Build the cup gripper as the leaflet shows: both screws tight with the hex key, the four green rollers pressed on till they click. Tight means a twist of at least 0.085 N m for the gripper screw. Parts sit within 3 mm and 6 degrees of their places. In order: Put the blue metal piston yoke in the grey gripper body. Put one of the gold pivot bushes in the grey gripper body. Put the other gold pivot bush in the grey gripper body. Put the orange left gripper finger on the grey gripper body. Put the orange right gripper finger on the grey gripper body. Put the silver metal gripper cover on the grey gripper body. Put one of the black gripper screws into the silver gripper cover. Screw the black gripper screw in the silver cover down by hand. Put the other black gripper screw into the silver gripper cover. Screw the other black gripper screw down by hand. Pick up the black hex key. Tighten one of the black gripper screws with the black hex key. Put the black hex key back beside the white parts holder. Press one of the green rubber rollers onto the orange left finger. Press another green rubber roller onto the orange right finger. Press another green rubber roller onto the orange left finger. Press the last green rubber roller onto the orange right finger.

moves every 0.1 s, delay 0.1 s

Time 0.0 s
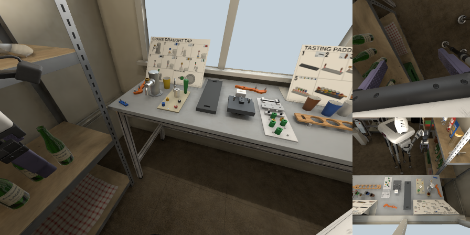C538 R432553286496598517586512450110e423543201 E478538

hold
R500498500
R500494500e500495500
R500489500e500489500
R500484500e500483500
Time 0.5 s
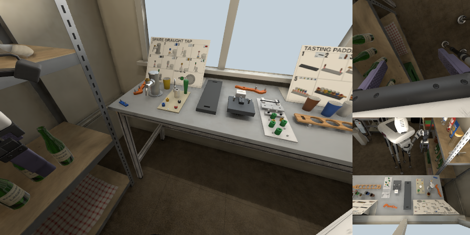C538 R432552286496598517586512450110e423543201 E478538

R500480500e500480500
R500475500e500477501
R500475500e500477501
R500477500e500477500
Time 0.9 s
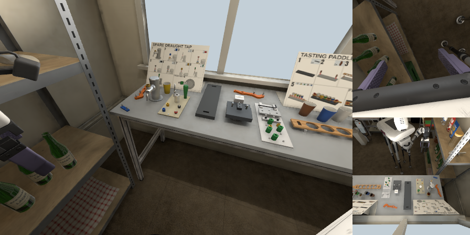C538 R432551286496598517586512450110e423543201 E478538

R500479500e500478500
R500477500e500478500
R500479500e500479500
R500479500e500479500
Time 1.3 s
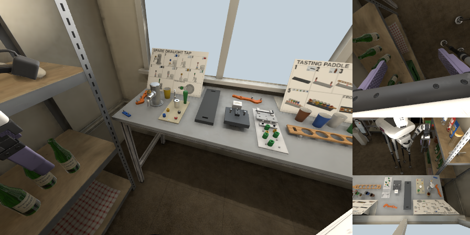C538 R432551286496598517586512450110e423543201 E478538

R500479500e500479500
R500480500e500479500
R500480500e500479499
R500478500e500478500
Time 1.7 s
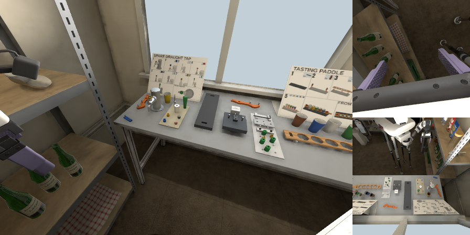C538 R432551286496598517586512450110e423543201 E478538

R500478500e500479500
R500480500e500480500
R500481500e500480500
R500480500e500479500
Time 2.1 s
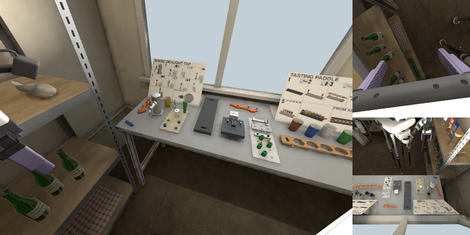C538 R432551286496598517586512450110e423543201 E478538

R500479500e500479500
R500480500e500480500
R500484500e500482499
R500489500e499486498
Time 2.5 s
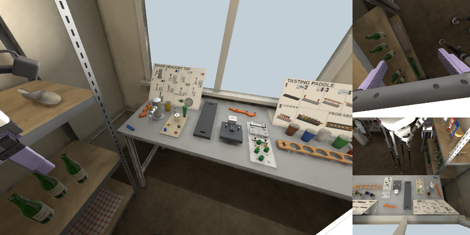C538 R432552286496598517586512450110e423543201 E478538

R500494500
hold
hold
R500499500
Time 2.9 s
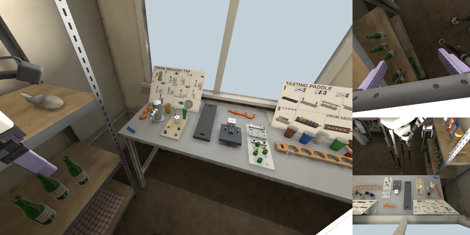C538 R432553286496598517586512450110e423543201 E478538

hold
hold
E489499
E464495
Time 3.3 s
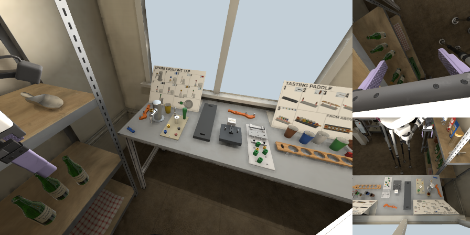C538 R432553286496598517586512450110e423543201 E478538

E430491
E398487
E376485
E369484
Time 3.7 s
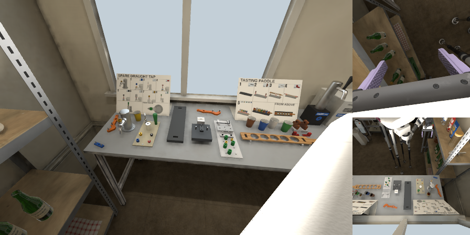C536 R417554262491598515597512478110e433544178 E461536

E379485
E404488
E439492
hold
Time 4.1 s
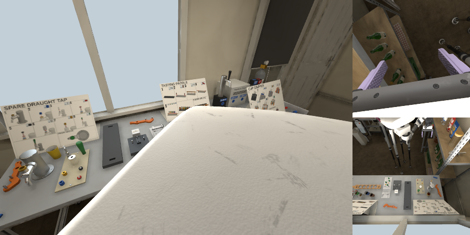C532 R409556217485598509596512526110e463545150 E432532

hold
hold
hold
hold
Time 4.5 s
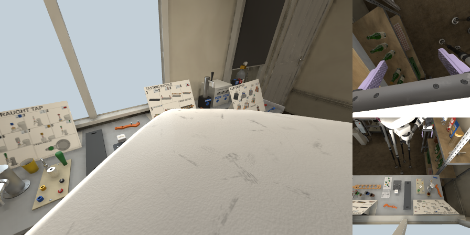C532 R410556210484598507594512533110e468546148 E428531

hold
E501500
E514503
E539509
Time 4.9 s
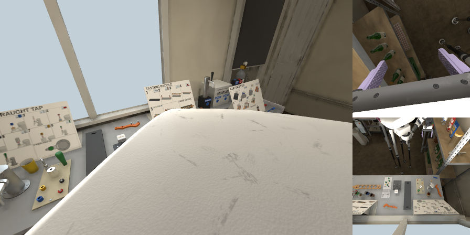C532 R409556211484598508594512532110e468546148 E429532

E572516
E604522
E630527
E645531
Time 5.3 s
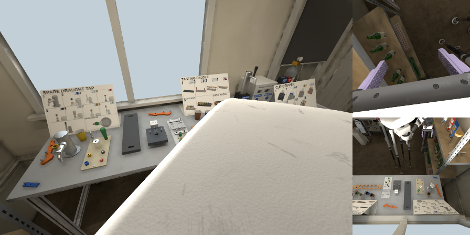C536 R410554240487598512599512502110e447544163 E447535

E647532
E637530
E616525
E586518
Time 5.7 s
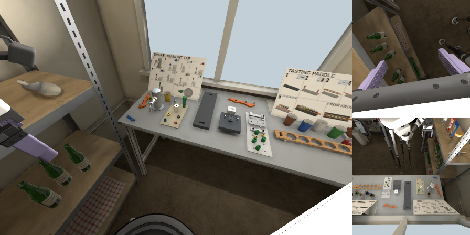C543 R437551292497598517582512444110e421540207 E482543

E551510
hold
hold
hold
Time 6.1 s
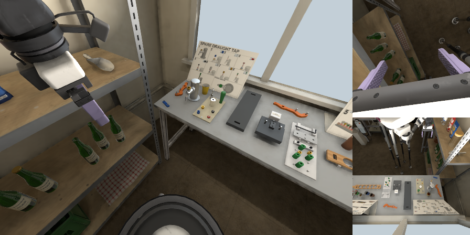C546 R454549306501598517567512427110e419539227 E495546

hold
hold
hold
B501499499
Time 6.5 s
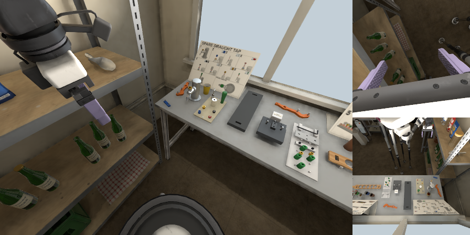C546 R454549306501598517567512426110e419539227 E495546

B505495493
B512488482
B519480470
B526472460
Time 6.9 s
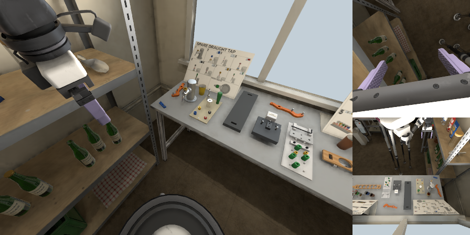C546 R454549306501598518567512427110e418539225 E495546

B532466452
B535462446
B537460442
B537459441
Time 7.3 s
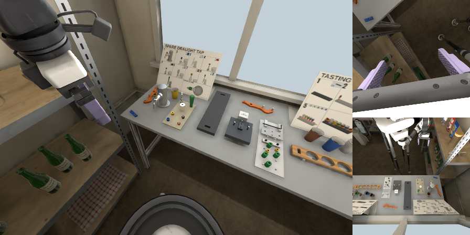C546 R454549306501598517567512426110e417539223 E495546

B536461443
B533464448
B529469455
B523475464
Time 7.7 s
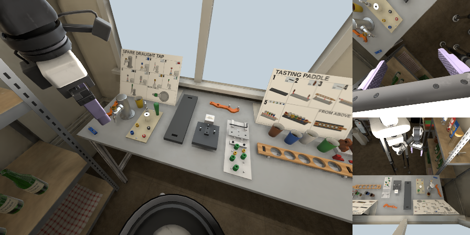C546 R454549306501599517567512426110e417539224 E495546

B517483474
B509491486
hold
hold
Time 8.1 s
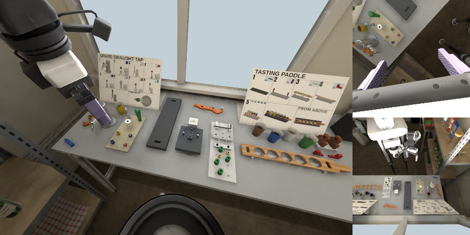C546 R454549306501599517567512426110e419539227 E495546

hold
hold
hold
hold
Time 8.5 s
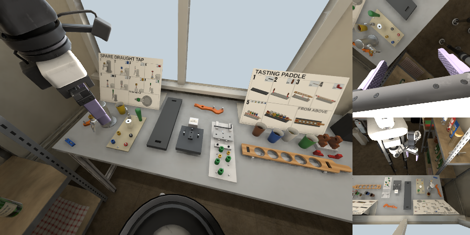C546 R454549306501598517567512426110e419539227 E495546

hold
R494505503500499500460e503496494
R485511507499499500460e505494489
R473520511498498500460e500503493
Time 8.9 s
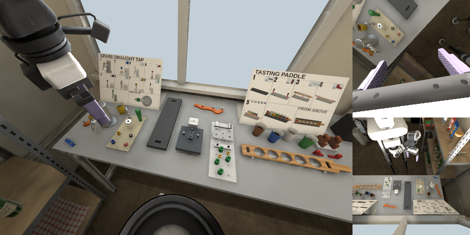C546 R452551307501599517567512427109e420539226 E495546

R462528516498496500460e494513501
R455534520498496500474e491518505
R452536521498496500500
R451537520498495501500
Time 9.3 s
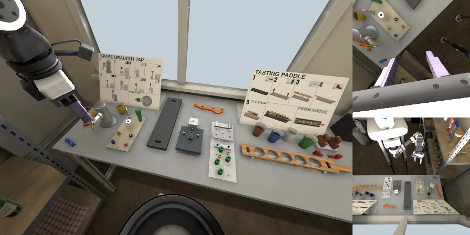C546 R436564314501599514571509430063e418543226 E495546

R451537521497495501500e496507509
R452537521497496501500e498501510
R451536521498496501500e496506515
R451536521498495500500
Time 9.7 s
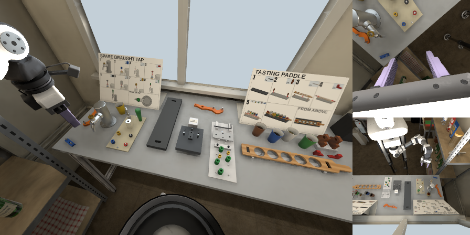C546 R415579322500600509575506434063e416547230 E495546

R451537521498495500500
R451537521498495501500
R451536521498496501500
R451536522498496500500
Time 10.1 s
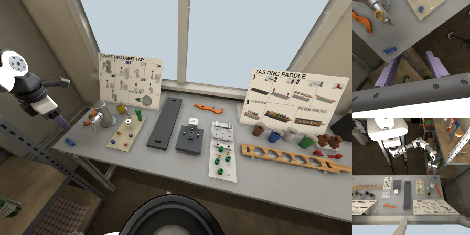C546 R394595331500600505580503440063e413553240 E495546

R452537522498495500500
R453538521498495501500
R456538519498496501500
R467537514498497501500
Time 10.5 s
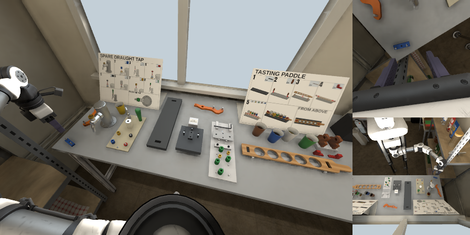C546 R374611340500600501583500445063e412561256 E495546

R480535510499498501500
R490529505
R496521502
R499511501
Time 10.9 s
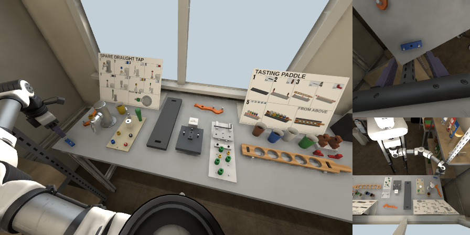C546 R366625343500600499585500447063e413569267 E495546

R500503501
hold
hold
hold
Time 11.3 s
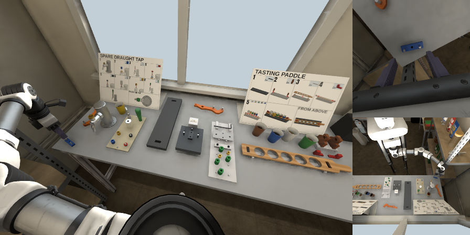C546 R366627343500600500585500447063e413570267 E495546

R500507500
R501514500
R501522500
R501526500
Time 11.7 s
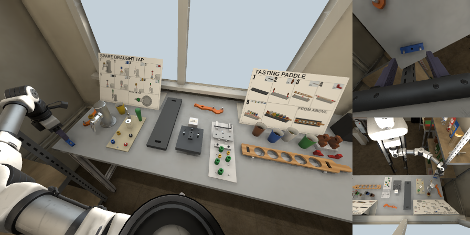C546 R366631344500600500585500447063e413571266 E495546

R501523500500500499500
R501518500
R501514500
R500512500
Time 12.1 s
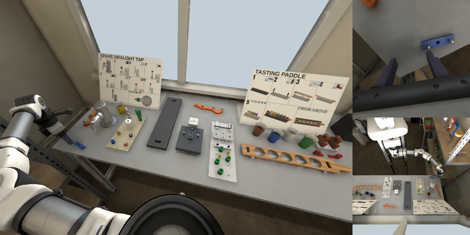C546 R367640343501600500585499447063e413576267 E495546

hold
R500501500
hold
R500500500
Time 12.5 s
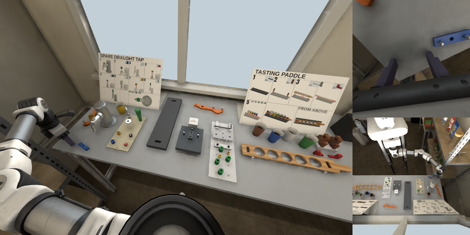C546 R367642343500600500585499447063e413578267 E495546

hold
hold
R500494500
R500487500
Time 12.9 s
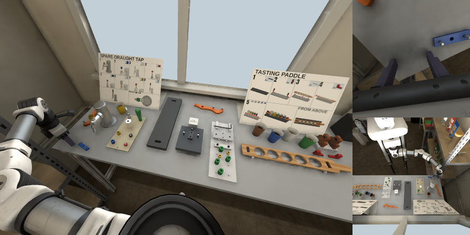C546 R367642343500600500585499447063e413578267 E495546

R501479499
R506477498
R519483494501499500500
R532492490502499499500
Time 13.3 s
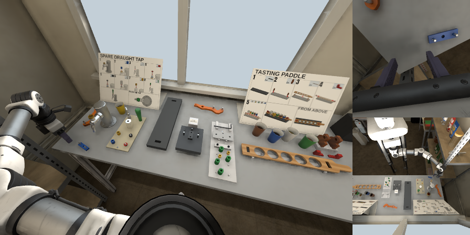C546 R369633343500600500585500447063e413574265 E495546

R538498488
R537499489501499499500
R529500492501499499500
R519500494
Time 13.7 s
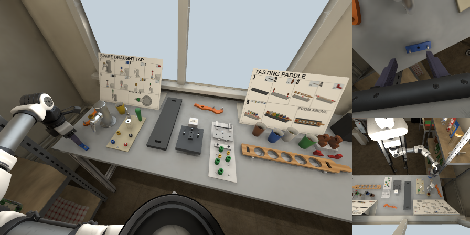C546 R384632338501600503585501448063e410572252 E495546

R509500497
R503500499500500499500
hold
hold
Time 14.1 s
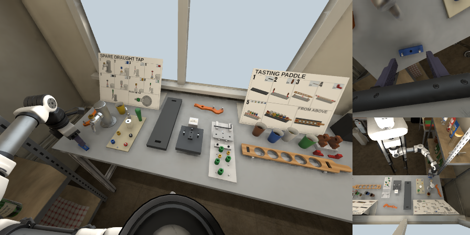C546 R387632337502600503586500448063e410572248 E495546

hold
R499507501
R499514502
R500517502
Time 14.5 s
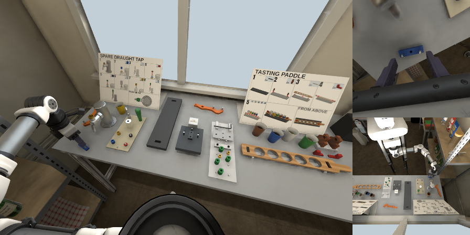C546 R387634337502600503586500448063e410573249 E495546

R500517501
R500515500
R500512500
R500507500
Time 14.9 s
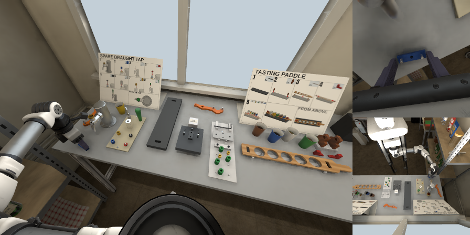C546 R387641338502600503586500448063e410576249 E495546

hold
hold
hold
hold
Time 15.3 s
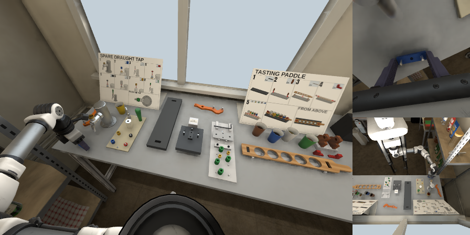C546 R387642338502600503586500448063e410577249 E495546

R500500500500500500460
R500500500500500500460
R500500500500500500460
hold
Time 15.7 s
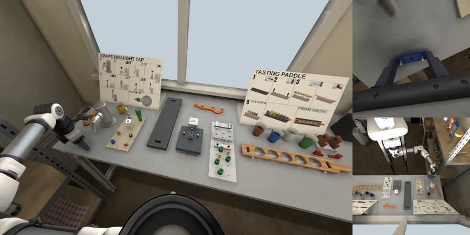C546 R387642338502600503586500448063e410577249 E495546

hold
hold
hold
R500500500500500500460
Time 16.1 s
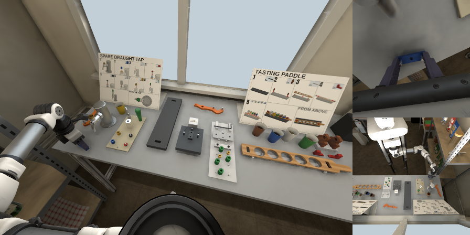C546 R387642338502600503586500448049e410577249 E495546

R500498500500500500490
R500491500500500500490
R500481500500500500490
R500466500
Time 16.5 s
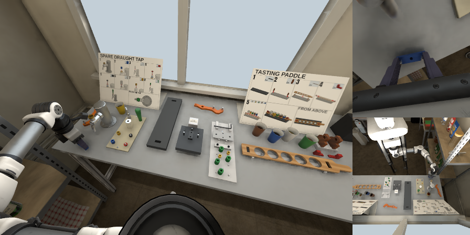C546 R387640338502600503586500448048e410576249 E495546

R503454500
R518458502500499500500
R537469504500497500500e501486497
R552483507500496499500
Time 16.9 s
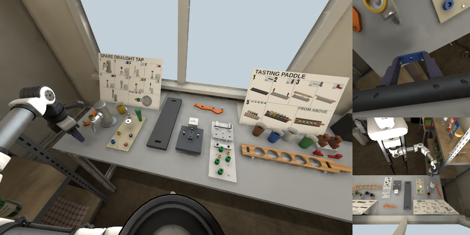C546 R392623338501600503586501449048e410568249 E495546

R560493508499496499500
R564498509499496500500
R565499508500496500500
R565499508500496499500
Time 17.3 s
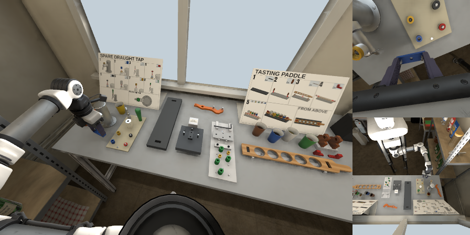C546 R418619342501600503589501455048e411564250 E495546

R565498508500496499500
R564498509500496499500
R564498509500496499500e505497529
R564499508500496499500e507498533
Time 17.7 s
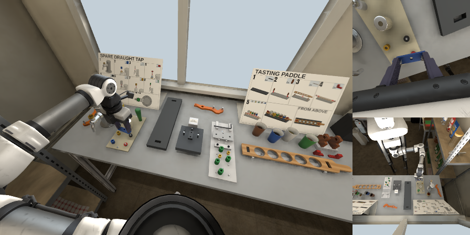C546 R446619345501600503592500460048e412561258 E495546

R564499508500496499500
R564498508500496500500
R564498508500496500500
R564498508500496499500
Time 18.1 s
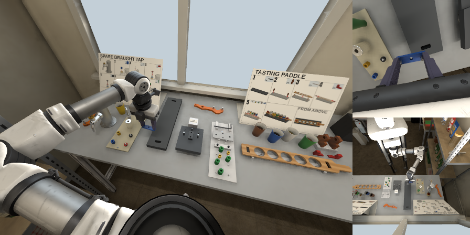C546 R473618349500600503594501466048e417559273 E495546

R564498508500496499500
R564498508500496500500
R563498508500496500500
R560498508500496499500
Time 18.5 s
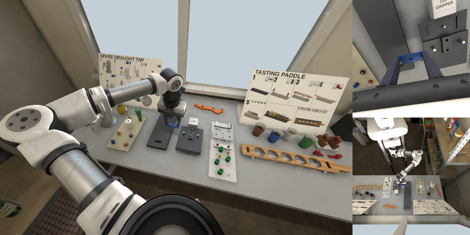C546 R501617352500600503596501472048e427556293 E495546

R554499507500496499500e534499537
R537505505e523504525
R519510502
R507508501
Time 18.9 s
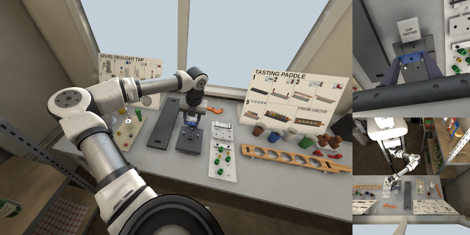C546 R520619354501600503597500476048e441555308 E495546

R502503500500499500500
hold
hold
hold
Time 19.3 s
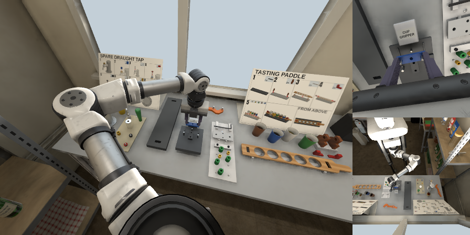C546 R522620355501600503597500477048e442556310 E495546

hold
R499500500
hold
R499500500
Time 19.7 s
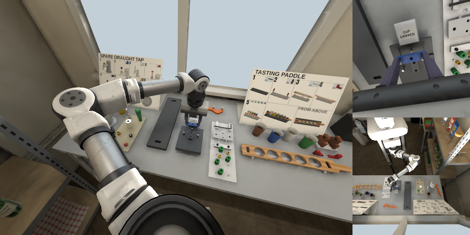C546 R521620355501600503597500477048e442556310 E495546

hold
hold
hold
R501505500
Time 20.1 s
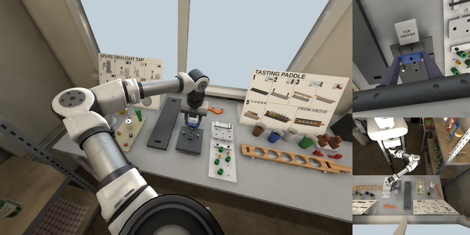C546 R521620355501600503597500477048e442556309 E495546

R501510501501501500500
R501514501
R501514501
R501514501
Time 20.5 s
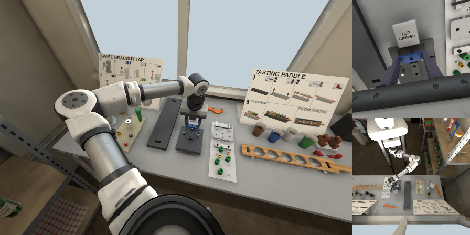C546 R521625355501600504597500476048e442557310 E495546

R501513500
R500512500
R500511500
R500506500
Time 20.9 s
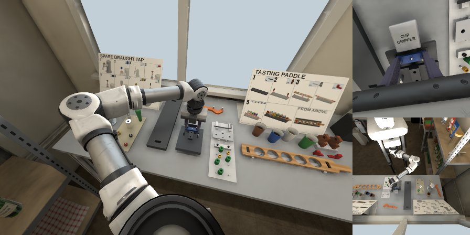C546 R522630355501600504597500476048e442560311 E495546

R500502500
hold
hold
R500501500500500500510
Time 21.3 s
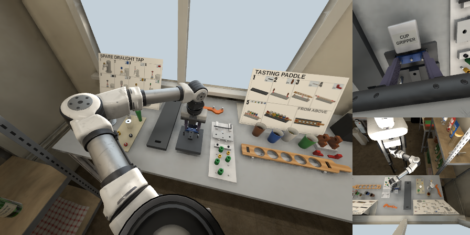C546 R522631355501600504597500476048e442561311 E495546

hold
hold
hold
hold
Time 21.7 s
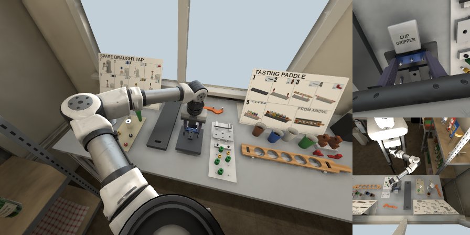C546 R522631355501600504597500476058e442561311 E495546

hold
R500492500
R501484499500500500461
R507474495501501500500
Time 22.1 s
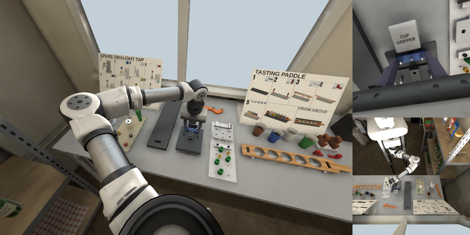C546 R522629355501600504597500476058e442560311 E495546

R516470489503502499500
R528481482505504498500
R538496475507505498500
R542503472508505498500
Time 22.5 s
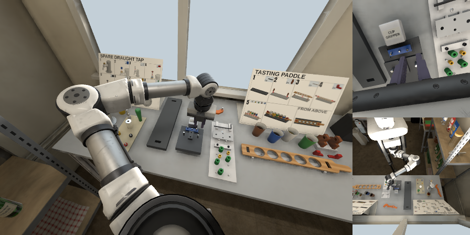C546 R530620349503599510596500472019e444555311 E495546

R543504471508505498500
R543504471507505497500e525499517
R543504472507505496500e528499517
R541504473507505496500e531499517
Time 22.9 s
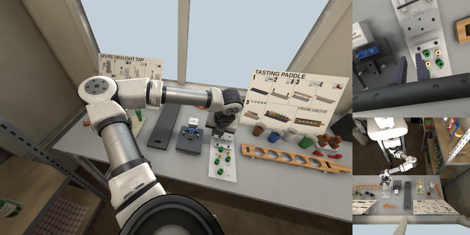C546 R549621337507598521594500465019e454552317 E495546

R537505475507505497500e532499516
R524509483
R511512492502501499500
R503509498
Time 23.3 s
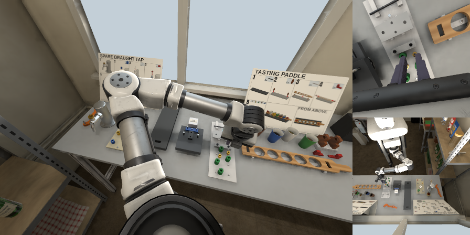C546 R562625328512595528592500460019e467552324 E495546

hold
hold
hold
hold
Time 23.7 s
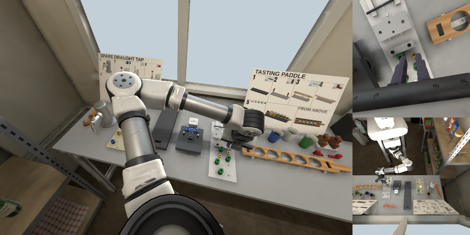C546 R562626328512595529592500460019e468553325 E495546

R501506500
R501514501
R501522501
R501526501
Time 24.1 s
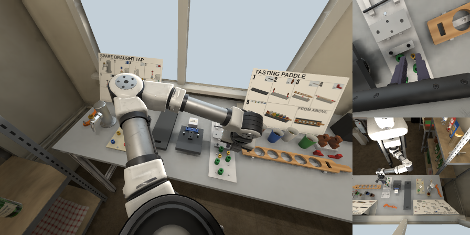C546 R563630328512595529592500460019e468555325 E495546

R501523500
R501518500
R500514500
R500511500
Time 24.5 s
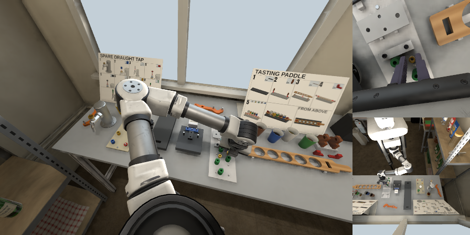C546 R563639328512595529592500460019e470560327 E495546

R500506500
hold
hold
hold
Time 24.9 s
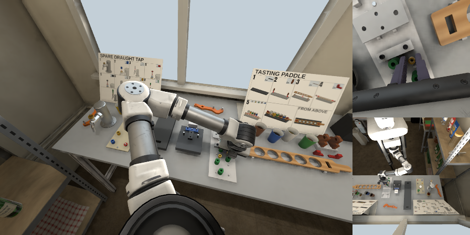C546 R563642328512595529592500460019e470562328 E495546

R500500500500500500481
hold
hold
hold
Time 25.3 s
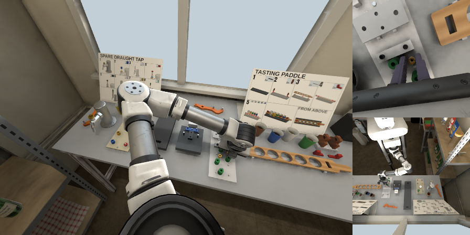C546 R563642328512595529592500460019e470562328 E495546

hold
hold
R500496500
R500488500
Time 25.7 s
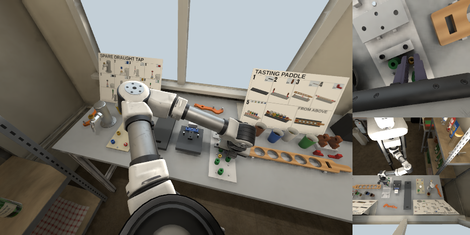C546 R563641328512595529592500460013e470562328 E495546

R500475500
R500461500
R491458503
R475466509499498500500
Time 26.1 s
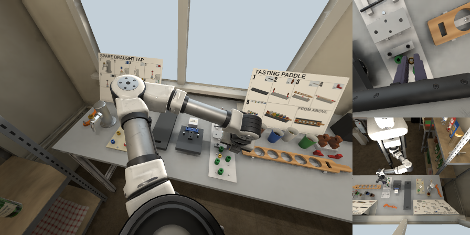C546 R562627329512595529592500460013e467554324 E495546

R461478514499496500500
R453489517500495500500
R450495518500495500500
R449496519500495501500
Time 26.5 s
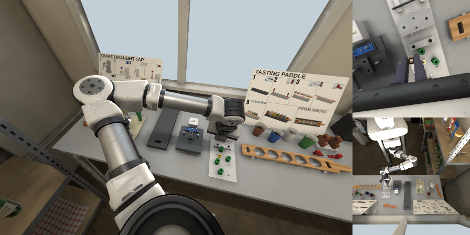C546 R543620335511595529594499466013e447552312 E495546

R449496519500495501500
R449496519500495500500
R450497518501495500500
R453499516501495500500
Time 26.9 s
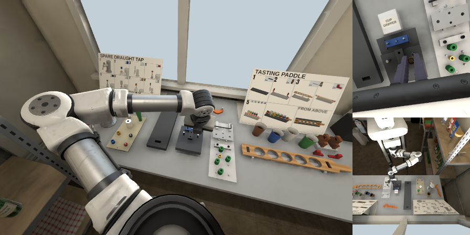C546 R524619342509595529596499472013e435552301 E495546

R465505512500496501500
R481511507
R493511503
R498506501
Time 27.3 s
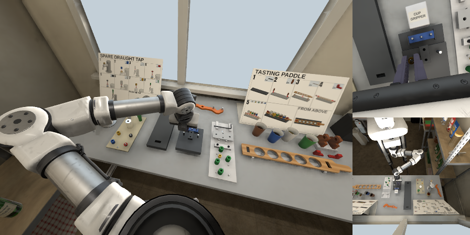C546 R511622347507595530597500477013e426555291 E495546

hold
hold
hold
hold
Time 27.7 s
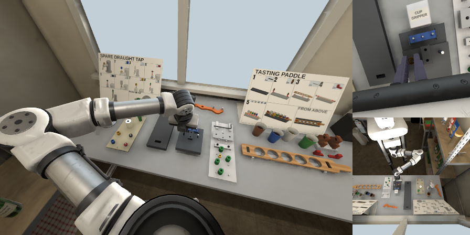C546 R511622347507595530597500477013e426555291 E495546

R501505500
R501510500499500500500
R501513500
R500513500
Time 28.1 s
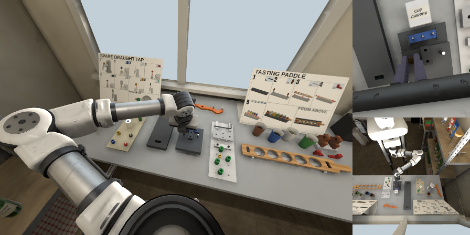C546 R511625347507595529597500477013e426556291 E495546

R500512500
R500510500
R500506500
hold
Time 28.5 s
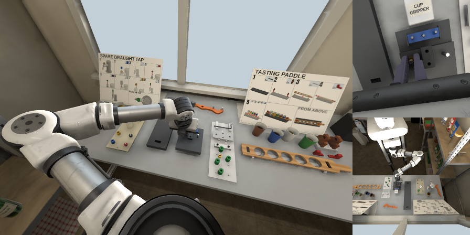C546 R511630347507595529597500476013e426559292 E495546

hold
R500502500500500500510
hold
hold
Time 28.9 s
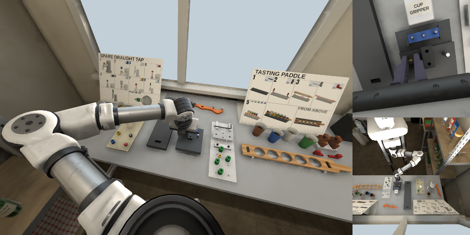C546 R511630347507595530597500476013e426559293 E495546

hold
hold
R500499500
hold
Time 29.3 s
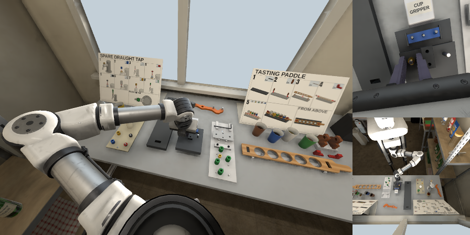C546 R511630347507595529597500476023e426559293 E495546

hold
hold
R500492500
R502483499
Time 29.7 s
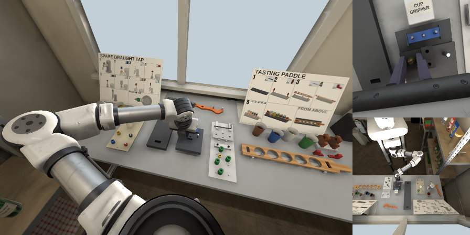C546 R511630347507595529597500476023e426559292 E495546

R509475495500499500500
R519472489500498500500
R532483482500496500500
R541497477500495500500
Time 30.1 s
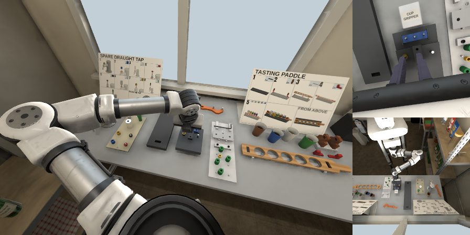C546 R517619344506595530598500479023e428554294 E495546

R546505475500494500500
R546505474499494500500
R547505474499494500500
R545506475500495500500
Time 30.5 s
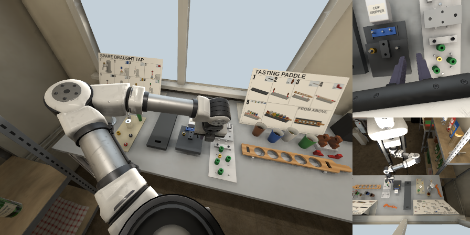C546 R536621333504595530599500487023e443549308 E495546

R538513478500496500500
R528520484500496499500
R516521491
R507518496
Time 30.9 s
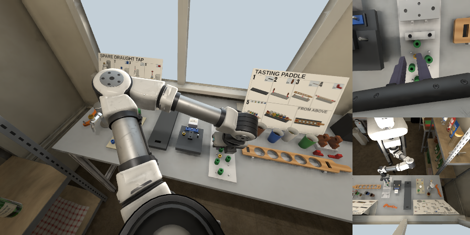C546 R551627325502595531600500494023e462549321 E495546

R501510499
hold
R500500500
hold
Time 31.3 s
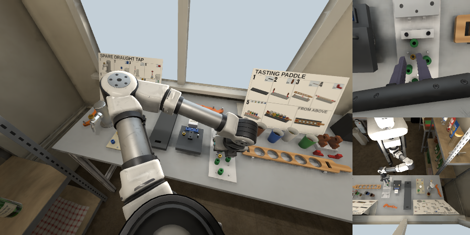C546 R552631324502595530600500494023e465552323 E495546

hold
hold
R500506500500500501500
R500513500
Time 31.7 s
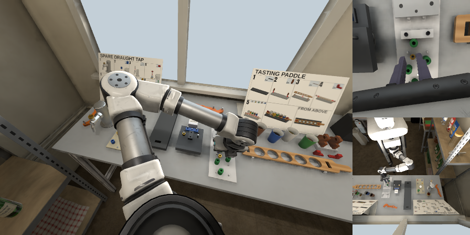C546 R552632324502595530600500494023e466552323 E495546

R500517500
R500518500
R500516500
R500512500
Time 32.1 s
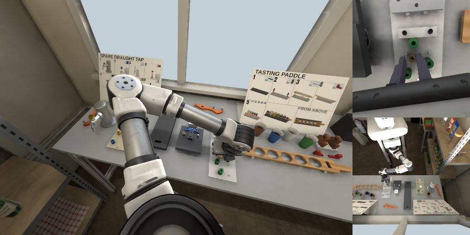C546 R552638324501595530600500494023e467555325 E495546

R500506500
hold
hold
R500500500499500500477
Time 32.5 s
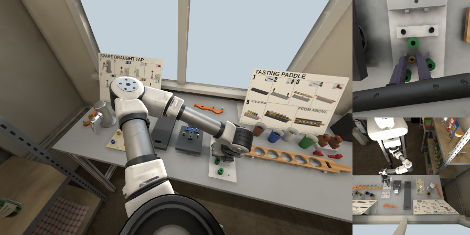C546 R552641324502595530600500494023e467557325 E495546

hold
R500500500500500500500
hold
hold
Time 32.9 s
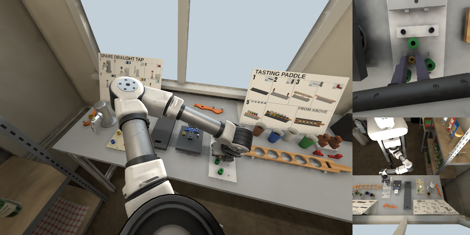C546 R552641324502595530600500494014e467557325 E495546

hold
R500499500
R500492500
R500482500
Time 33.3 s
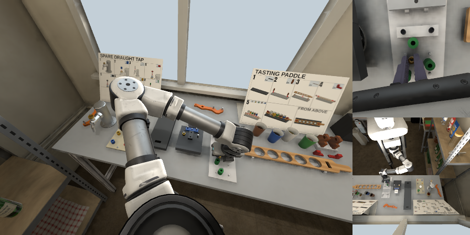C546 R552640324502595530600500494013e467557325 E495546

R500468500
R498458502
R486460510500503500500
R474469520500506500500
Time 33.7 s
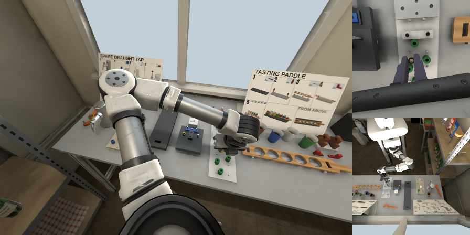C546 R551626325502595530600500493013e464550322 E495546

R465481528500507500500
R461490531500508500500
R461495530500508500500
R466499527500507500500
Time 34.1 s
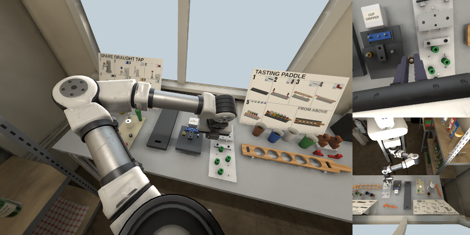C546 R536618336505595529598500482013e446548311 E495546

R478506518501505500500
R490512508
R497509502
hold
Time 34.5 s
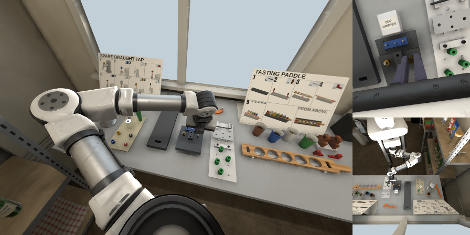C546 R528621343507595530597500476013e437553304 E495546

R500500500
hold
hold
R500505500499500500500
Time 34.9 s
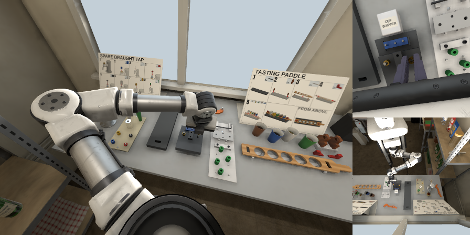C546 R528621343507595530597500476013e437553304 E495546

R499510501
R500513501
R500513500
R500512500
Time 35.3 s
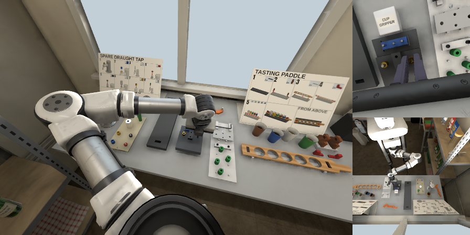C546 R528626343507596529597500476013e437554304 E495546

R500510500
R500507500
hold
hold
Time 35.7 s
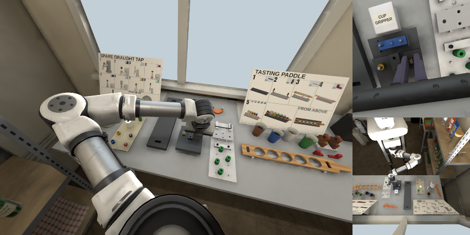C546 R528629343507595529597500476013e437556305 E495546

R500501500500500500510
hold
hold
hold
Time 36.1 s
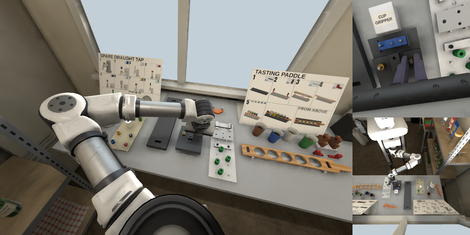C546 R528629343507595529597500476013e437556305 E495546

hold
hold
hold
hold
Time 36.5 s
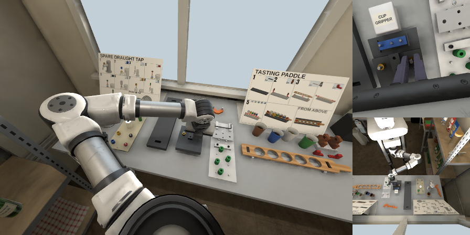C546 R528629343507595529597500476018e437556305 E495546

hold
hold
hold
hold
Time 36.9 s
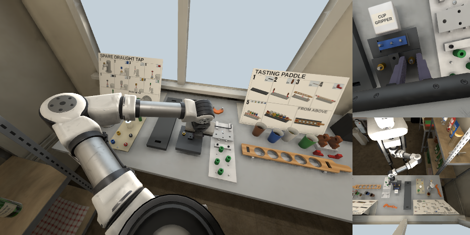C546 R528629343507595529597500476023e437557305 E495546

R500492500
R500484502500499500515
R503476509500494500500
R507474519500487500500
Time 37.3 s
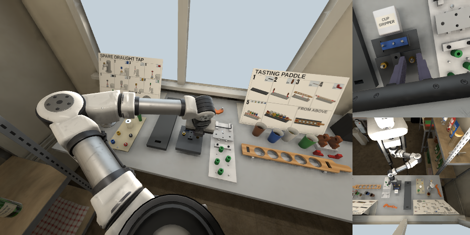C546 R528625344507595529598500478023e437555305 E495546

R513483532500479500500
R517496544501471500500
R518503549502468500500
R518503549502467501500
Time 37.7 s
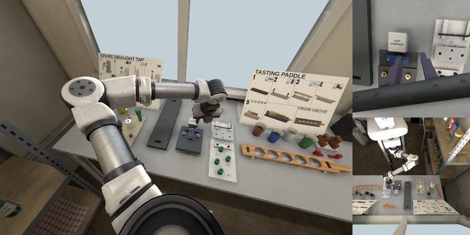C546 R534619359496595530599500513038e448550313 E495546

R518502548501467501500
R519503549502467501500
R519504549502467501500
R519504548502468501500
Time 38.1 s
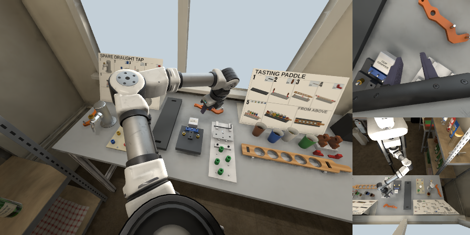C546 R541620380480594526582501558038e469552325 E495546

R519504547501468501500
R518504545501469501500
R516506540502472501500
R513509533502475501500
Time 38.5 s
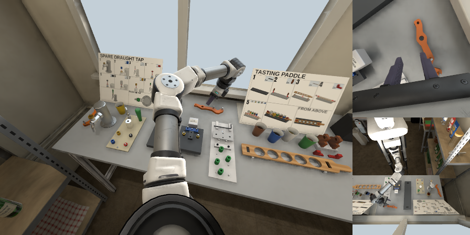C546 R549622399469594515546501589038e496558332 E495546

R508513521501484501500
R504516510501494501500
R501512505
hold
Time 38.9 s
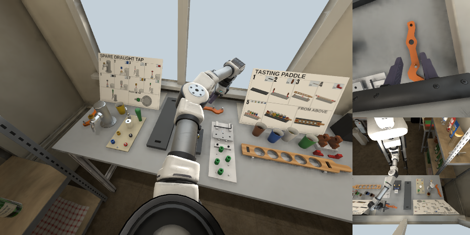C546 R553627407466593510528500596038e515567332 E495546

hold
hold
hold
R499508500
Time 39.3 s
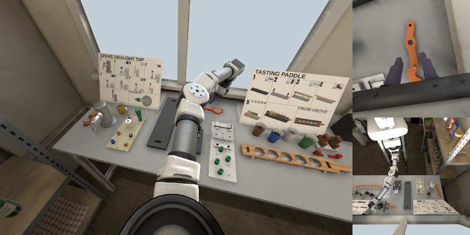C546 R553628407466593510529500596038e515567332 E495546

R499516500
R499522500
R499523500
R499521500
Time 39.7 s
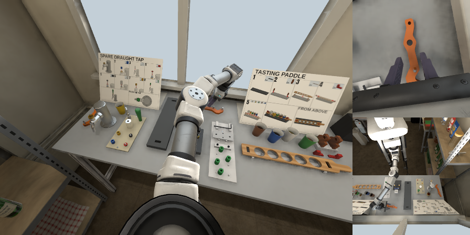C546 R552634407465593510529500596038e515570332 E495546

R499518500
R500515500
R500513500
R500507500
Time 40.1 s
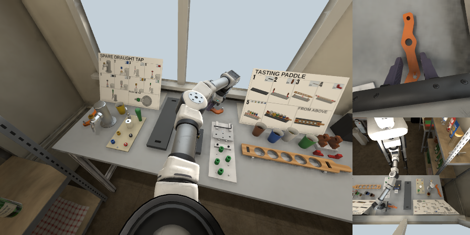C546 R552642407466593510529500596038e515574333 E495546

R500502500
hold
hold
R500500500500500500462
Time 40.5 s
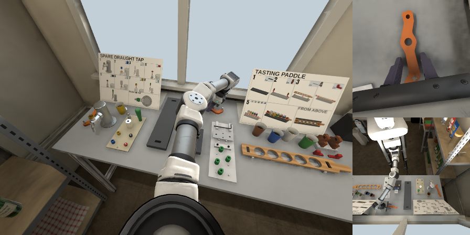C546 R552643407466593510529500596038e515575333 E495546

hold
hold
hold
hold
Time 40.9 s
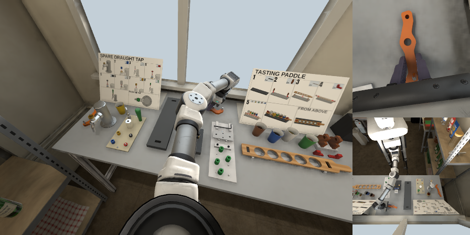C546 R552643407466593510529500596021e515575333 E495546

hold
R500496500
R500488500
R500474500
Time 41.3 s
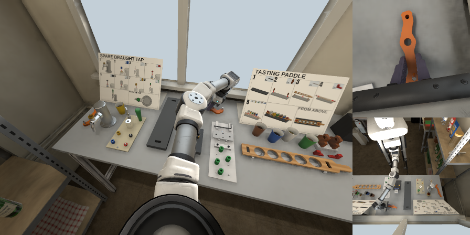C546 R552642407465593510529500596020e515574333 E495546

R500458500
R496455495500503500500
R489462484500511500500
R481475473500518500500
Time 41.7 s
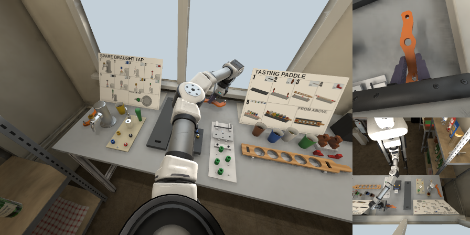C546 R551626406466593512533500595020e512566333 E495546

R476487465499523500500
R474495460499526500500
R471498455499529500500e431484482
R468498451499532500500e430487476
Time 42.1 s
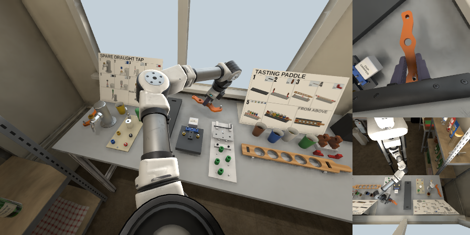C546 R541620390472593524564499577020e485554330 E495546

R467497449499533500500
R468497448499533500500
R468497448499534500500
R468498447499534500500
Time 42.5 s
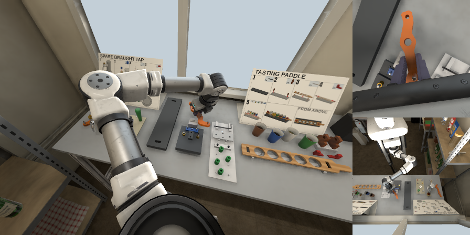C546 R527619369486593534592500538020e456549317 E495546

R468498447499534500500
R469498448499533500500
R473500454500530500500
R478502463500525500500
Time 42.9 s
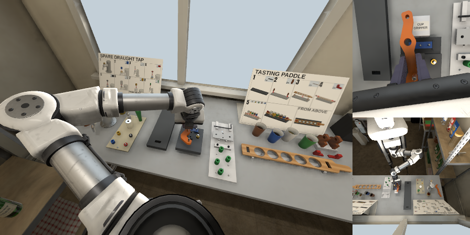C546 R513618346503593536600500490020e431548295 E495546

R486508477499516500500
R493513489
R498511496
hold
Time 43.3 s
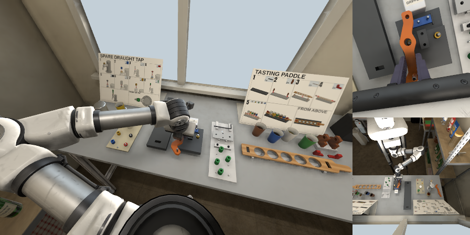C546 R508622338510593534596500471020e421553281 E495546

hold
hold
hold
R499505500504501499500
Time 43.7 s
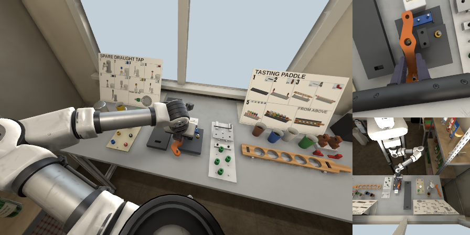C546 R508622337510594534596500471020e421553281 E495546

R499510500507501497500
R500511500507501497500
R500508500506500499500
R500506500
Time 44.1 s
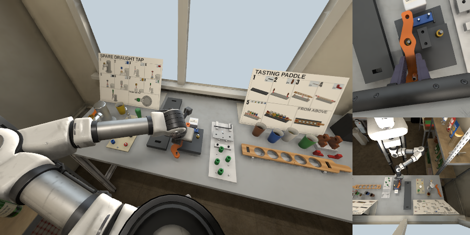C546 R508626338513590542595500470020e419557278 E495546

R500504500
R501502501
R501501501
R500501502
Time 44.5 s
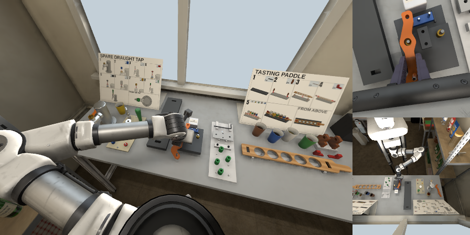C546 R508628338513589543596500471020e419558278 E495546

R500501502499500500500
R500501502496500501500
R500501501493500501500
R500503501492500502500
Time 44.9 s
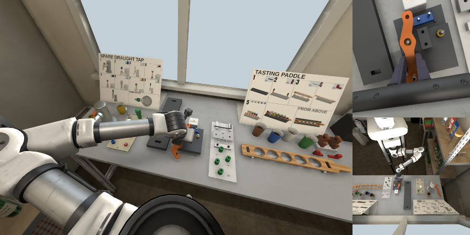C546 R508627338513591540595500470020e419558279 E495546

R500505501493500502500
R500507501
R500509501
hold
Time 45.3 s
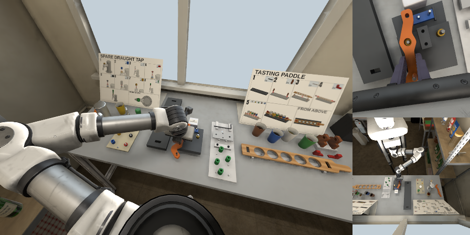C546 R508629338511593534595499470020e421557282 E495546

R500504501
hold
hold
R500497501
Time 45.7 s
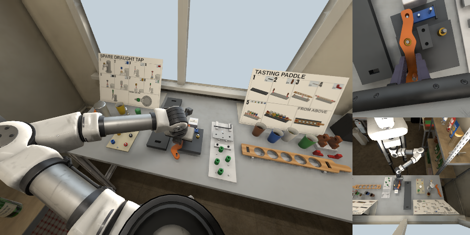C546 R508630338511594533595499470020e421557282 E495546

R500493501
R500489501
R500487500
R500488500
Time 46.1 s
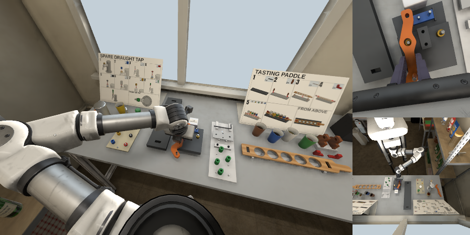C546 R508626338511594533595499470020e421556282 E495546

R500491500
R500495500
R500498500
hold
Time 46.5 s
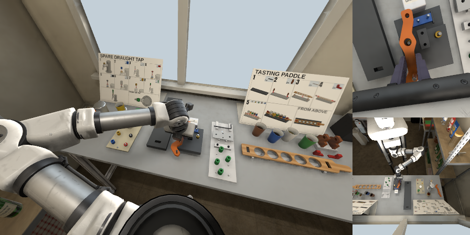C546 R508623338511594533595499470020e421554281 E495546

hold
hold
R500504499500499500500
R500508497501499499500
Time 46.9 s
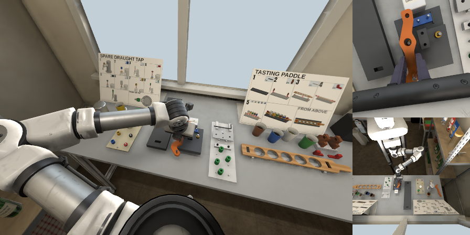C546 R508623338511594533596499470020e421554281 E495546

R499511497504499499500
R499511499505500499500
R500508500504500499500
R501504500
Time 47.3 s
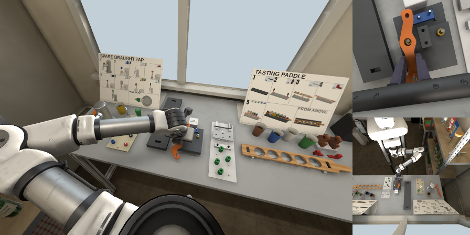C546 R508628337512592538596499471020e420557280 E495546

R500502500
R500501501
R500501502499500500500
R500501503498500501500
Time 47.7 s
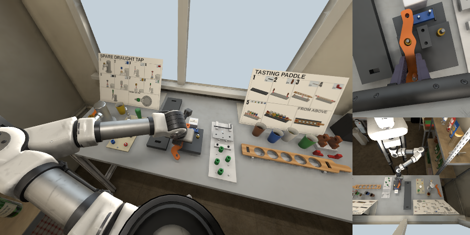C546 R508628338513591539596499471020e419558279 E495546

R500501501496500501500
R500501500494500502500
R500502500493500502500
R500502500493500502500
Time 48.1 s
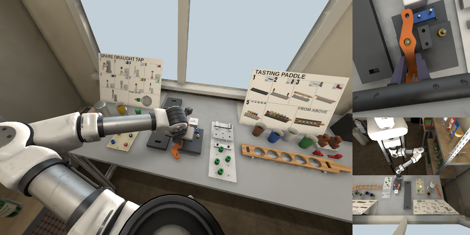C546 R508629338511594532596499471020e421557282 E495546

R500504500
R500504499
R500503499
hold
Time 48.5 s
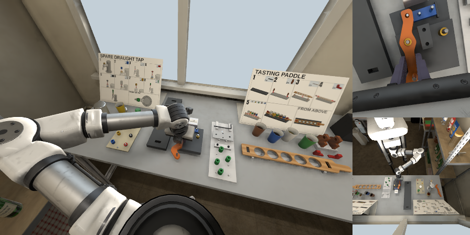C546 R508630338509596528596499471020e422556285 E495546

hold
R500502500500500499510
R500502500500500499508
hold
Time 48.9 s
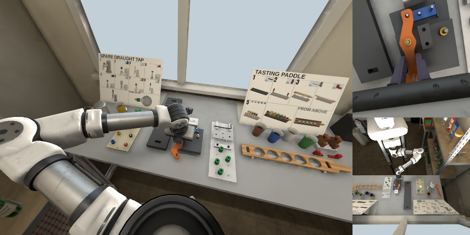C546 R508630338510596527596499471020e422556285 E495546

hold
hold
hold
hold
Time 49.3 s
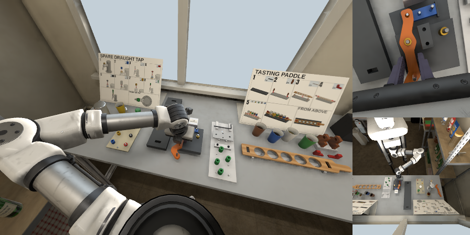C546 R508631338510596528596498471028e422557284 E495546

hold
R501492500
R500482501500500500510
R496468504
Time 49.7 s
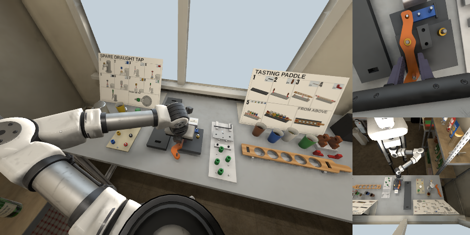C546 R508628338510596528596498471028e422556284 E495546

R489459509500499500500
R473468520
R458483532501498500500
R450492538501497500500
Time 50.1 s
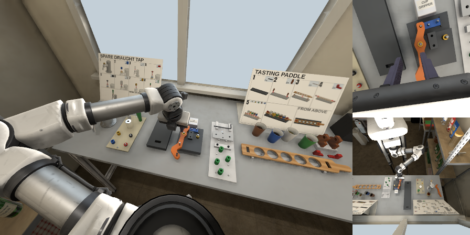C546 R500614344510596528596499472038e421551278 E495546

R449493539501497500500
R449493538502497500500
R448494538
R448494538502498500500
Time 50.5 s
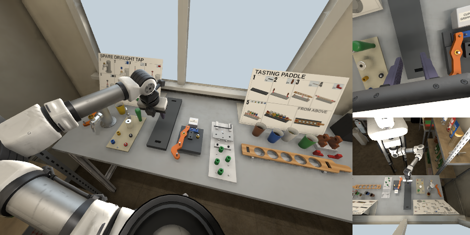C546 R478611361509595530597498476038e418554272 E495546

R449493539502497500500
R450493539502497501500
R449494539502497501500
R449494539502497501500
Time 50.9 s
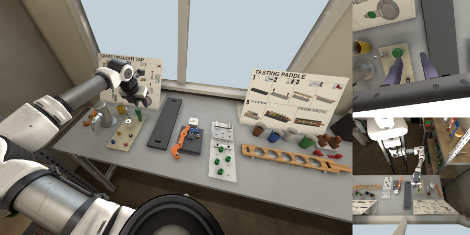C546 R456609377508594532598499480038e417557274 E495546

R449494538502497501500
R450493538
R450493539502497500500
R452494538
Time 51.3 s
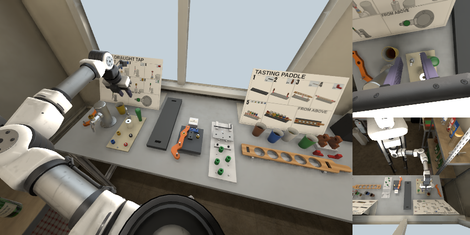C546 R431606396507594534599499484038e422561286 E495546

R456494534502498501500
R467495526502498501500
R480497517501498501500
R491499508
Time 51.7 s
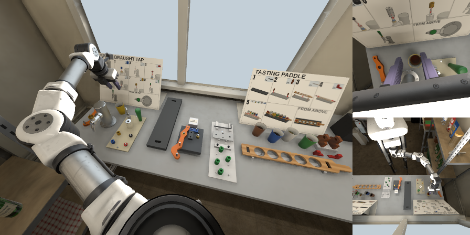C546 R417604406506593536599499486038e428562296 E495546

hold
hold
hold
hold
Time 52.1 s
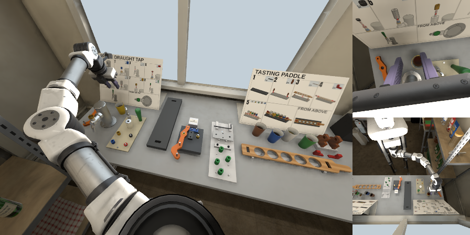C546 R416604407505593536599500487038e430562299 E495546

hold
B499504500
B497511500
R499500500 B496519500
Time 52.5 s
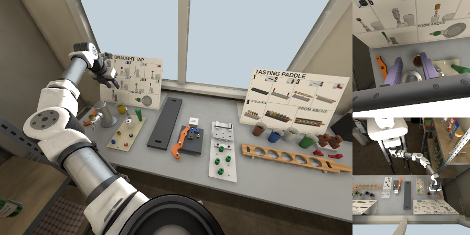C546 R416604407505593536599500487038e430562299 E495546

B495526501
B494532501
B493536501
B492538501
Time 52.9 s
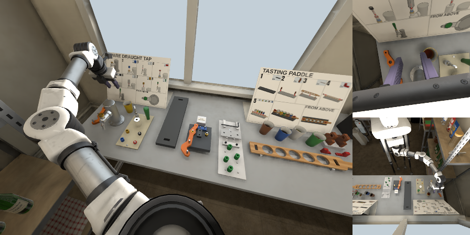C546 R416604407505593536599500487038e430562299 E495546

B492539501
B492538500
B493535500
B494531500
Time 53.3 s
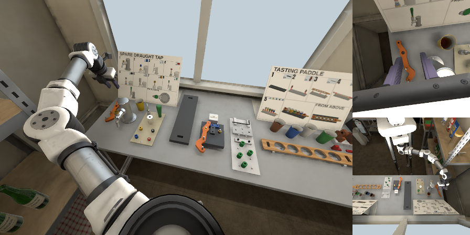C546 R416604407505593536599500487038e432562299 E495546

B495525501
B496518501
B498510500
hold
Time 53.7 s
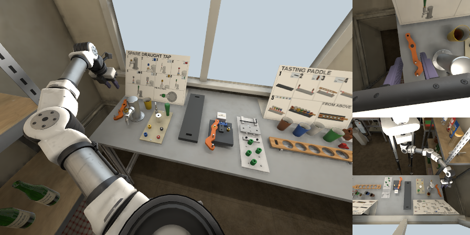C546 R416604407505593536599500487038e431562299 E495546

hold
hold
hold
hold
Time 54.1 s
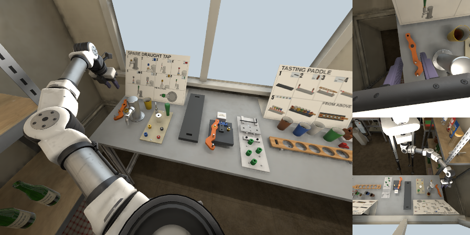C546 R416604407505593536599500487038e430562299 E495546

hold
E499500
E485502
E458506
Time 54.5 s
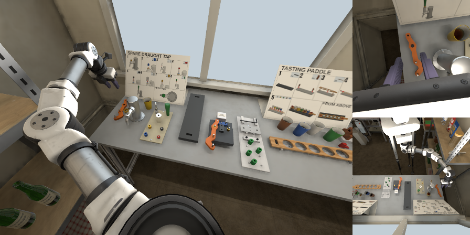C546 R414604406504593536599500488038e429562298 E495546

E426511
E401515
E394516
E408513
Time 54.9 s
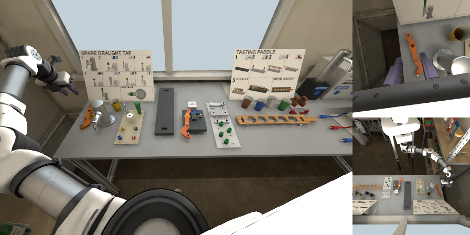C549 R364603373494593536598500518038e411561274 E478548

E440508
hold
hold
hold
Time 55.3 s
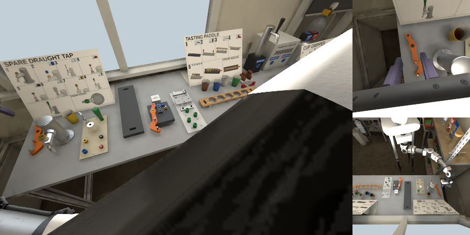C551 R331602333485593533590500543038e402560249 E463550

hold
hold
hold
R500507500
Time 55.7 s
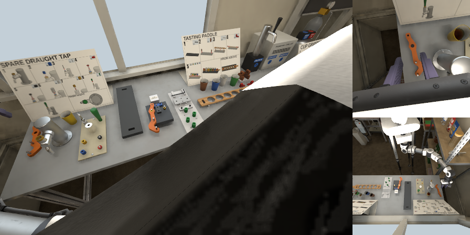C551 R330602332484593533590500543038e402560249 E462551

R500515499
R500528498
R501537498500501500500
R501540499
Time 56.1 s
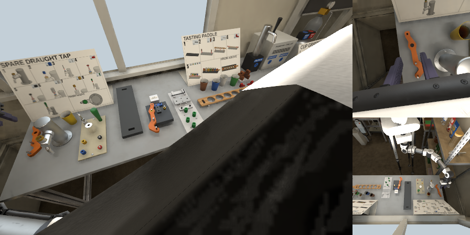C551 R331610331485593532590500543038e401563247 E462551

R501536500
R500533499
R500531499
R500525500
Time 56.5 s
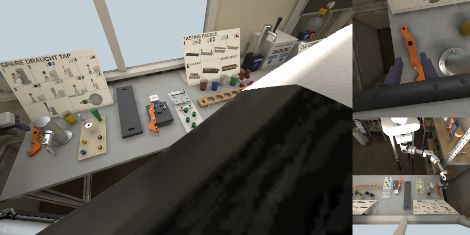C551 R331626331485593533590500543038e401571245 E462551

R500518500
R500509499
R500503499
hold
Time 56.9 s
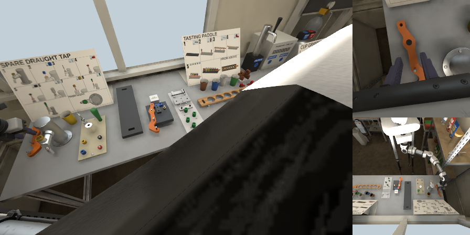C551 R331632331485593533591500542038e401575245 E462551

hold
hold
R500500500
hold
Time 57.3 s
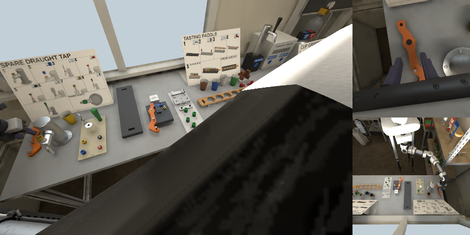C551 R331632331485593533591500543038e401575245 E462551

R501500501
hold
hold
hold
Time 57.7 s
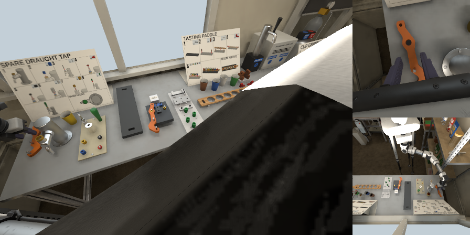C551 R331632331485593533591500543038e401575245 E462551

R499506500501500501500
R499511501502500501500
R500515501
R501516500
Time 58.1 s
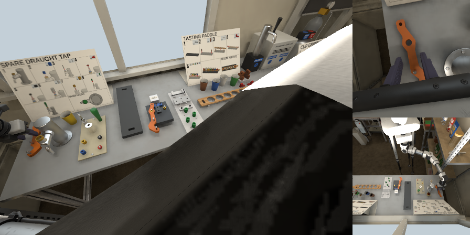C551 R331635331484593534590500543038e401576244 E462551

R500516500
R500513500
R500508500
hold
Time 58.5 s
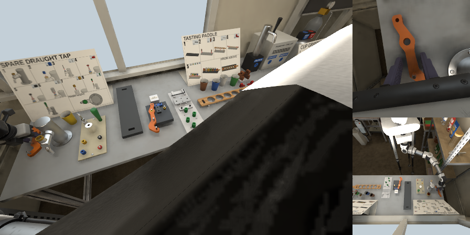C551 R331641331484593534591500542038e401580244 E462551

hold
hold
R500500500500500500462
hold
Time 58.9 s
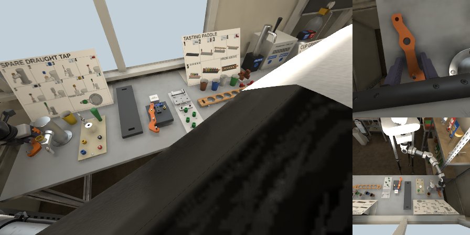C551 R331642331484593534591500542038e401580244 E462551

hold
hold
hold
hold
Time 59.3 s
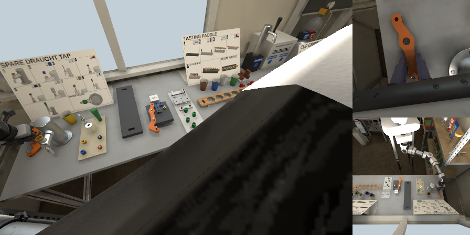C551 R331642331484593534591500542021e401580244 E462551

R500495500
R500487500
R500474500
R500459500
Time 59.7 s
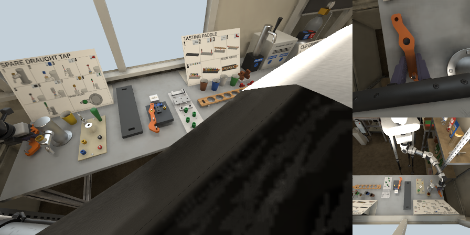C551 R331638331484593534591500543020e401579244 E462551

R500448501
R501445501
R502445501
R503445501
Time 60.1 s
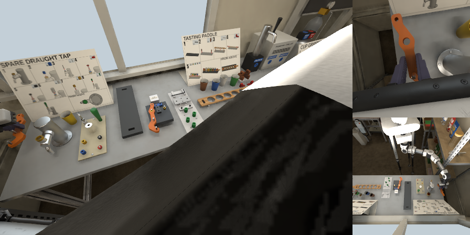C551 R331616331484593534590500543020e401569244 E462551

R514451503
R532462506
R548478508
R557494510
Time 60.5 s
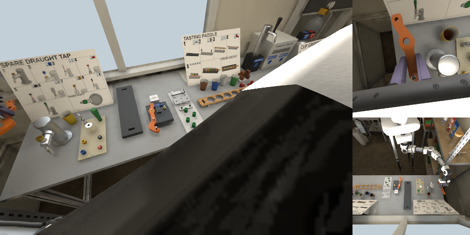C551 R340598333483592534590500543020e402558242 E462551

R561505511500501499500
R562509512
R563508511
R563508511500501499500
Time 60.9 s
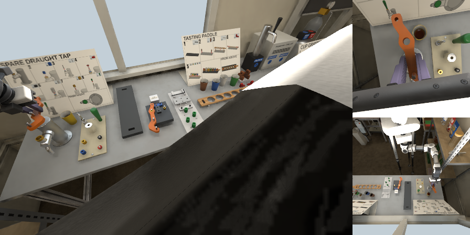C551 R366599338483592534591500542020e403554233 E462551

R563508511
R563508512499501499500
R563508512
R562508511
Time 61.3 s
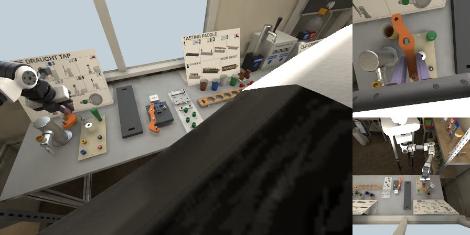C551 R393602342484593534591500541020e404550232 E462551

R563507511500501499500e500495517
R563507511
R562507512
R562507511
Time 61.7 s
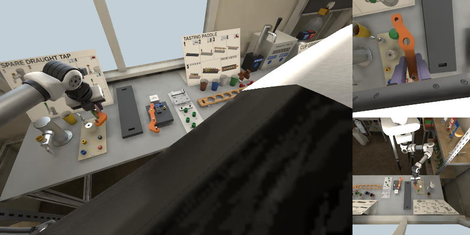C551 R424606348485593534591500541020e405546242 E462551

R562507511e504497537
R562507511500501500500e501511541
R562507511e504510545
R562507511500501499500
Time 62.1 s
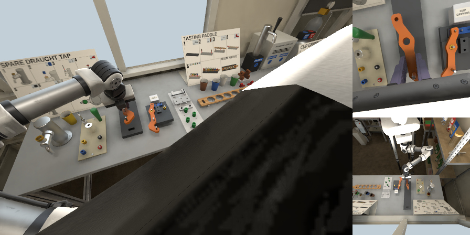C551 R450609353485593534592500540020e407547260 E462551

R562507511
R562507511
R561507511499501500500
R558506510
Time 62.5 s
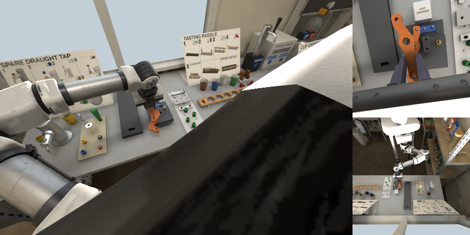C551 R477612357485593534592500539020e416545282 E462551

R546507508
R528510505
R512510502
hold
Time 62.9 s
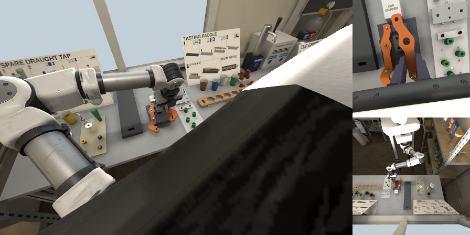C551 R490615360485593534592500539020e423545293 E462551

hold
hold
hold
hold
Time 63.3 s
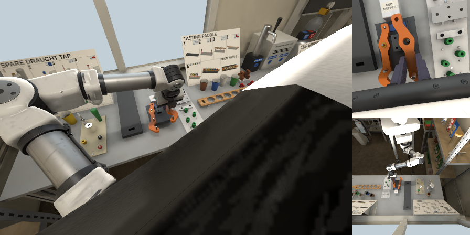C551 R491616360486593534592500539020e423546294 E462551

R500507501503500500500
R500513502505500501500
R500516501505501502500
R499516501505501502500
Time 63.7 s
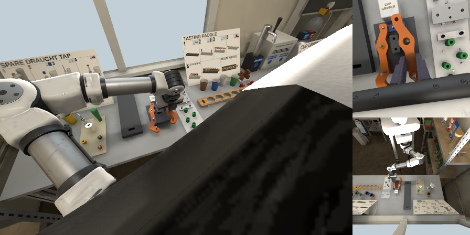C551 R491620360485591538592499539020e423547294 E462551

R499515501506500502500
R500511501506500502500
R500507500504500502500
R500504499
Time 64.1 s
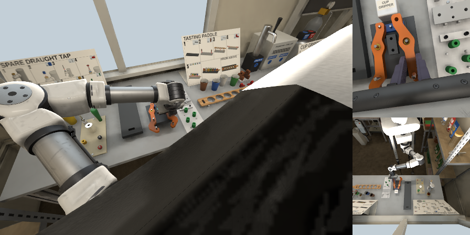C551 R491625361482587545592499538020e423549295 E462551

R500502500
R499501502
hold
R499501502498500499500
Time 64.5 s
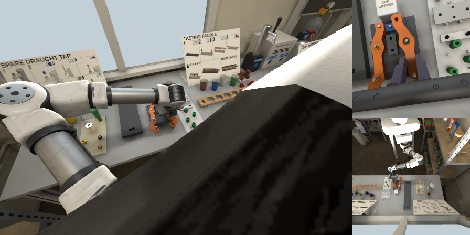C551 R490626361482587546592499538020e423550296 E462551

R500501501496500498500
R500500500494500498500
R500501500493500498500
R501502500494500497500
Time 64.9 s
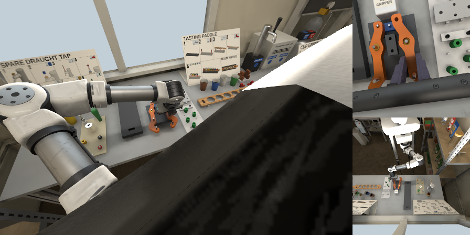C551 R490627361484590540592500538020e423550296 E462551

R501504499496500498500
R500505500
hold
R500501500
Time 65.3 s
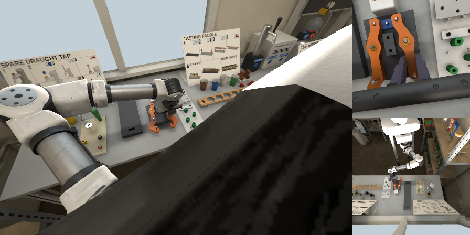C551 R490628361486592536592500539020e423552297 E462551

hold
hold
R500501499500500500510
R500501499500500500508
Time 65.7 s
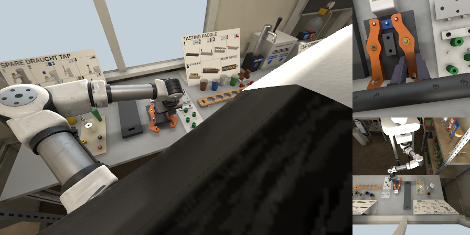C551 R490628361485592536592500538020e423552297 E462551

hold
hold
hold
hold
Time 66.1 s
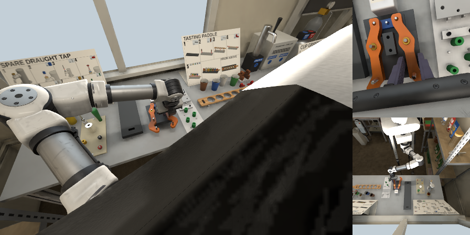C551 R490628361485592536592500538028e423552297 E462551

hold
hold
R500491501
R500481501500500500540
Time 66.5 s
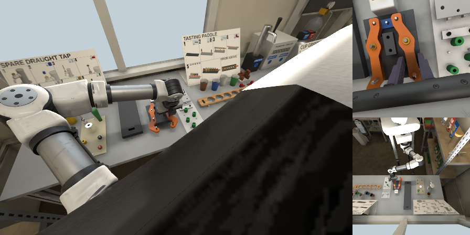C551 R490628361486592536592500538028e423552297 E462551

R503469506500500500540
R507463514500500500540
R516475529499501500540
R524494541499502500540
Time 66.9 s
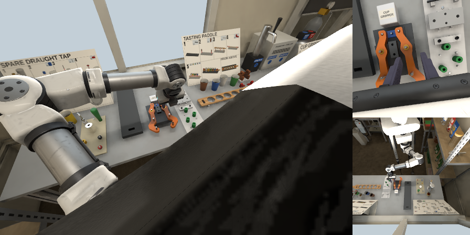C551 R492615366485592536592500538047e425546296 E462551

R527505548499503499540
R527506549499503499540
R526506548500502500533
R525509544500502500500
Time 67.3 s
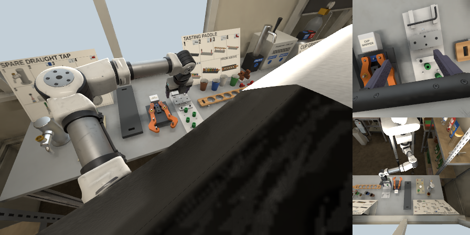C551 R504616386488593534594500535098e438550310 E462551

R517513530
R508515515
R502510505
hold
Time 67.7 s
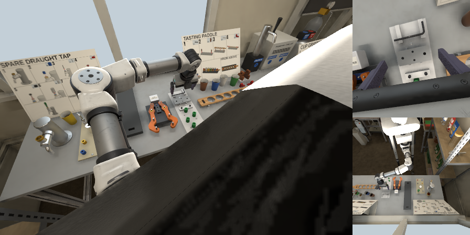C551 R510621396488593534594500533110e449555319 E462551

hold
hold
hold
R500507500
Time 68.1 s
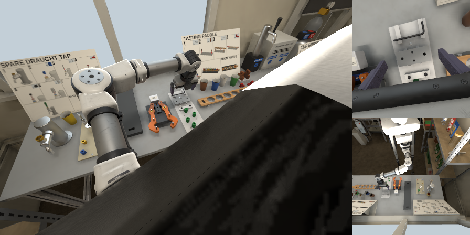C551 R510622396488593534594500533110e449555319 E462551

R500514500
R500522501
R499526501
R499526500
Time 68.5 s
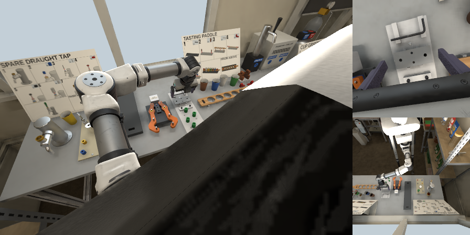C551 R510629396488593534594500533110e449558319 E462551

R500521500
R500515500
R500511500
R500506500
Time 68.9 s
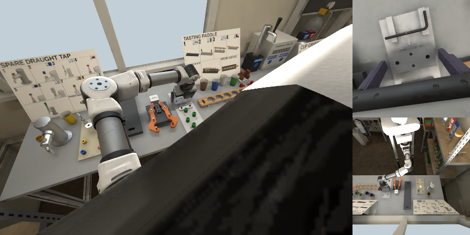C551 R510638396488593534594500533110e449563320 E462551

hold
hold
R500500500500500500460
R500500500500500500460
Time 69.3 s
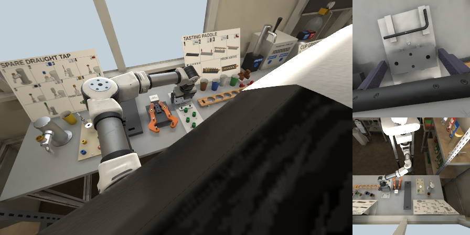C551 R510638396488593534594500533110e449564320 E462551

R500500500500500500460
hold
hold
R500500500500500500460
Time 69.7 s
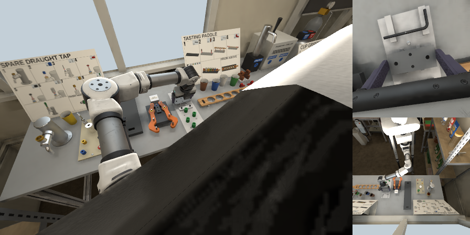C551 R510638396488593534594500533099e449564320 E462551

R500499500500500500490
R500493500500500500490
R500485500500500500490
R500472500
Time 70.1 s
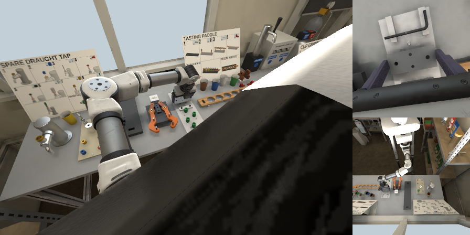C551 R510636396488593534594500533099e449563320 E462551

R498461499
R492459492
R484464485
R474477477
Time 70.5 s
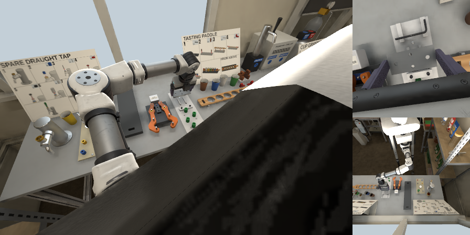C551 R507621394488593534594500533099e447556318 E462551

R467489470
R464495466
R464496466
R464496466
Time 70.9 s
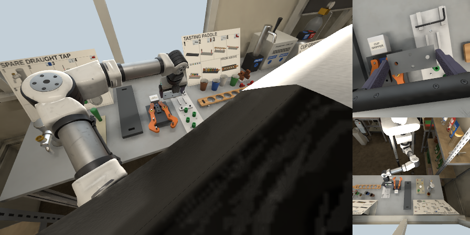C551 R494615381488593535594500533099e433550306 E462551

R465498468
R471504474
R479512481
R489515489
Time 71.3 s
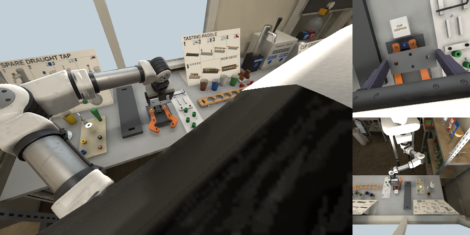C551 R480616369488593534594499533099e421548292 E462551

R496515496
R499509499
R500503500
hold
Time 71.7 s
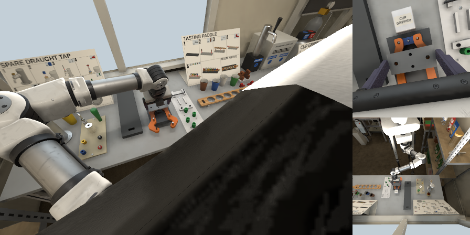C551 R478621367488593534594500533099e418550289 E462551

hold
hold
R500505500501500500500
R500509500
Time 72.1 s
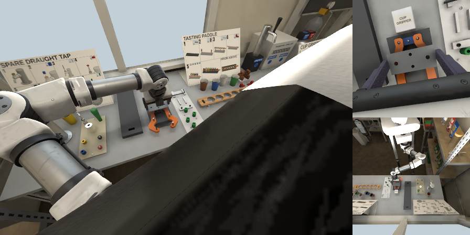C551 R478621367488593534594500533099e418550289 E462551

R499511500501500500500
R500510501
R500506500
R500502500
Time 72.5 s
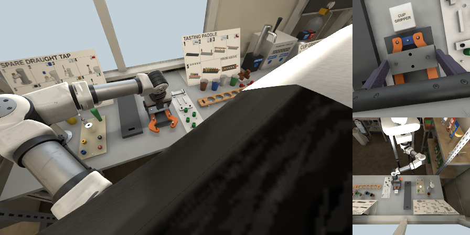C551 R478625367488593535594499533099e418552289 E462551

hold
hold
R500501500500500500510
R500501500500500500509
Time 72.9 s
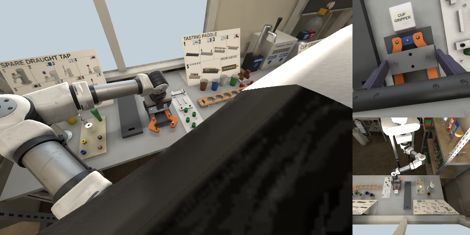C551 R478625367488593535594499533099e418553290 E462551

hold
hold
hold
hold
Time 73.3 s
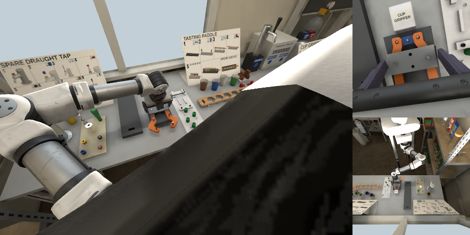C551 R478626367488593535594499533108e418553289 E462551

hold
hold
R500493500
R501484501500499500460
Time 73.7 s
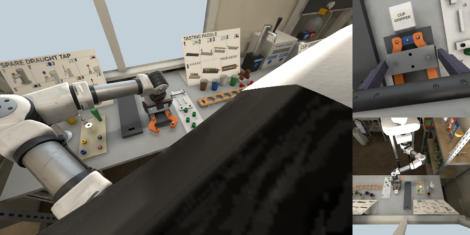C551 R478625367488593535594499533108e418553289 E462551

R505475502498495499460
R513472505496488498460
R526484510491474495500
R538499514488462492500
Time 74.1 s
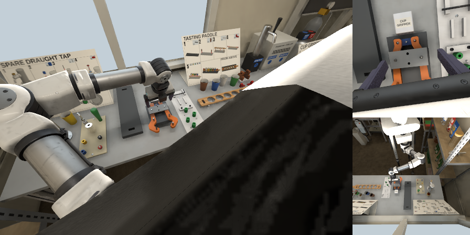C551 R482615369486594530589499546099e421548292 E462551

R545507516487456489460
R546509516489455487460
R539511513492459487460
R530515511494466489460
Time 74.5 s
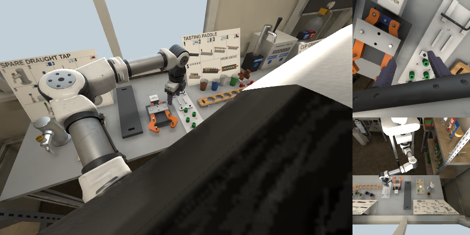C551 R501618375492600504543499590061e438551311 E462551

R520522508497479493466
R514527506500492497500
R508524504
R504519502
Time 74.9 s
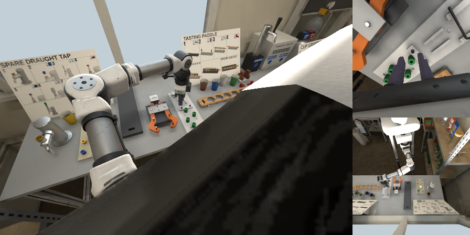C551 R509628378500600499518501598027e444559317 E462551

R500510501
R500504500
hold
hold
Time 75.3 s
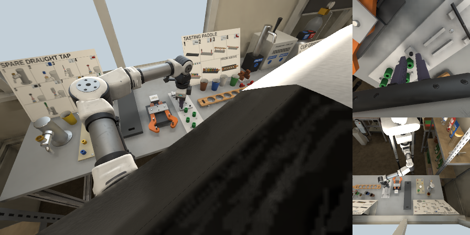C551 R509632379500600500518500598020e444561318 E462551

hold
R499504500
R499509500
R499512500
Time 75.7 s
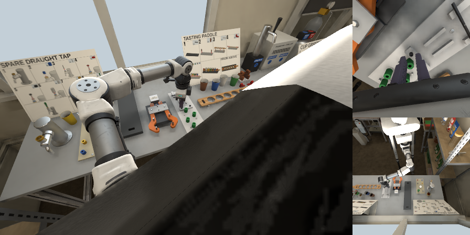C551 R509634379500600500518500598020e444562318 E462551

R500511500
R500509500
R500508500
R500505500
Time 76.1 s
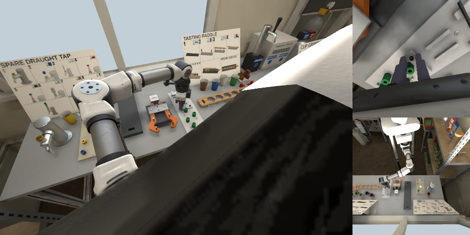C551 R509637379500600500518500598020e444564318 E462551

hold
hold
R500500500500499500480
hold
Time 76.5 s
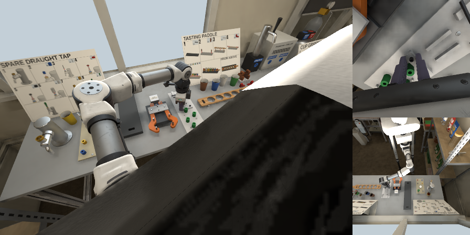C551 R509638379500600500518500598020e444564318 E462551

R500500500500500500500
hold
hold
hold
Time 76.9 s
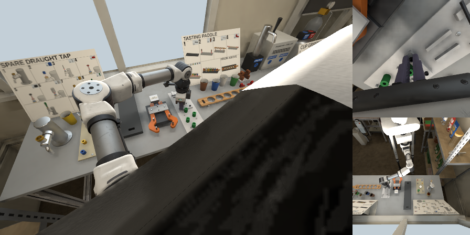C551 R509638379500600500518500598008e444564318 E462551

hold
hold
R500492500
R500483500
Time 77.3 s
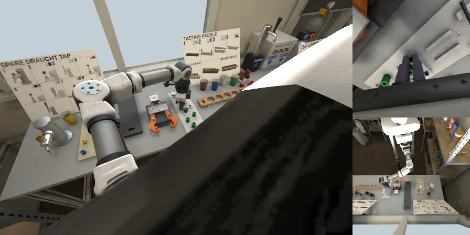C551 R509638379500600500518500598008e444564318 E462551

R500469500
R498459499
R490456497500499500500
R479461494499498500500
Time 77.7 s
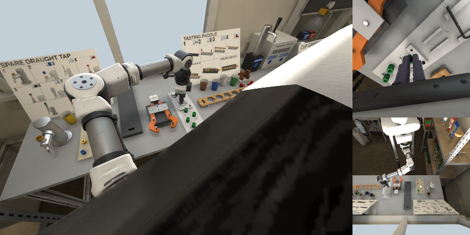C551 R508624379500600500518500598008e444558317 E462551

R466474490499496500500
R456487487500494500500
R451494486500494500500
R452496486499494500500
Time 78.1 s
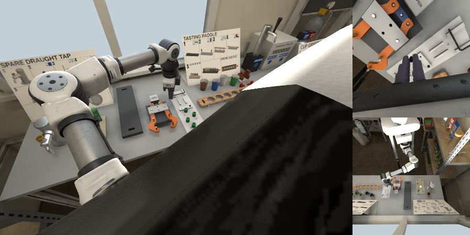C551 R493614374500600500511500599008e435551308 E462551

R461503488499495500500
R472511492500496500500
R485516496
R494516499
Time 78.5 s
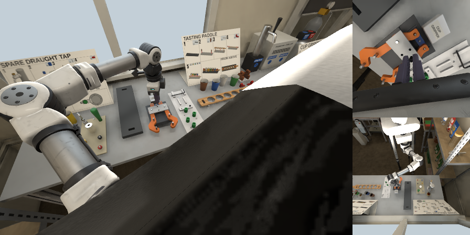C551 R478616370501600500504500600008e424551298 E462551

R499510499
hold
hold
hold
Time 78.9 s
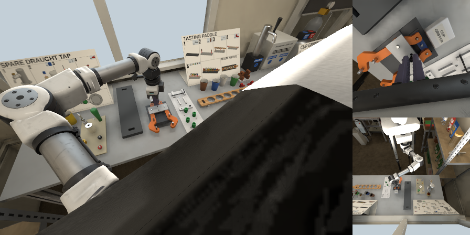C551 R477620369500600500504500600008e423553297 E462551

hold
R500504501
R500507501e500506502
R500508500e500506502
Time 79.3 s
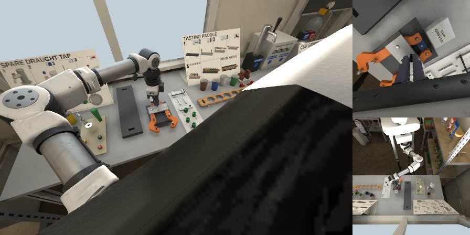C551 R477621370500600500504500600008e423553297 E462551

R500507500500500501500e500506502
R500506500e500503501
R500505500
R500503500
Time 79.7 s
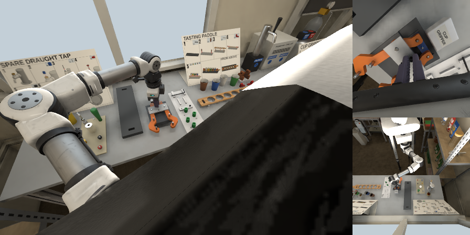C551 R477624369500600500504500600008e423555298 E462551

hold
hold
R500502500500522500500
R500502500500544500500
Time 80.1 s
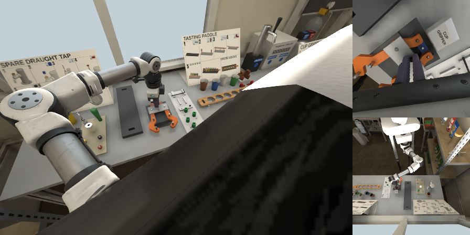C551 R477624370499600500508500600008e423555298 E462551

R500502500500553500500
R500502500500554500500
R500502500500554500500
R500502500500554500500
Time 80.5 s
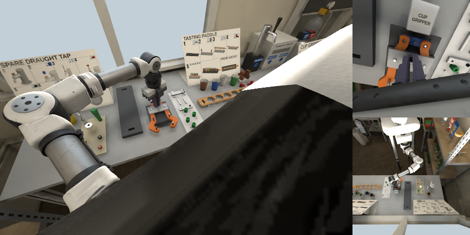C551 R477624370499600500575500566008e423558298 E462551

R499502500500555500500
R499502500500555500500
R499502499500554500500
R499502499500554500500
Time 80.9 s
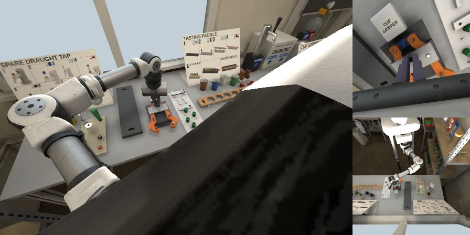C551 R477624370500600500600500491008e422561299 E462551

R499502499500554500500
R498502500500554500500
R498502500500554501500
R498502500500554501500
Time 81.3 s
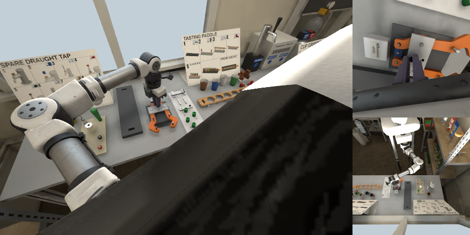C551 R477624370501600500564500423008e422563299 E462551

R498502500500554501500
R498502500500554501500
R497502500500554501500
R497502501501554500500e499508500
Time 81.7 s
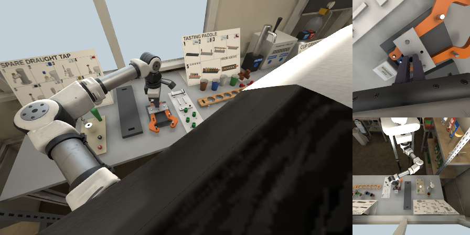C551 R477624370500600500489500401008e422565299 E462551

R497502501501554500500
R497502501501554501500
R498502501501554501500
R498502501501554501500
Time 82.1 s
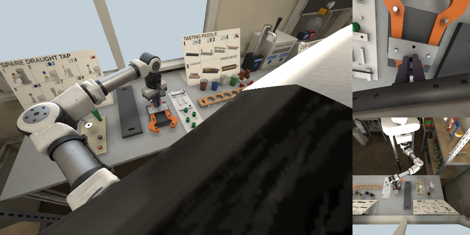C551 R477624369500600500421500439008e421567299 E462551

R498502501501554501500
R498502502501554501500
R498502502500554501500
R498502502500550500500
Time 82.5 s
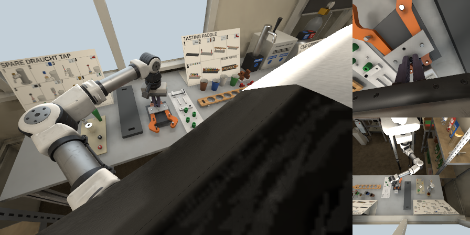C551 R477624369500600500401500514008e421568299 E462551

R499502502501532500500
R499502501501512500510
R499502501501502500506
hold
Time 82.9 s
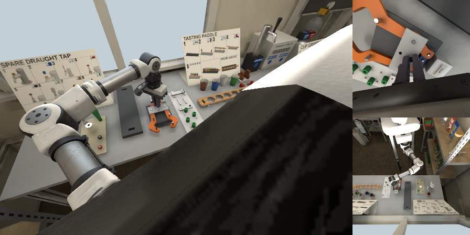C551 R477624369500600499413501550008e422568299 E462551

hold
R500500501500496500500
R500499500500478500500
R500500500500459500500e500500500
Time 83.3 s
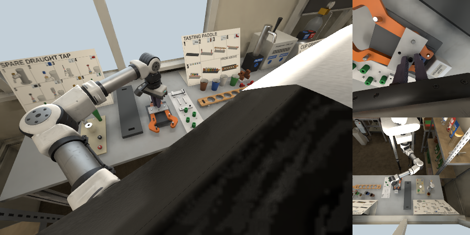C551 R477624370500600500410500544014e421569299 E462551

R500500500500450500500
R500500500499449500500
R500500500499448500500
R500500500500448500500
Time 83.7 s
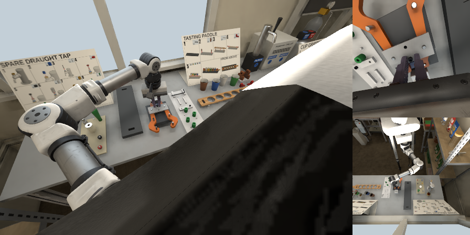C551 R477624370500600500404500473014e422568299 E462551

R500500500500448500500e500499500
R500500500500448500500
R500500500500448500500
R500500500500448500500
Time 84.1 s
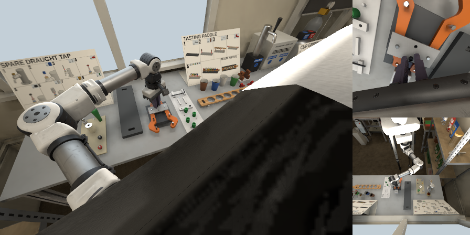C551 R477624370500600500450500413014e422567299 E462551

R500500500500447499500
R500500500500447499500
R500500500499448500500
R500500500499448500500e501499501
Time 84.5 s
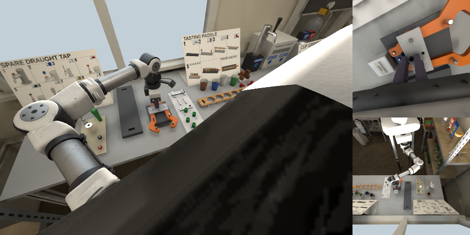C551 R477624370500600500526500403014e422565298 E462551

R500500500500448500500
R500500500500448500500
R500500500500448500500
R500500500500448500500
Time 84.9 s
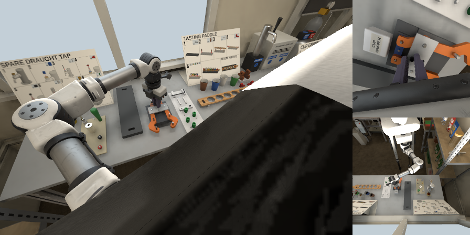C551 R477624370500600500586500449014e422564299 E462551

R500500500500448500500
R500500500500448500500
R500500500500448500500
R500500500500448500500
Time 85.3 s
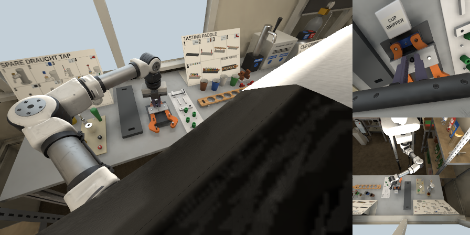C551 R477624370500600500597500524014e422561298 E462551

R500500500500448500500e500496499
R500500500500448500500
R500500500500448500500
R500500500500448500500
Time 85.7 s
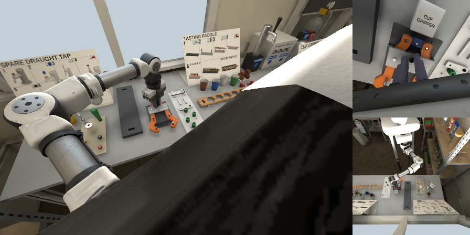C551 R477624370500600500552500585014e423559298 E462551

R500500500499448499500
R500500500499448499500
R500500500500448500500e501496500
R500500500500451500500
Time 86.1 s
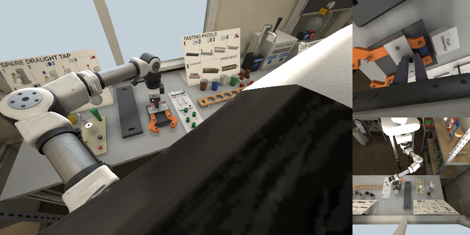C551 R477624370500600500478500597014e423555298 E462551

R500500500500469500500
hold
R500500500500498500500
hold
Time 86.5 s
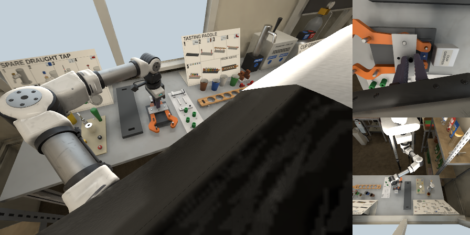C551 R477624370500600500444500583014e424554298 E462551

hold
R500500500500501500486
hold
hold
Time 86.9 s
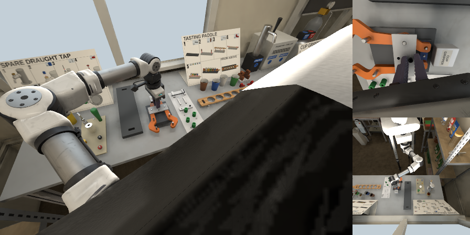C551 R477624370500600500444500583014e424554298 E462551

hold
hold
hold
R500500501500503500500
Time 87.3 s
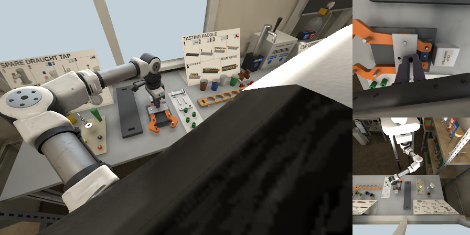C551 R477624369500600500444500583009e424554298 E462551

R500500501500522500500
R499500501501543500500
R499500501501554500500
R500500501501556500500
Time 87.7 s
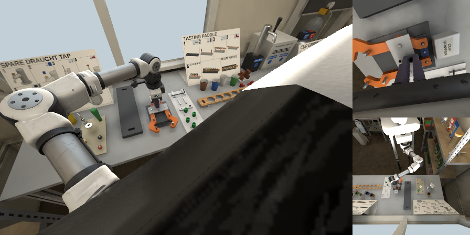C551 R477624369500600500483500598009e423555298 E462551

R500500501501555500500
R500500501501555500500
R499500500501555500500
R499500500501555500500
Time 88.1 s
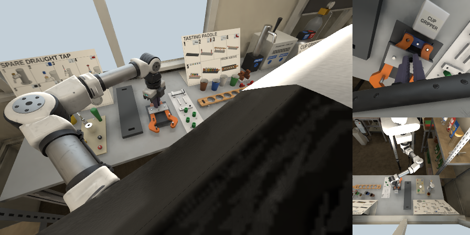C551 R477624370500600499561500579009e423559298 E462551

R499500500501555500500
R499500500501556500500
R499500500500556501500
R499500500500555501500
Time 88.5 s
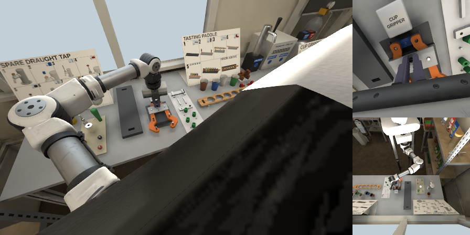C551 R477625370500600500600500509009e422561298 E462551

R499500500500555500500
R499500500501555500500
R498500500501555500500
R498500500500555500500
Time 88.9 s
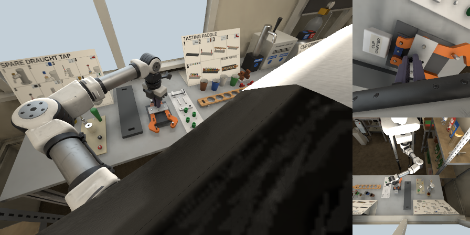C551 R477625370500600500575500433009e422563299 E462551

R498500500500555501500
R498500500501555501500
R498500500501555501500e500507501
R498500500500555501500
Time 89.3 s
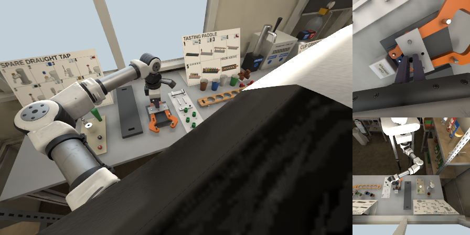C551 R477625369500600500502500400009e422565299 E462551

R498500501500555501500
R498500501501555500500
R498500501501555500500
R498500501501555501500
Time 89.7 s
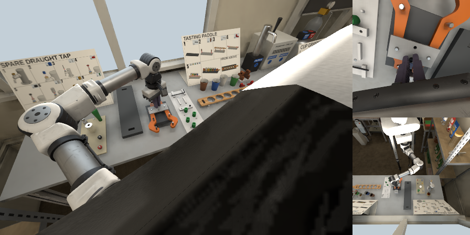C551 R477624369501600500428500431009e422568299 E462551

R498500501501555501500
R498500501501555500500
R498500501501555500500
R498500501501551501500
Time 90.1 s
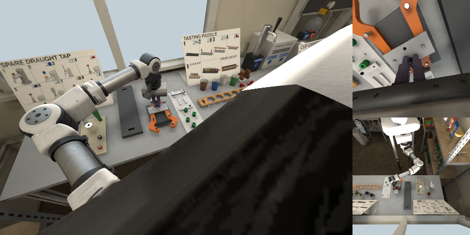C551 R477624369501600499400501505009e421568299 E462551

R499500501501532501500
R499500501500512501510
R499500501500502500505
hold
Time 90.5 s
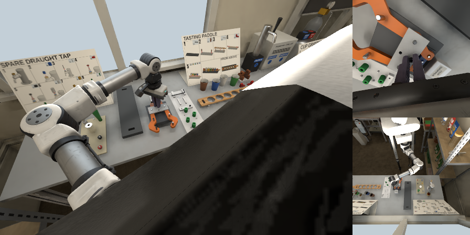C551 R477625369500600499410500544009e422569299 E462551

hold
hold
hold
R500500500500496501500
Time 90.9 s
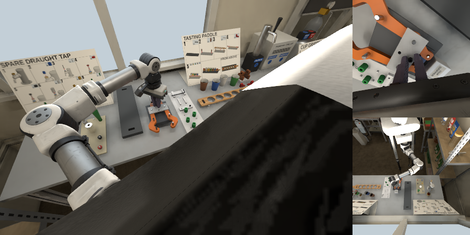C551 R477624370500600499410500543014e422569299 E462551

R500500500500477500500
R500500500500457500500
R500500500500448500500e500500500
R500500500500446500500
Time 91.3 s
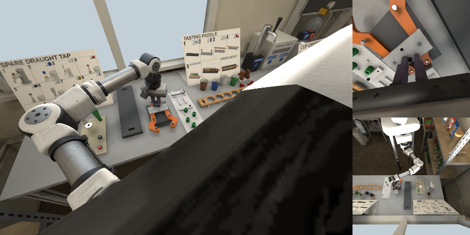C551 R477624370500600500400500502014e422568299 E462551

R500500500500445500500
R500500500500445500500
R501500500500446499500
R500500500500446499500
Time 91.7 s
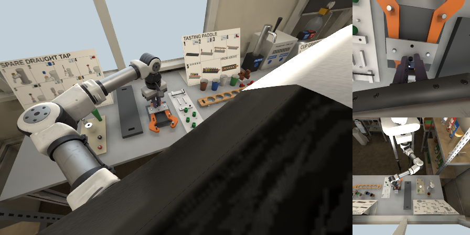C551 R477624370500600500430500429014e422567299 E462551

R500500500499445500500
R500500500499445500500e501498501
R500500500500446500500
R500500500500446500500
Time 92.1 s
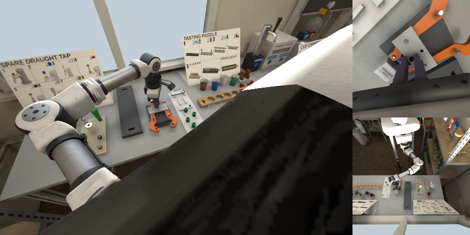C551 R477624370500600500503500400014e422566299 E462551

R500500500500445500500
R500500500500445500500
R500500500500445500500e500499500
R500500500500446500500
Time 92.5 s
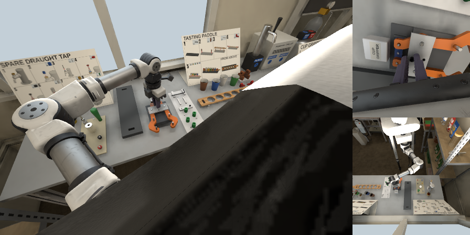C551 R477624370499600500575500434014e422564299 E462551

R500500500500446499500
R500499500500445499500
R500500500500445500500
R500500500499446500500
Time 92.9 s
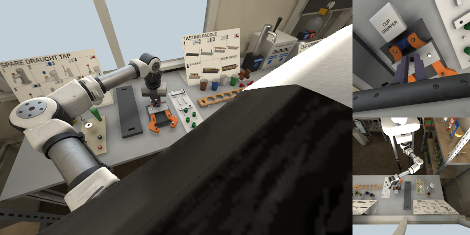C551 R477624370500600500600500509014e422562298 E462551

R500500500499446500500
R500500500500445500500
R500500500500445500500
R500499500500446500500
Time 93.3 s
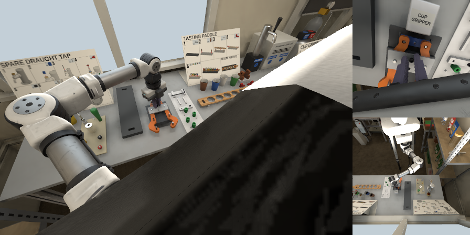C551 R477625370500600500562500579014e423559298 E462551

R500499500500446500500e501495500
R500500500500445500500
R500501500499445500500
R500500500499449500500
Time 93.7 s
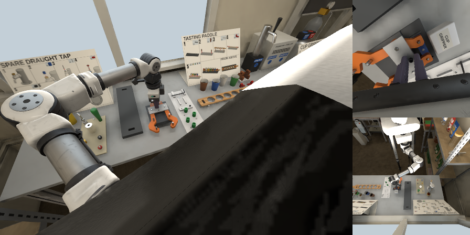C551 R477625370500600500485500599014e423557298 E462551

R500499500500468500500
hold
hold
R500500500500500500500
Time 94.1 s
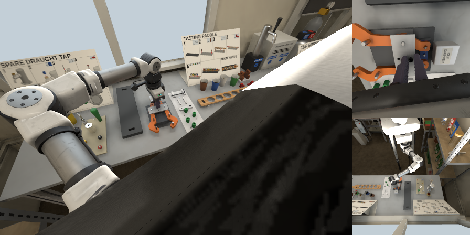C551 R477624370500600500449500586014e424554298 E462551

hold
hold
R500500500500500500486
hold
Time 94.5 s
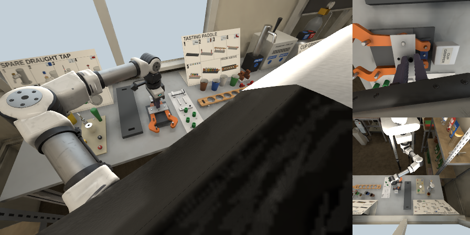C551 R477624370500600500449500586014e424554298 E462551

hold
hold
hold
hold
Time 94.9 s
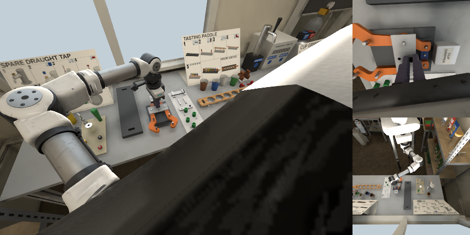C551 R477624369500600500449500586008e424554298 E462551

R500500501500504500500
R500500501500523500500
R499500501501543500500
R499500501501553500500
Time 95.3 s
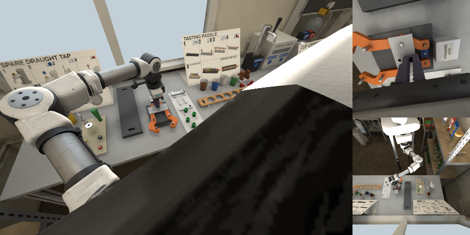C551 R477624369500600499470501595008e424555298 E462551

R499500501501556500500
R500500501500556500500
R500500501500555500500
R500500500501555500500
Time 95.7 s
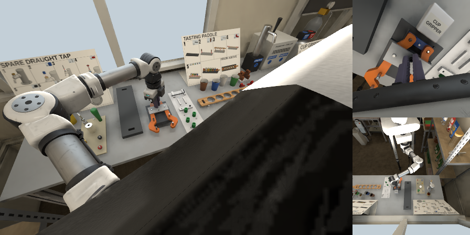C551 R477625370500600499549501587008e423558298 E462551

R499500500501555500500
R499500500501555500500e498510500
R499500500500555500500
R499500500500555500500
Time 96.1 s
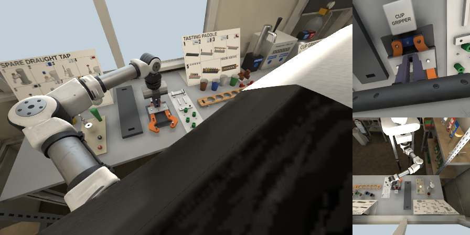C551 R477625370500600500597500523008e422561298 E462551

R499500500500555500500
R499500500501556500500
R498500500501556500500
R498500500500555501500
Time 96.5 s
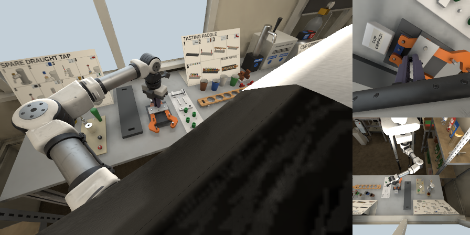C551 R477625370500600500583500444008e422564299 E462551

R498500500500555501500
R498500500500555501500
R498500500501555500500
R498500500501555500500
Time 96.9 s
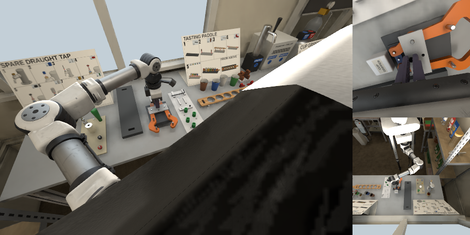C551 R477625369500600500515500401008e422565299 E462551

R498500501501555501500
R498500501500555501500
R498500501501555501500
R498500501501555501500
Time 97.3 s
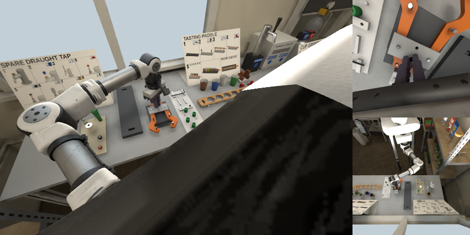C551 R477625369501600499438500421008e422567299 E462551

R498501501501555501500e499506499
R498500501501555501500
R498500501501555501500
R498500501501555500500
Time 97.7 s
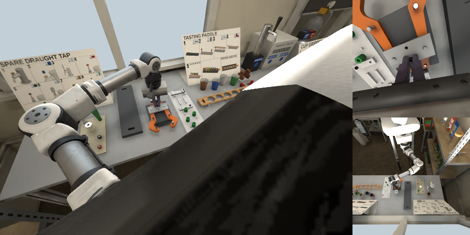C551 R477624369500600500400500492008e422568299 E462551

R498500501501551500500
R499500501500532501500
R499500501500512501510
R499500501501502500506
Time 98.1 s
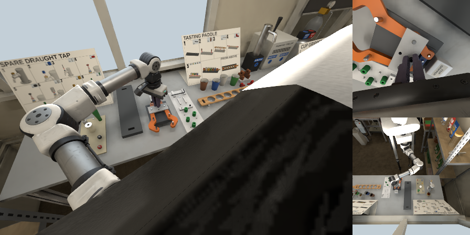C551 R477624369500600499413500549008e422569299 E462551

hold
hold
hold
hold
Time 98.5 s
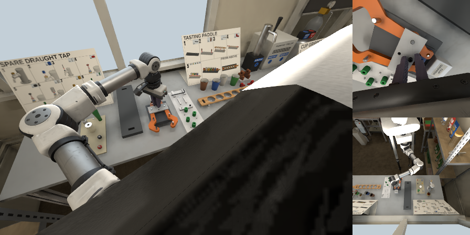C551 R477624370500600500413500550014e421569299 E462551

R500501500500496501500
R500501500499478500500
R500500500499459500500
R500499500500450500500
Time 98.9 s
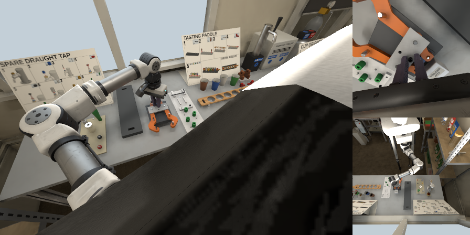C551 R477624370500600500402500520014e422568299 E462551

R500500500500448500500
R500500500500448500500e499501499
R500500500500448500500
R501500500500448500500
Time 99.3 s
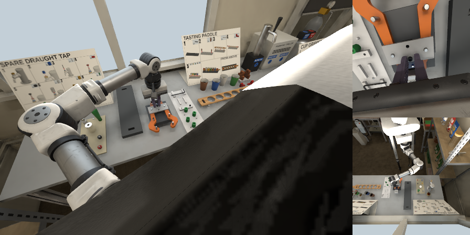C551 R477624370500600500411500454014e422568299 E462551

R500500500500448500500
R500500500500448499500
R500500500500448499500
R500500500499448500500
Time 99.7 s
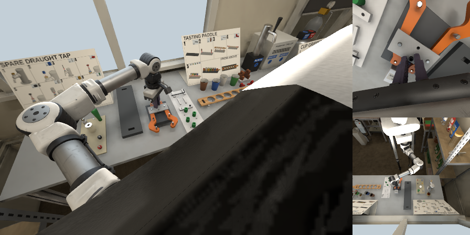C551 R477624370500600500478500403014e422566298 E462551

R500500500499448500500
R500500500500448500500e500499500
R500499500500447500500
R500499500500447500500
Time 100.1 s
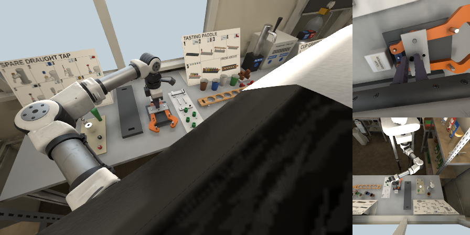C551 R477624370500600500544500410014e422565299 E462551

R500500500500448500500
R500500500500448500500
R500500500500448500500
R500500500500448500500
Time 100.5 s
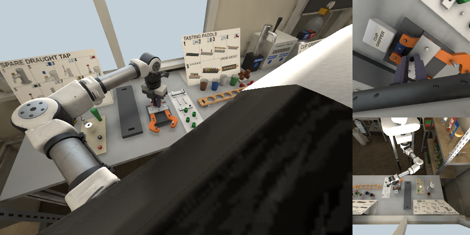C551 R477624370500600500597500477014e422562299 E462551

R500500500500448500500
R500500500500448500500e500499500
R500500500500448500500
R500500500500448500500
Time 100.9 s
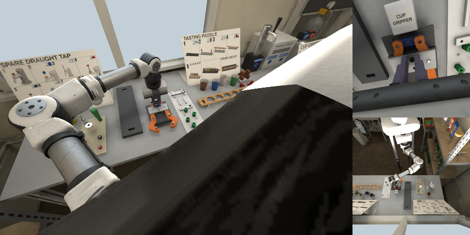C551 R477625370500600500590500543014e422561298 E462551

R500500500500448500500
R500500500500448500500
R500500500500448499500
R500499500500448499500
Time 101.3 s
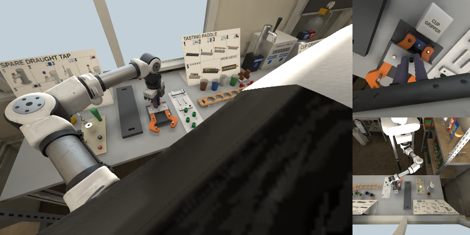C551 R477625370500600500535500594014e423559298 E462551

R500500500499448500500
R501500500499448500500
R500500500500451500500
R500500499500469500500
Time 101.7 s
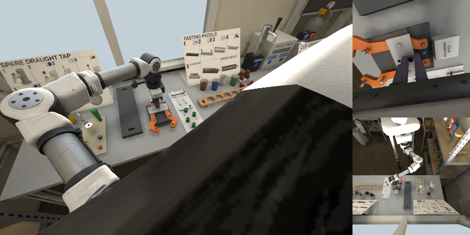C551 R477624370500600500459500591014e423555298 E462551

R500500500
hold
R500500500500500500500
hold
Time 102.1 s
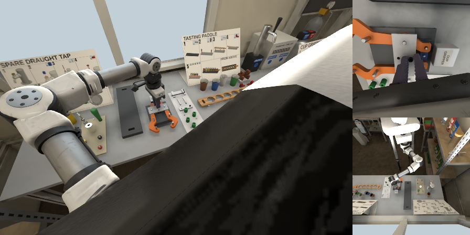C551 R477625370500600500443500582014e424554298 E462551

hold
R499500500500500500486
hold
hold
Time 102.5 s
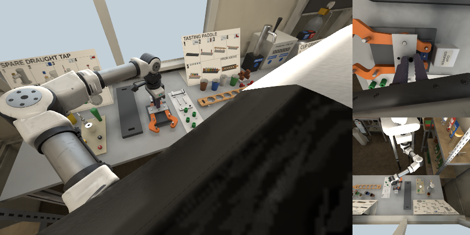C551 R477625369500600500443500582014e424554298 E462551

hold
hold
hold
R500500501500504500500
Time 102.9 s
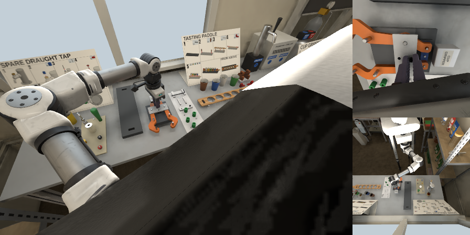C551 R477625369500600499443501582009e424554298 E462551

R500500501501523500500
R500500501501543500500
R500500501501553500500e498511501
R500500501501555500500
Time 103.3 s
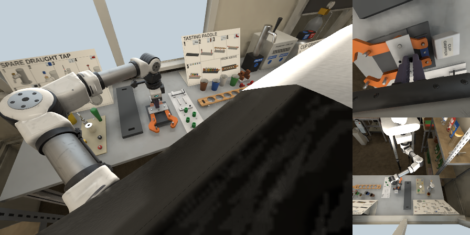C551 R477625369500600499483501598009e423555298 E462551

R500500501501555500500
R500500500501555500500
R500500500501556500500
R500500500500556500500
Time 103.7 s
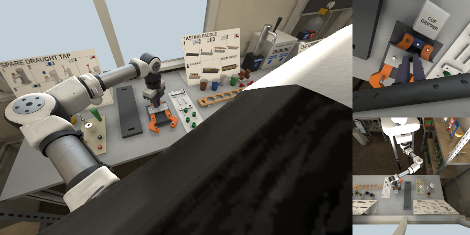C551 R477624370500600500569500573009e422560298 E462551

R500500500500555500500
R499500500500555500500
R499500499501555500500
R499500499501555500500
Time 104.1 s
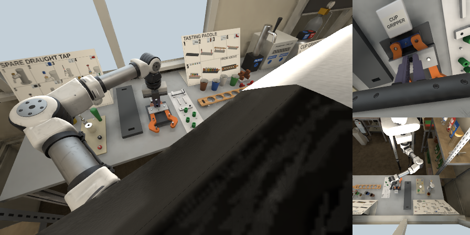C551 R477624370500600500600500510009e422562299 E462551

R499500499500555500500
R499500499500555501500
R498500500500555501500
R498500500500555501500
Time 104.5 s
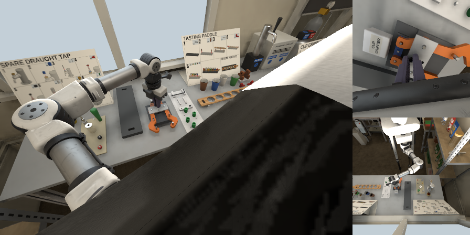C551 R477625370500600500575500434009e422564298 E462551

R498500500500555501500
R498500500500555501500e499508500
R497500500501555501500
R497500500501555500500
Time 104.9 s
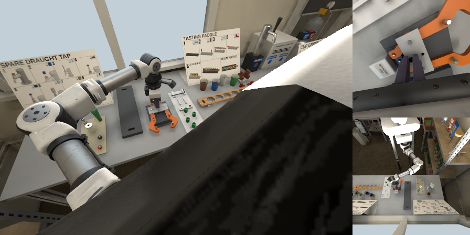C551 R477625369500600500502500400009e422566299 E462551

R497500501500555501500
R497500501500555501500
R498500501501555501500
R498500501501555501500
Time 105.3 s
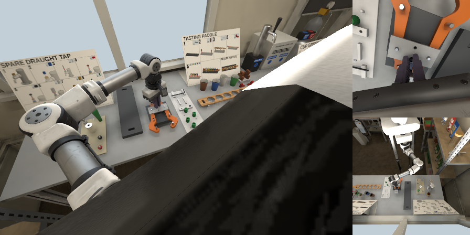C551 R477625369500600499421500438009e422568299 E462551

R498500501501555500500
R498500501501555500500
R498500502501555501500
R498500502501551501500
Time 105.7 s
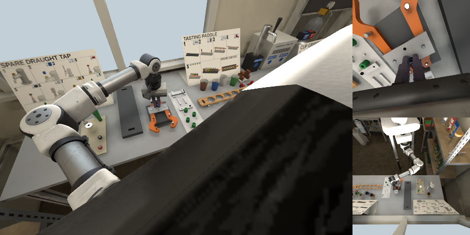C551 R477625369501600499400501505009e421569299 E462551

R498500502501532500500
R499500502501512500510
R499500502501502501505
hold
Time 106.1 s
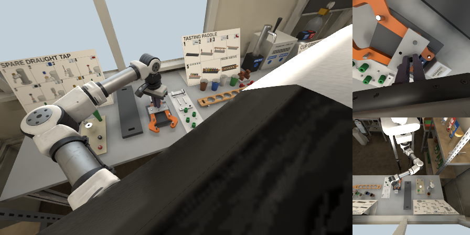C551 R477625369500600499410501544009e421569299 E462551

hold
hold
hold
R500500499500496500500
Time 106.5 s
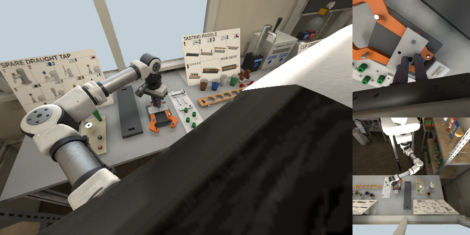C551 R477625370500600500410500543014e422569299 E462551

R500500499500477500500
R500500500500457499500
R500500500500448499500e500501500
R500500500499446500500
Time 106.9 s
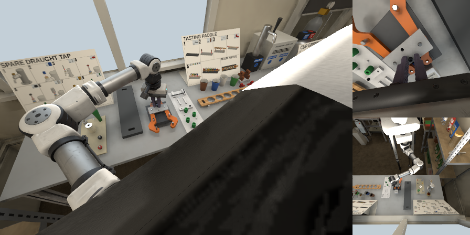C551 R477625370500600500400500502014e421569299 E462551

R500500500499445500500
R500499500500445500500
R500500500500445500500
R500500500500446500500
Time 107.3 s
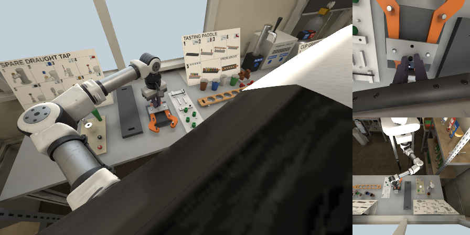C551 R477624370500600500438500422014e422567299 E462551

R500500500500446500500e500499500
R500500500500445499500
R500500500500445499500
R500500500499446500500
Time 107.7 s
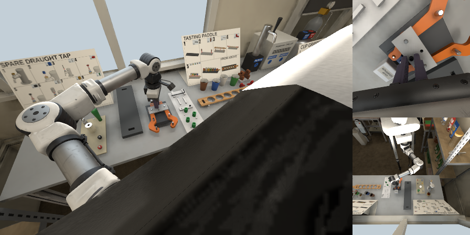C551 R477624370500600500514500401014e422566298 E462551

R500500500499446500500
R500500500500445500500
R500499500500445500500e500499500
R500499500500446500500
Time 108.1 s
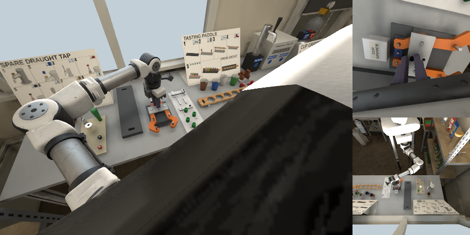C551 R477624370500600500575500434014e422564299 E462551

R500500500500446500500
R500500500500445500500
R500500500500445500500
R500500500500446500500
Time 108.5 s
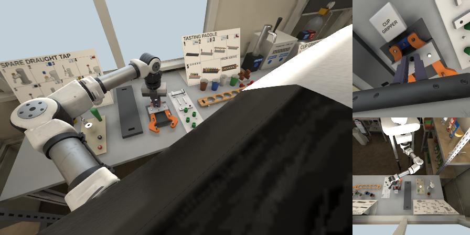C551 R477624370500600500600500509014e422563298 E462551

R500500500500446500500
R500500500500445500500
R500500500499445500500
R501500500500445500500
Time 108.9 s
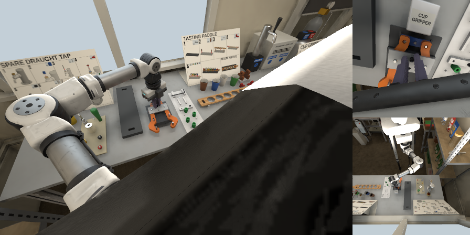C551 R477625369500600500562500579014e422560298 E462551

R500500500500446500500e501496500
R500500500500446499500
R500500500500445499500
R500500500499449500500
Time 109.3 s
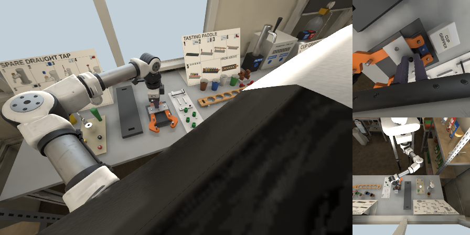C551 R477624370500600500486500599014e423557298 E462551

R500499500499468500500
R500500500500488500500
hold
R500500500
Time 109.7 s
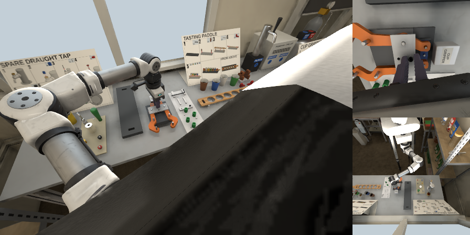C551 R477624370500600500449500586014e423555298 E462551

R500500500500501500486
hold
R500500500
hold
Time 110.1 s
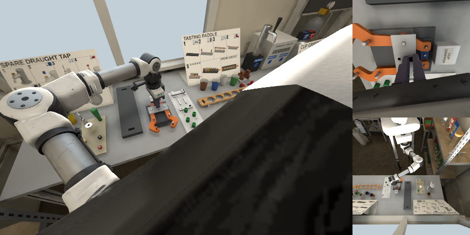C551 R477624369500600500449500586008e423555298 E462551

R500500501500503500500
R500500501500522500500
R499500501500542500500
R499500501501552500500
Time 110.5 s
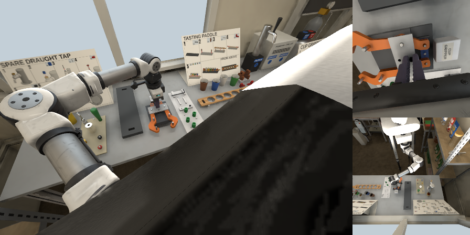C551 R477624369500600499469501595008e423555298 E462551

R500500501501554500500
R500500501501554500500
R500500501501554500500
R499500500501553500500
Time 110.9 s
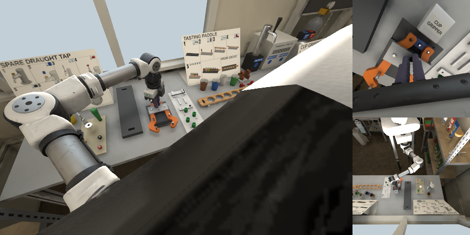C551 R477624370500600499547501588008e423558298 E462551

R499500500501553500500
R499500500501554500500e499509501
R499500500500554500500
R499500500500554500500
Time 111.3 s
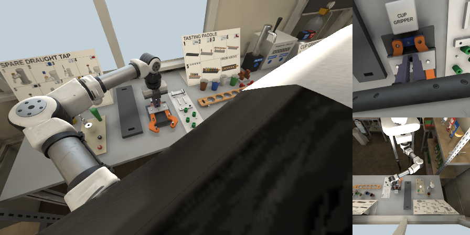C551 R477624370500600500596500528008e422561298 E462551

R499500500501553500500
R499500500501553500500
R498500500500554501500
R498500500500554501500
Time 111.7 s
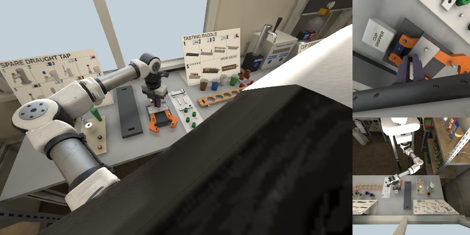C551 R477625370500600500582499442008e422564299 E462551

R498500500501553501500
R498500500501553500500
R498500500500554501500
R498500500500554501500
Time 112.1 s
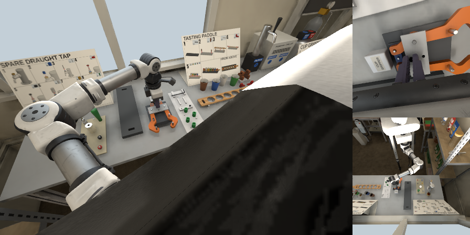C551 R477625369501600500526500403008e422566299 E462551

R498500500501553501500
R498500501501553500500
R498500501500554501500
R498500501501554501500
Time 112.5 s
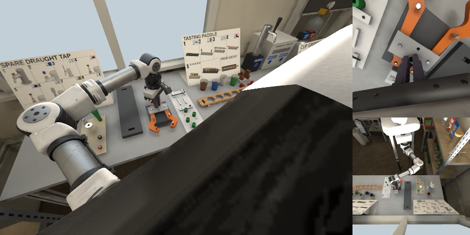C551 R477625369501600500448500414008e422567299 E462551

R498500501501553501500e499505499
R498500501501553500500
R498500501501554500500
R498500501501554501500
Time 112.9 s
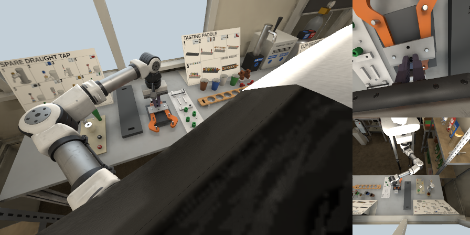C551 R477624369501600499403501477008e422568299 E462551

R498500501501550501500
R498500501501531501500
R499500501500511501500
hold
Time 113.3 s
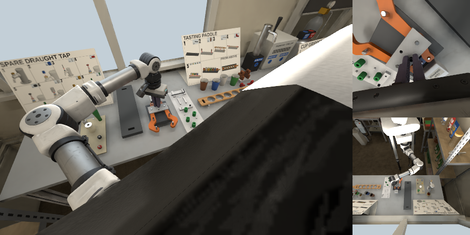C551 R477624369500600500406500534008e421569299 E462551

hold
R499500501501500500510
R499500501501499500506
hold
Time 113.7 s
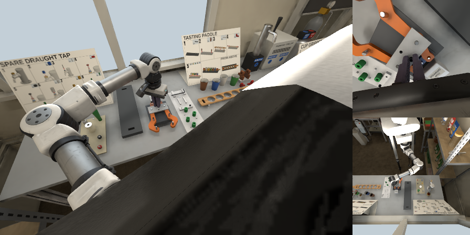C551 R477624369500600500406500535008e422569299 E462551

hold
hold
R500500500500500500500
R500500500
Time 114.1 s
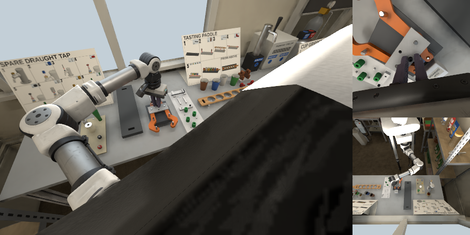C551 R477624370500600500406500534014e422569299 E462551

hold
hold
R500492500
R501483500500498500506
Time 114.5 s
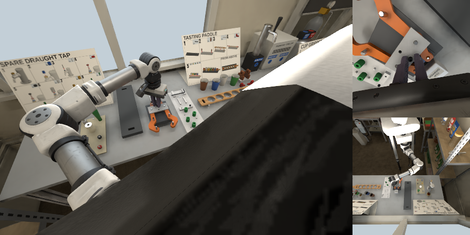C551 R477624370500600500406500535014e422569299 E462551

R505479501500488500500
R510480503500476500500
R512487504499462500500
R514495504499453500500
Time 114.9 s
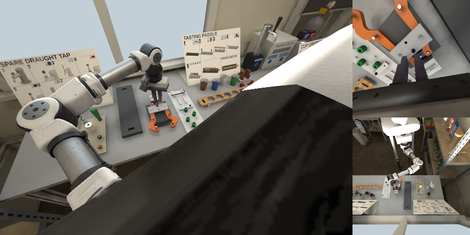C551 R480615371500600500400500501020e424563301 E462551

R515500505500449500500
R516501505500448500500e509499510
R517501505500447500500e510500511
R516501505500447500500e510495509
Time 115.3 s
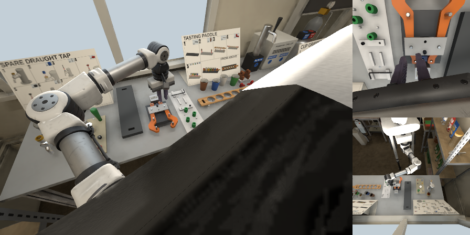C551 R486616372500600500421500439020e427562304 E462551

R516502505500448500500
R516502505500448499500
R517501505500448499500
R517501505500447500500
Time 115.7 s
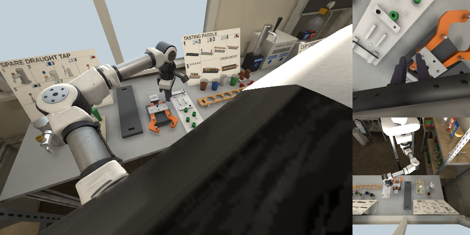C551 R493616375500600500487500401020e432560308 E462551

R517501505499447500500
R516501505499448499500
R516501506500448500500
R516502505500448500500
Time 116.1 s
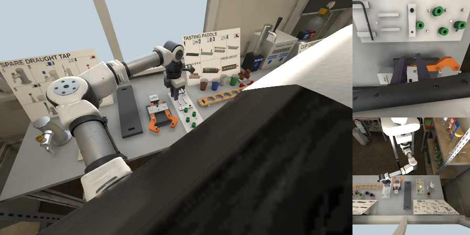C551 R500617377500600499561499420020e437557312 E462551

R517502505500448500500
R516501505500448500500
R516501505500448500500
R516502505500447500500e514496508
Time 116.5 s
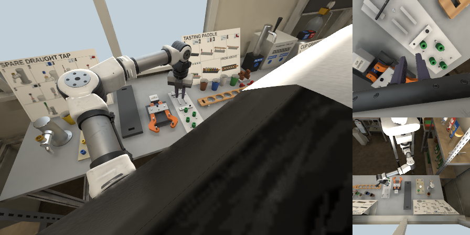C551 R507617379500600500599500486020e443554315 E462551

R516502505500447500500e514497508
R515503505500448500500
R513504504500448500500
R512505503499448500500
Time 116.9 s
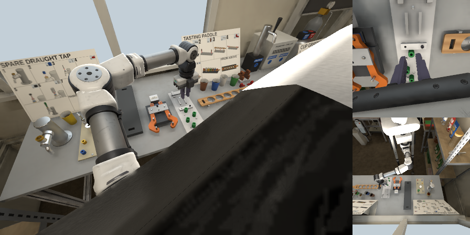C551 R514619381500600500580500559020e449553318 E462551

R511506503499450499500
R510508503500456500500
R510516504500471500500
R511523503500486500500
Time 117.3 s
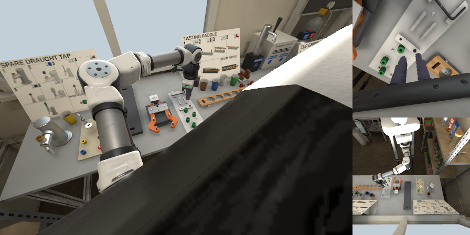C551 R519622383500600500525500597020e454551320 E462551

R507524502
R504519501
R501511500
R500504500
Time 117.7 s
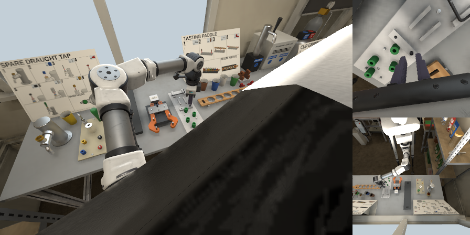C551 R521631383500600500518500598020e457555323 E462551

hold
hold
hold
R500505501
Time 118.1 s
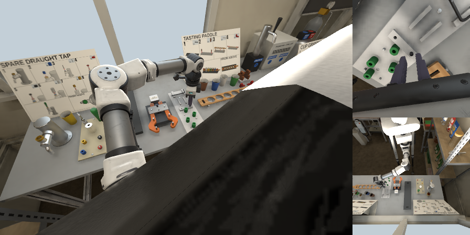C551 R521632383500600500518500598020e457556323 E462551

R500509501
R500512500
R500511500
R500510500
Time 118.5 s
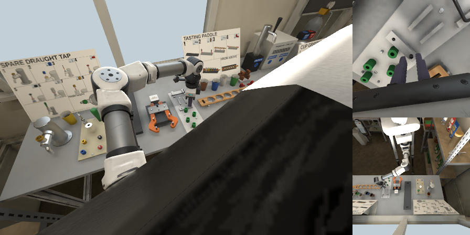C551 R521636383500600500518500598020e457558323 E462551

R500508500
hold
R500501500
R500500500500500500480
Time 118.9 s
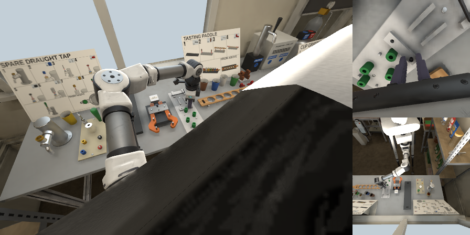C551 R521638383500600500518500598020e457559324 E462551

hold
hold
hold
hold
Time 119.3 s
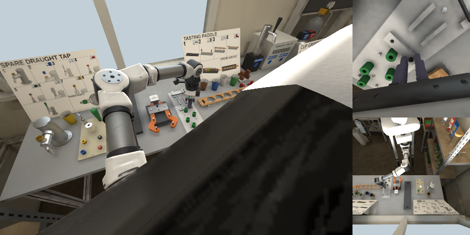C551 R521638383500600500518500598010e457559324 E462551

hold
hold
hold
R500492500
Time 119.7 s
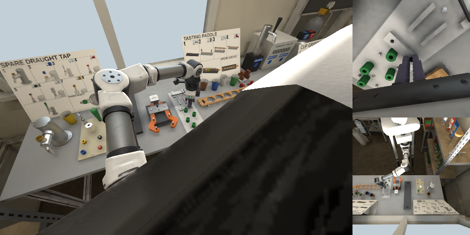C551 R521638383500600500518500598008e457559324 E462551

R500482500
R500468500
R498458499
R489456495500499500500
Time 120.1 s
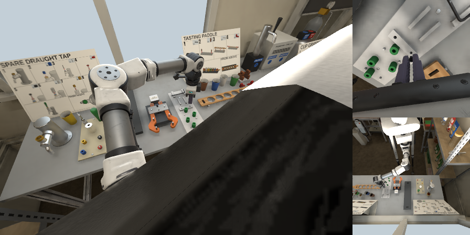C551 R521628383500600500518500598008e457555323 E462551

R477463489500498500500
R465477483500497500500
R456490479500496500500
R452496477499495500500
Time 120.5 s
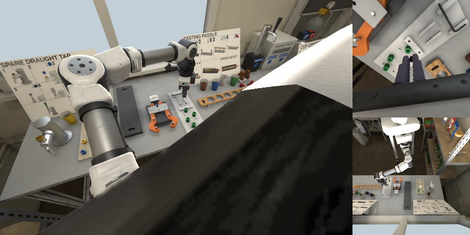C551 R510615378500600501515499599008e448546316 E462551

R452496477499495500500e462498470
R453496477499496500500e461509470
R454497478499496500500e464510469
R462504483500496500500e473508474
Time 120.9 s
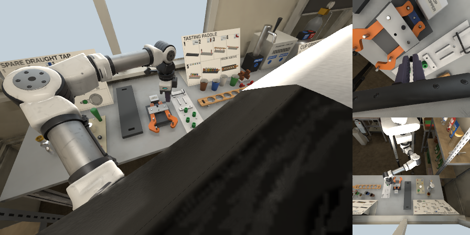C551 R489613368501600500508500600008e431545303 E462551

R472511487500497501500e482505481
R485516493
R494516498
R500511500
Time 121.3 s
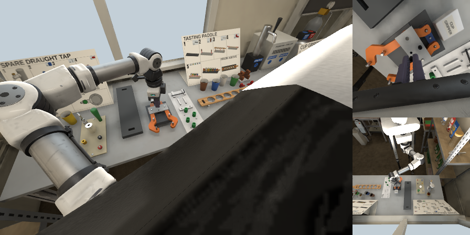C551 R479618363500600500504500600008e422548294 E462551

hold
hold
hold
hold
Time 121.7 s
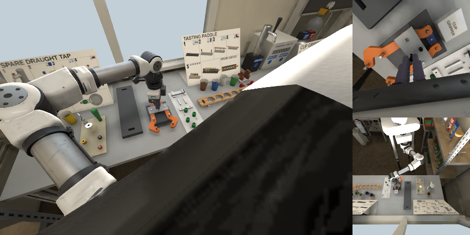C551 R479620363500600500504500600008e422549295 E462551

R500503500
R500506500500500499500
R500508500
R499507500
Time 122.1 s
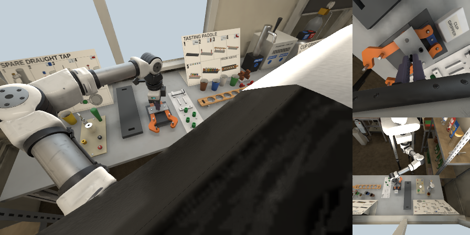C551 R479622363501600500504500600008e422550295 E462551

R500506500
R500505500
hold
hold
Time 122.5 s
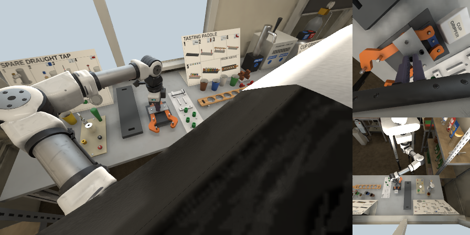C551 R479624363501600500504500600008e422551295 E462551

hold
R500502500500522500500
R500502500500544500500
R500502500500553500500
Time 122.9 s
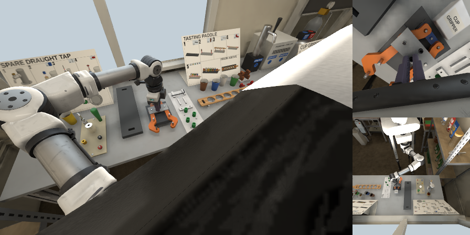C551 R479624363501600500526500597008e422552295 E462551

R500502499501555500500
R500502499501555500500
R499502499500555500500
R499502499500555501500
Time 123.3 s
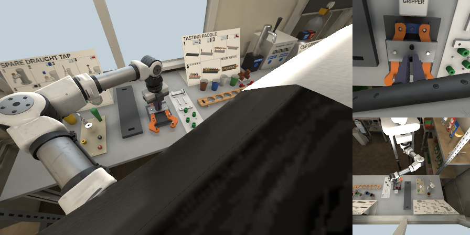C551 R479624364501600500587499549008e421556295 E462551

R499502499501554501500
R499502499500554500500
R499502499500555500500
R498502499500555501500
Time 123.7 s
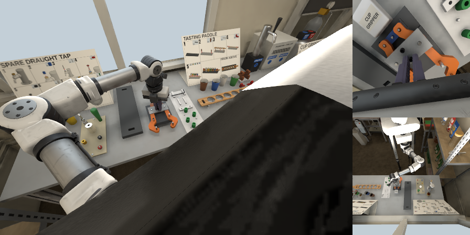C551 R479624364501600500592499461008e420560295 E462551

R498502499500555501500
R498502499500554501500
R498502499500554501500
R498502499500555501500
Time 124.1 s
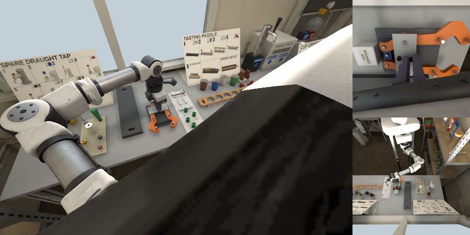C551 R480624363501600500546500411008e420562296 E462551

R498502499500555501500
R498502499500554500500e498510499
R497502500500554500500
R497502500501555501500
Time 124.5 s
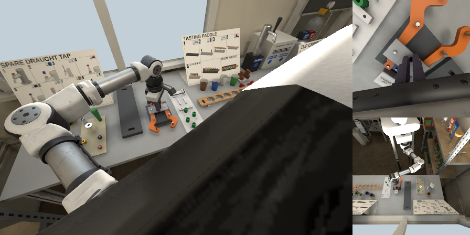C551 R480623363501600500467500405008e419564296 E462551

R498502500501555501500
R498502500501554501500
R498502500501554501500
R498502500501555501500
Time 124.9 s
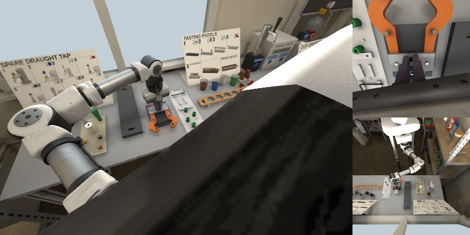C551 R480623363501600500409501458008e419566296 E462551

R498502500500555501500
R498502501500554501500
R498502501500551500500
R498502501501532500500
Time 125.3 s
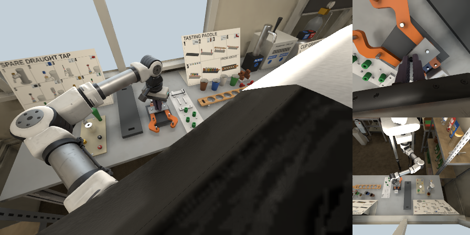C551 R479624363501600500407501536008e419568296 E462551

R499502500501512500510
R499502500500502501506
hold
R499501501500500500500
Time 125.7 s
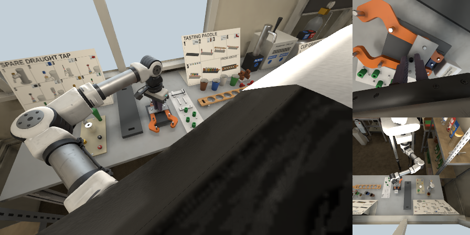C551 R479624363500600500415500553018e419568296 E462551

hold
hold
R500500499500497500500
R500500499500479500500
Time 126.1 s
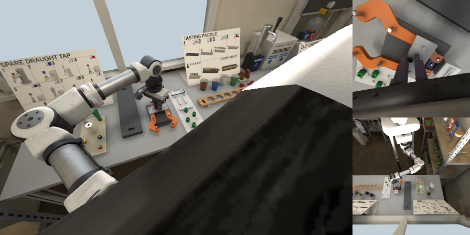C551 R479624363501600500414501552014e419568296 E462551

R500500500500459500500
R500500500499449500500e500499500
R500500500499448500500
R500500501499448500500
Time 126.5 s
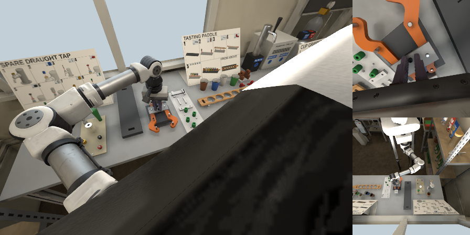C551 R479624363500600500400500496014e419568296 E462551

R500500500500448500500
R500499500500448500500
R500500500500448500500
R500500500499448500500
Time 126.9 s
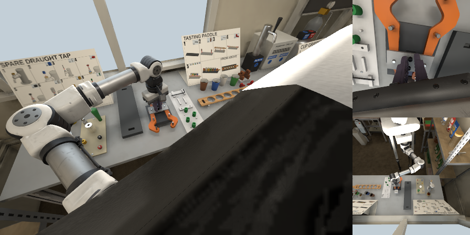C551 R479624363500600500432500427014e419566296 E462551

R500500500499448499500e500499500
R500500500500448499500
R500500500500448500500
R500500500499448500500
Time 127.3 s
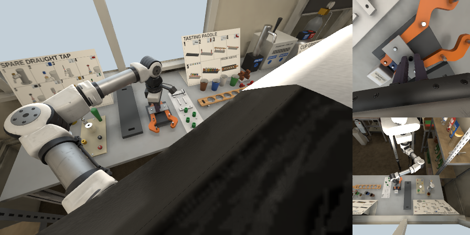C551 R479624363501600500502500400014e419565295 E462551

R500500500499447500500
R500500500500447500500
R501500500500448500500
R500500500499448500500e501496500
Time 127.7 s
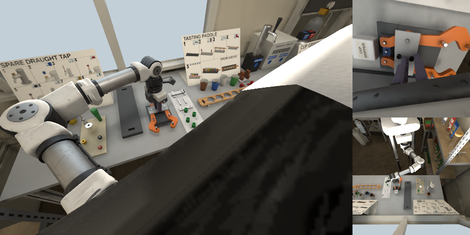C551 R479624363500600500572500431014e420562295 E462551

R500500500499448500500
R500500500500448500500
R500500500500448500500
R500500500500448500500
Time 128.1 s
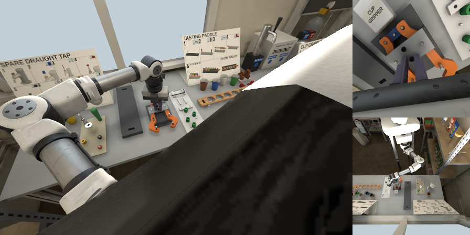C551 R479624363500600500600500501014e420559295 E462551

R500500500499448500500
R500500500499448499500e501495500
R500500500500448500500
R500500500500448500500
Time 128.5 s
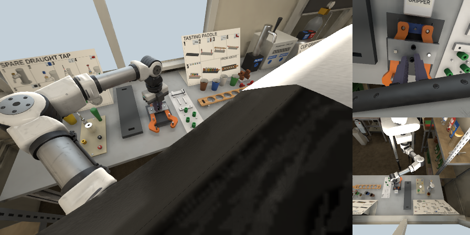C551 R479624363500600500563500577014e421555295 E462551

R501500500499448500500
R500500500499448500500
R500500500500448500500e502494500
R500500500500448500500
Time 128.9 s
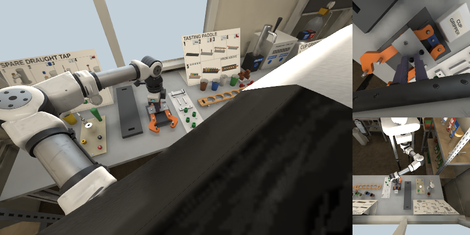C551 R479624363500600500501500600014e422552295 E462551

R500500500499451500500
R500499500499469500500
R500500500500489500500
hold
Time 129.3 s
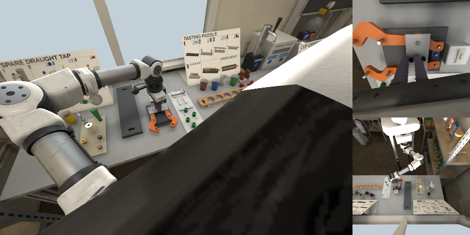C551 R479624363500600500447500585014e423549295 E462551

hold
R500500500500500500486
hold
hold
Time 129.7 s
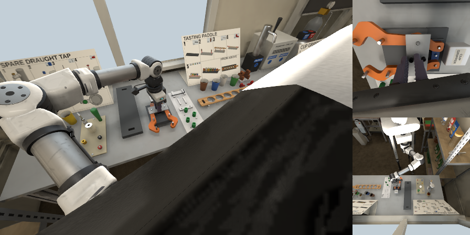C551 R479624363500600500447500585014e423549295 E462551

hold
hold
hold
R500500500500504500500
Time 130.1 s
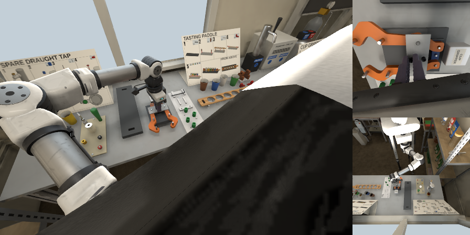C551 R479624363500600500447500585009e423549295 E462551

R500500500500523500500
R500500500501543500500
R500500500501553500500
R500500500500555500500
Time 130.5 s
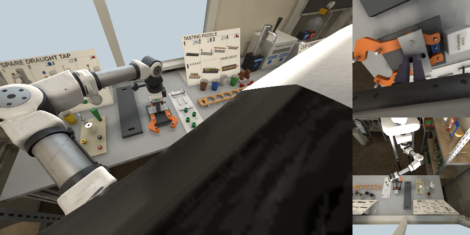C551 R479624363500600500487500599009e422550295 E462551

R500500500500555500500
R500500500501555500500
R500500499501556500500
R500500499501556500500
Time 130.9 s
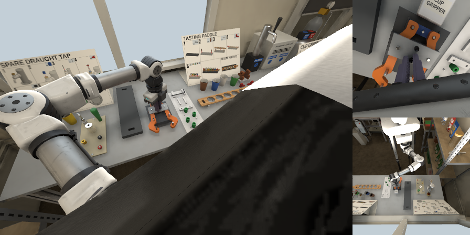C551 R479624363500600500564500577009e421555295 E462551

R500500499500555500500
R499500499500555500500
R499500499500555500500
R499500498500555500500
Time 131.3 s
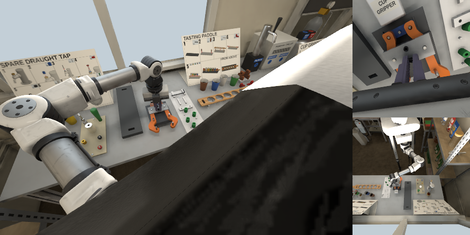C551 R479624364501600500600499505009e420558295 E462551

R499500498500555501500
R498500499501555501500
R498500499500555500500
R498500499500555500500
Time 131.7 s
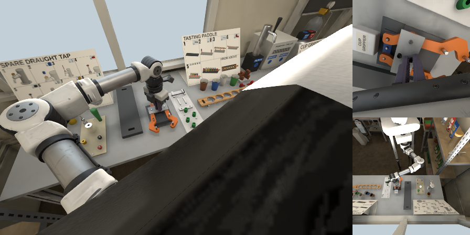C551 R479624364501600500572500430009e420561296 E462551

R498500499500555501500
R497500499501555501500
R497500499501555501500e499508500
R497500500501555501500
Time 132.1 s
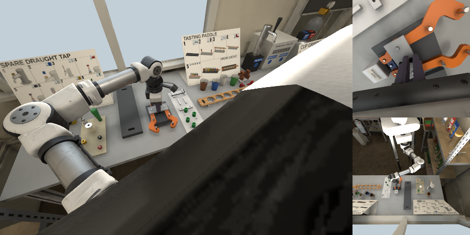C551 R480624363501600500498500400009e419564296 E462551

R497500500500555501500
R497500500501555501500
R497500500501555501500
R497500500501555501500
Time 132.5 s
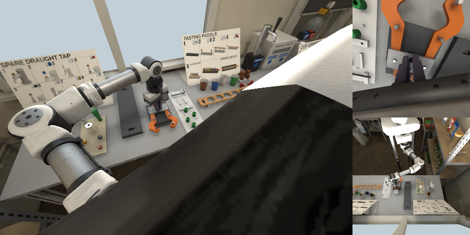C551 R480624363501600500425501434009e419566296 E462551

R498500501501555501500
R498500501501555501500
R498500501501555501500
R498500501501551500500
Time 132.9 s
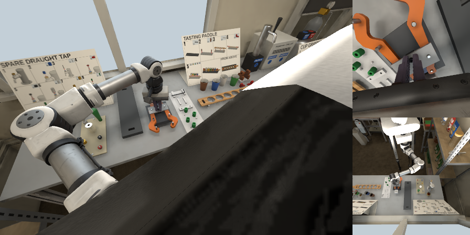C551 R479624363501600500400501510009e419568296 E462551

R498500501501532500500
R499500501501512501510
R499500501500502501505
hold
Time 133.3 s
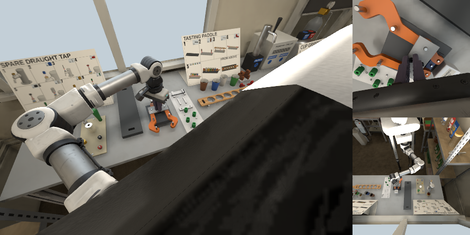C551 R479624363500600499412501548009e419568296 E462551

hold
hold
hold
R500500500500496500500
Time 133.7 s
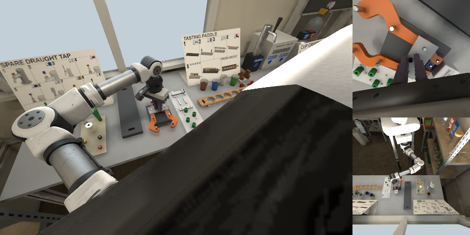C551 R479624363500600500412500547014e419568296 E462551

R500500500500477500500
R500500500500457500500e500500500
R500500499500448500500
R500500500500446500500
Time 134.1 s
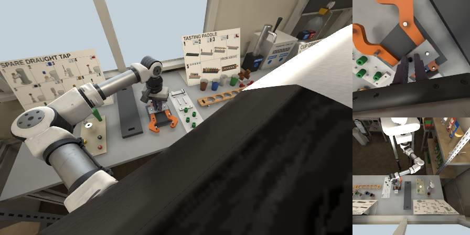C551 R479625363500600500400500506014e419568296 E462551

R500500500499445499500
R500499500499445499500
R500500500499445500500
R500500500500445500500
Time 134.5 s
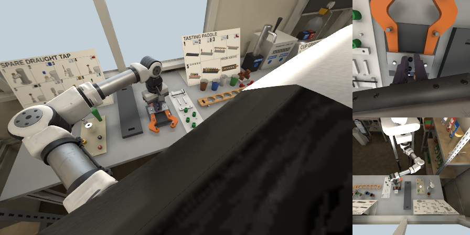C551 R479624363501600500427500432014e419567296 E462551

R500500500500446500500e501498501
R500500500499446500500
R500500500499445500500
R500500500500445500500
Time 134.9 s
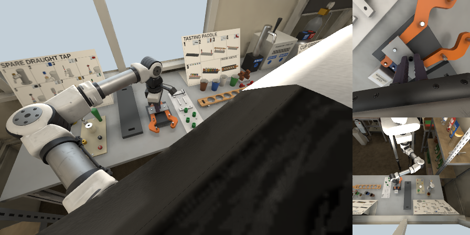C551 R479625363500600499509499400014e420565296 E462551

R500499500500446500500
R500500500500446500500
R500500500499445500500
R500500500499445499500
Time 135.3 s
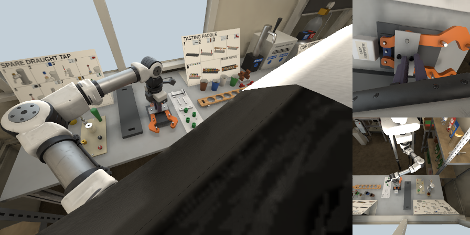C551 R479625363500600500572500431014e420562296 E462551

R500500500500446500500
R500500500500446500500e501497500
R501500500500445500500
R500500500499445500500
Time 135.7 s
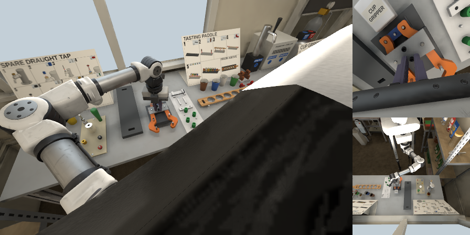C551 R479624363500600500600500505014e420559295 E462551

R500499500499446500500
R500499500500446500500
R500500500500445500500
R500500500499445500500
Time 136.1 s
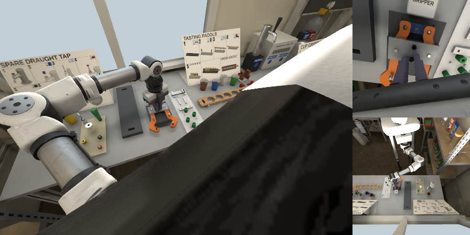C551 R479624363500600500557500582014e421555295 E462551

R500500500499446500500
R500500500500446500500
R500500500500445500500e501494499
R500500500500449500500
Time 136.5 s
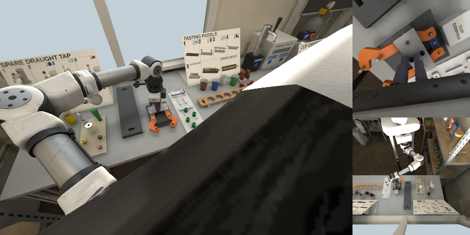C551 R479624363500600500490500600014e422551295 E462551

R500500500499468500500
hold
R500500500500498500500
hold
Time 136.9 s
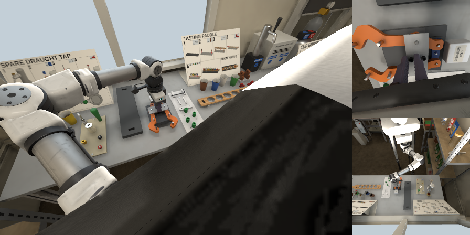C551 R479624363500600499453501588014e423550295 E462551

hold
R500500500500500500486
hold
hold
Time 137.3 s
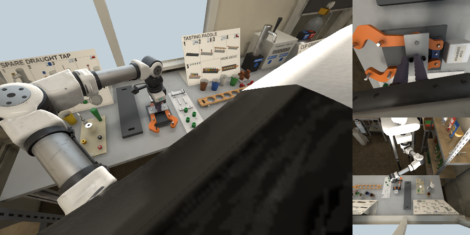C551 R479624363500600500453500588014e423550295 E462551

hold
hold
hold
R500500500500504500500
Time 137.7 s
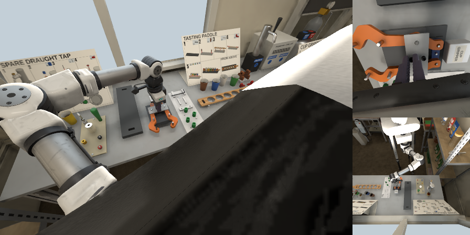C551 R479624363500600500453500588008e423550295 E462551

R500500500500523500500
R500500500501544500500
R500500500501553500500
R500500500500555500500
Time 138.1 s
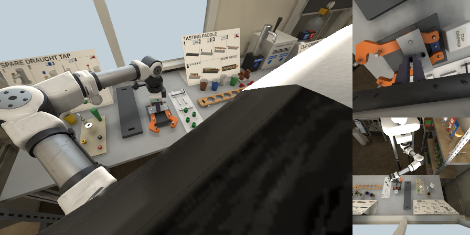C551 R479624363500600500494500600008e422551295 E462551

R500500500500555500500
R500500499501555500500
R500500499501555500500
R500500499500555500500
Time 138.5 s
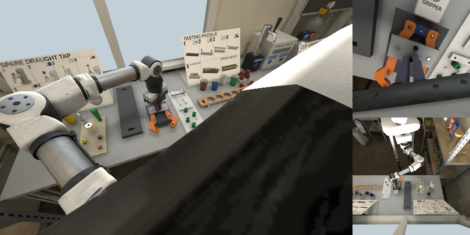C551 R479624363500600500569500572008e421555295 E462551

R499500499500555500500
R499500499500556500500
R499500499500556500500
R499500499500555500500
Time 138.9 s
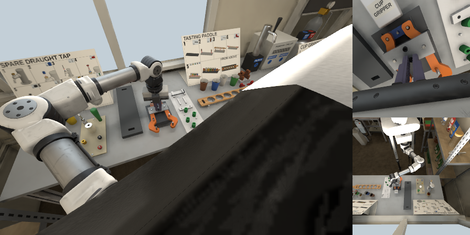C551 R479624363501600500600499498008e420559295 E462551

R499500499501555500500
R498500499501555501500
R498500499500555501500
R498500499500555501500
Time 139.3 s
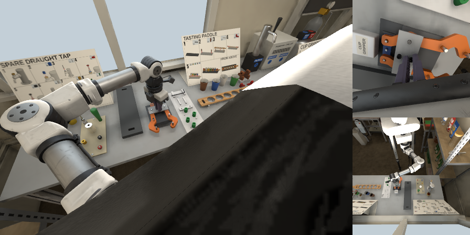C551 R480624363501600500567500426008e420562295 E462551

R498500499500555501500
R498500499501555501500
R497500499501555501500
R497500500500555501500e499508500
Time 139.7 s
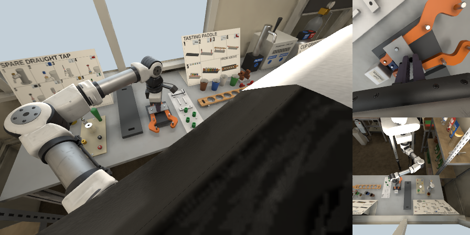C551 R480624363501600500491500400008e420564296 E462551

R497500500500555501500
R498500500501555501500
R498500500501555501500
R498500500501555501500
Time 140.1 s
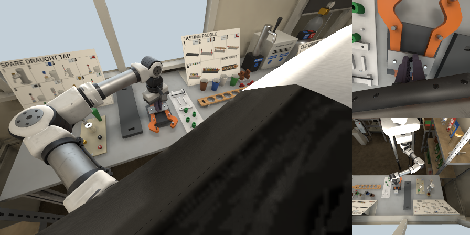C551 R480624363501600500421501439008e419567296 E462551

R498500500501555500500
R498500501501555500500
R498500501501555501500
R498500501501551501500
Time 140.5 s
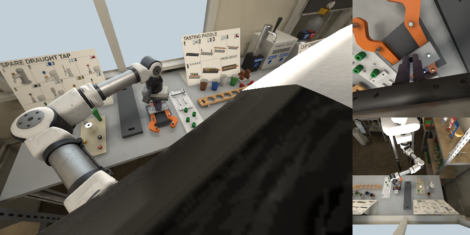C551 R479624363501600500401501517008e419568296 E462551

R498500501501532501500
R499500501500512500510
R499500500500502500506
hold
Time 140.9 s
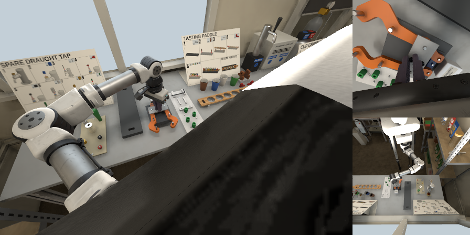C551 R479624363501600499416501554008e419569296 E462551

hold
hold
hold
R500500500500496500500
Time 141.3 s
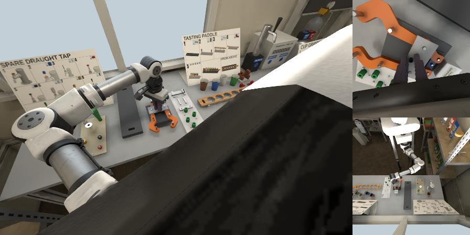C551 R479624363501600500415501553014e419569296 E462551

R500500500500478500500
R500500500500459500500
R500500500499450500500e500499500
R500500501499448500500
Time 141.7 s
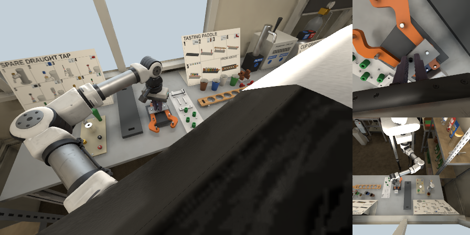C551 R479624363500600500401500515014e419568296 E462551

R500500501499448500500
R500500500500448500500
R500500500500448500500
R500499500499448500500
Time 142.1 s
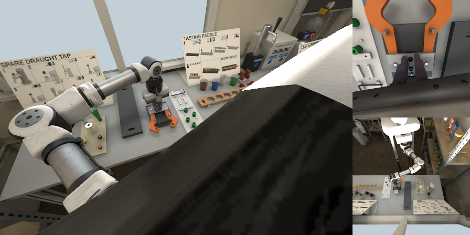C551 R479625363500600500419500442014e419567296 E462551

R500499500499448500500e500499500
R500500500500448500500
R500501500500447500500
R500500500500447500500
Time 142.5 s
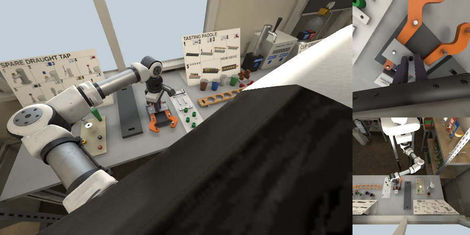C551 R479624363500600500483500401014e420566296 E462551

R500500500500448499500
R500500500499448499500
R500500500499448500500
R500499500500448500500
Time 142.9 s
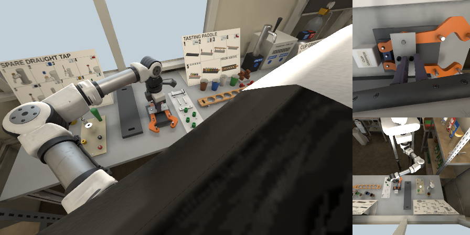C551 R479625363501600500558499418014e420563296 E462551

R500500500500448500500
R500500500499448500500
R500500500499448500500e501496500
R500500500500448500500
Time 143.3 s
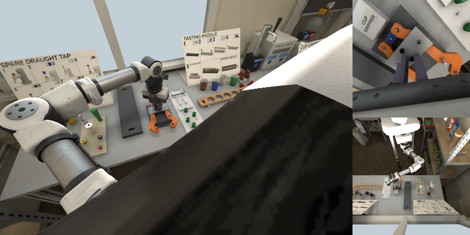C551 R479624363500600500598500482014e420560295 E462551

R500500500500448500500
R500499500500448500500
R500500500499448500500
R501500500499448499500
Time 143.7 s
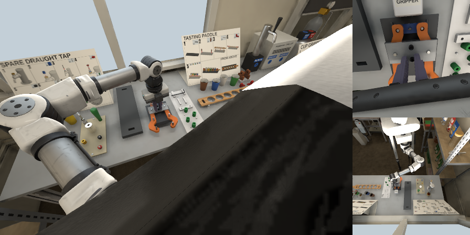C551 R479624363500600500583500556014e420557295 E462551

R500500500500448500500
R500500499500448500500e501493499
R500500500499448500500
R500499500499448500500
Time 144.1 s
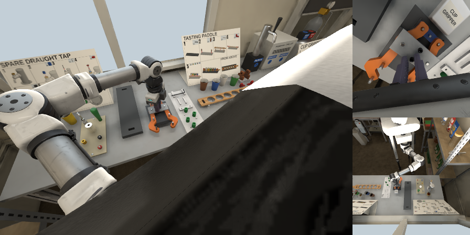C551 R479624363500600500510500599014e421553295 E462551

R500499500500448500500
R500500500500451500500
R500500500499469500500
R500500501500489500500
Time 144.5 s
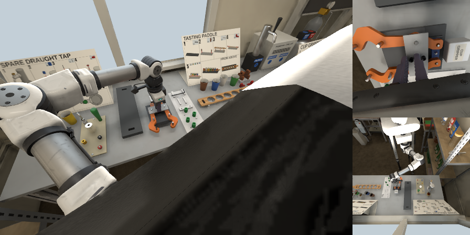C551 R479624363500600500450500587014e422549295 E462551

R500500500
R500500500500500500500
R500500500500500500486
hold
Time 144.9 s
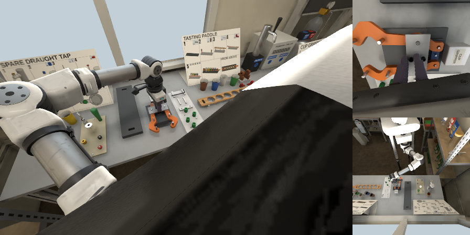C551 R479624363500600500447500585014e423549295 E462551

hold
hold
hold
hold
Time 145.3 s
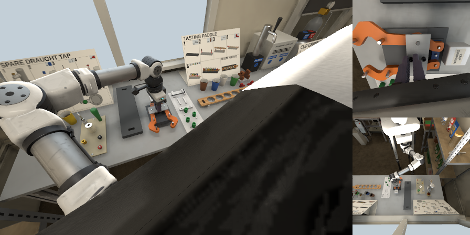C551 R479624363500600500447500585009e423549295 E462551

R500500500500504500500
R500500500500523500500
R500500500500543500500e496513501
R500500500500553500500
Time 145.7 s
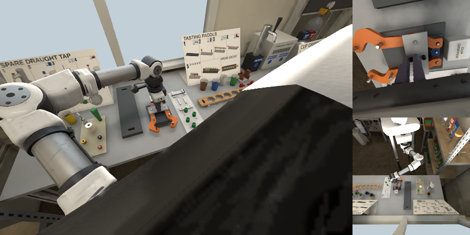C551 R479624363500600500468500595009e423549295 E462551

R500500500501555500500
R500500500501555500500
R500500500500555500500
R500500499500555500500
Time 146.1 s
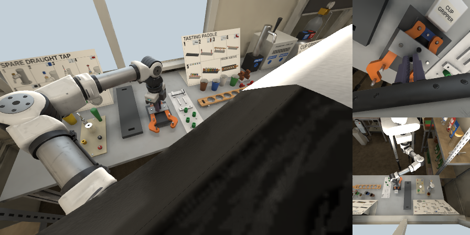C551 R479624363500600500547500589009e421555295 E462551

R500500499501555500500
R499500499501556500500
R499500499500556500500
R499500499500555500500
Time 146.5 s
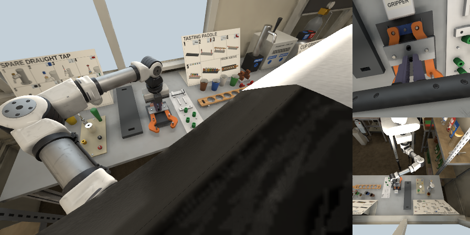C551 R479625363501600500597499525009e420558295 E462551

R499500499500555500500
R499500499500555501500
R498500499500555501500
R498500499501555500500
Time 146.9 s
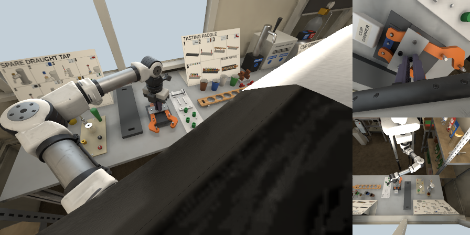C551 R479625363501600500585499447009e420561296 E462551

R498500499501555500500
R498500499501555501500
R498500499500555501500e500507501
R497500499500555501500
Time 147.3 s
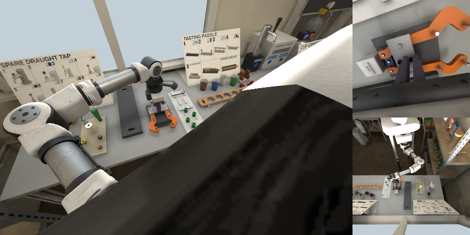C551 R480625363501600500518500402009e419564295 E462551

R497500500501555501500
R497500500501555501500
R497500500501555501500
R498500500501555501500
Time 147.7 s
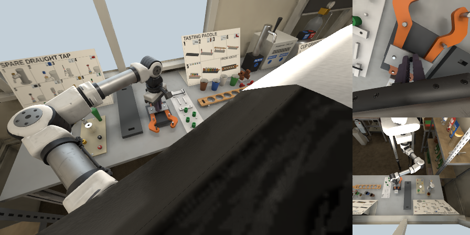C551 R480624363501600500440501420009e419566296 E462551

R498500500501555501500
R498500500501555501500
R498500500501555501500
R498500501501555501500
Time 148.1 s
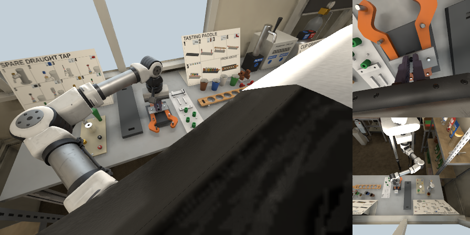C551 R479624363501600500401501489009e419568296 E462551

R498500501501551501500
R498500501500532501500
R499500500500512500510
R499500500500502500505
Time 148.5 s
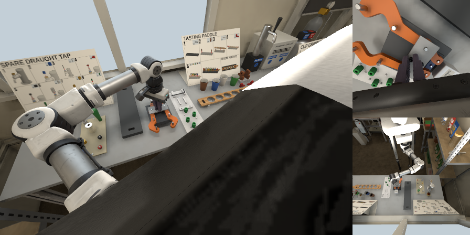C551 R479624363501600499412501547009e419569296 E462551

hold
hold
hold
hold
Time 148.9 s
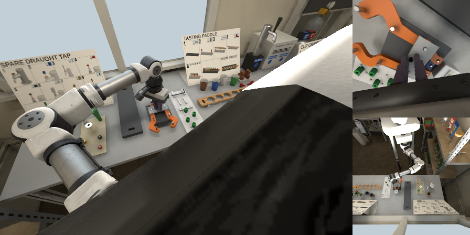C551 R479624363501600499412501547014e419569296 E462551

R500500500500496500500
R500500500500477500500
R500500500500457500500e500500500
R500500500500447500500
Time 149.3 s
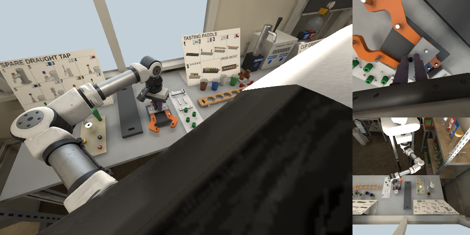C551 R479624363501600500403501526014e419568296 E462551

R500500500499446500500
R500500500499446500500
R500500501499445500500
R500500500500445500500
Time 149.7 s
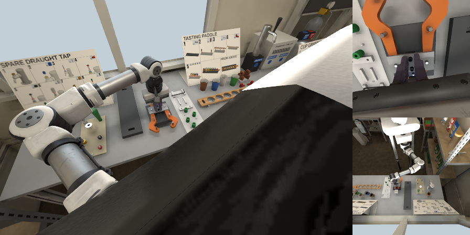C551 R479625363500600500415500448014e419567296 E462551

R500500500500446500500e500500500
R500500500500446500500
R500500500499445500500
R500499500499445500500
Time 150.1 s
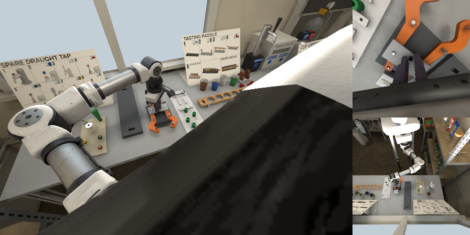C551 R479625363500600500479500402014e419566296 E462551

R500500500500445500500
R500500500500446499500
R500500500500446499500
R500500500499445500500
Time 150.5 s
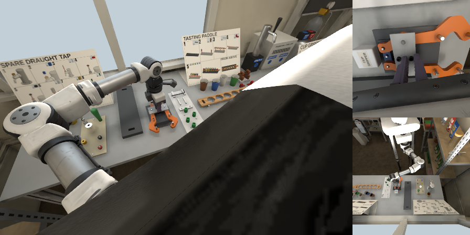C551 R479625363501600500557500418014e420564296 E462551

R500500500499445500500
R500500500500446500500
R500499500500446500500
R500499500499445500500e501496500
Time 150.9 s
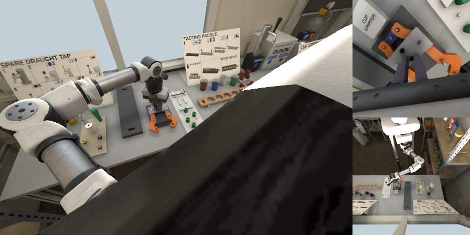C551 R479625363500600500599500484014e420561295 E462551

R500500500499445500500
R500500500500446500500
R500500500500446500500
R500500500499445500500
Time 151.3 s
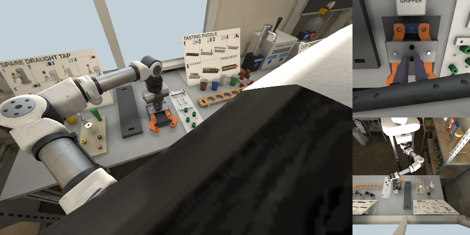C551 R479624363500600500579500561014e420558295 E462551

R501500500499445500500
R500500500500446500500
R500500500500446500500
R500499500499445500500e502493500
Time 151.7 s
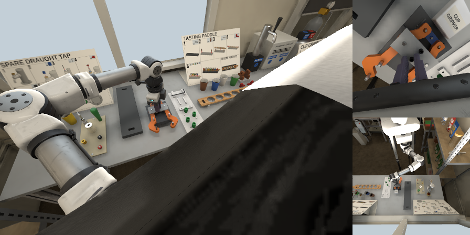C551 R479624363500600500510500599014e421553295 E462551

R500500500499449500500
R500500500500468500500
hold
R500500500500498500500
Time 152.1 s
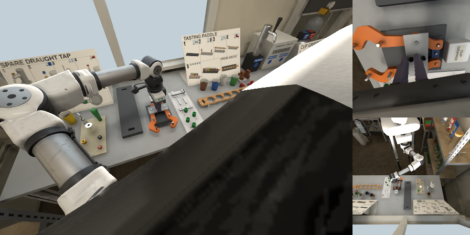C551 R479624363500600500453500588014e422550295 E462551

hold
hold
R500500500500501500486
hold
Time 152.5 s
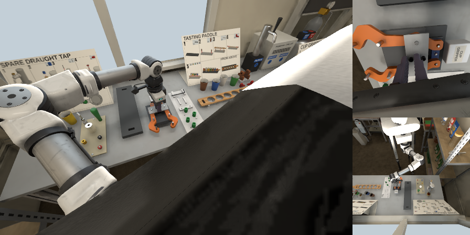C551 R479624363500600500453500588014e422550295 E462551

hold
hold
hold
hold
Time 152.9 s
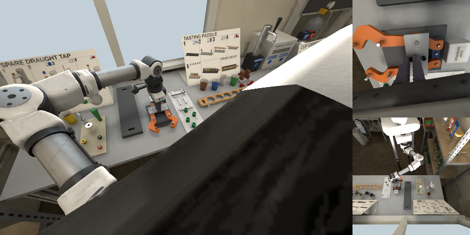C551 R479624363500600500453500588008e422550295 E462551

R500500500500503500500
R500500500500521500500
R500500500500542500500
R500500500501552500500
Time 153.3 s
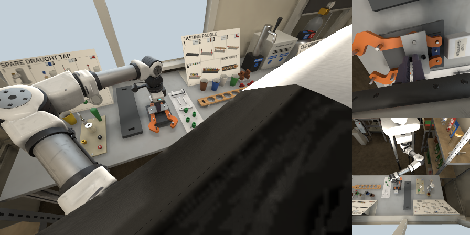C551 R479624363500600500473500596008e422551295 E462551

R500500500501553500500
R500500500500553500500
R500500500500553500500
R500500499500553500500
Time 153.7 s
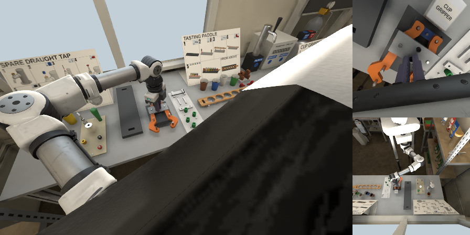C551 R479624363500600500550500587008e421555295 E462551

R500500499501553500500
R500500499501553500500
R499500499500553500500
R499500499500553500500
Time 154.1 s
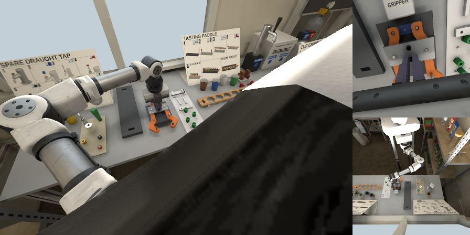C551 R479624364500600500597500526008e420558295 E462551

R499500499500553500500
R499500499500553500500
R498500499500553500500
R498500499501554501500
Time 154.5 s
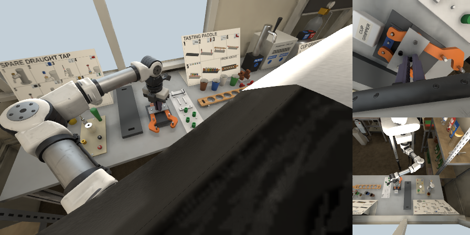C551 R479624364501600500586499449008e420561296 E462551

R498500499501553501500e498508499
R498500499500553501500
R498500499500553501500
R497500499500553501500
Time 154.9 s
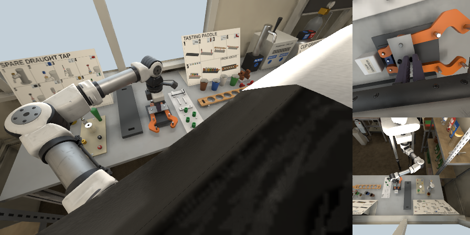C551 R480624363501600500524500403008e420564296 E462551

R497500499500553501500
R497500500501553501500
R497500500501553500500
R497500500501553501500
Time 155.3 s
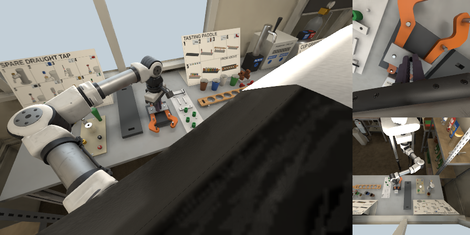C551 R480624363501600500448500415008e419566296 E462551

R497500500501553501500
R498500500501553501500
R498500501501553501500
R498500501501553501500
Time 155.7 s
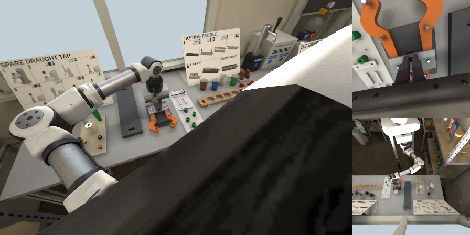C551 R479624363501600500403501478008e419568296 E462551

R498500501501549501500
R498500501501531500500
hold
hold
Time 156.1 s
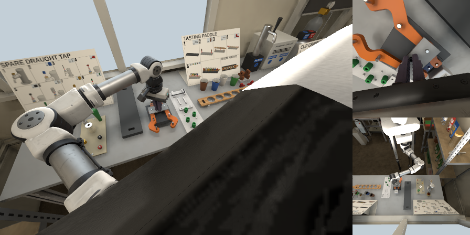C551 R479624363501600500406501534008e419569296 E462551

R499500501500500501500
hold
hold
R499500501500499500510
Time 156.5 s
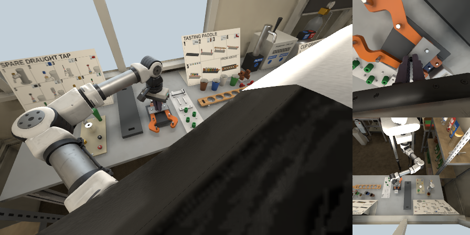C551 R479624363501600499406501535008e419568296 E462551

R499500501500499500506
hold
hold
hold
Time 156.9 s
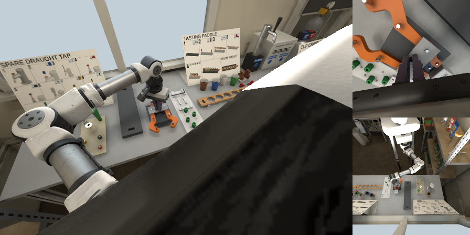C551 R479624363501600499406501535013e419568296 E462551

hold
hold
hold
R500492500
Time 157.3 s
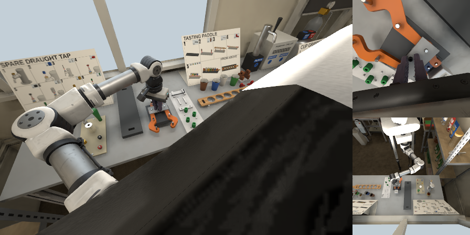C551 R479624363501600499406501534014e419568296 E462551

R501483501500498500500
R506478507500488497500
R513479515499476494500
R519488522499465492500
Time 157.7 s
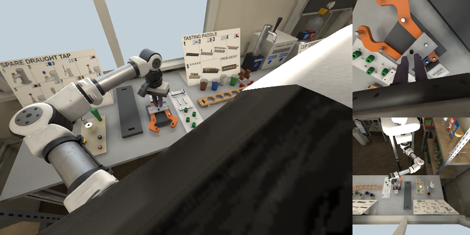C551 R481617365503600500403503522014e420566297 E462551

R523497527500457490500e511508514
R525501530502454489500
R524502532503454490500
R523502533505453491500
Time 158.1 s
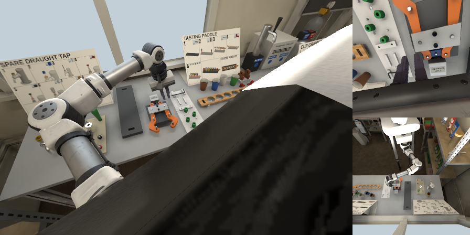C551 R491615377516598507410517461014e425567302 E462551

R523502533507453491500
R522501533509453493500
R520501533510453495500e517495515
R519503531511453496500e521497518
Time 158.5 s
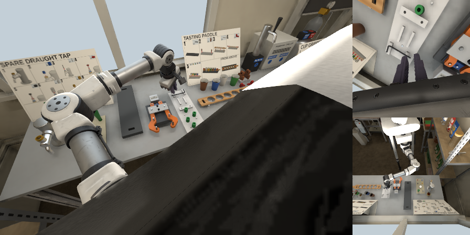C551 R500616391514595529458532415014e430567308 E462551

R516505528511454498500
R512508523511457500500
R508512519510462502500
R508520515506476501500
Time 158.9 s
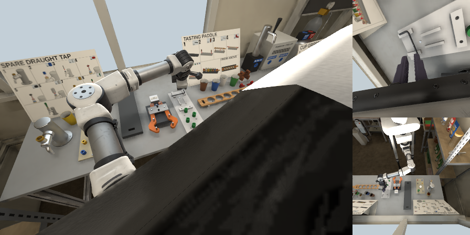C551 R507620403491589546517546413014e441566316 E462551

R508527512503490501500
R505527507501498501500
R502521503
R501512501
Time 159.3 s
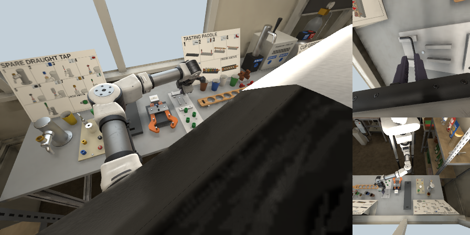C551 R509630407483587547530550419014e450570322 E462551

R500504500
hold
hold
hold
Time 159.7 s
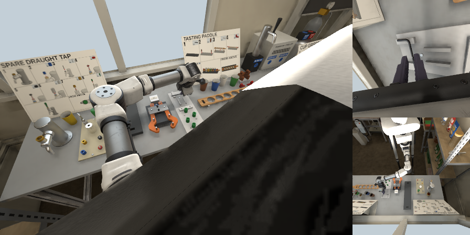C551 R509632407483587547529550419014e451571322 E462551

R499506503
R499511506500501500500
R499514506
R498512506
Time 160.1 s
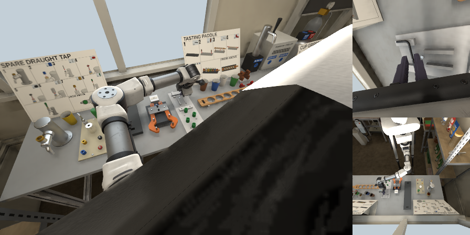C551 R509635409483587547529550418014e451572322 E462551

R498510505
R498508505
R500505503
hold
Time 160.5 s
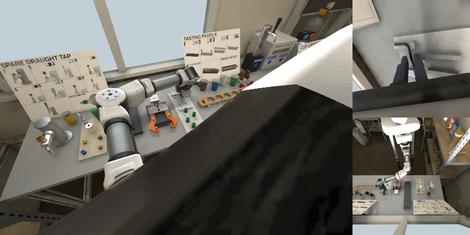C551 R508639411483587547529550418014e452575323 E462551

R500500500
hold
hold
hold
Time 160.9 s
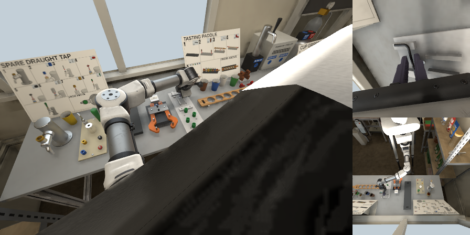C551 R508639411483587547529550418014e452575323 E462551

R500500500500500500486
hold
hold
hold
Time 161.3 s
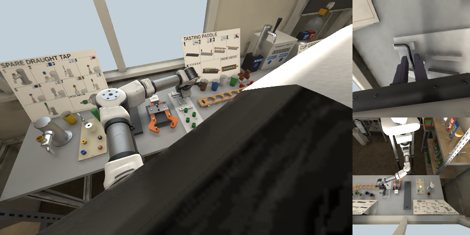C551 R508639411483587547529550418014e452575323 E462551

hold
hold
R500496500
R500488500
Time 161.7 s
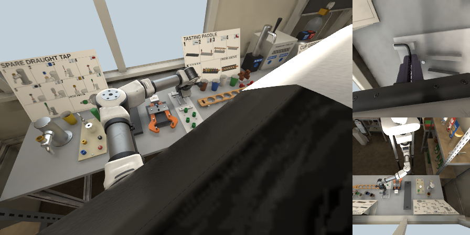C551 R508639411483587547529550418004e452575323 E462551

R500475500
R500461499
R499456496498498499500
R496462491494492498500
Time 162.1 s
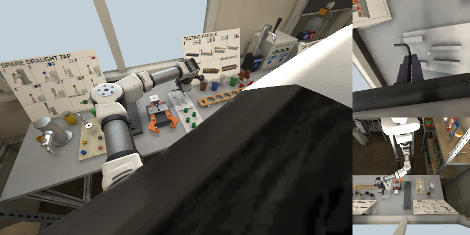C551 R508627410484587547529550418004e452570322 E462551

R492475486490485496500
R491487481487478493500
R490495478485474490500
R490498477485473488500
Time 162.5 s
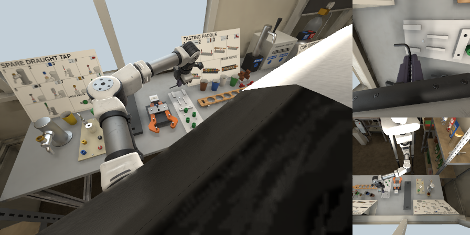C551 R505617404481594528553534422004e453564322 E462551

R490498477486473487500
R490498477487473486500e488513495
R491498477489474485500
R492498479490474484500
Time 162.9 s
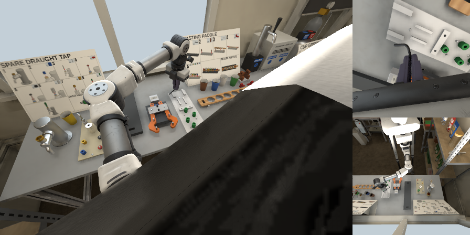C551 R501616394495600504584506447004e450567321 E462551

R493496479492473483500
R493496480494473482500
R492496481496473481500
R493496482498473481500
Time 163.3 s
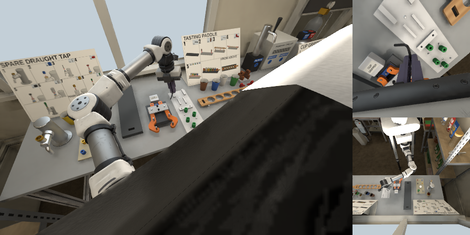C551 R498614385521598497596479484004e438573315 E462551

R493495483500473481500
R492495484501473481500
R491495485503474481500
R491495486505474482500e474535455
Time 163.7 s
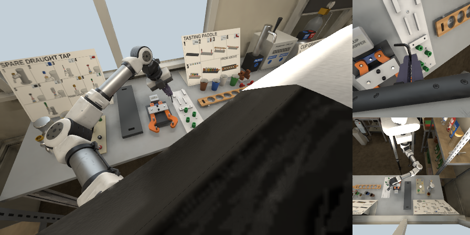C551 R494612378546588512585453522004e423584300 E462551

R490495486507473483500e478537451
R489495486509473484500e482537448
R488494487511473485500e488537448
R487494487512473486500e494538449
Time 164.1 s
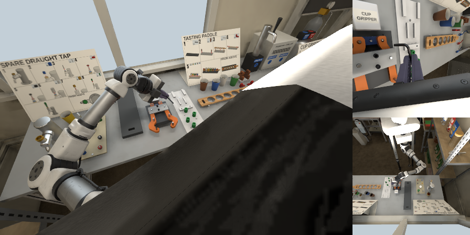C551 R490610372555572543557430544004e413599279 E462551

R488497488512475488500e501539453
R489501490512478491500
R492506493509484494500
R496512495504493497500
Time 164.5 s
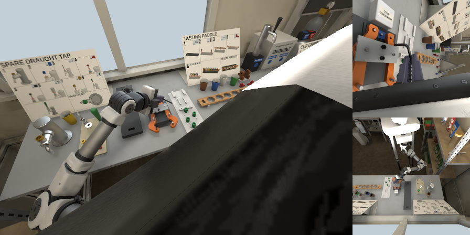C551 R485609367545553572528415545004e413616259 E462551

R498512498
R499507499
R500502500
hold
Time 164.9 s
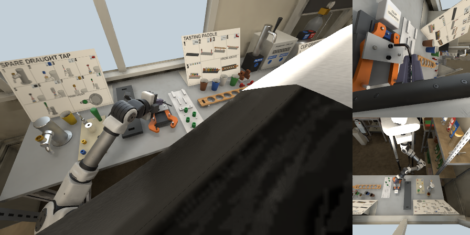C551 R484613366544551574525414544004e416622254 E462551

hold
hold
R501502500501499500500
R502505500
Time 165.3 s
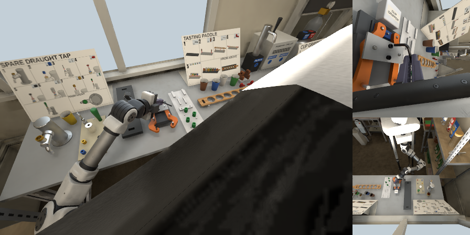C551 R484613366544551574525414544004e416622254 E462551

R502506500
R501505500501499499500
R500504500
R500504499500501500500
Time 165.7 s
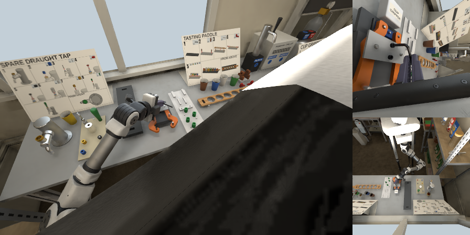C551 R485615366543549576524413543004e417625253 E462551

R500503498499505500500
R499501497500510500500
R498501497500512500500
R498501497499512500500
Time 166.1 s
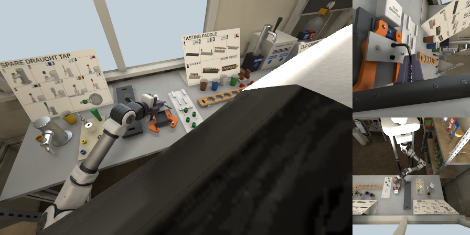C551 R485616365550549571528413540004e416624251 E462551

R498501497499512500500
R498501497499512500500
R498501497499512500500
R497501497500512500500
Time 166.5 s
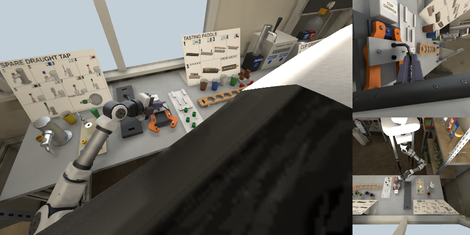C551 R484616364563549561535413534004e414620251 E462551

R497500497500512500500
R497500498500512500500
R497500498500512501500
R497500498500512501500
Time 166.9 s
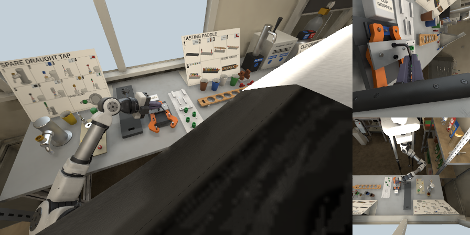C551 R483616363573549548540413527004e414619254 E462551

R497501498500512500500
R497501498500511500500
hold
hold
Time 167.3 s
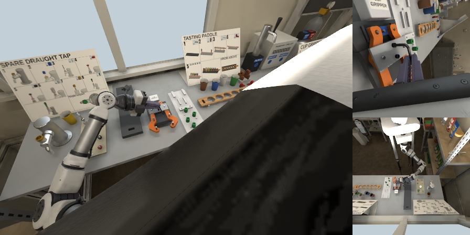C551 R482616362580549535544413520004e414618259 E462551

hold
R498501499499506501500
R497501498499513500500
R496501498500515500500
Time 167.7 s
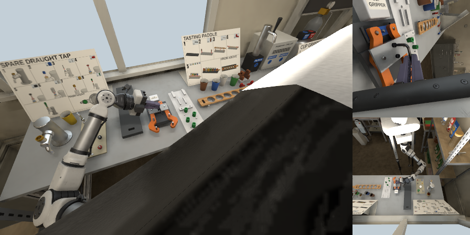C551 R481616362582549530546413517004e414617260 E462551

R496501499500514501500
R496501499499514501500
R496501499499515501500
R496501499500515501500
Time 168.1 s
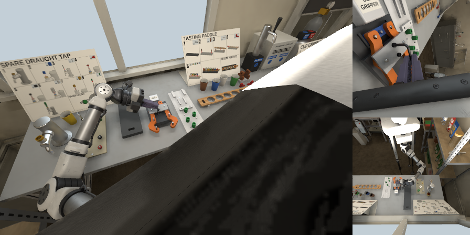C551 R479616361587549510549413506004e415613270 E462551

R496501499500515500500
R496501500500515500500
R495500500500515501500
R495500501500514501500
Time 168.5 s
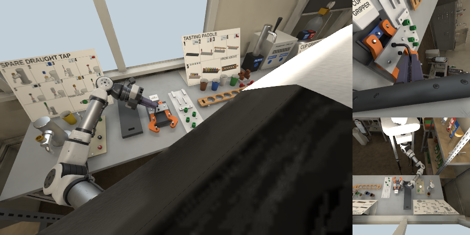C551 R478616361587549493549413497004e416610277 E462551

R496500501501513501500
R497500501501509500500
hold
hold
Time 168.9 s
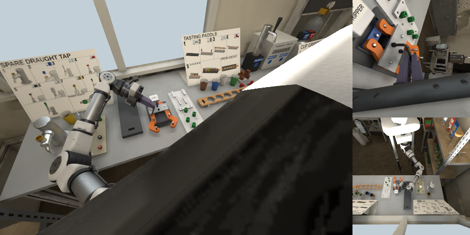C551 R477616361585549480548413490004e419606285 E462551

R501501501501494501500
R502501501501488501500
R502500501500490500500
R500500501
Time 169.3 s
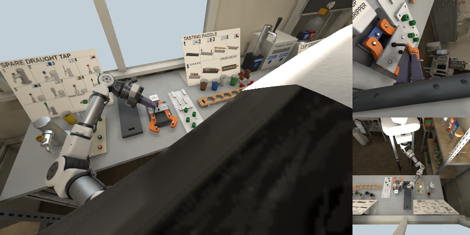C551 R477617361586549489549413494004e417607282 E462551

hold
hold
R500494501
R501489500501498501500
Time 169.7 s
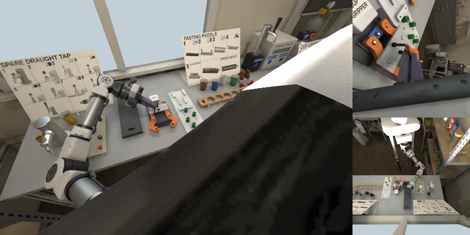C551 R477616361587549489549413495004e417608280 E462551

R503490500501491501500
R506495500500484500500
R507499500499481499500
R507499499499481500500
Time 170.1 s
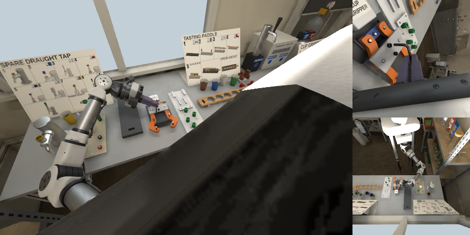C551 R479613361587550504550413503004e415609275 E462551

R507499499499481500500
R506500499500481500500
R506500499500481500500
R506500499499481500500
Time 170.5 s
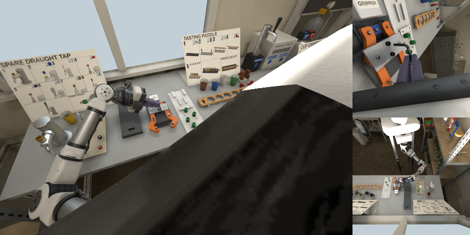C551 R482613361582550528547414517004e413613264 E462551

R506500499499480500500
R506500499500480500500e499504480
R505500499500481500500
R505500499499481500500
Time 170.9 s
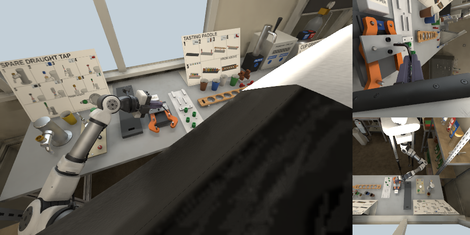C551 R485613361570550550540414531004e411614254 E462551

R504500498499481500500
R505500498499481500500
R504500498499483500500
R503500498500487500500
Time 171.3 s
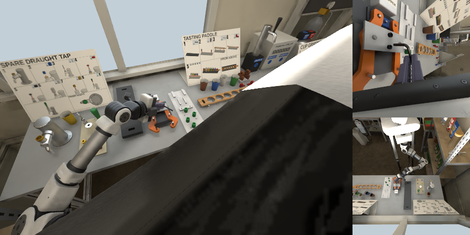C551 R487613360554551567530414542004e410614249 E462551

R501500499500493500500
R501500500500497500500
hold
hold
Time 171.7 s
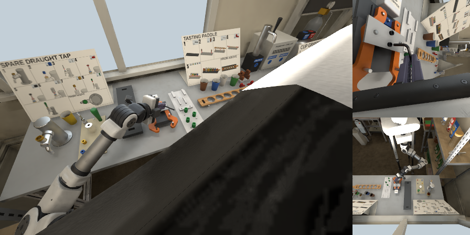C551 R487613360547551572525414544004e411616249 E462551

hold
R500504500500501498500
R500508501
R499508501500501498500
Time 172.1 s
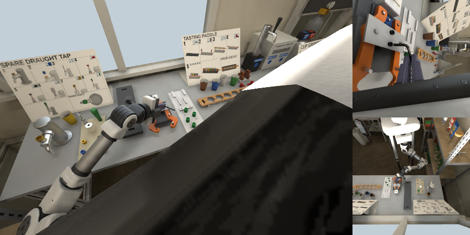C551 R487614360548550572524414544004e411616248 E462551

R499506500500501499500
R499503499500505500500
R499502498499510500500
R498502497499512500500
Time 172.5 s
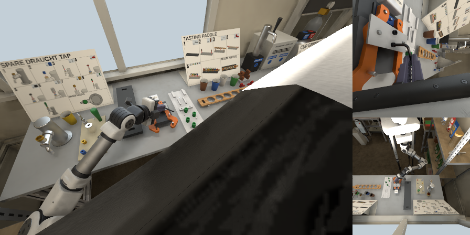C551 R487616360553550569526413542004e412617247 E462551

R498502497500512500500
R498502497499512500500
R497501497499512501500
R497502497499512501500
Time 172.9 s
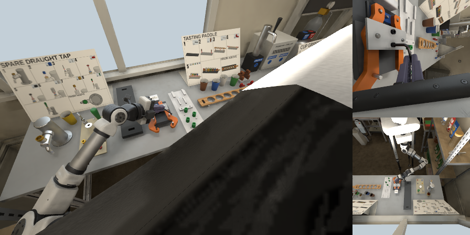C551 R486616358565549558533413537004e410615247 E462551

R497501498499512500500
R497501498499512500500
R497501498500512500500
R497501497500512501500
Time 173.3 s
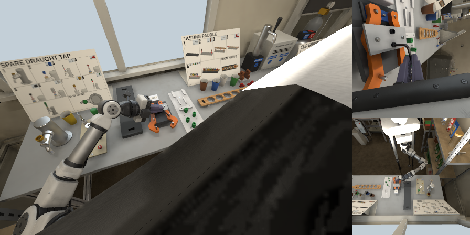C551 R485616357574550545539413531004e411614250 E462551

R497500498500512501500
R497501498500512500500
R497501498500511500500
R498501499500507500500
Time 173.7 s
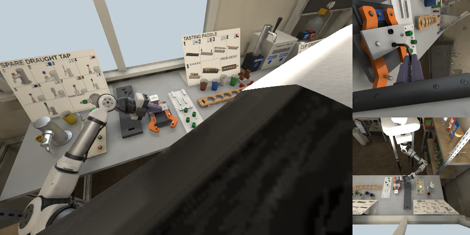C551 R484616356581549531544413523004e411614255 E462551

hold
hold
R499501499500506501500
R497501499500512501500
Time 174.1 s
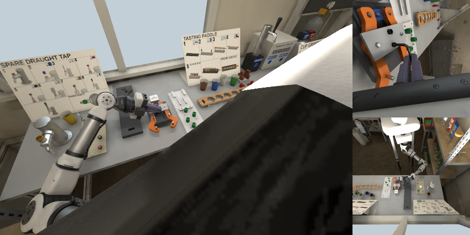C551 R484616356583549527545413520004e411614257 E462551

R496501499499514500500
R496501499500514500500
R497501499500514500500
R496501499500514501500
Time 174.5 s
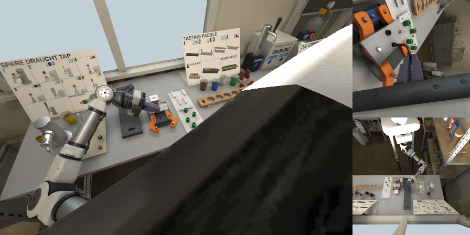C551 R482616355587549509548413511004e412612264 E462551

R496501499500514501500
R496501500500514501500
R496501500500514501500
R496501500500514500500
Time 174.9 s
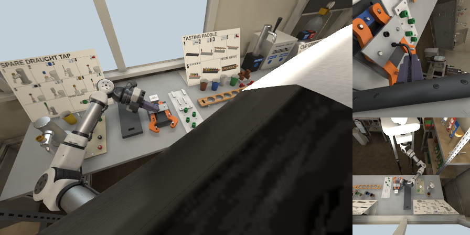C551 R480616355587549491550413501004e414608273 E462551

R496501500500514500500
R496501501500514501500
R497501501501509501500
hold
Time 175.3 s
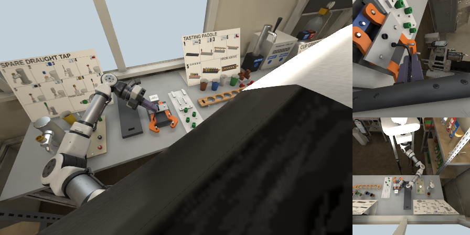C551 R479616355583549474549413492004e416604282 E462551

hold
R497501501501507500500
R496501501501513500500
R495501502501515501500e508484523
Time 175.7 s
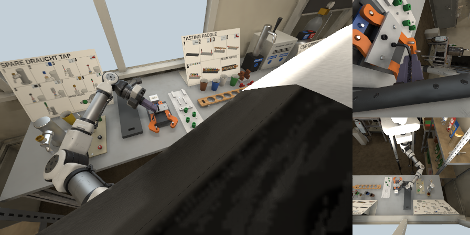C551 R478616355582549469548413488004e417603284 E462551

R496501502501514501500e506478521
R497501502501509501500
hold
hold
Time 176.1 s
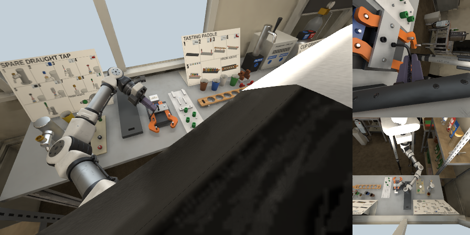C551 R477616355575549456546413482004e420597292 E462551

R501501501501494500500
R502501500501488500500
R502500500501490500500
R500500501
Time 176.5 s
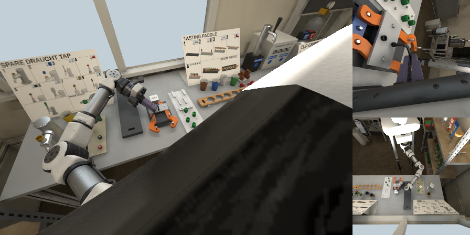C551 R478617355579549464547413485004e418598289 E462551

hold
hold
R500493501
R500486502501500501500
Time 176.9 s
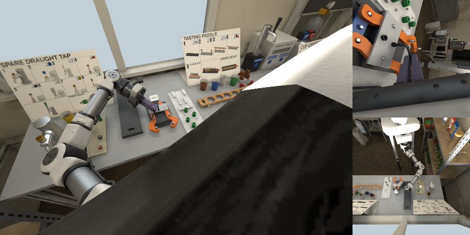C551 R478616355580549465548413486004e417598287 E462551

R503480506503502505500
R508481511504506510500
R513492519507510517500
R517504526510514523500e522452538
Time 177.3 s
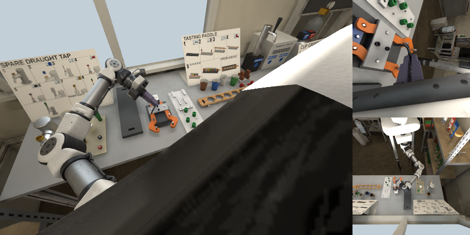C551 R481609360568563463558422476004e420588296 E462551

R517509529513516525500e527450538
R517509531515516525500
R517509532516515524500
R517508533518515523500
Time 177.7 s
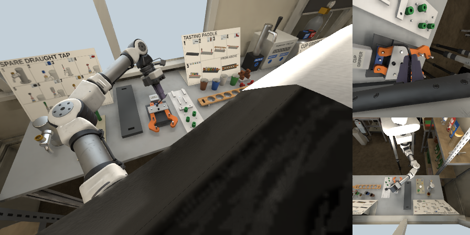C551 R487611371536586464571450451004e430572308 E462551

R517508534519516521500
R517508535520516520500
R518507536522516519500
R518506536523516518500
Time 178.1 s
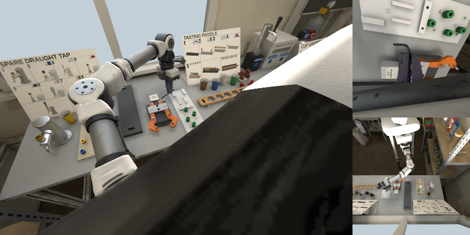C551 R494615386501599486566489426004e444562317 E462551

R518506535524516517500
R518507534525516515500
R517509531526516513500
R515512527524515511500
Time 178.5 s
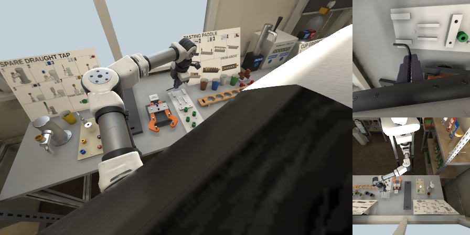C551 R502617401478595524544531416004e453557321 E462551

R512517521517510506500
R510523515509505502500
R507528509
R505529505501501500500
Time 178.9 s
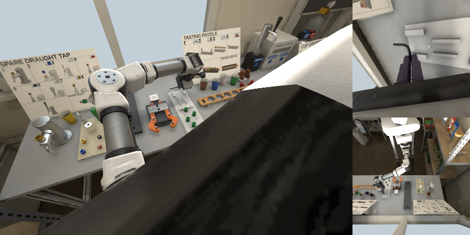C551 R507625410475585546530552420004e455559323 E462551

R502525502
R500519501
R500511500
hold
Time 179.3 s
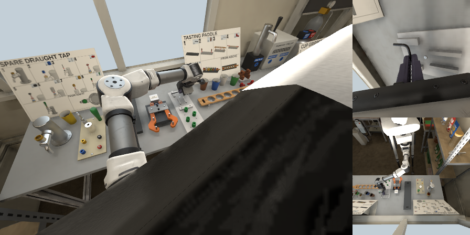C551 R508635411475585546530552420004e457564324 E462551

hold
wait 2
R500502500499499501500
R500505500498499502500
R500507500498499502500
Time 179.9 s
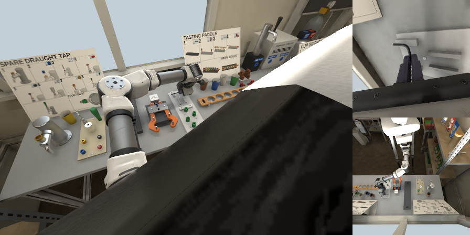C551 R508636410474585545530552420004e458565325 E462551

R500506500498498501500
R500503500
R500502500
hold
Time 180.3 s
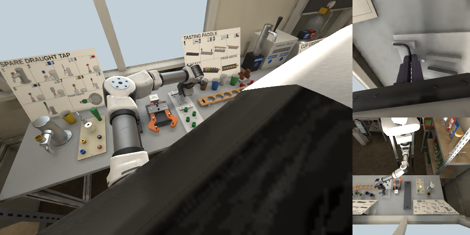C551 R508637411472586543531550419004e460566326 E462551

hold
R500501500500500500510
R500501500500500500508
hold
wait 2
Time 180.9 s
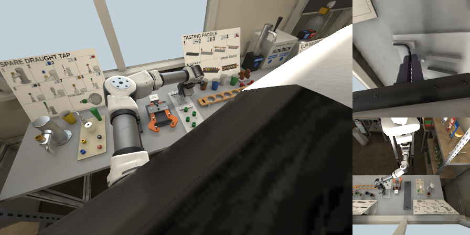C551 R508637411471586543530551419004e460566326 E462551

hold
hold
hold
hold
hold
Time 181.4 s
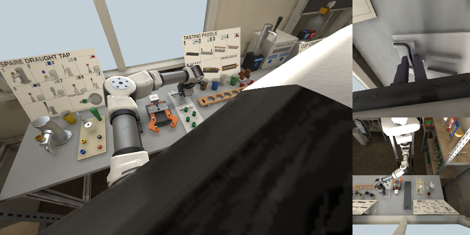C551 R508638410472586543531551419012e460566326 E462551

R502493498
R504485494500500499518
R504474490499498498500
R503469485498494496500
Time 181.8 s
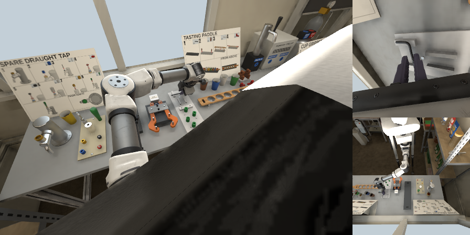C551 R509631408473586542532550419012e459563325 E462551

R504479469496485490500
R507494453494477483500
R508502447495473480500
R509503446497472480500
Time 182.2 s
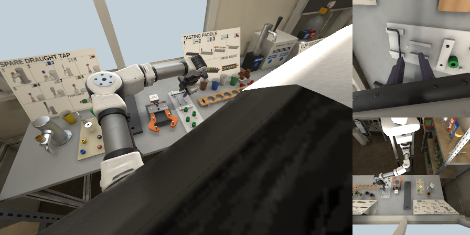C551 R511626394480593532559538428030e453560322 E462551

R510503446499472479500e467515483
R510502447500472479500e465519480
R509502451502474480500
R508502456503476483500
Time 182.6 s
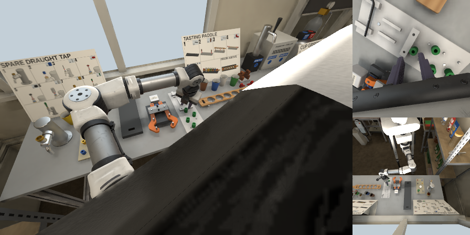C551 R515628371497596527590514459030e439567315 E462551

R506501467503482487500
R504501480502489492500
R502501491501495496500
R501501497
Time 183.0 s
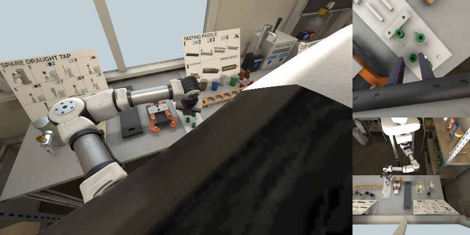C551 R517628359506595532598500481030e430572308 E462551

hold
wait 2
R500506500
R499513501500500501500
R499517501
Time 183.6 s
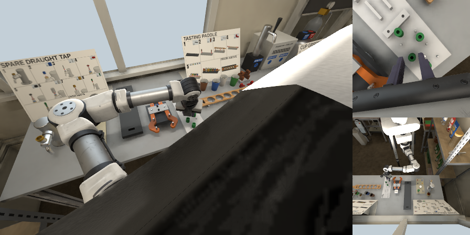C551 R517629359506595532598500482030e430573308 E462551

R500516500
R500514500
R500512500
R500507500
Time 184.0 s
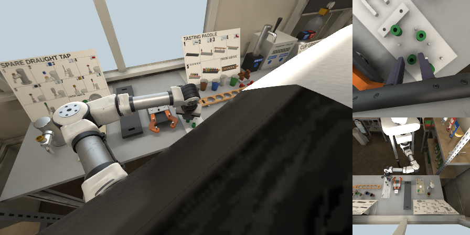C551 R517636359505595532598500482030e430576308 E462551

hold
hold
hold
R500500500500501500470
hold
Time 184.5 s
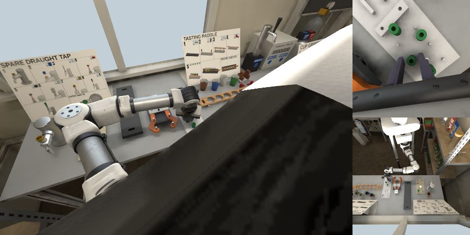C551 R517638359506595532598500481030e430577308 E462551

hold
hold
hold
hold
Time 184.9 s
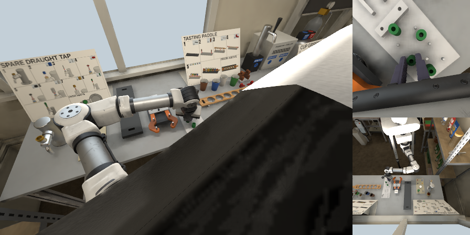C551 R517638359506595532598500481019e430577308 E462551

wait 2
R500496500
R500487500
R500474500
R500459500
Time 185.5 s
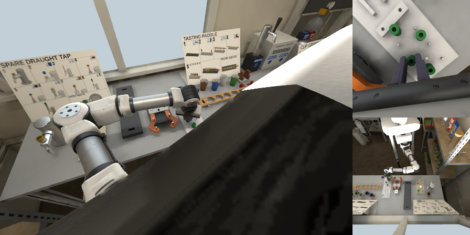C551 R517635359506595532598500481019e430575308 E462551

R492454498500497500500
R478459494500492500500
R464472491500487500500
R452485488500483500500
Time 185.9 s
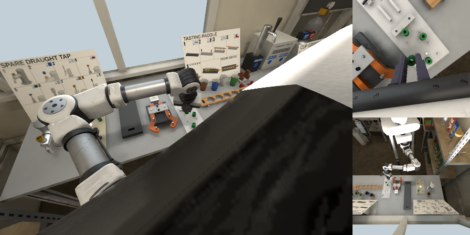C551 R511616357503595532599500489019e425565302 E462551

R446493486500481500500
R445495485500480500500
R447497486499480500500e476502462
R451499487499482500500
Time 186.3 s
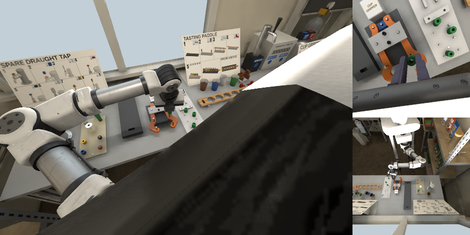C551 R491613352496594533599500513019e415564289 E462551

R463503490500486501500
R480510495500493501500
R493512498
R498507500
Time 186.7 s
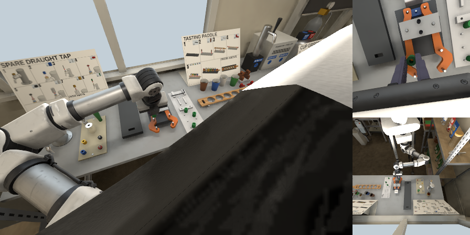C551 R476614348489595531594500533019e409565278 E462551

R500501500500500500500
hold
hold
R500500500
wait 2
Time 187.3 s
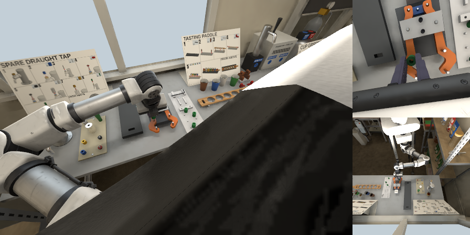C551 R475616348489595531594500533019e408566277 E462551

R499505501
R498510501499500500500
R498513501
R499514500
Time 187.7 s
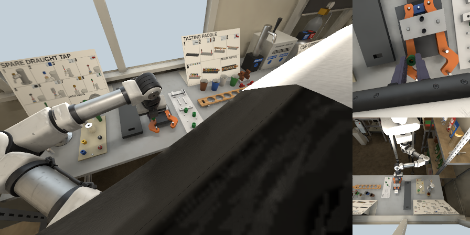C551 R474620348489595530594501533019e408568277 E462551

R500513500
R500510500
R500508500
R500510500
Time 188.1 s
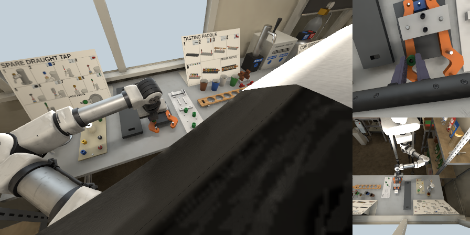C551 R474623348489595530594501533019e408569277 E462551

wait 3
R500506500
R500502500
R500499500
R500496500
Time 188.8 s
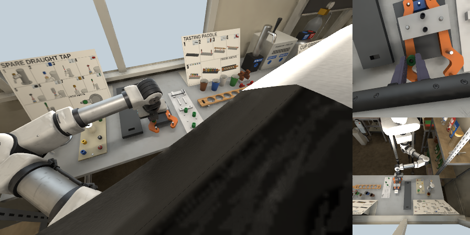C551 R474623348489595530594500533019e408569277 E462551

R500495500
R500497500
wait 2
R500500500
R500502500500500500510
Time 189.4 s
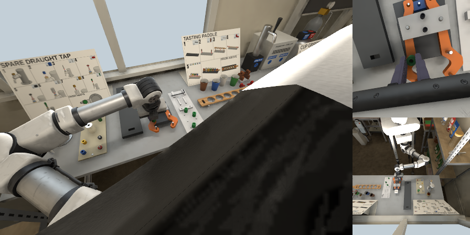C551 R474622348489595529594500533019e408569277 E462551

R500502500500500500508
hold
hold
hold
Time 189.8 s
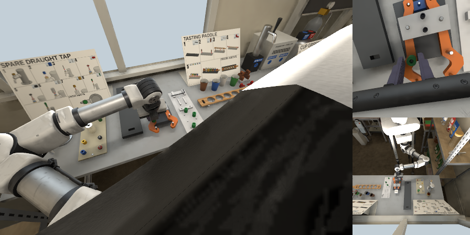C551 R474623348489595530594500533027e408569277 E462551

hold
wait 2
R500492499
R502483501500500500504
R514479509500501500500
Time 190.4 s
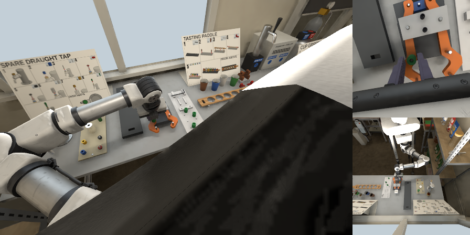C551 R474620348489595530594500533027e408568277 E462551

R527481519500503500500
R538490527501505500500
R544499530501505500500
R546504531501505500500
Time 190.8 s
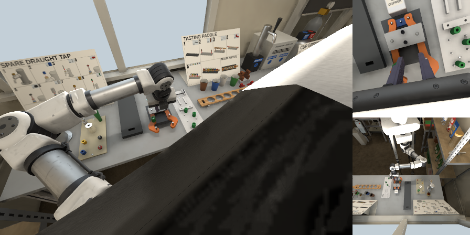C551 R487614357491595531596500528031e415564288 E462551

R546505532501506500500
R546506532502506500500e535505538
R543509530502506500500e535509534
R534518523501504500500
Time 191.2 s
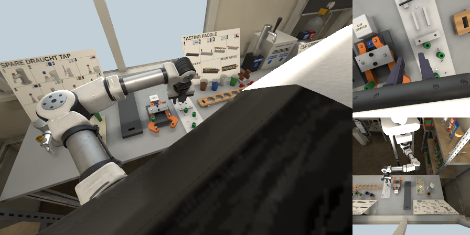C551 R509617372493594533598500519031e433565310 E462551

R523525516501503500500
R511526508
R504521503
R500512501
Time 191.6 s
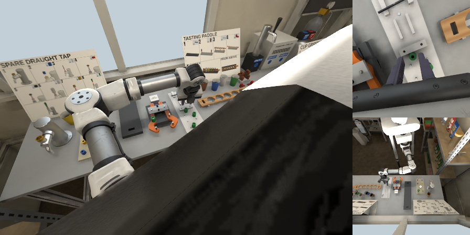C551 R515627376494594533599501516031e439569315 E462551

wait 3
R500500500
hold
hold
R500506500
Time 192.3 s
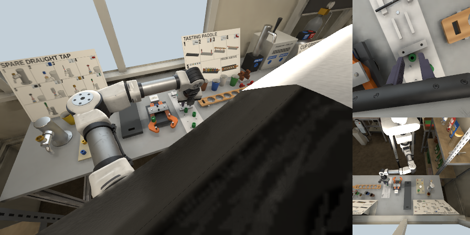C551 R515628376494594534599500516031e439571315 E462551

R500513500
R500517500
R500516500
R499514500
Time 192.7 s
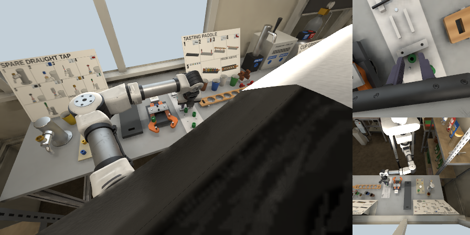C551 R515634376494594534599500516031e439574315 E462551

R500512500
R500507500
hold
hold
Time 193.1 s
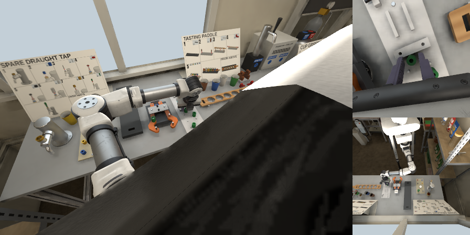C551 R515638376494594534599500516031e439575315 E462551

R500500500500500499469
hold
hold
hold
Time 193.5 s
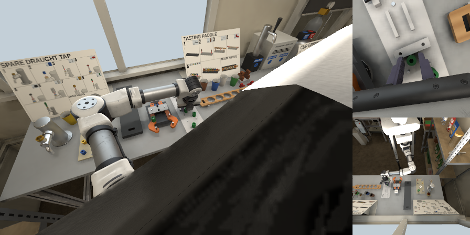C551 R515638376495594534599499516025e439576315 E462551

hold
hold
R500499500
R500493500
R500485500
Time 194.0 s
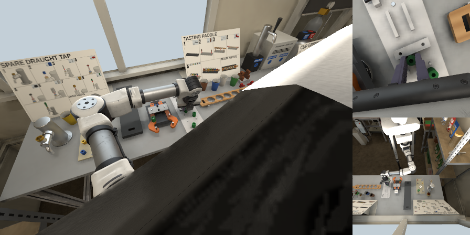C551 R515637376495594534599499516018e439576315 E462551

R500473500
R499462500
R497455497500499501500
R492457492500498501500
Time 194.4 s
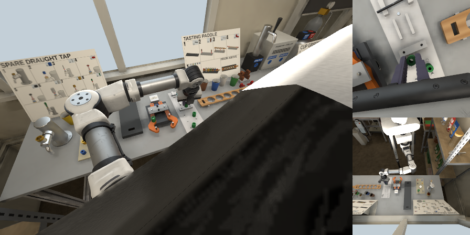C551 R515624376495594534599499517018e438570314 E462551

R482469481499496500500
R471483471499493500500
R465491466500492500500
R465495466500492500500
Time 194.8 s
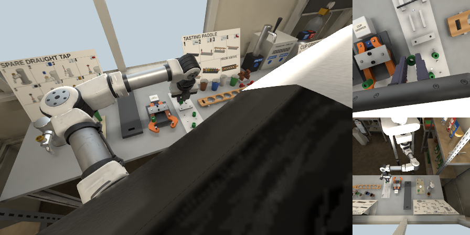C551 R506612367492594533597500524018e432562309 E462551

R470501470499493500500
R476506476499494500500
R485511486
R494513494
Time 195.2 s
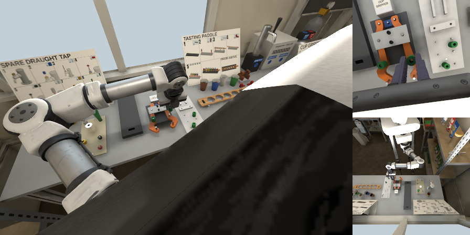C551 R494613355489594532594500533018e421562297 E462551

R499509498
hold
hold
hold
hold
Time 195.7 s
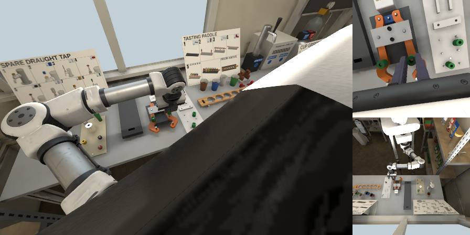C551 R493616354489594532594500533018e419564295 E462551

R500505501
R500510501
R500513501
R499514500
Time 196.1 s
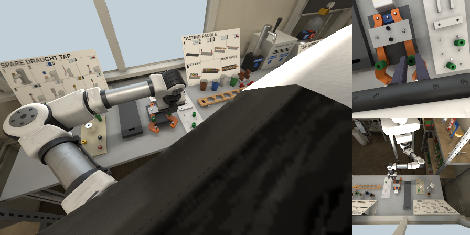C551 R493619355489594532594500533018e419564295 E462551

R500513500
R500510500
R500507500
R500509500
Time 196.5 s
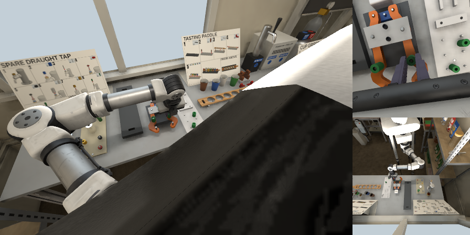C551 R493623355489594533594500533018e419567296 E462551

hold
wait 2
R500505500499500500500
R500502500
R500499500
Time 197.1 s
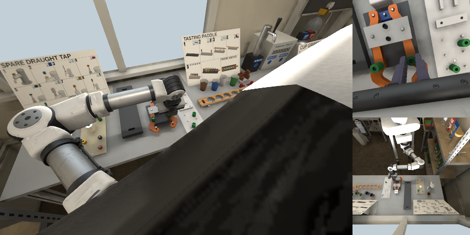C551 R493623355489594533594500533018e419567295 E462551

R500496500
R500495500
hold
hold
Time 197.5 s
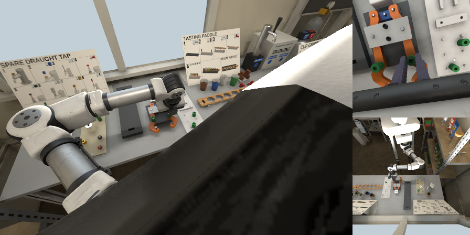C551 R493622354489594531594500533018e419566295 E462551

R500500500
R500502500501500500510
R500502500501500500509
hold
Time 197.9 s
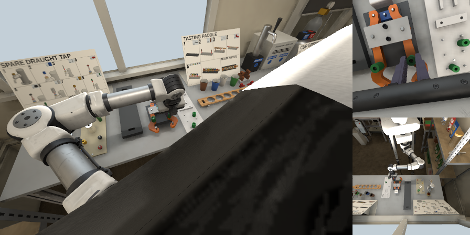C551 R493623355489594532594500533018e419567295 E462551

hold
hold
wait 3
R500492500e502498501
R502483501499501500503e502496502
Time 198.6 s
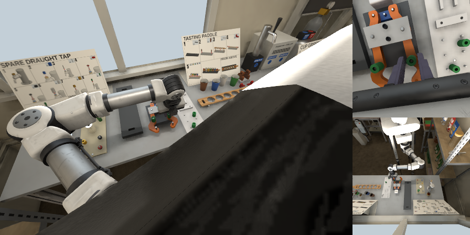C551 R493623355489594532594500533027e419566295 E462551

R514479506499506500500
R529480512500512500500
R542490517500519500500
R548501521499522500500
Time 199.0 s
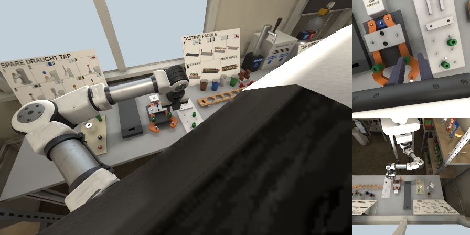C551 R499615357492594533597500525027e423564300 E462551

R550509521499524500500
R547513519500523500500
R536519515500517500500
R523525510500510499500
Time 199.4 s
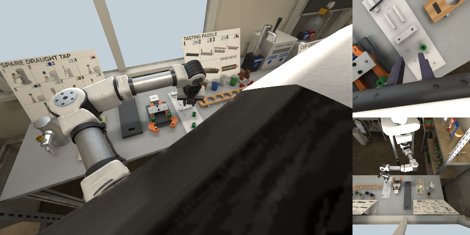C551 R520617366502595532600500491030e435566312 E462551

R512525505
R504520502
R501511500
hold
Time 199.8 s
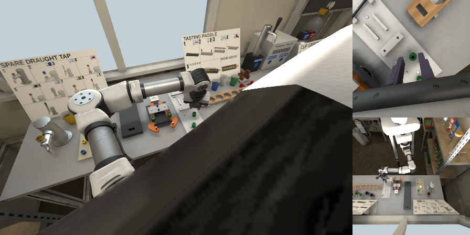C551 R526627369506595531598500482030e440571315 E462551

hold
R500500500
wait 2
R500507500
R500514500500500501500
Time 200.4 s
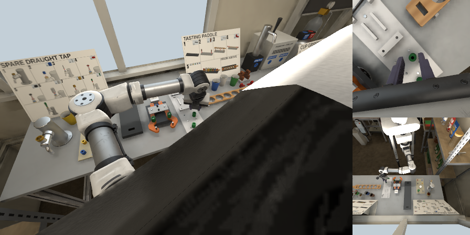C551 R526628369506595532598500482030e440572315 E462551

R500517500
R500516500
R500514500
R500512500
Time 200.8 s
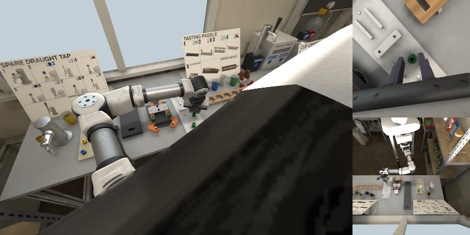C551 R526635368505595532598500482030e440575316 E462551

R500507500
hold
R500500500
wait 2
R500500500500501500470
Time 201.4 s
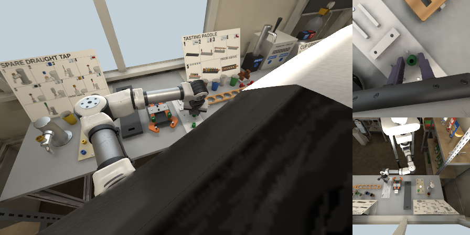C551 R526638368505595532598500482030e440576316 E462551

hold
hold
hold
hold
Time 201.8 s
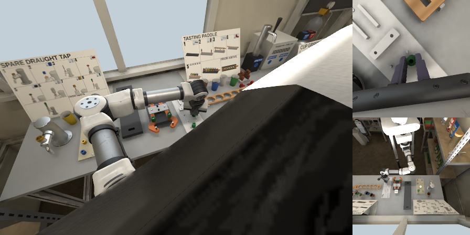C551 R526638368506595532598500481019e440576316 E462551

hold
R500496500
R500489500
R500477500
R500463500
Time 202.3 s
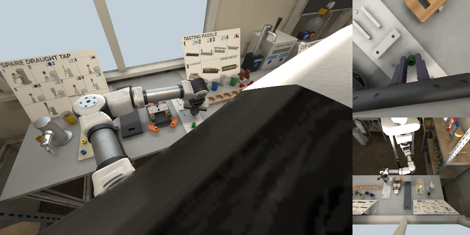C551 R526635368506595532598500481019e440575316 E462551

R497455497500499500500
R491454493500497500500
R480465486500494500500
R467481478500489500500e476491479
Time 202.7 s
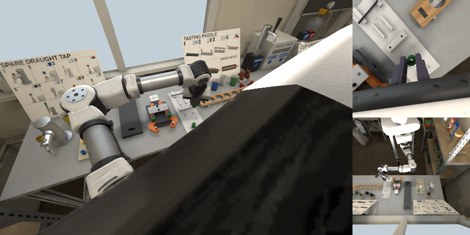C551 R524616366505595532599500484019e438566314 E462551

R459493472500487500500e469498472
R457497470499486500500e467498468
R456497470499486500500e468498465
R456497470499486500500e469498462
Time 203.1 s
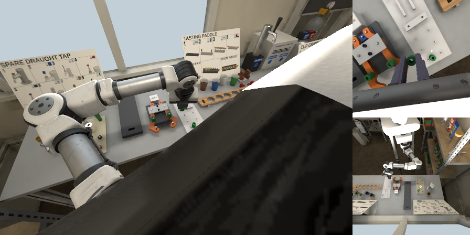C551 R506612355499594533600500504019e426563303 E462551

R456497469499486501500e472498461
R456497469500486501500e474499458
R460500472500487500500
R465503476499488500500
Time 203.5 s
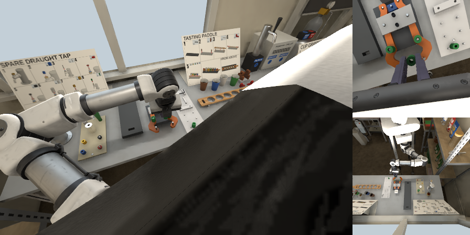C551 R488611341492594532597500524019e413562286 E462551

R475508482499491500500
R487513491
R495513497
hold
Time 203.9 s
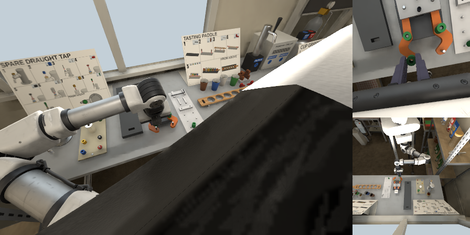C551 R479615335489595530594500533019e407565273 E462551

hold
hold
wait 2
R501505500
R501511500
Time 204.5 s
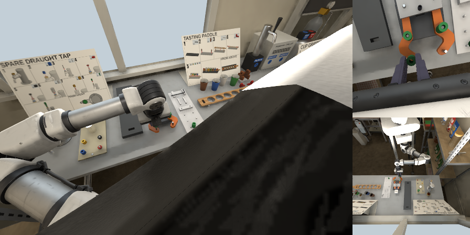C551 R479616335489595530594500533019e407566273 E462551

R500514500
R500515500
R500513500
R500510499
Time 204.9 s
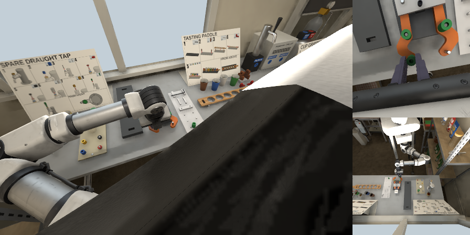C551 R479621335489595530594500533019e407568273 E462551

R500507500
R500508500499500500500
R500509500
hold
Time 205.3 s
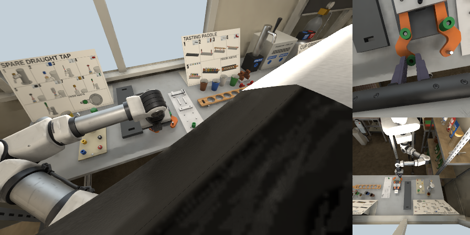C551 R479623336489594531594500533019e407569274 E462551

hold
R500504500
R500501500
R500497500
R500494500
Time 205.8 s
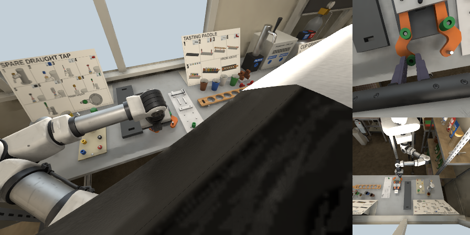C551 R479623335489595531594500533019e407569273 E462551

R500494500
hold
hold
R501500500
R501503500501500500510
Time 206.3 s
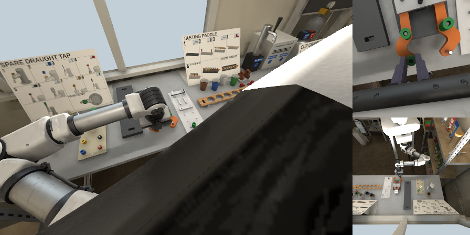C551 R479622335490595529594500533019e407568273 E462551

R501503500500500500508
hold
hold
hold
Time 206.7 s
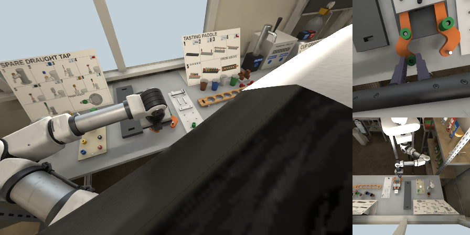C551 R479622335489595530594500534027e407568274 E462551

hold
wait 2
R500493500
R502484501500501500504
R514478505500505500500
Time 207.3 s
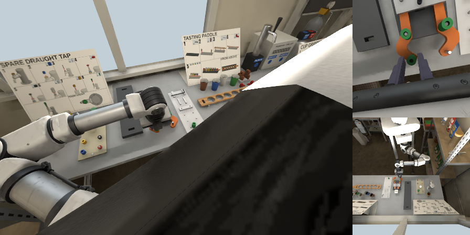C551 R479620335489595530594500533027e407568274 E462551

R528479509500509500500
R540489514500513500500
R549499516500516500500
R552504517500517500500e528504546
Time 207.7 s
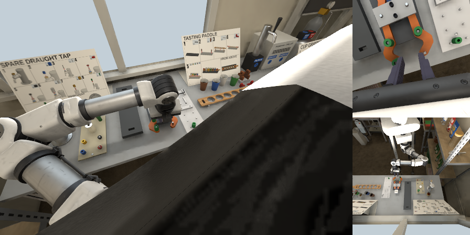C551 R493614340494595531598500519031e412563284 E462551

R552505517500517500500
R551507517500518500500
R549509516500518500500
R538516512501513499500
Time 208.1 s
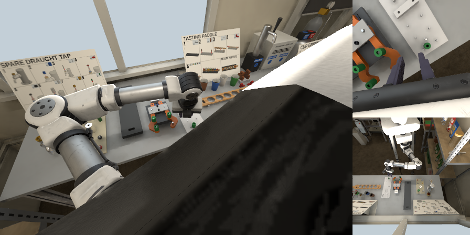C551 R515617347502595531600501492031e425565303 E462551

R525523508501508499500
R512523504
R505519502
R501511500
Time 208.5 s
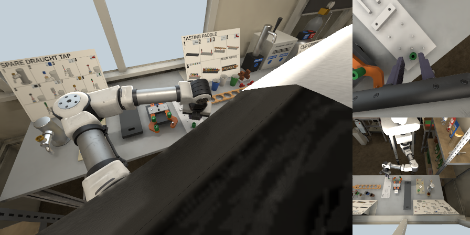C551 R524626350505595531598500482031e434569311 E462551

R500504500
hold
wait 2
R499506500500501500500
R499513500
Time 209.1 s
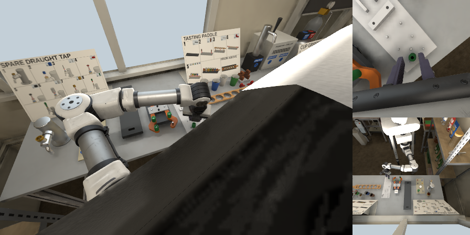C551 R525627350505595531598500482031e434570311 E462551

R500516500
R500516500499500500500
R500514500
R500512500
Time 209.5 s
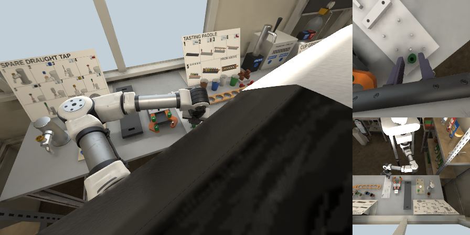C551 R524634350506595530598500481031e434574311 E462551

R500507500
hold
hold
hold
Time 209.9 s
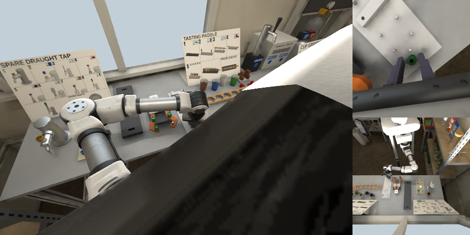C551 R524637350506595530598500481031e434575311 E462551

R500500499500500500469
hold
R500500500
hold
hold
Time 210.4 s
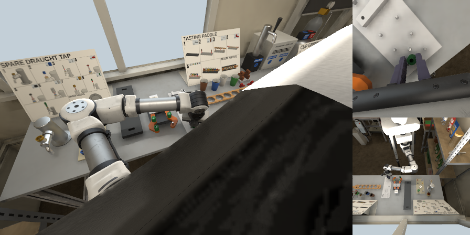C551 R524637350506595530598500481019e434575311 E462551

hold
R500495500
R500487500
R500474500
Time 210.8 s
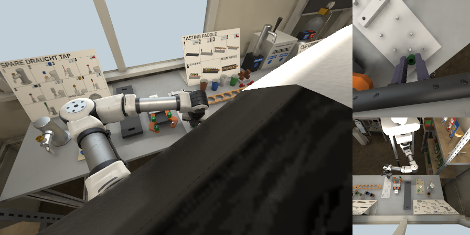C551 R524635350506595530598500481019e434575311 E462551

R500459500
R494453498500497500500
R483456495500490500500
R468467491500482500500
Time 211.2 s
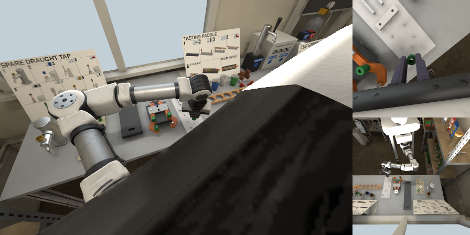C551 R521616349504595531599500488019e431564308 E462551

R455481486500475500500
R451492485500472501500e474495472
R457499487499473501500
R469506490499481500500
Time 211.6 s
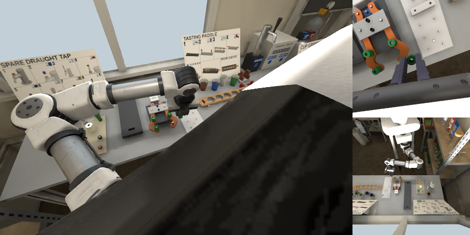C551 R504611344493595531598500521019e423561300 E462551

R483513495500491500500
R494513498
R499507500
R500502500
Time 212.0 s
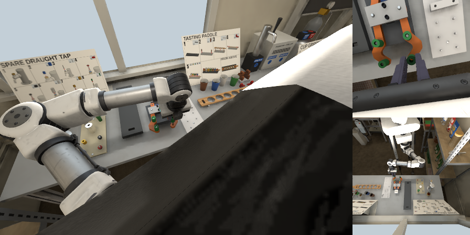C551 R498615342490595530594500533019e419562294 E462551

hold
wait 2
R500505500499500500500
R500510499
R500513500
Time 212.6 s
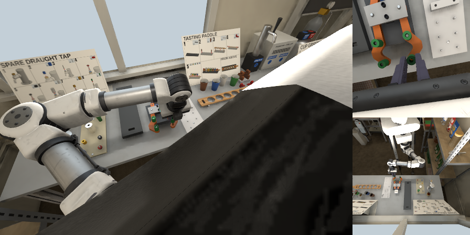C551 R498616342490595529594500533019e419563295 E462551

R500514500
R500512500
R500509500
R500507500
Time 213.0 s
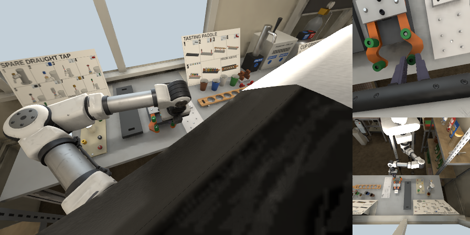C551 R498622342490595529594500533019e419566295 E462551

R499509500
hold
R499508500
hold
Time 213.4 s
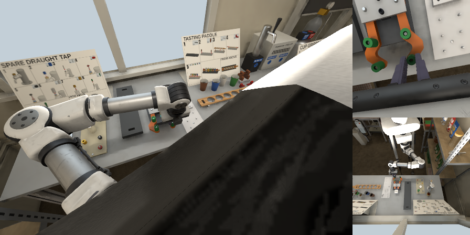C551 R497622342490595530594500533019e418566295 E462551

hold
R499504500
R499501500
R500497500
R500494500
R500494500
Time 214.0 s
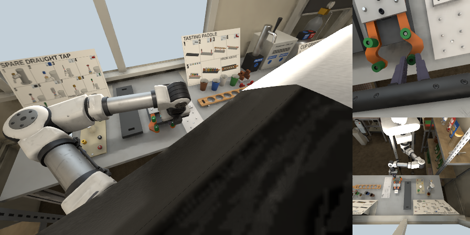C551 R497622342490595529594500533019e419566295 E462551

hold
hold
R500501500
R500503500501500500510
R500503500500500500508
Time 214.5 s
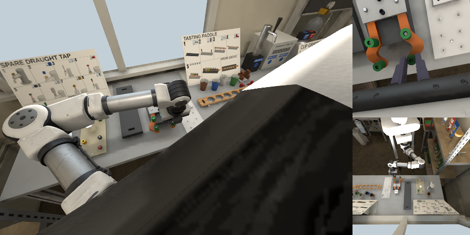C551 R497621342490595529594500533019e419565295 E462551

hold
R500501500
hold
hold
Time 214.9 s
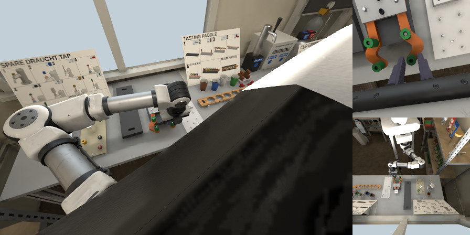C551 R497622342490595529594500533027e419566295 E462551

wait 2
R500494500
R500485500
R499472501
R497461501500500500540
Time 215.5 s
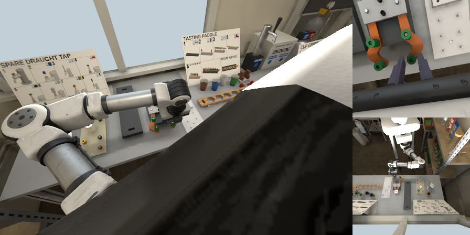C551 R497619342490595529594500533027e419564294 E462551

R492455504501500500540
R487454506502500501540
R484457508502500501535e496486489
R483461508
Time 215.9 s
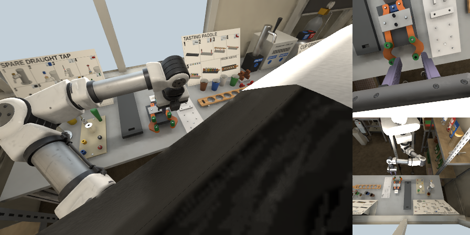C551 R494601343489595530594500533050e418555291 E462551

R487472507501500500500
R491482505501500501500
R496492503
R499498501
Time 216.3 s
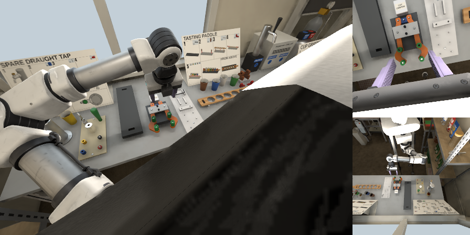C551 R489588346489594532594500533070e417551288 E462551

hold
hold
hold
hold
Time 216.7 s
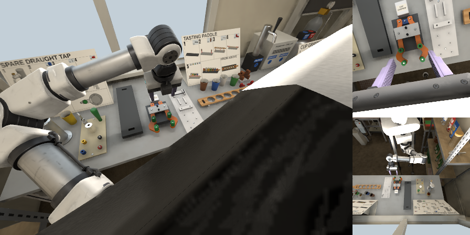C551 R488587346488594532594500533070e417551288 E462551

hold
hold
hold
hold
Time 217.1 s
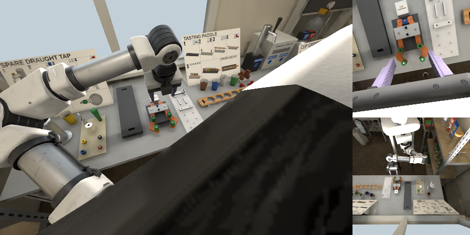C551 R488587346488594532594501533070e417551288 E462551

done
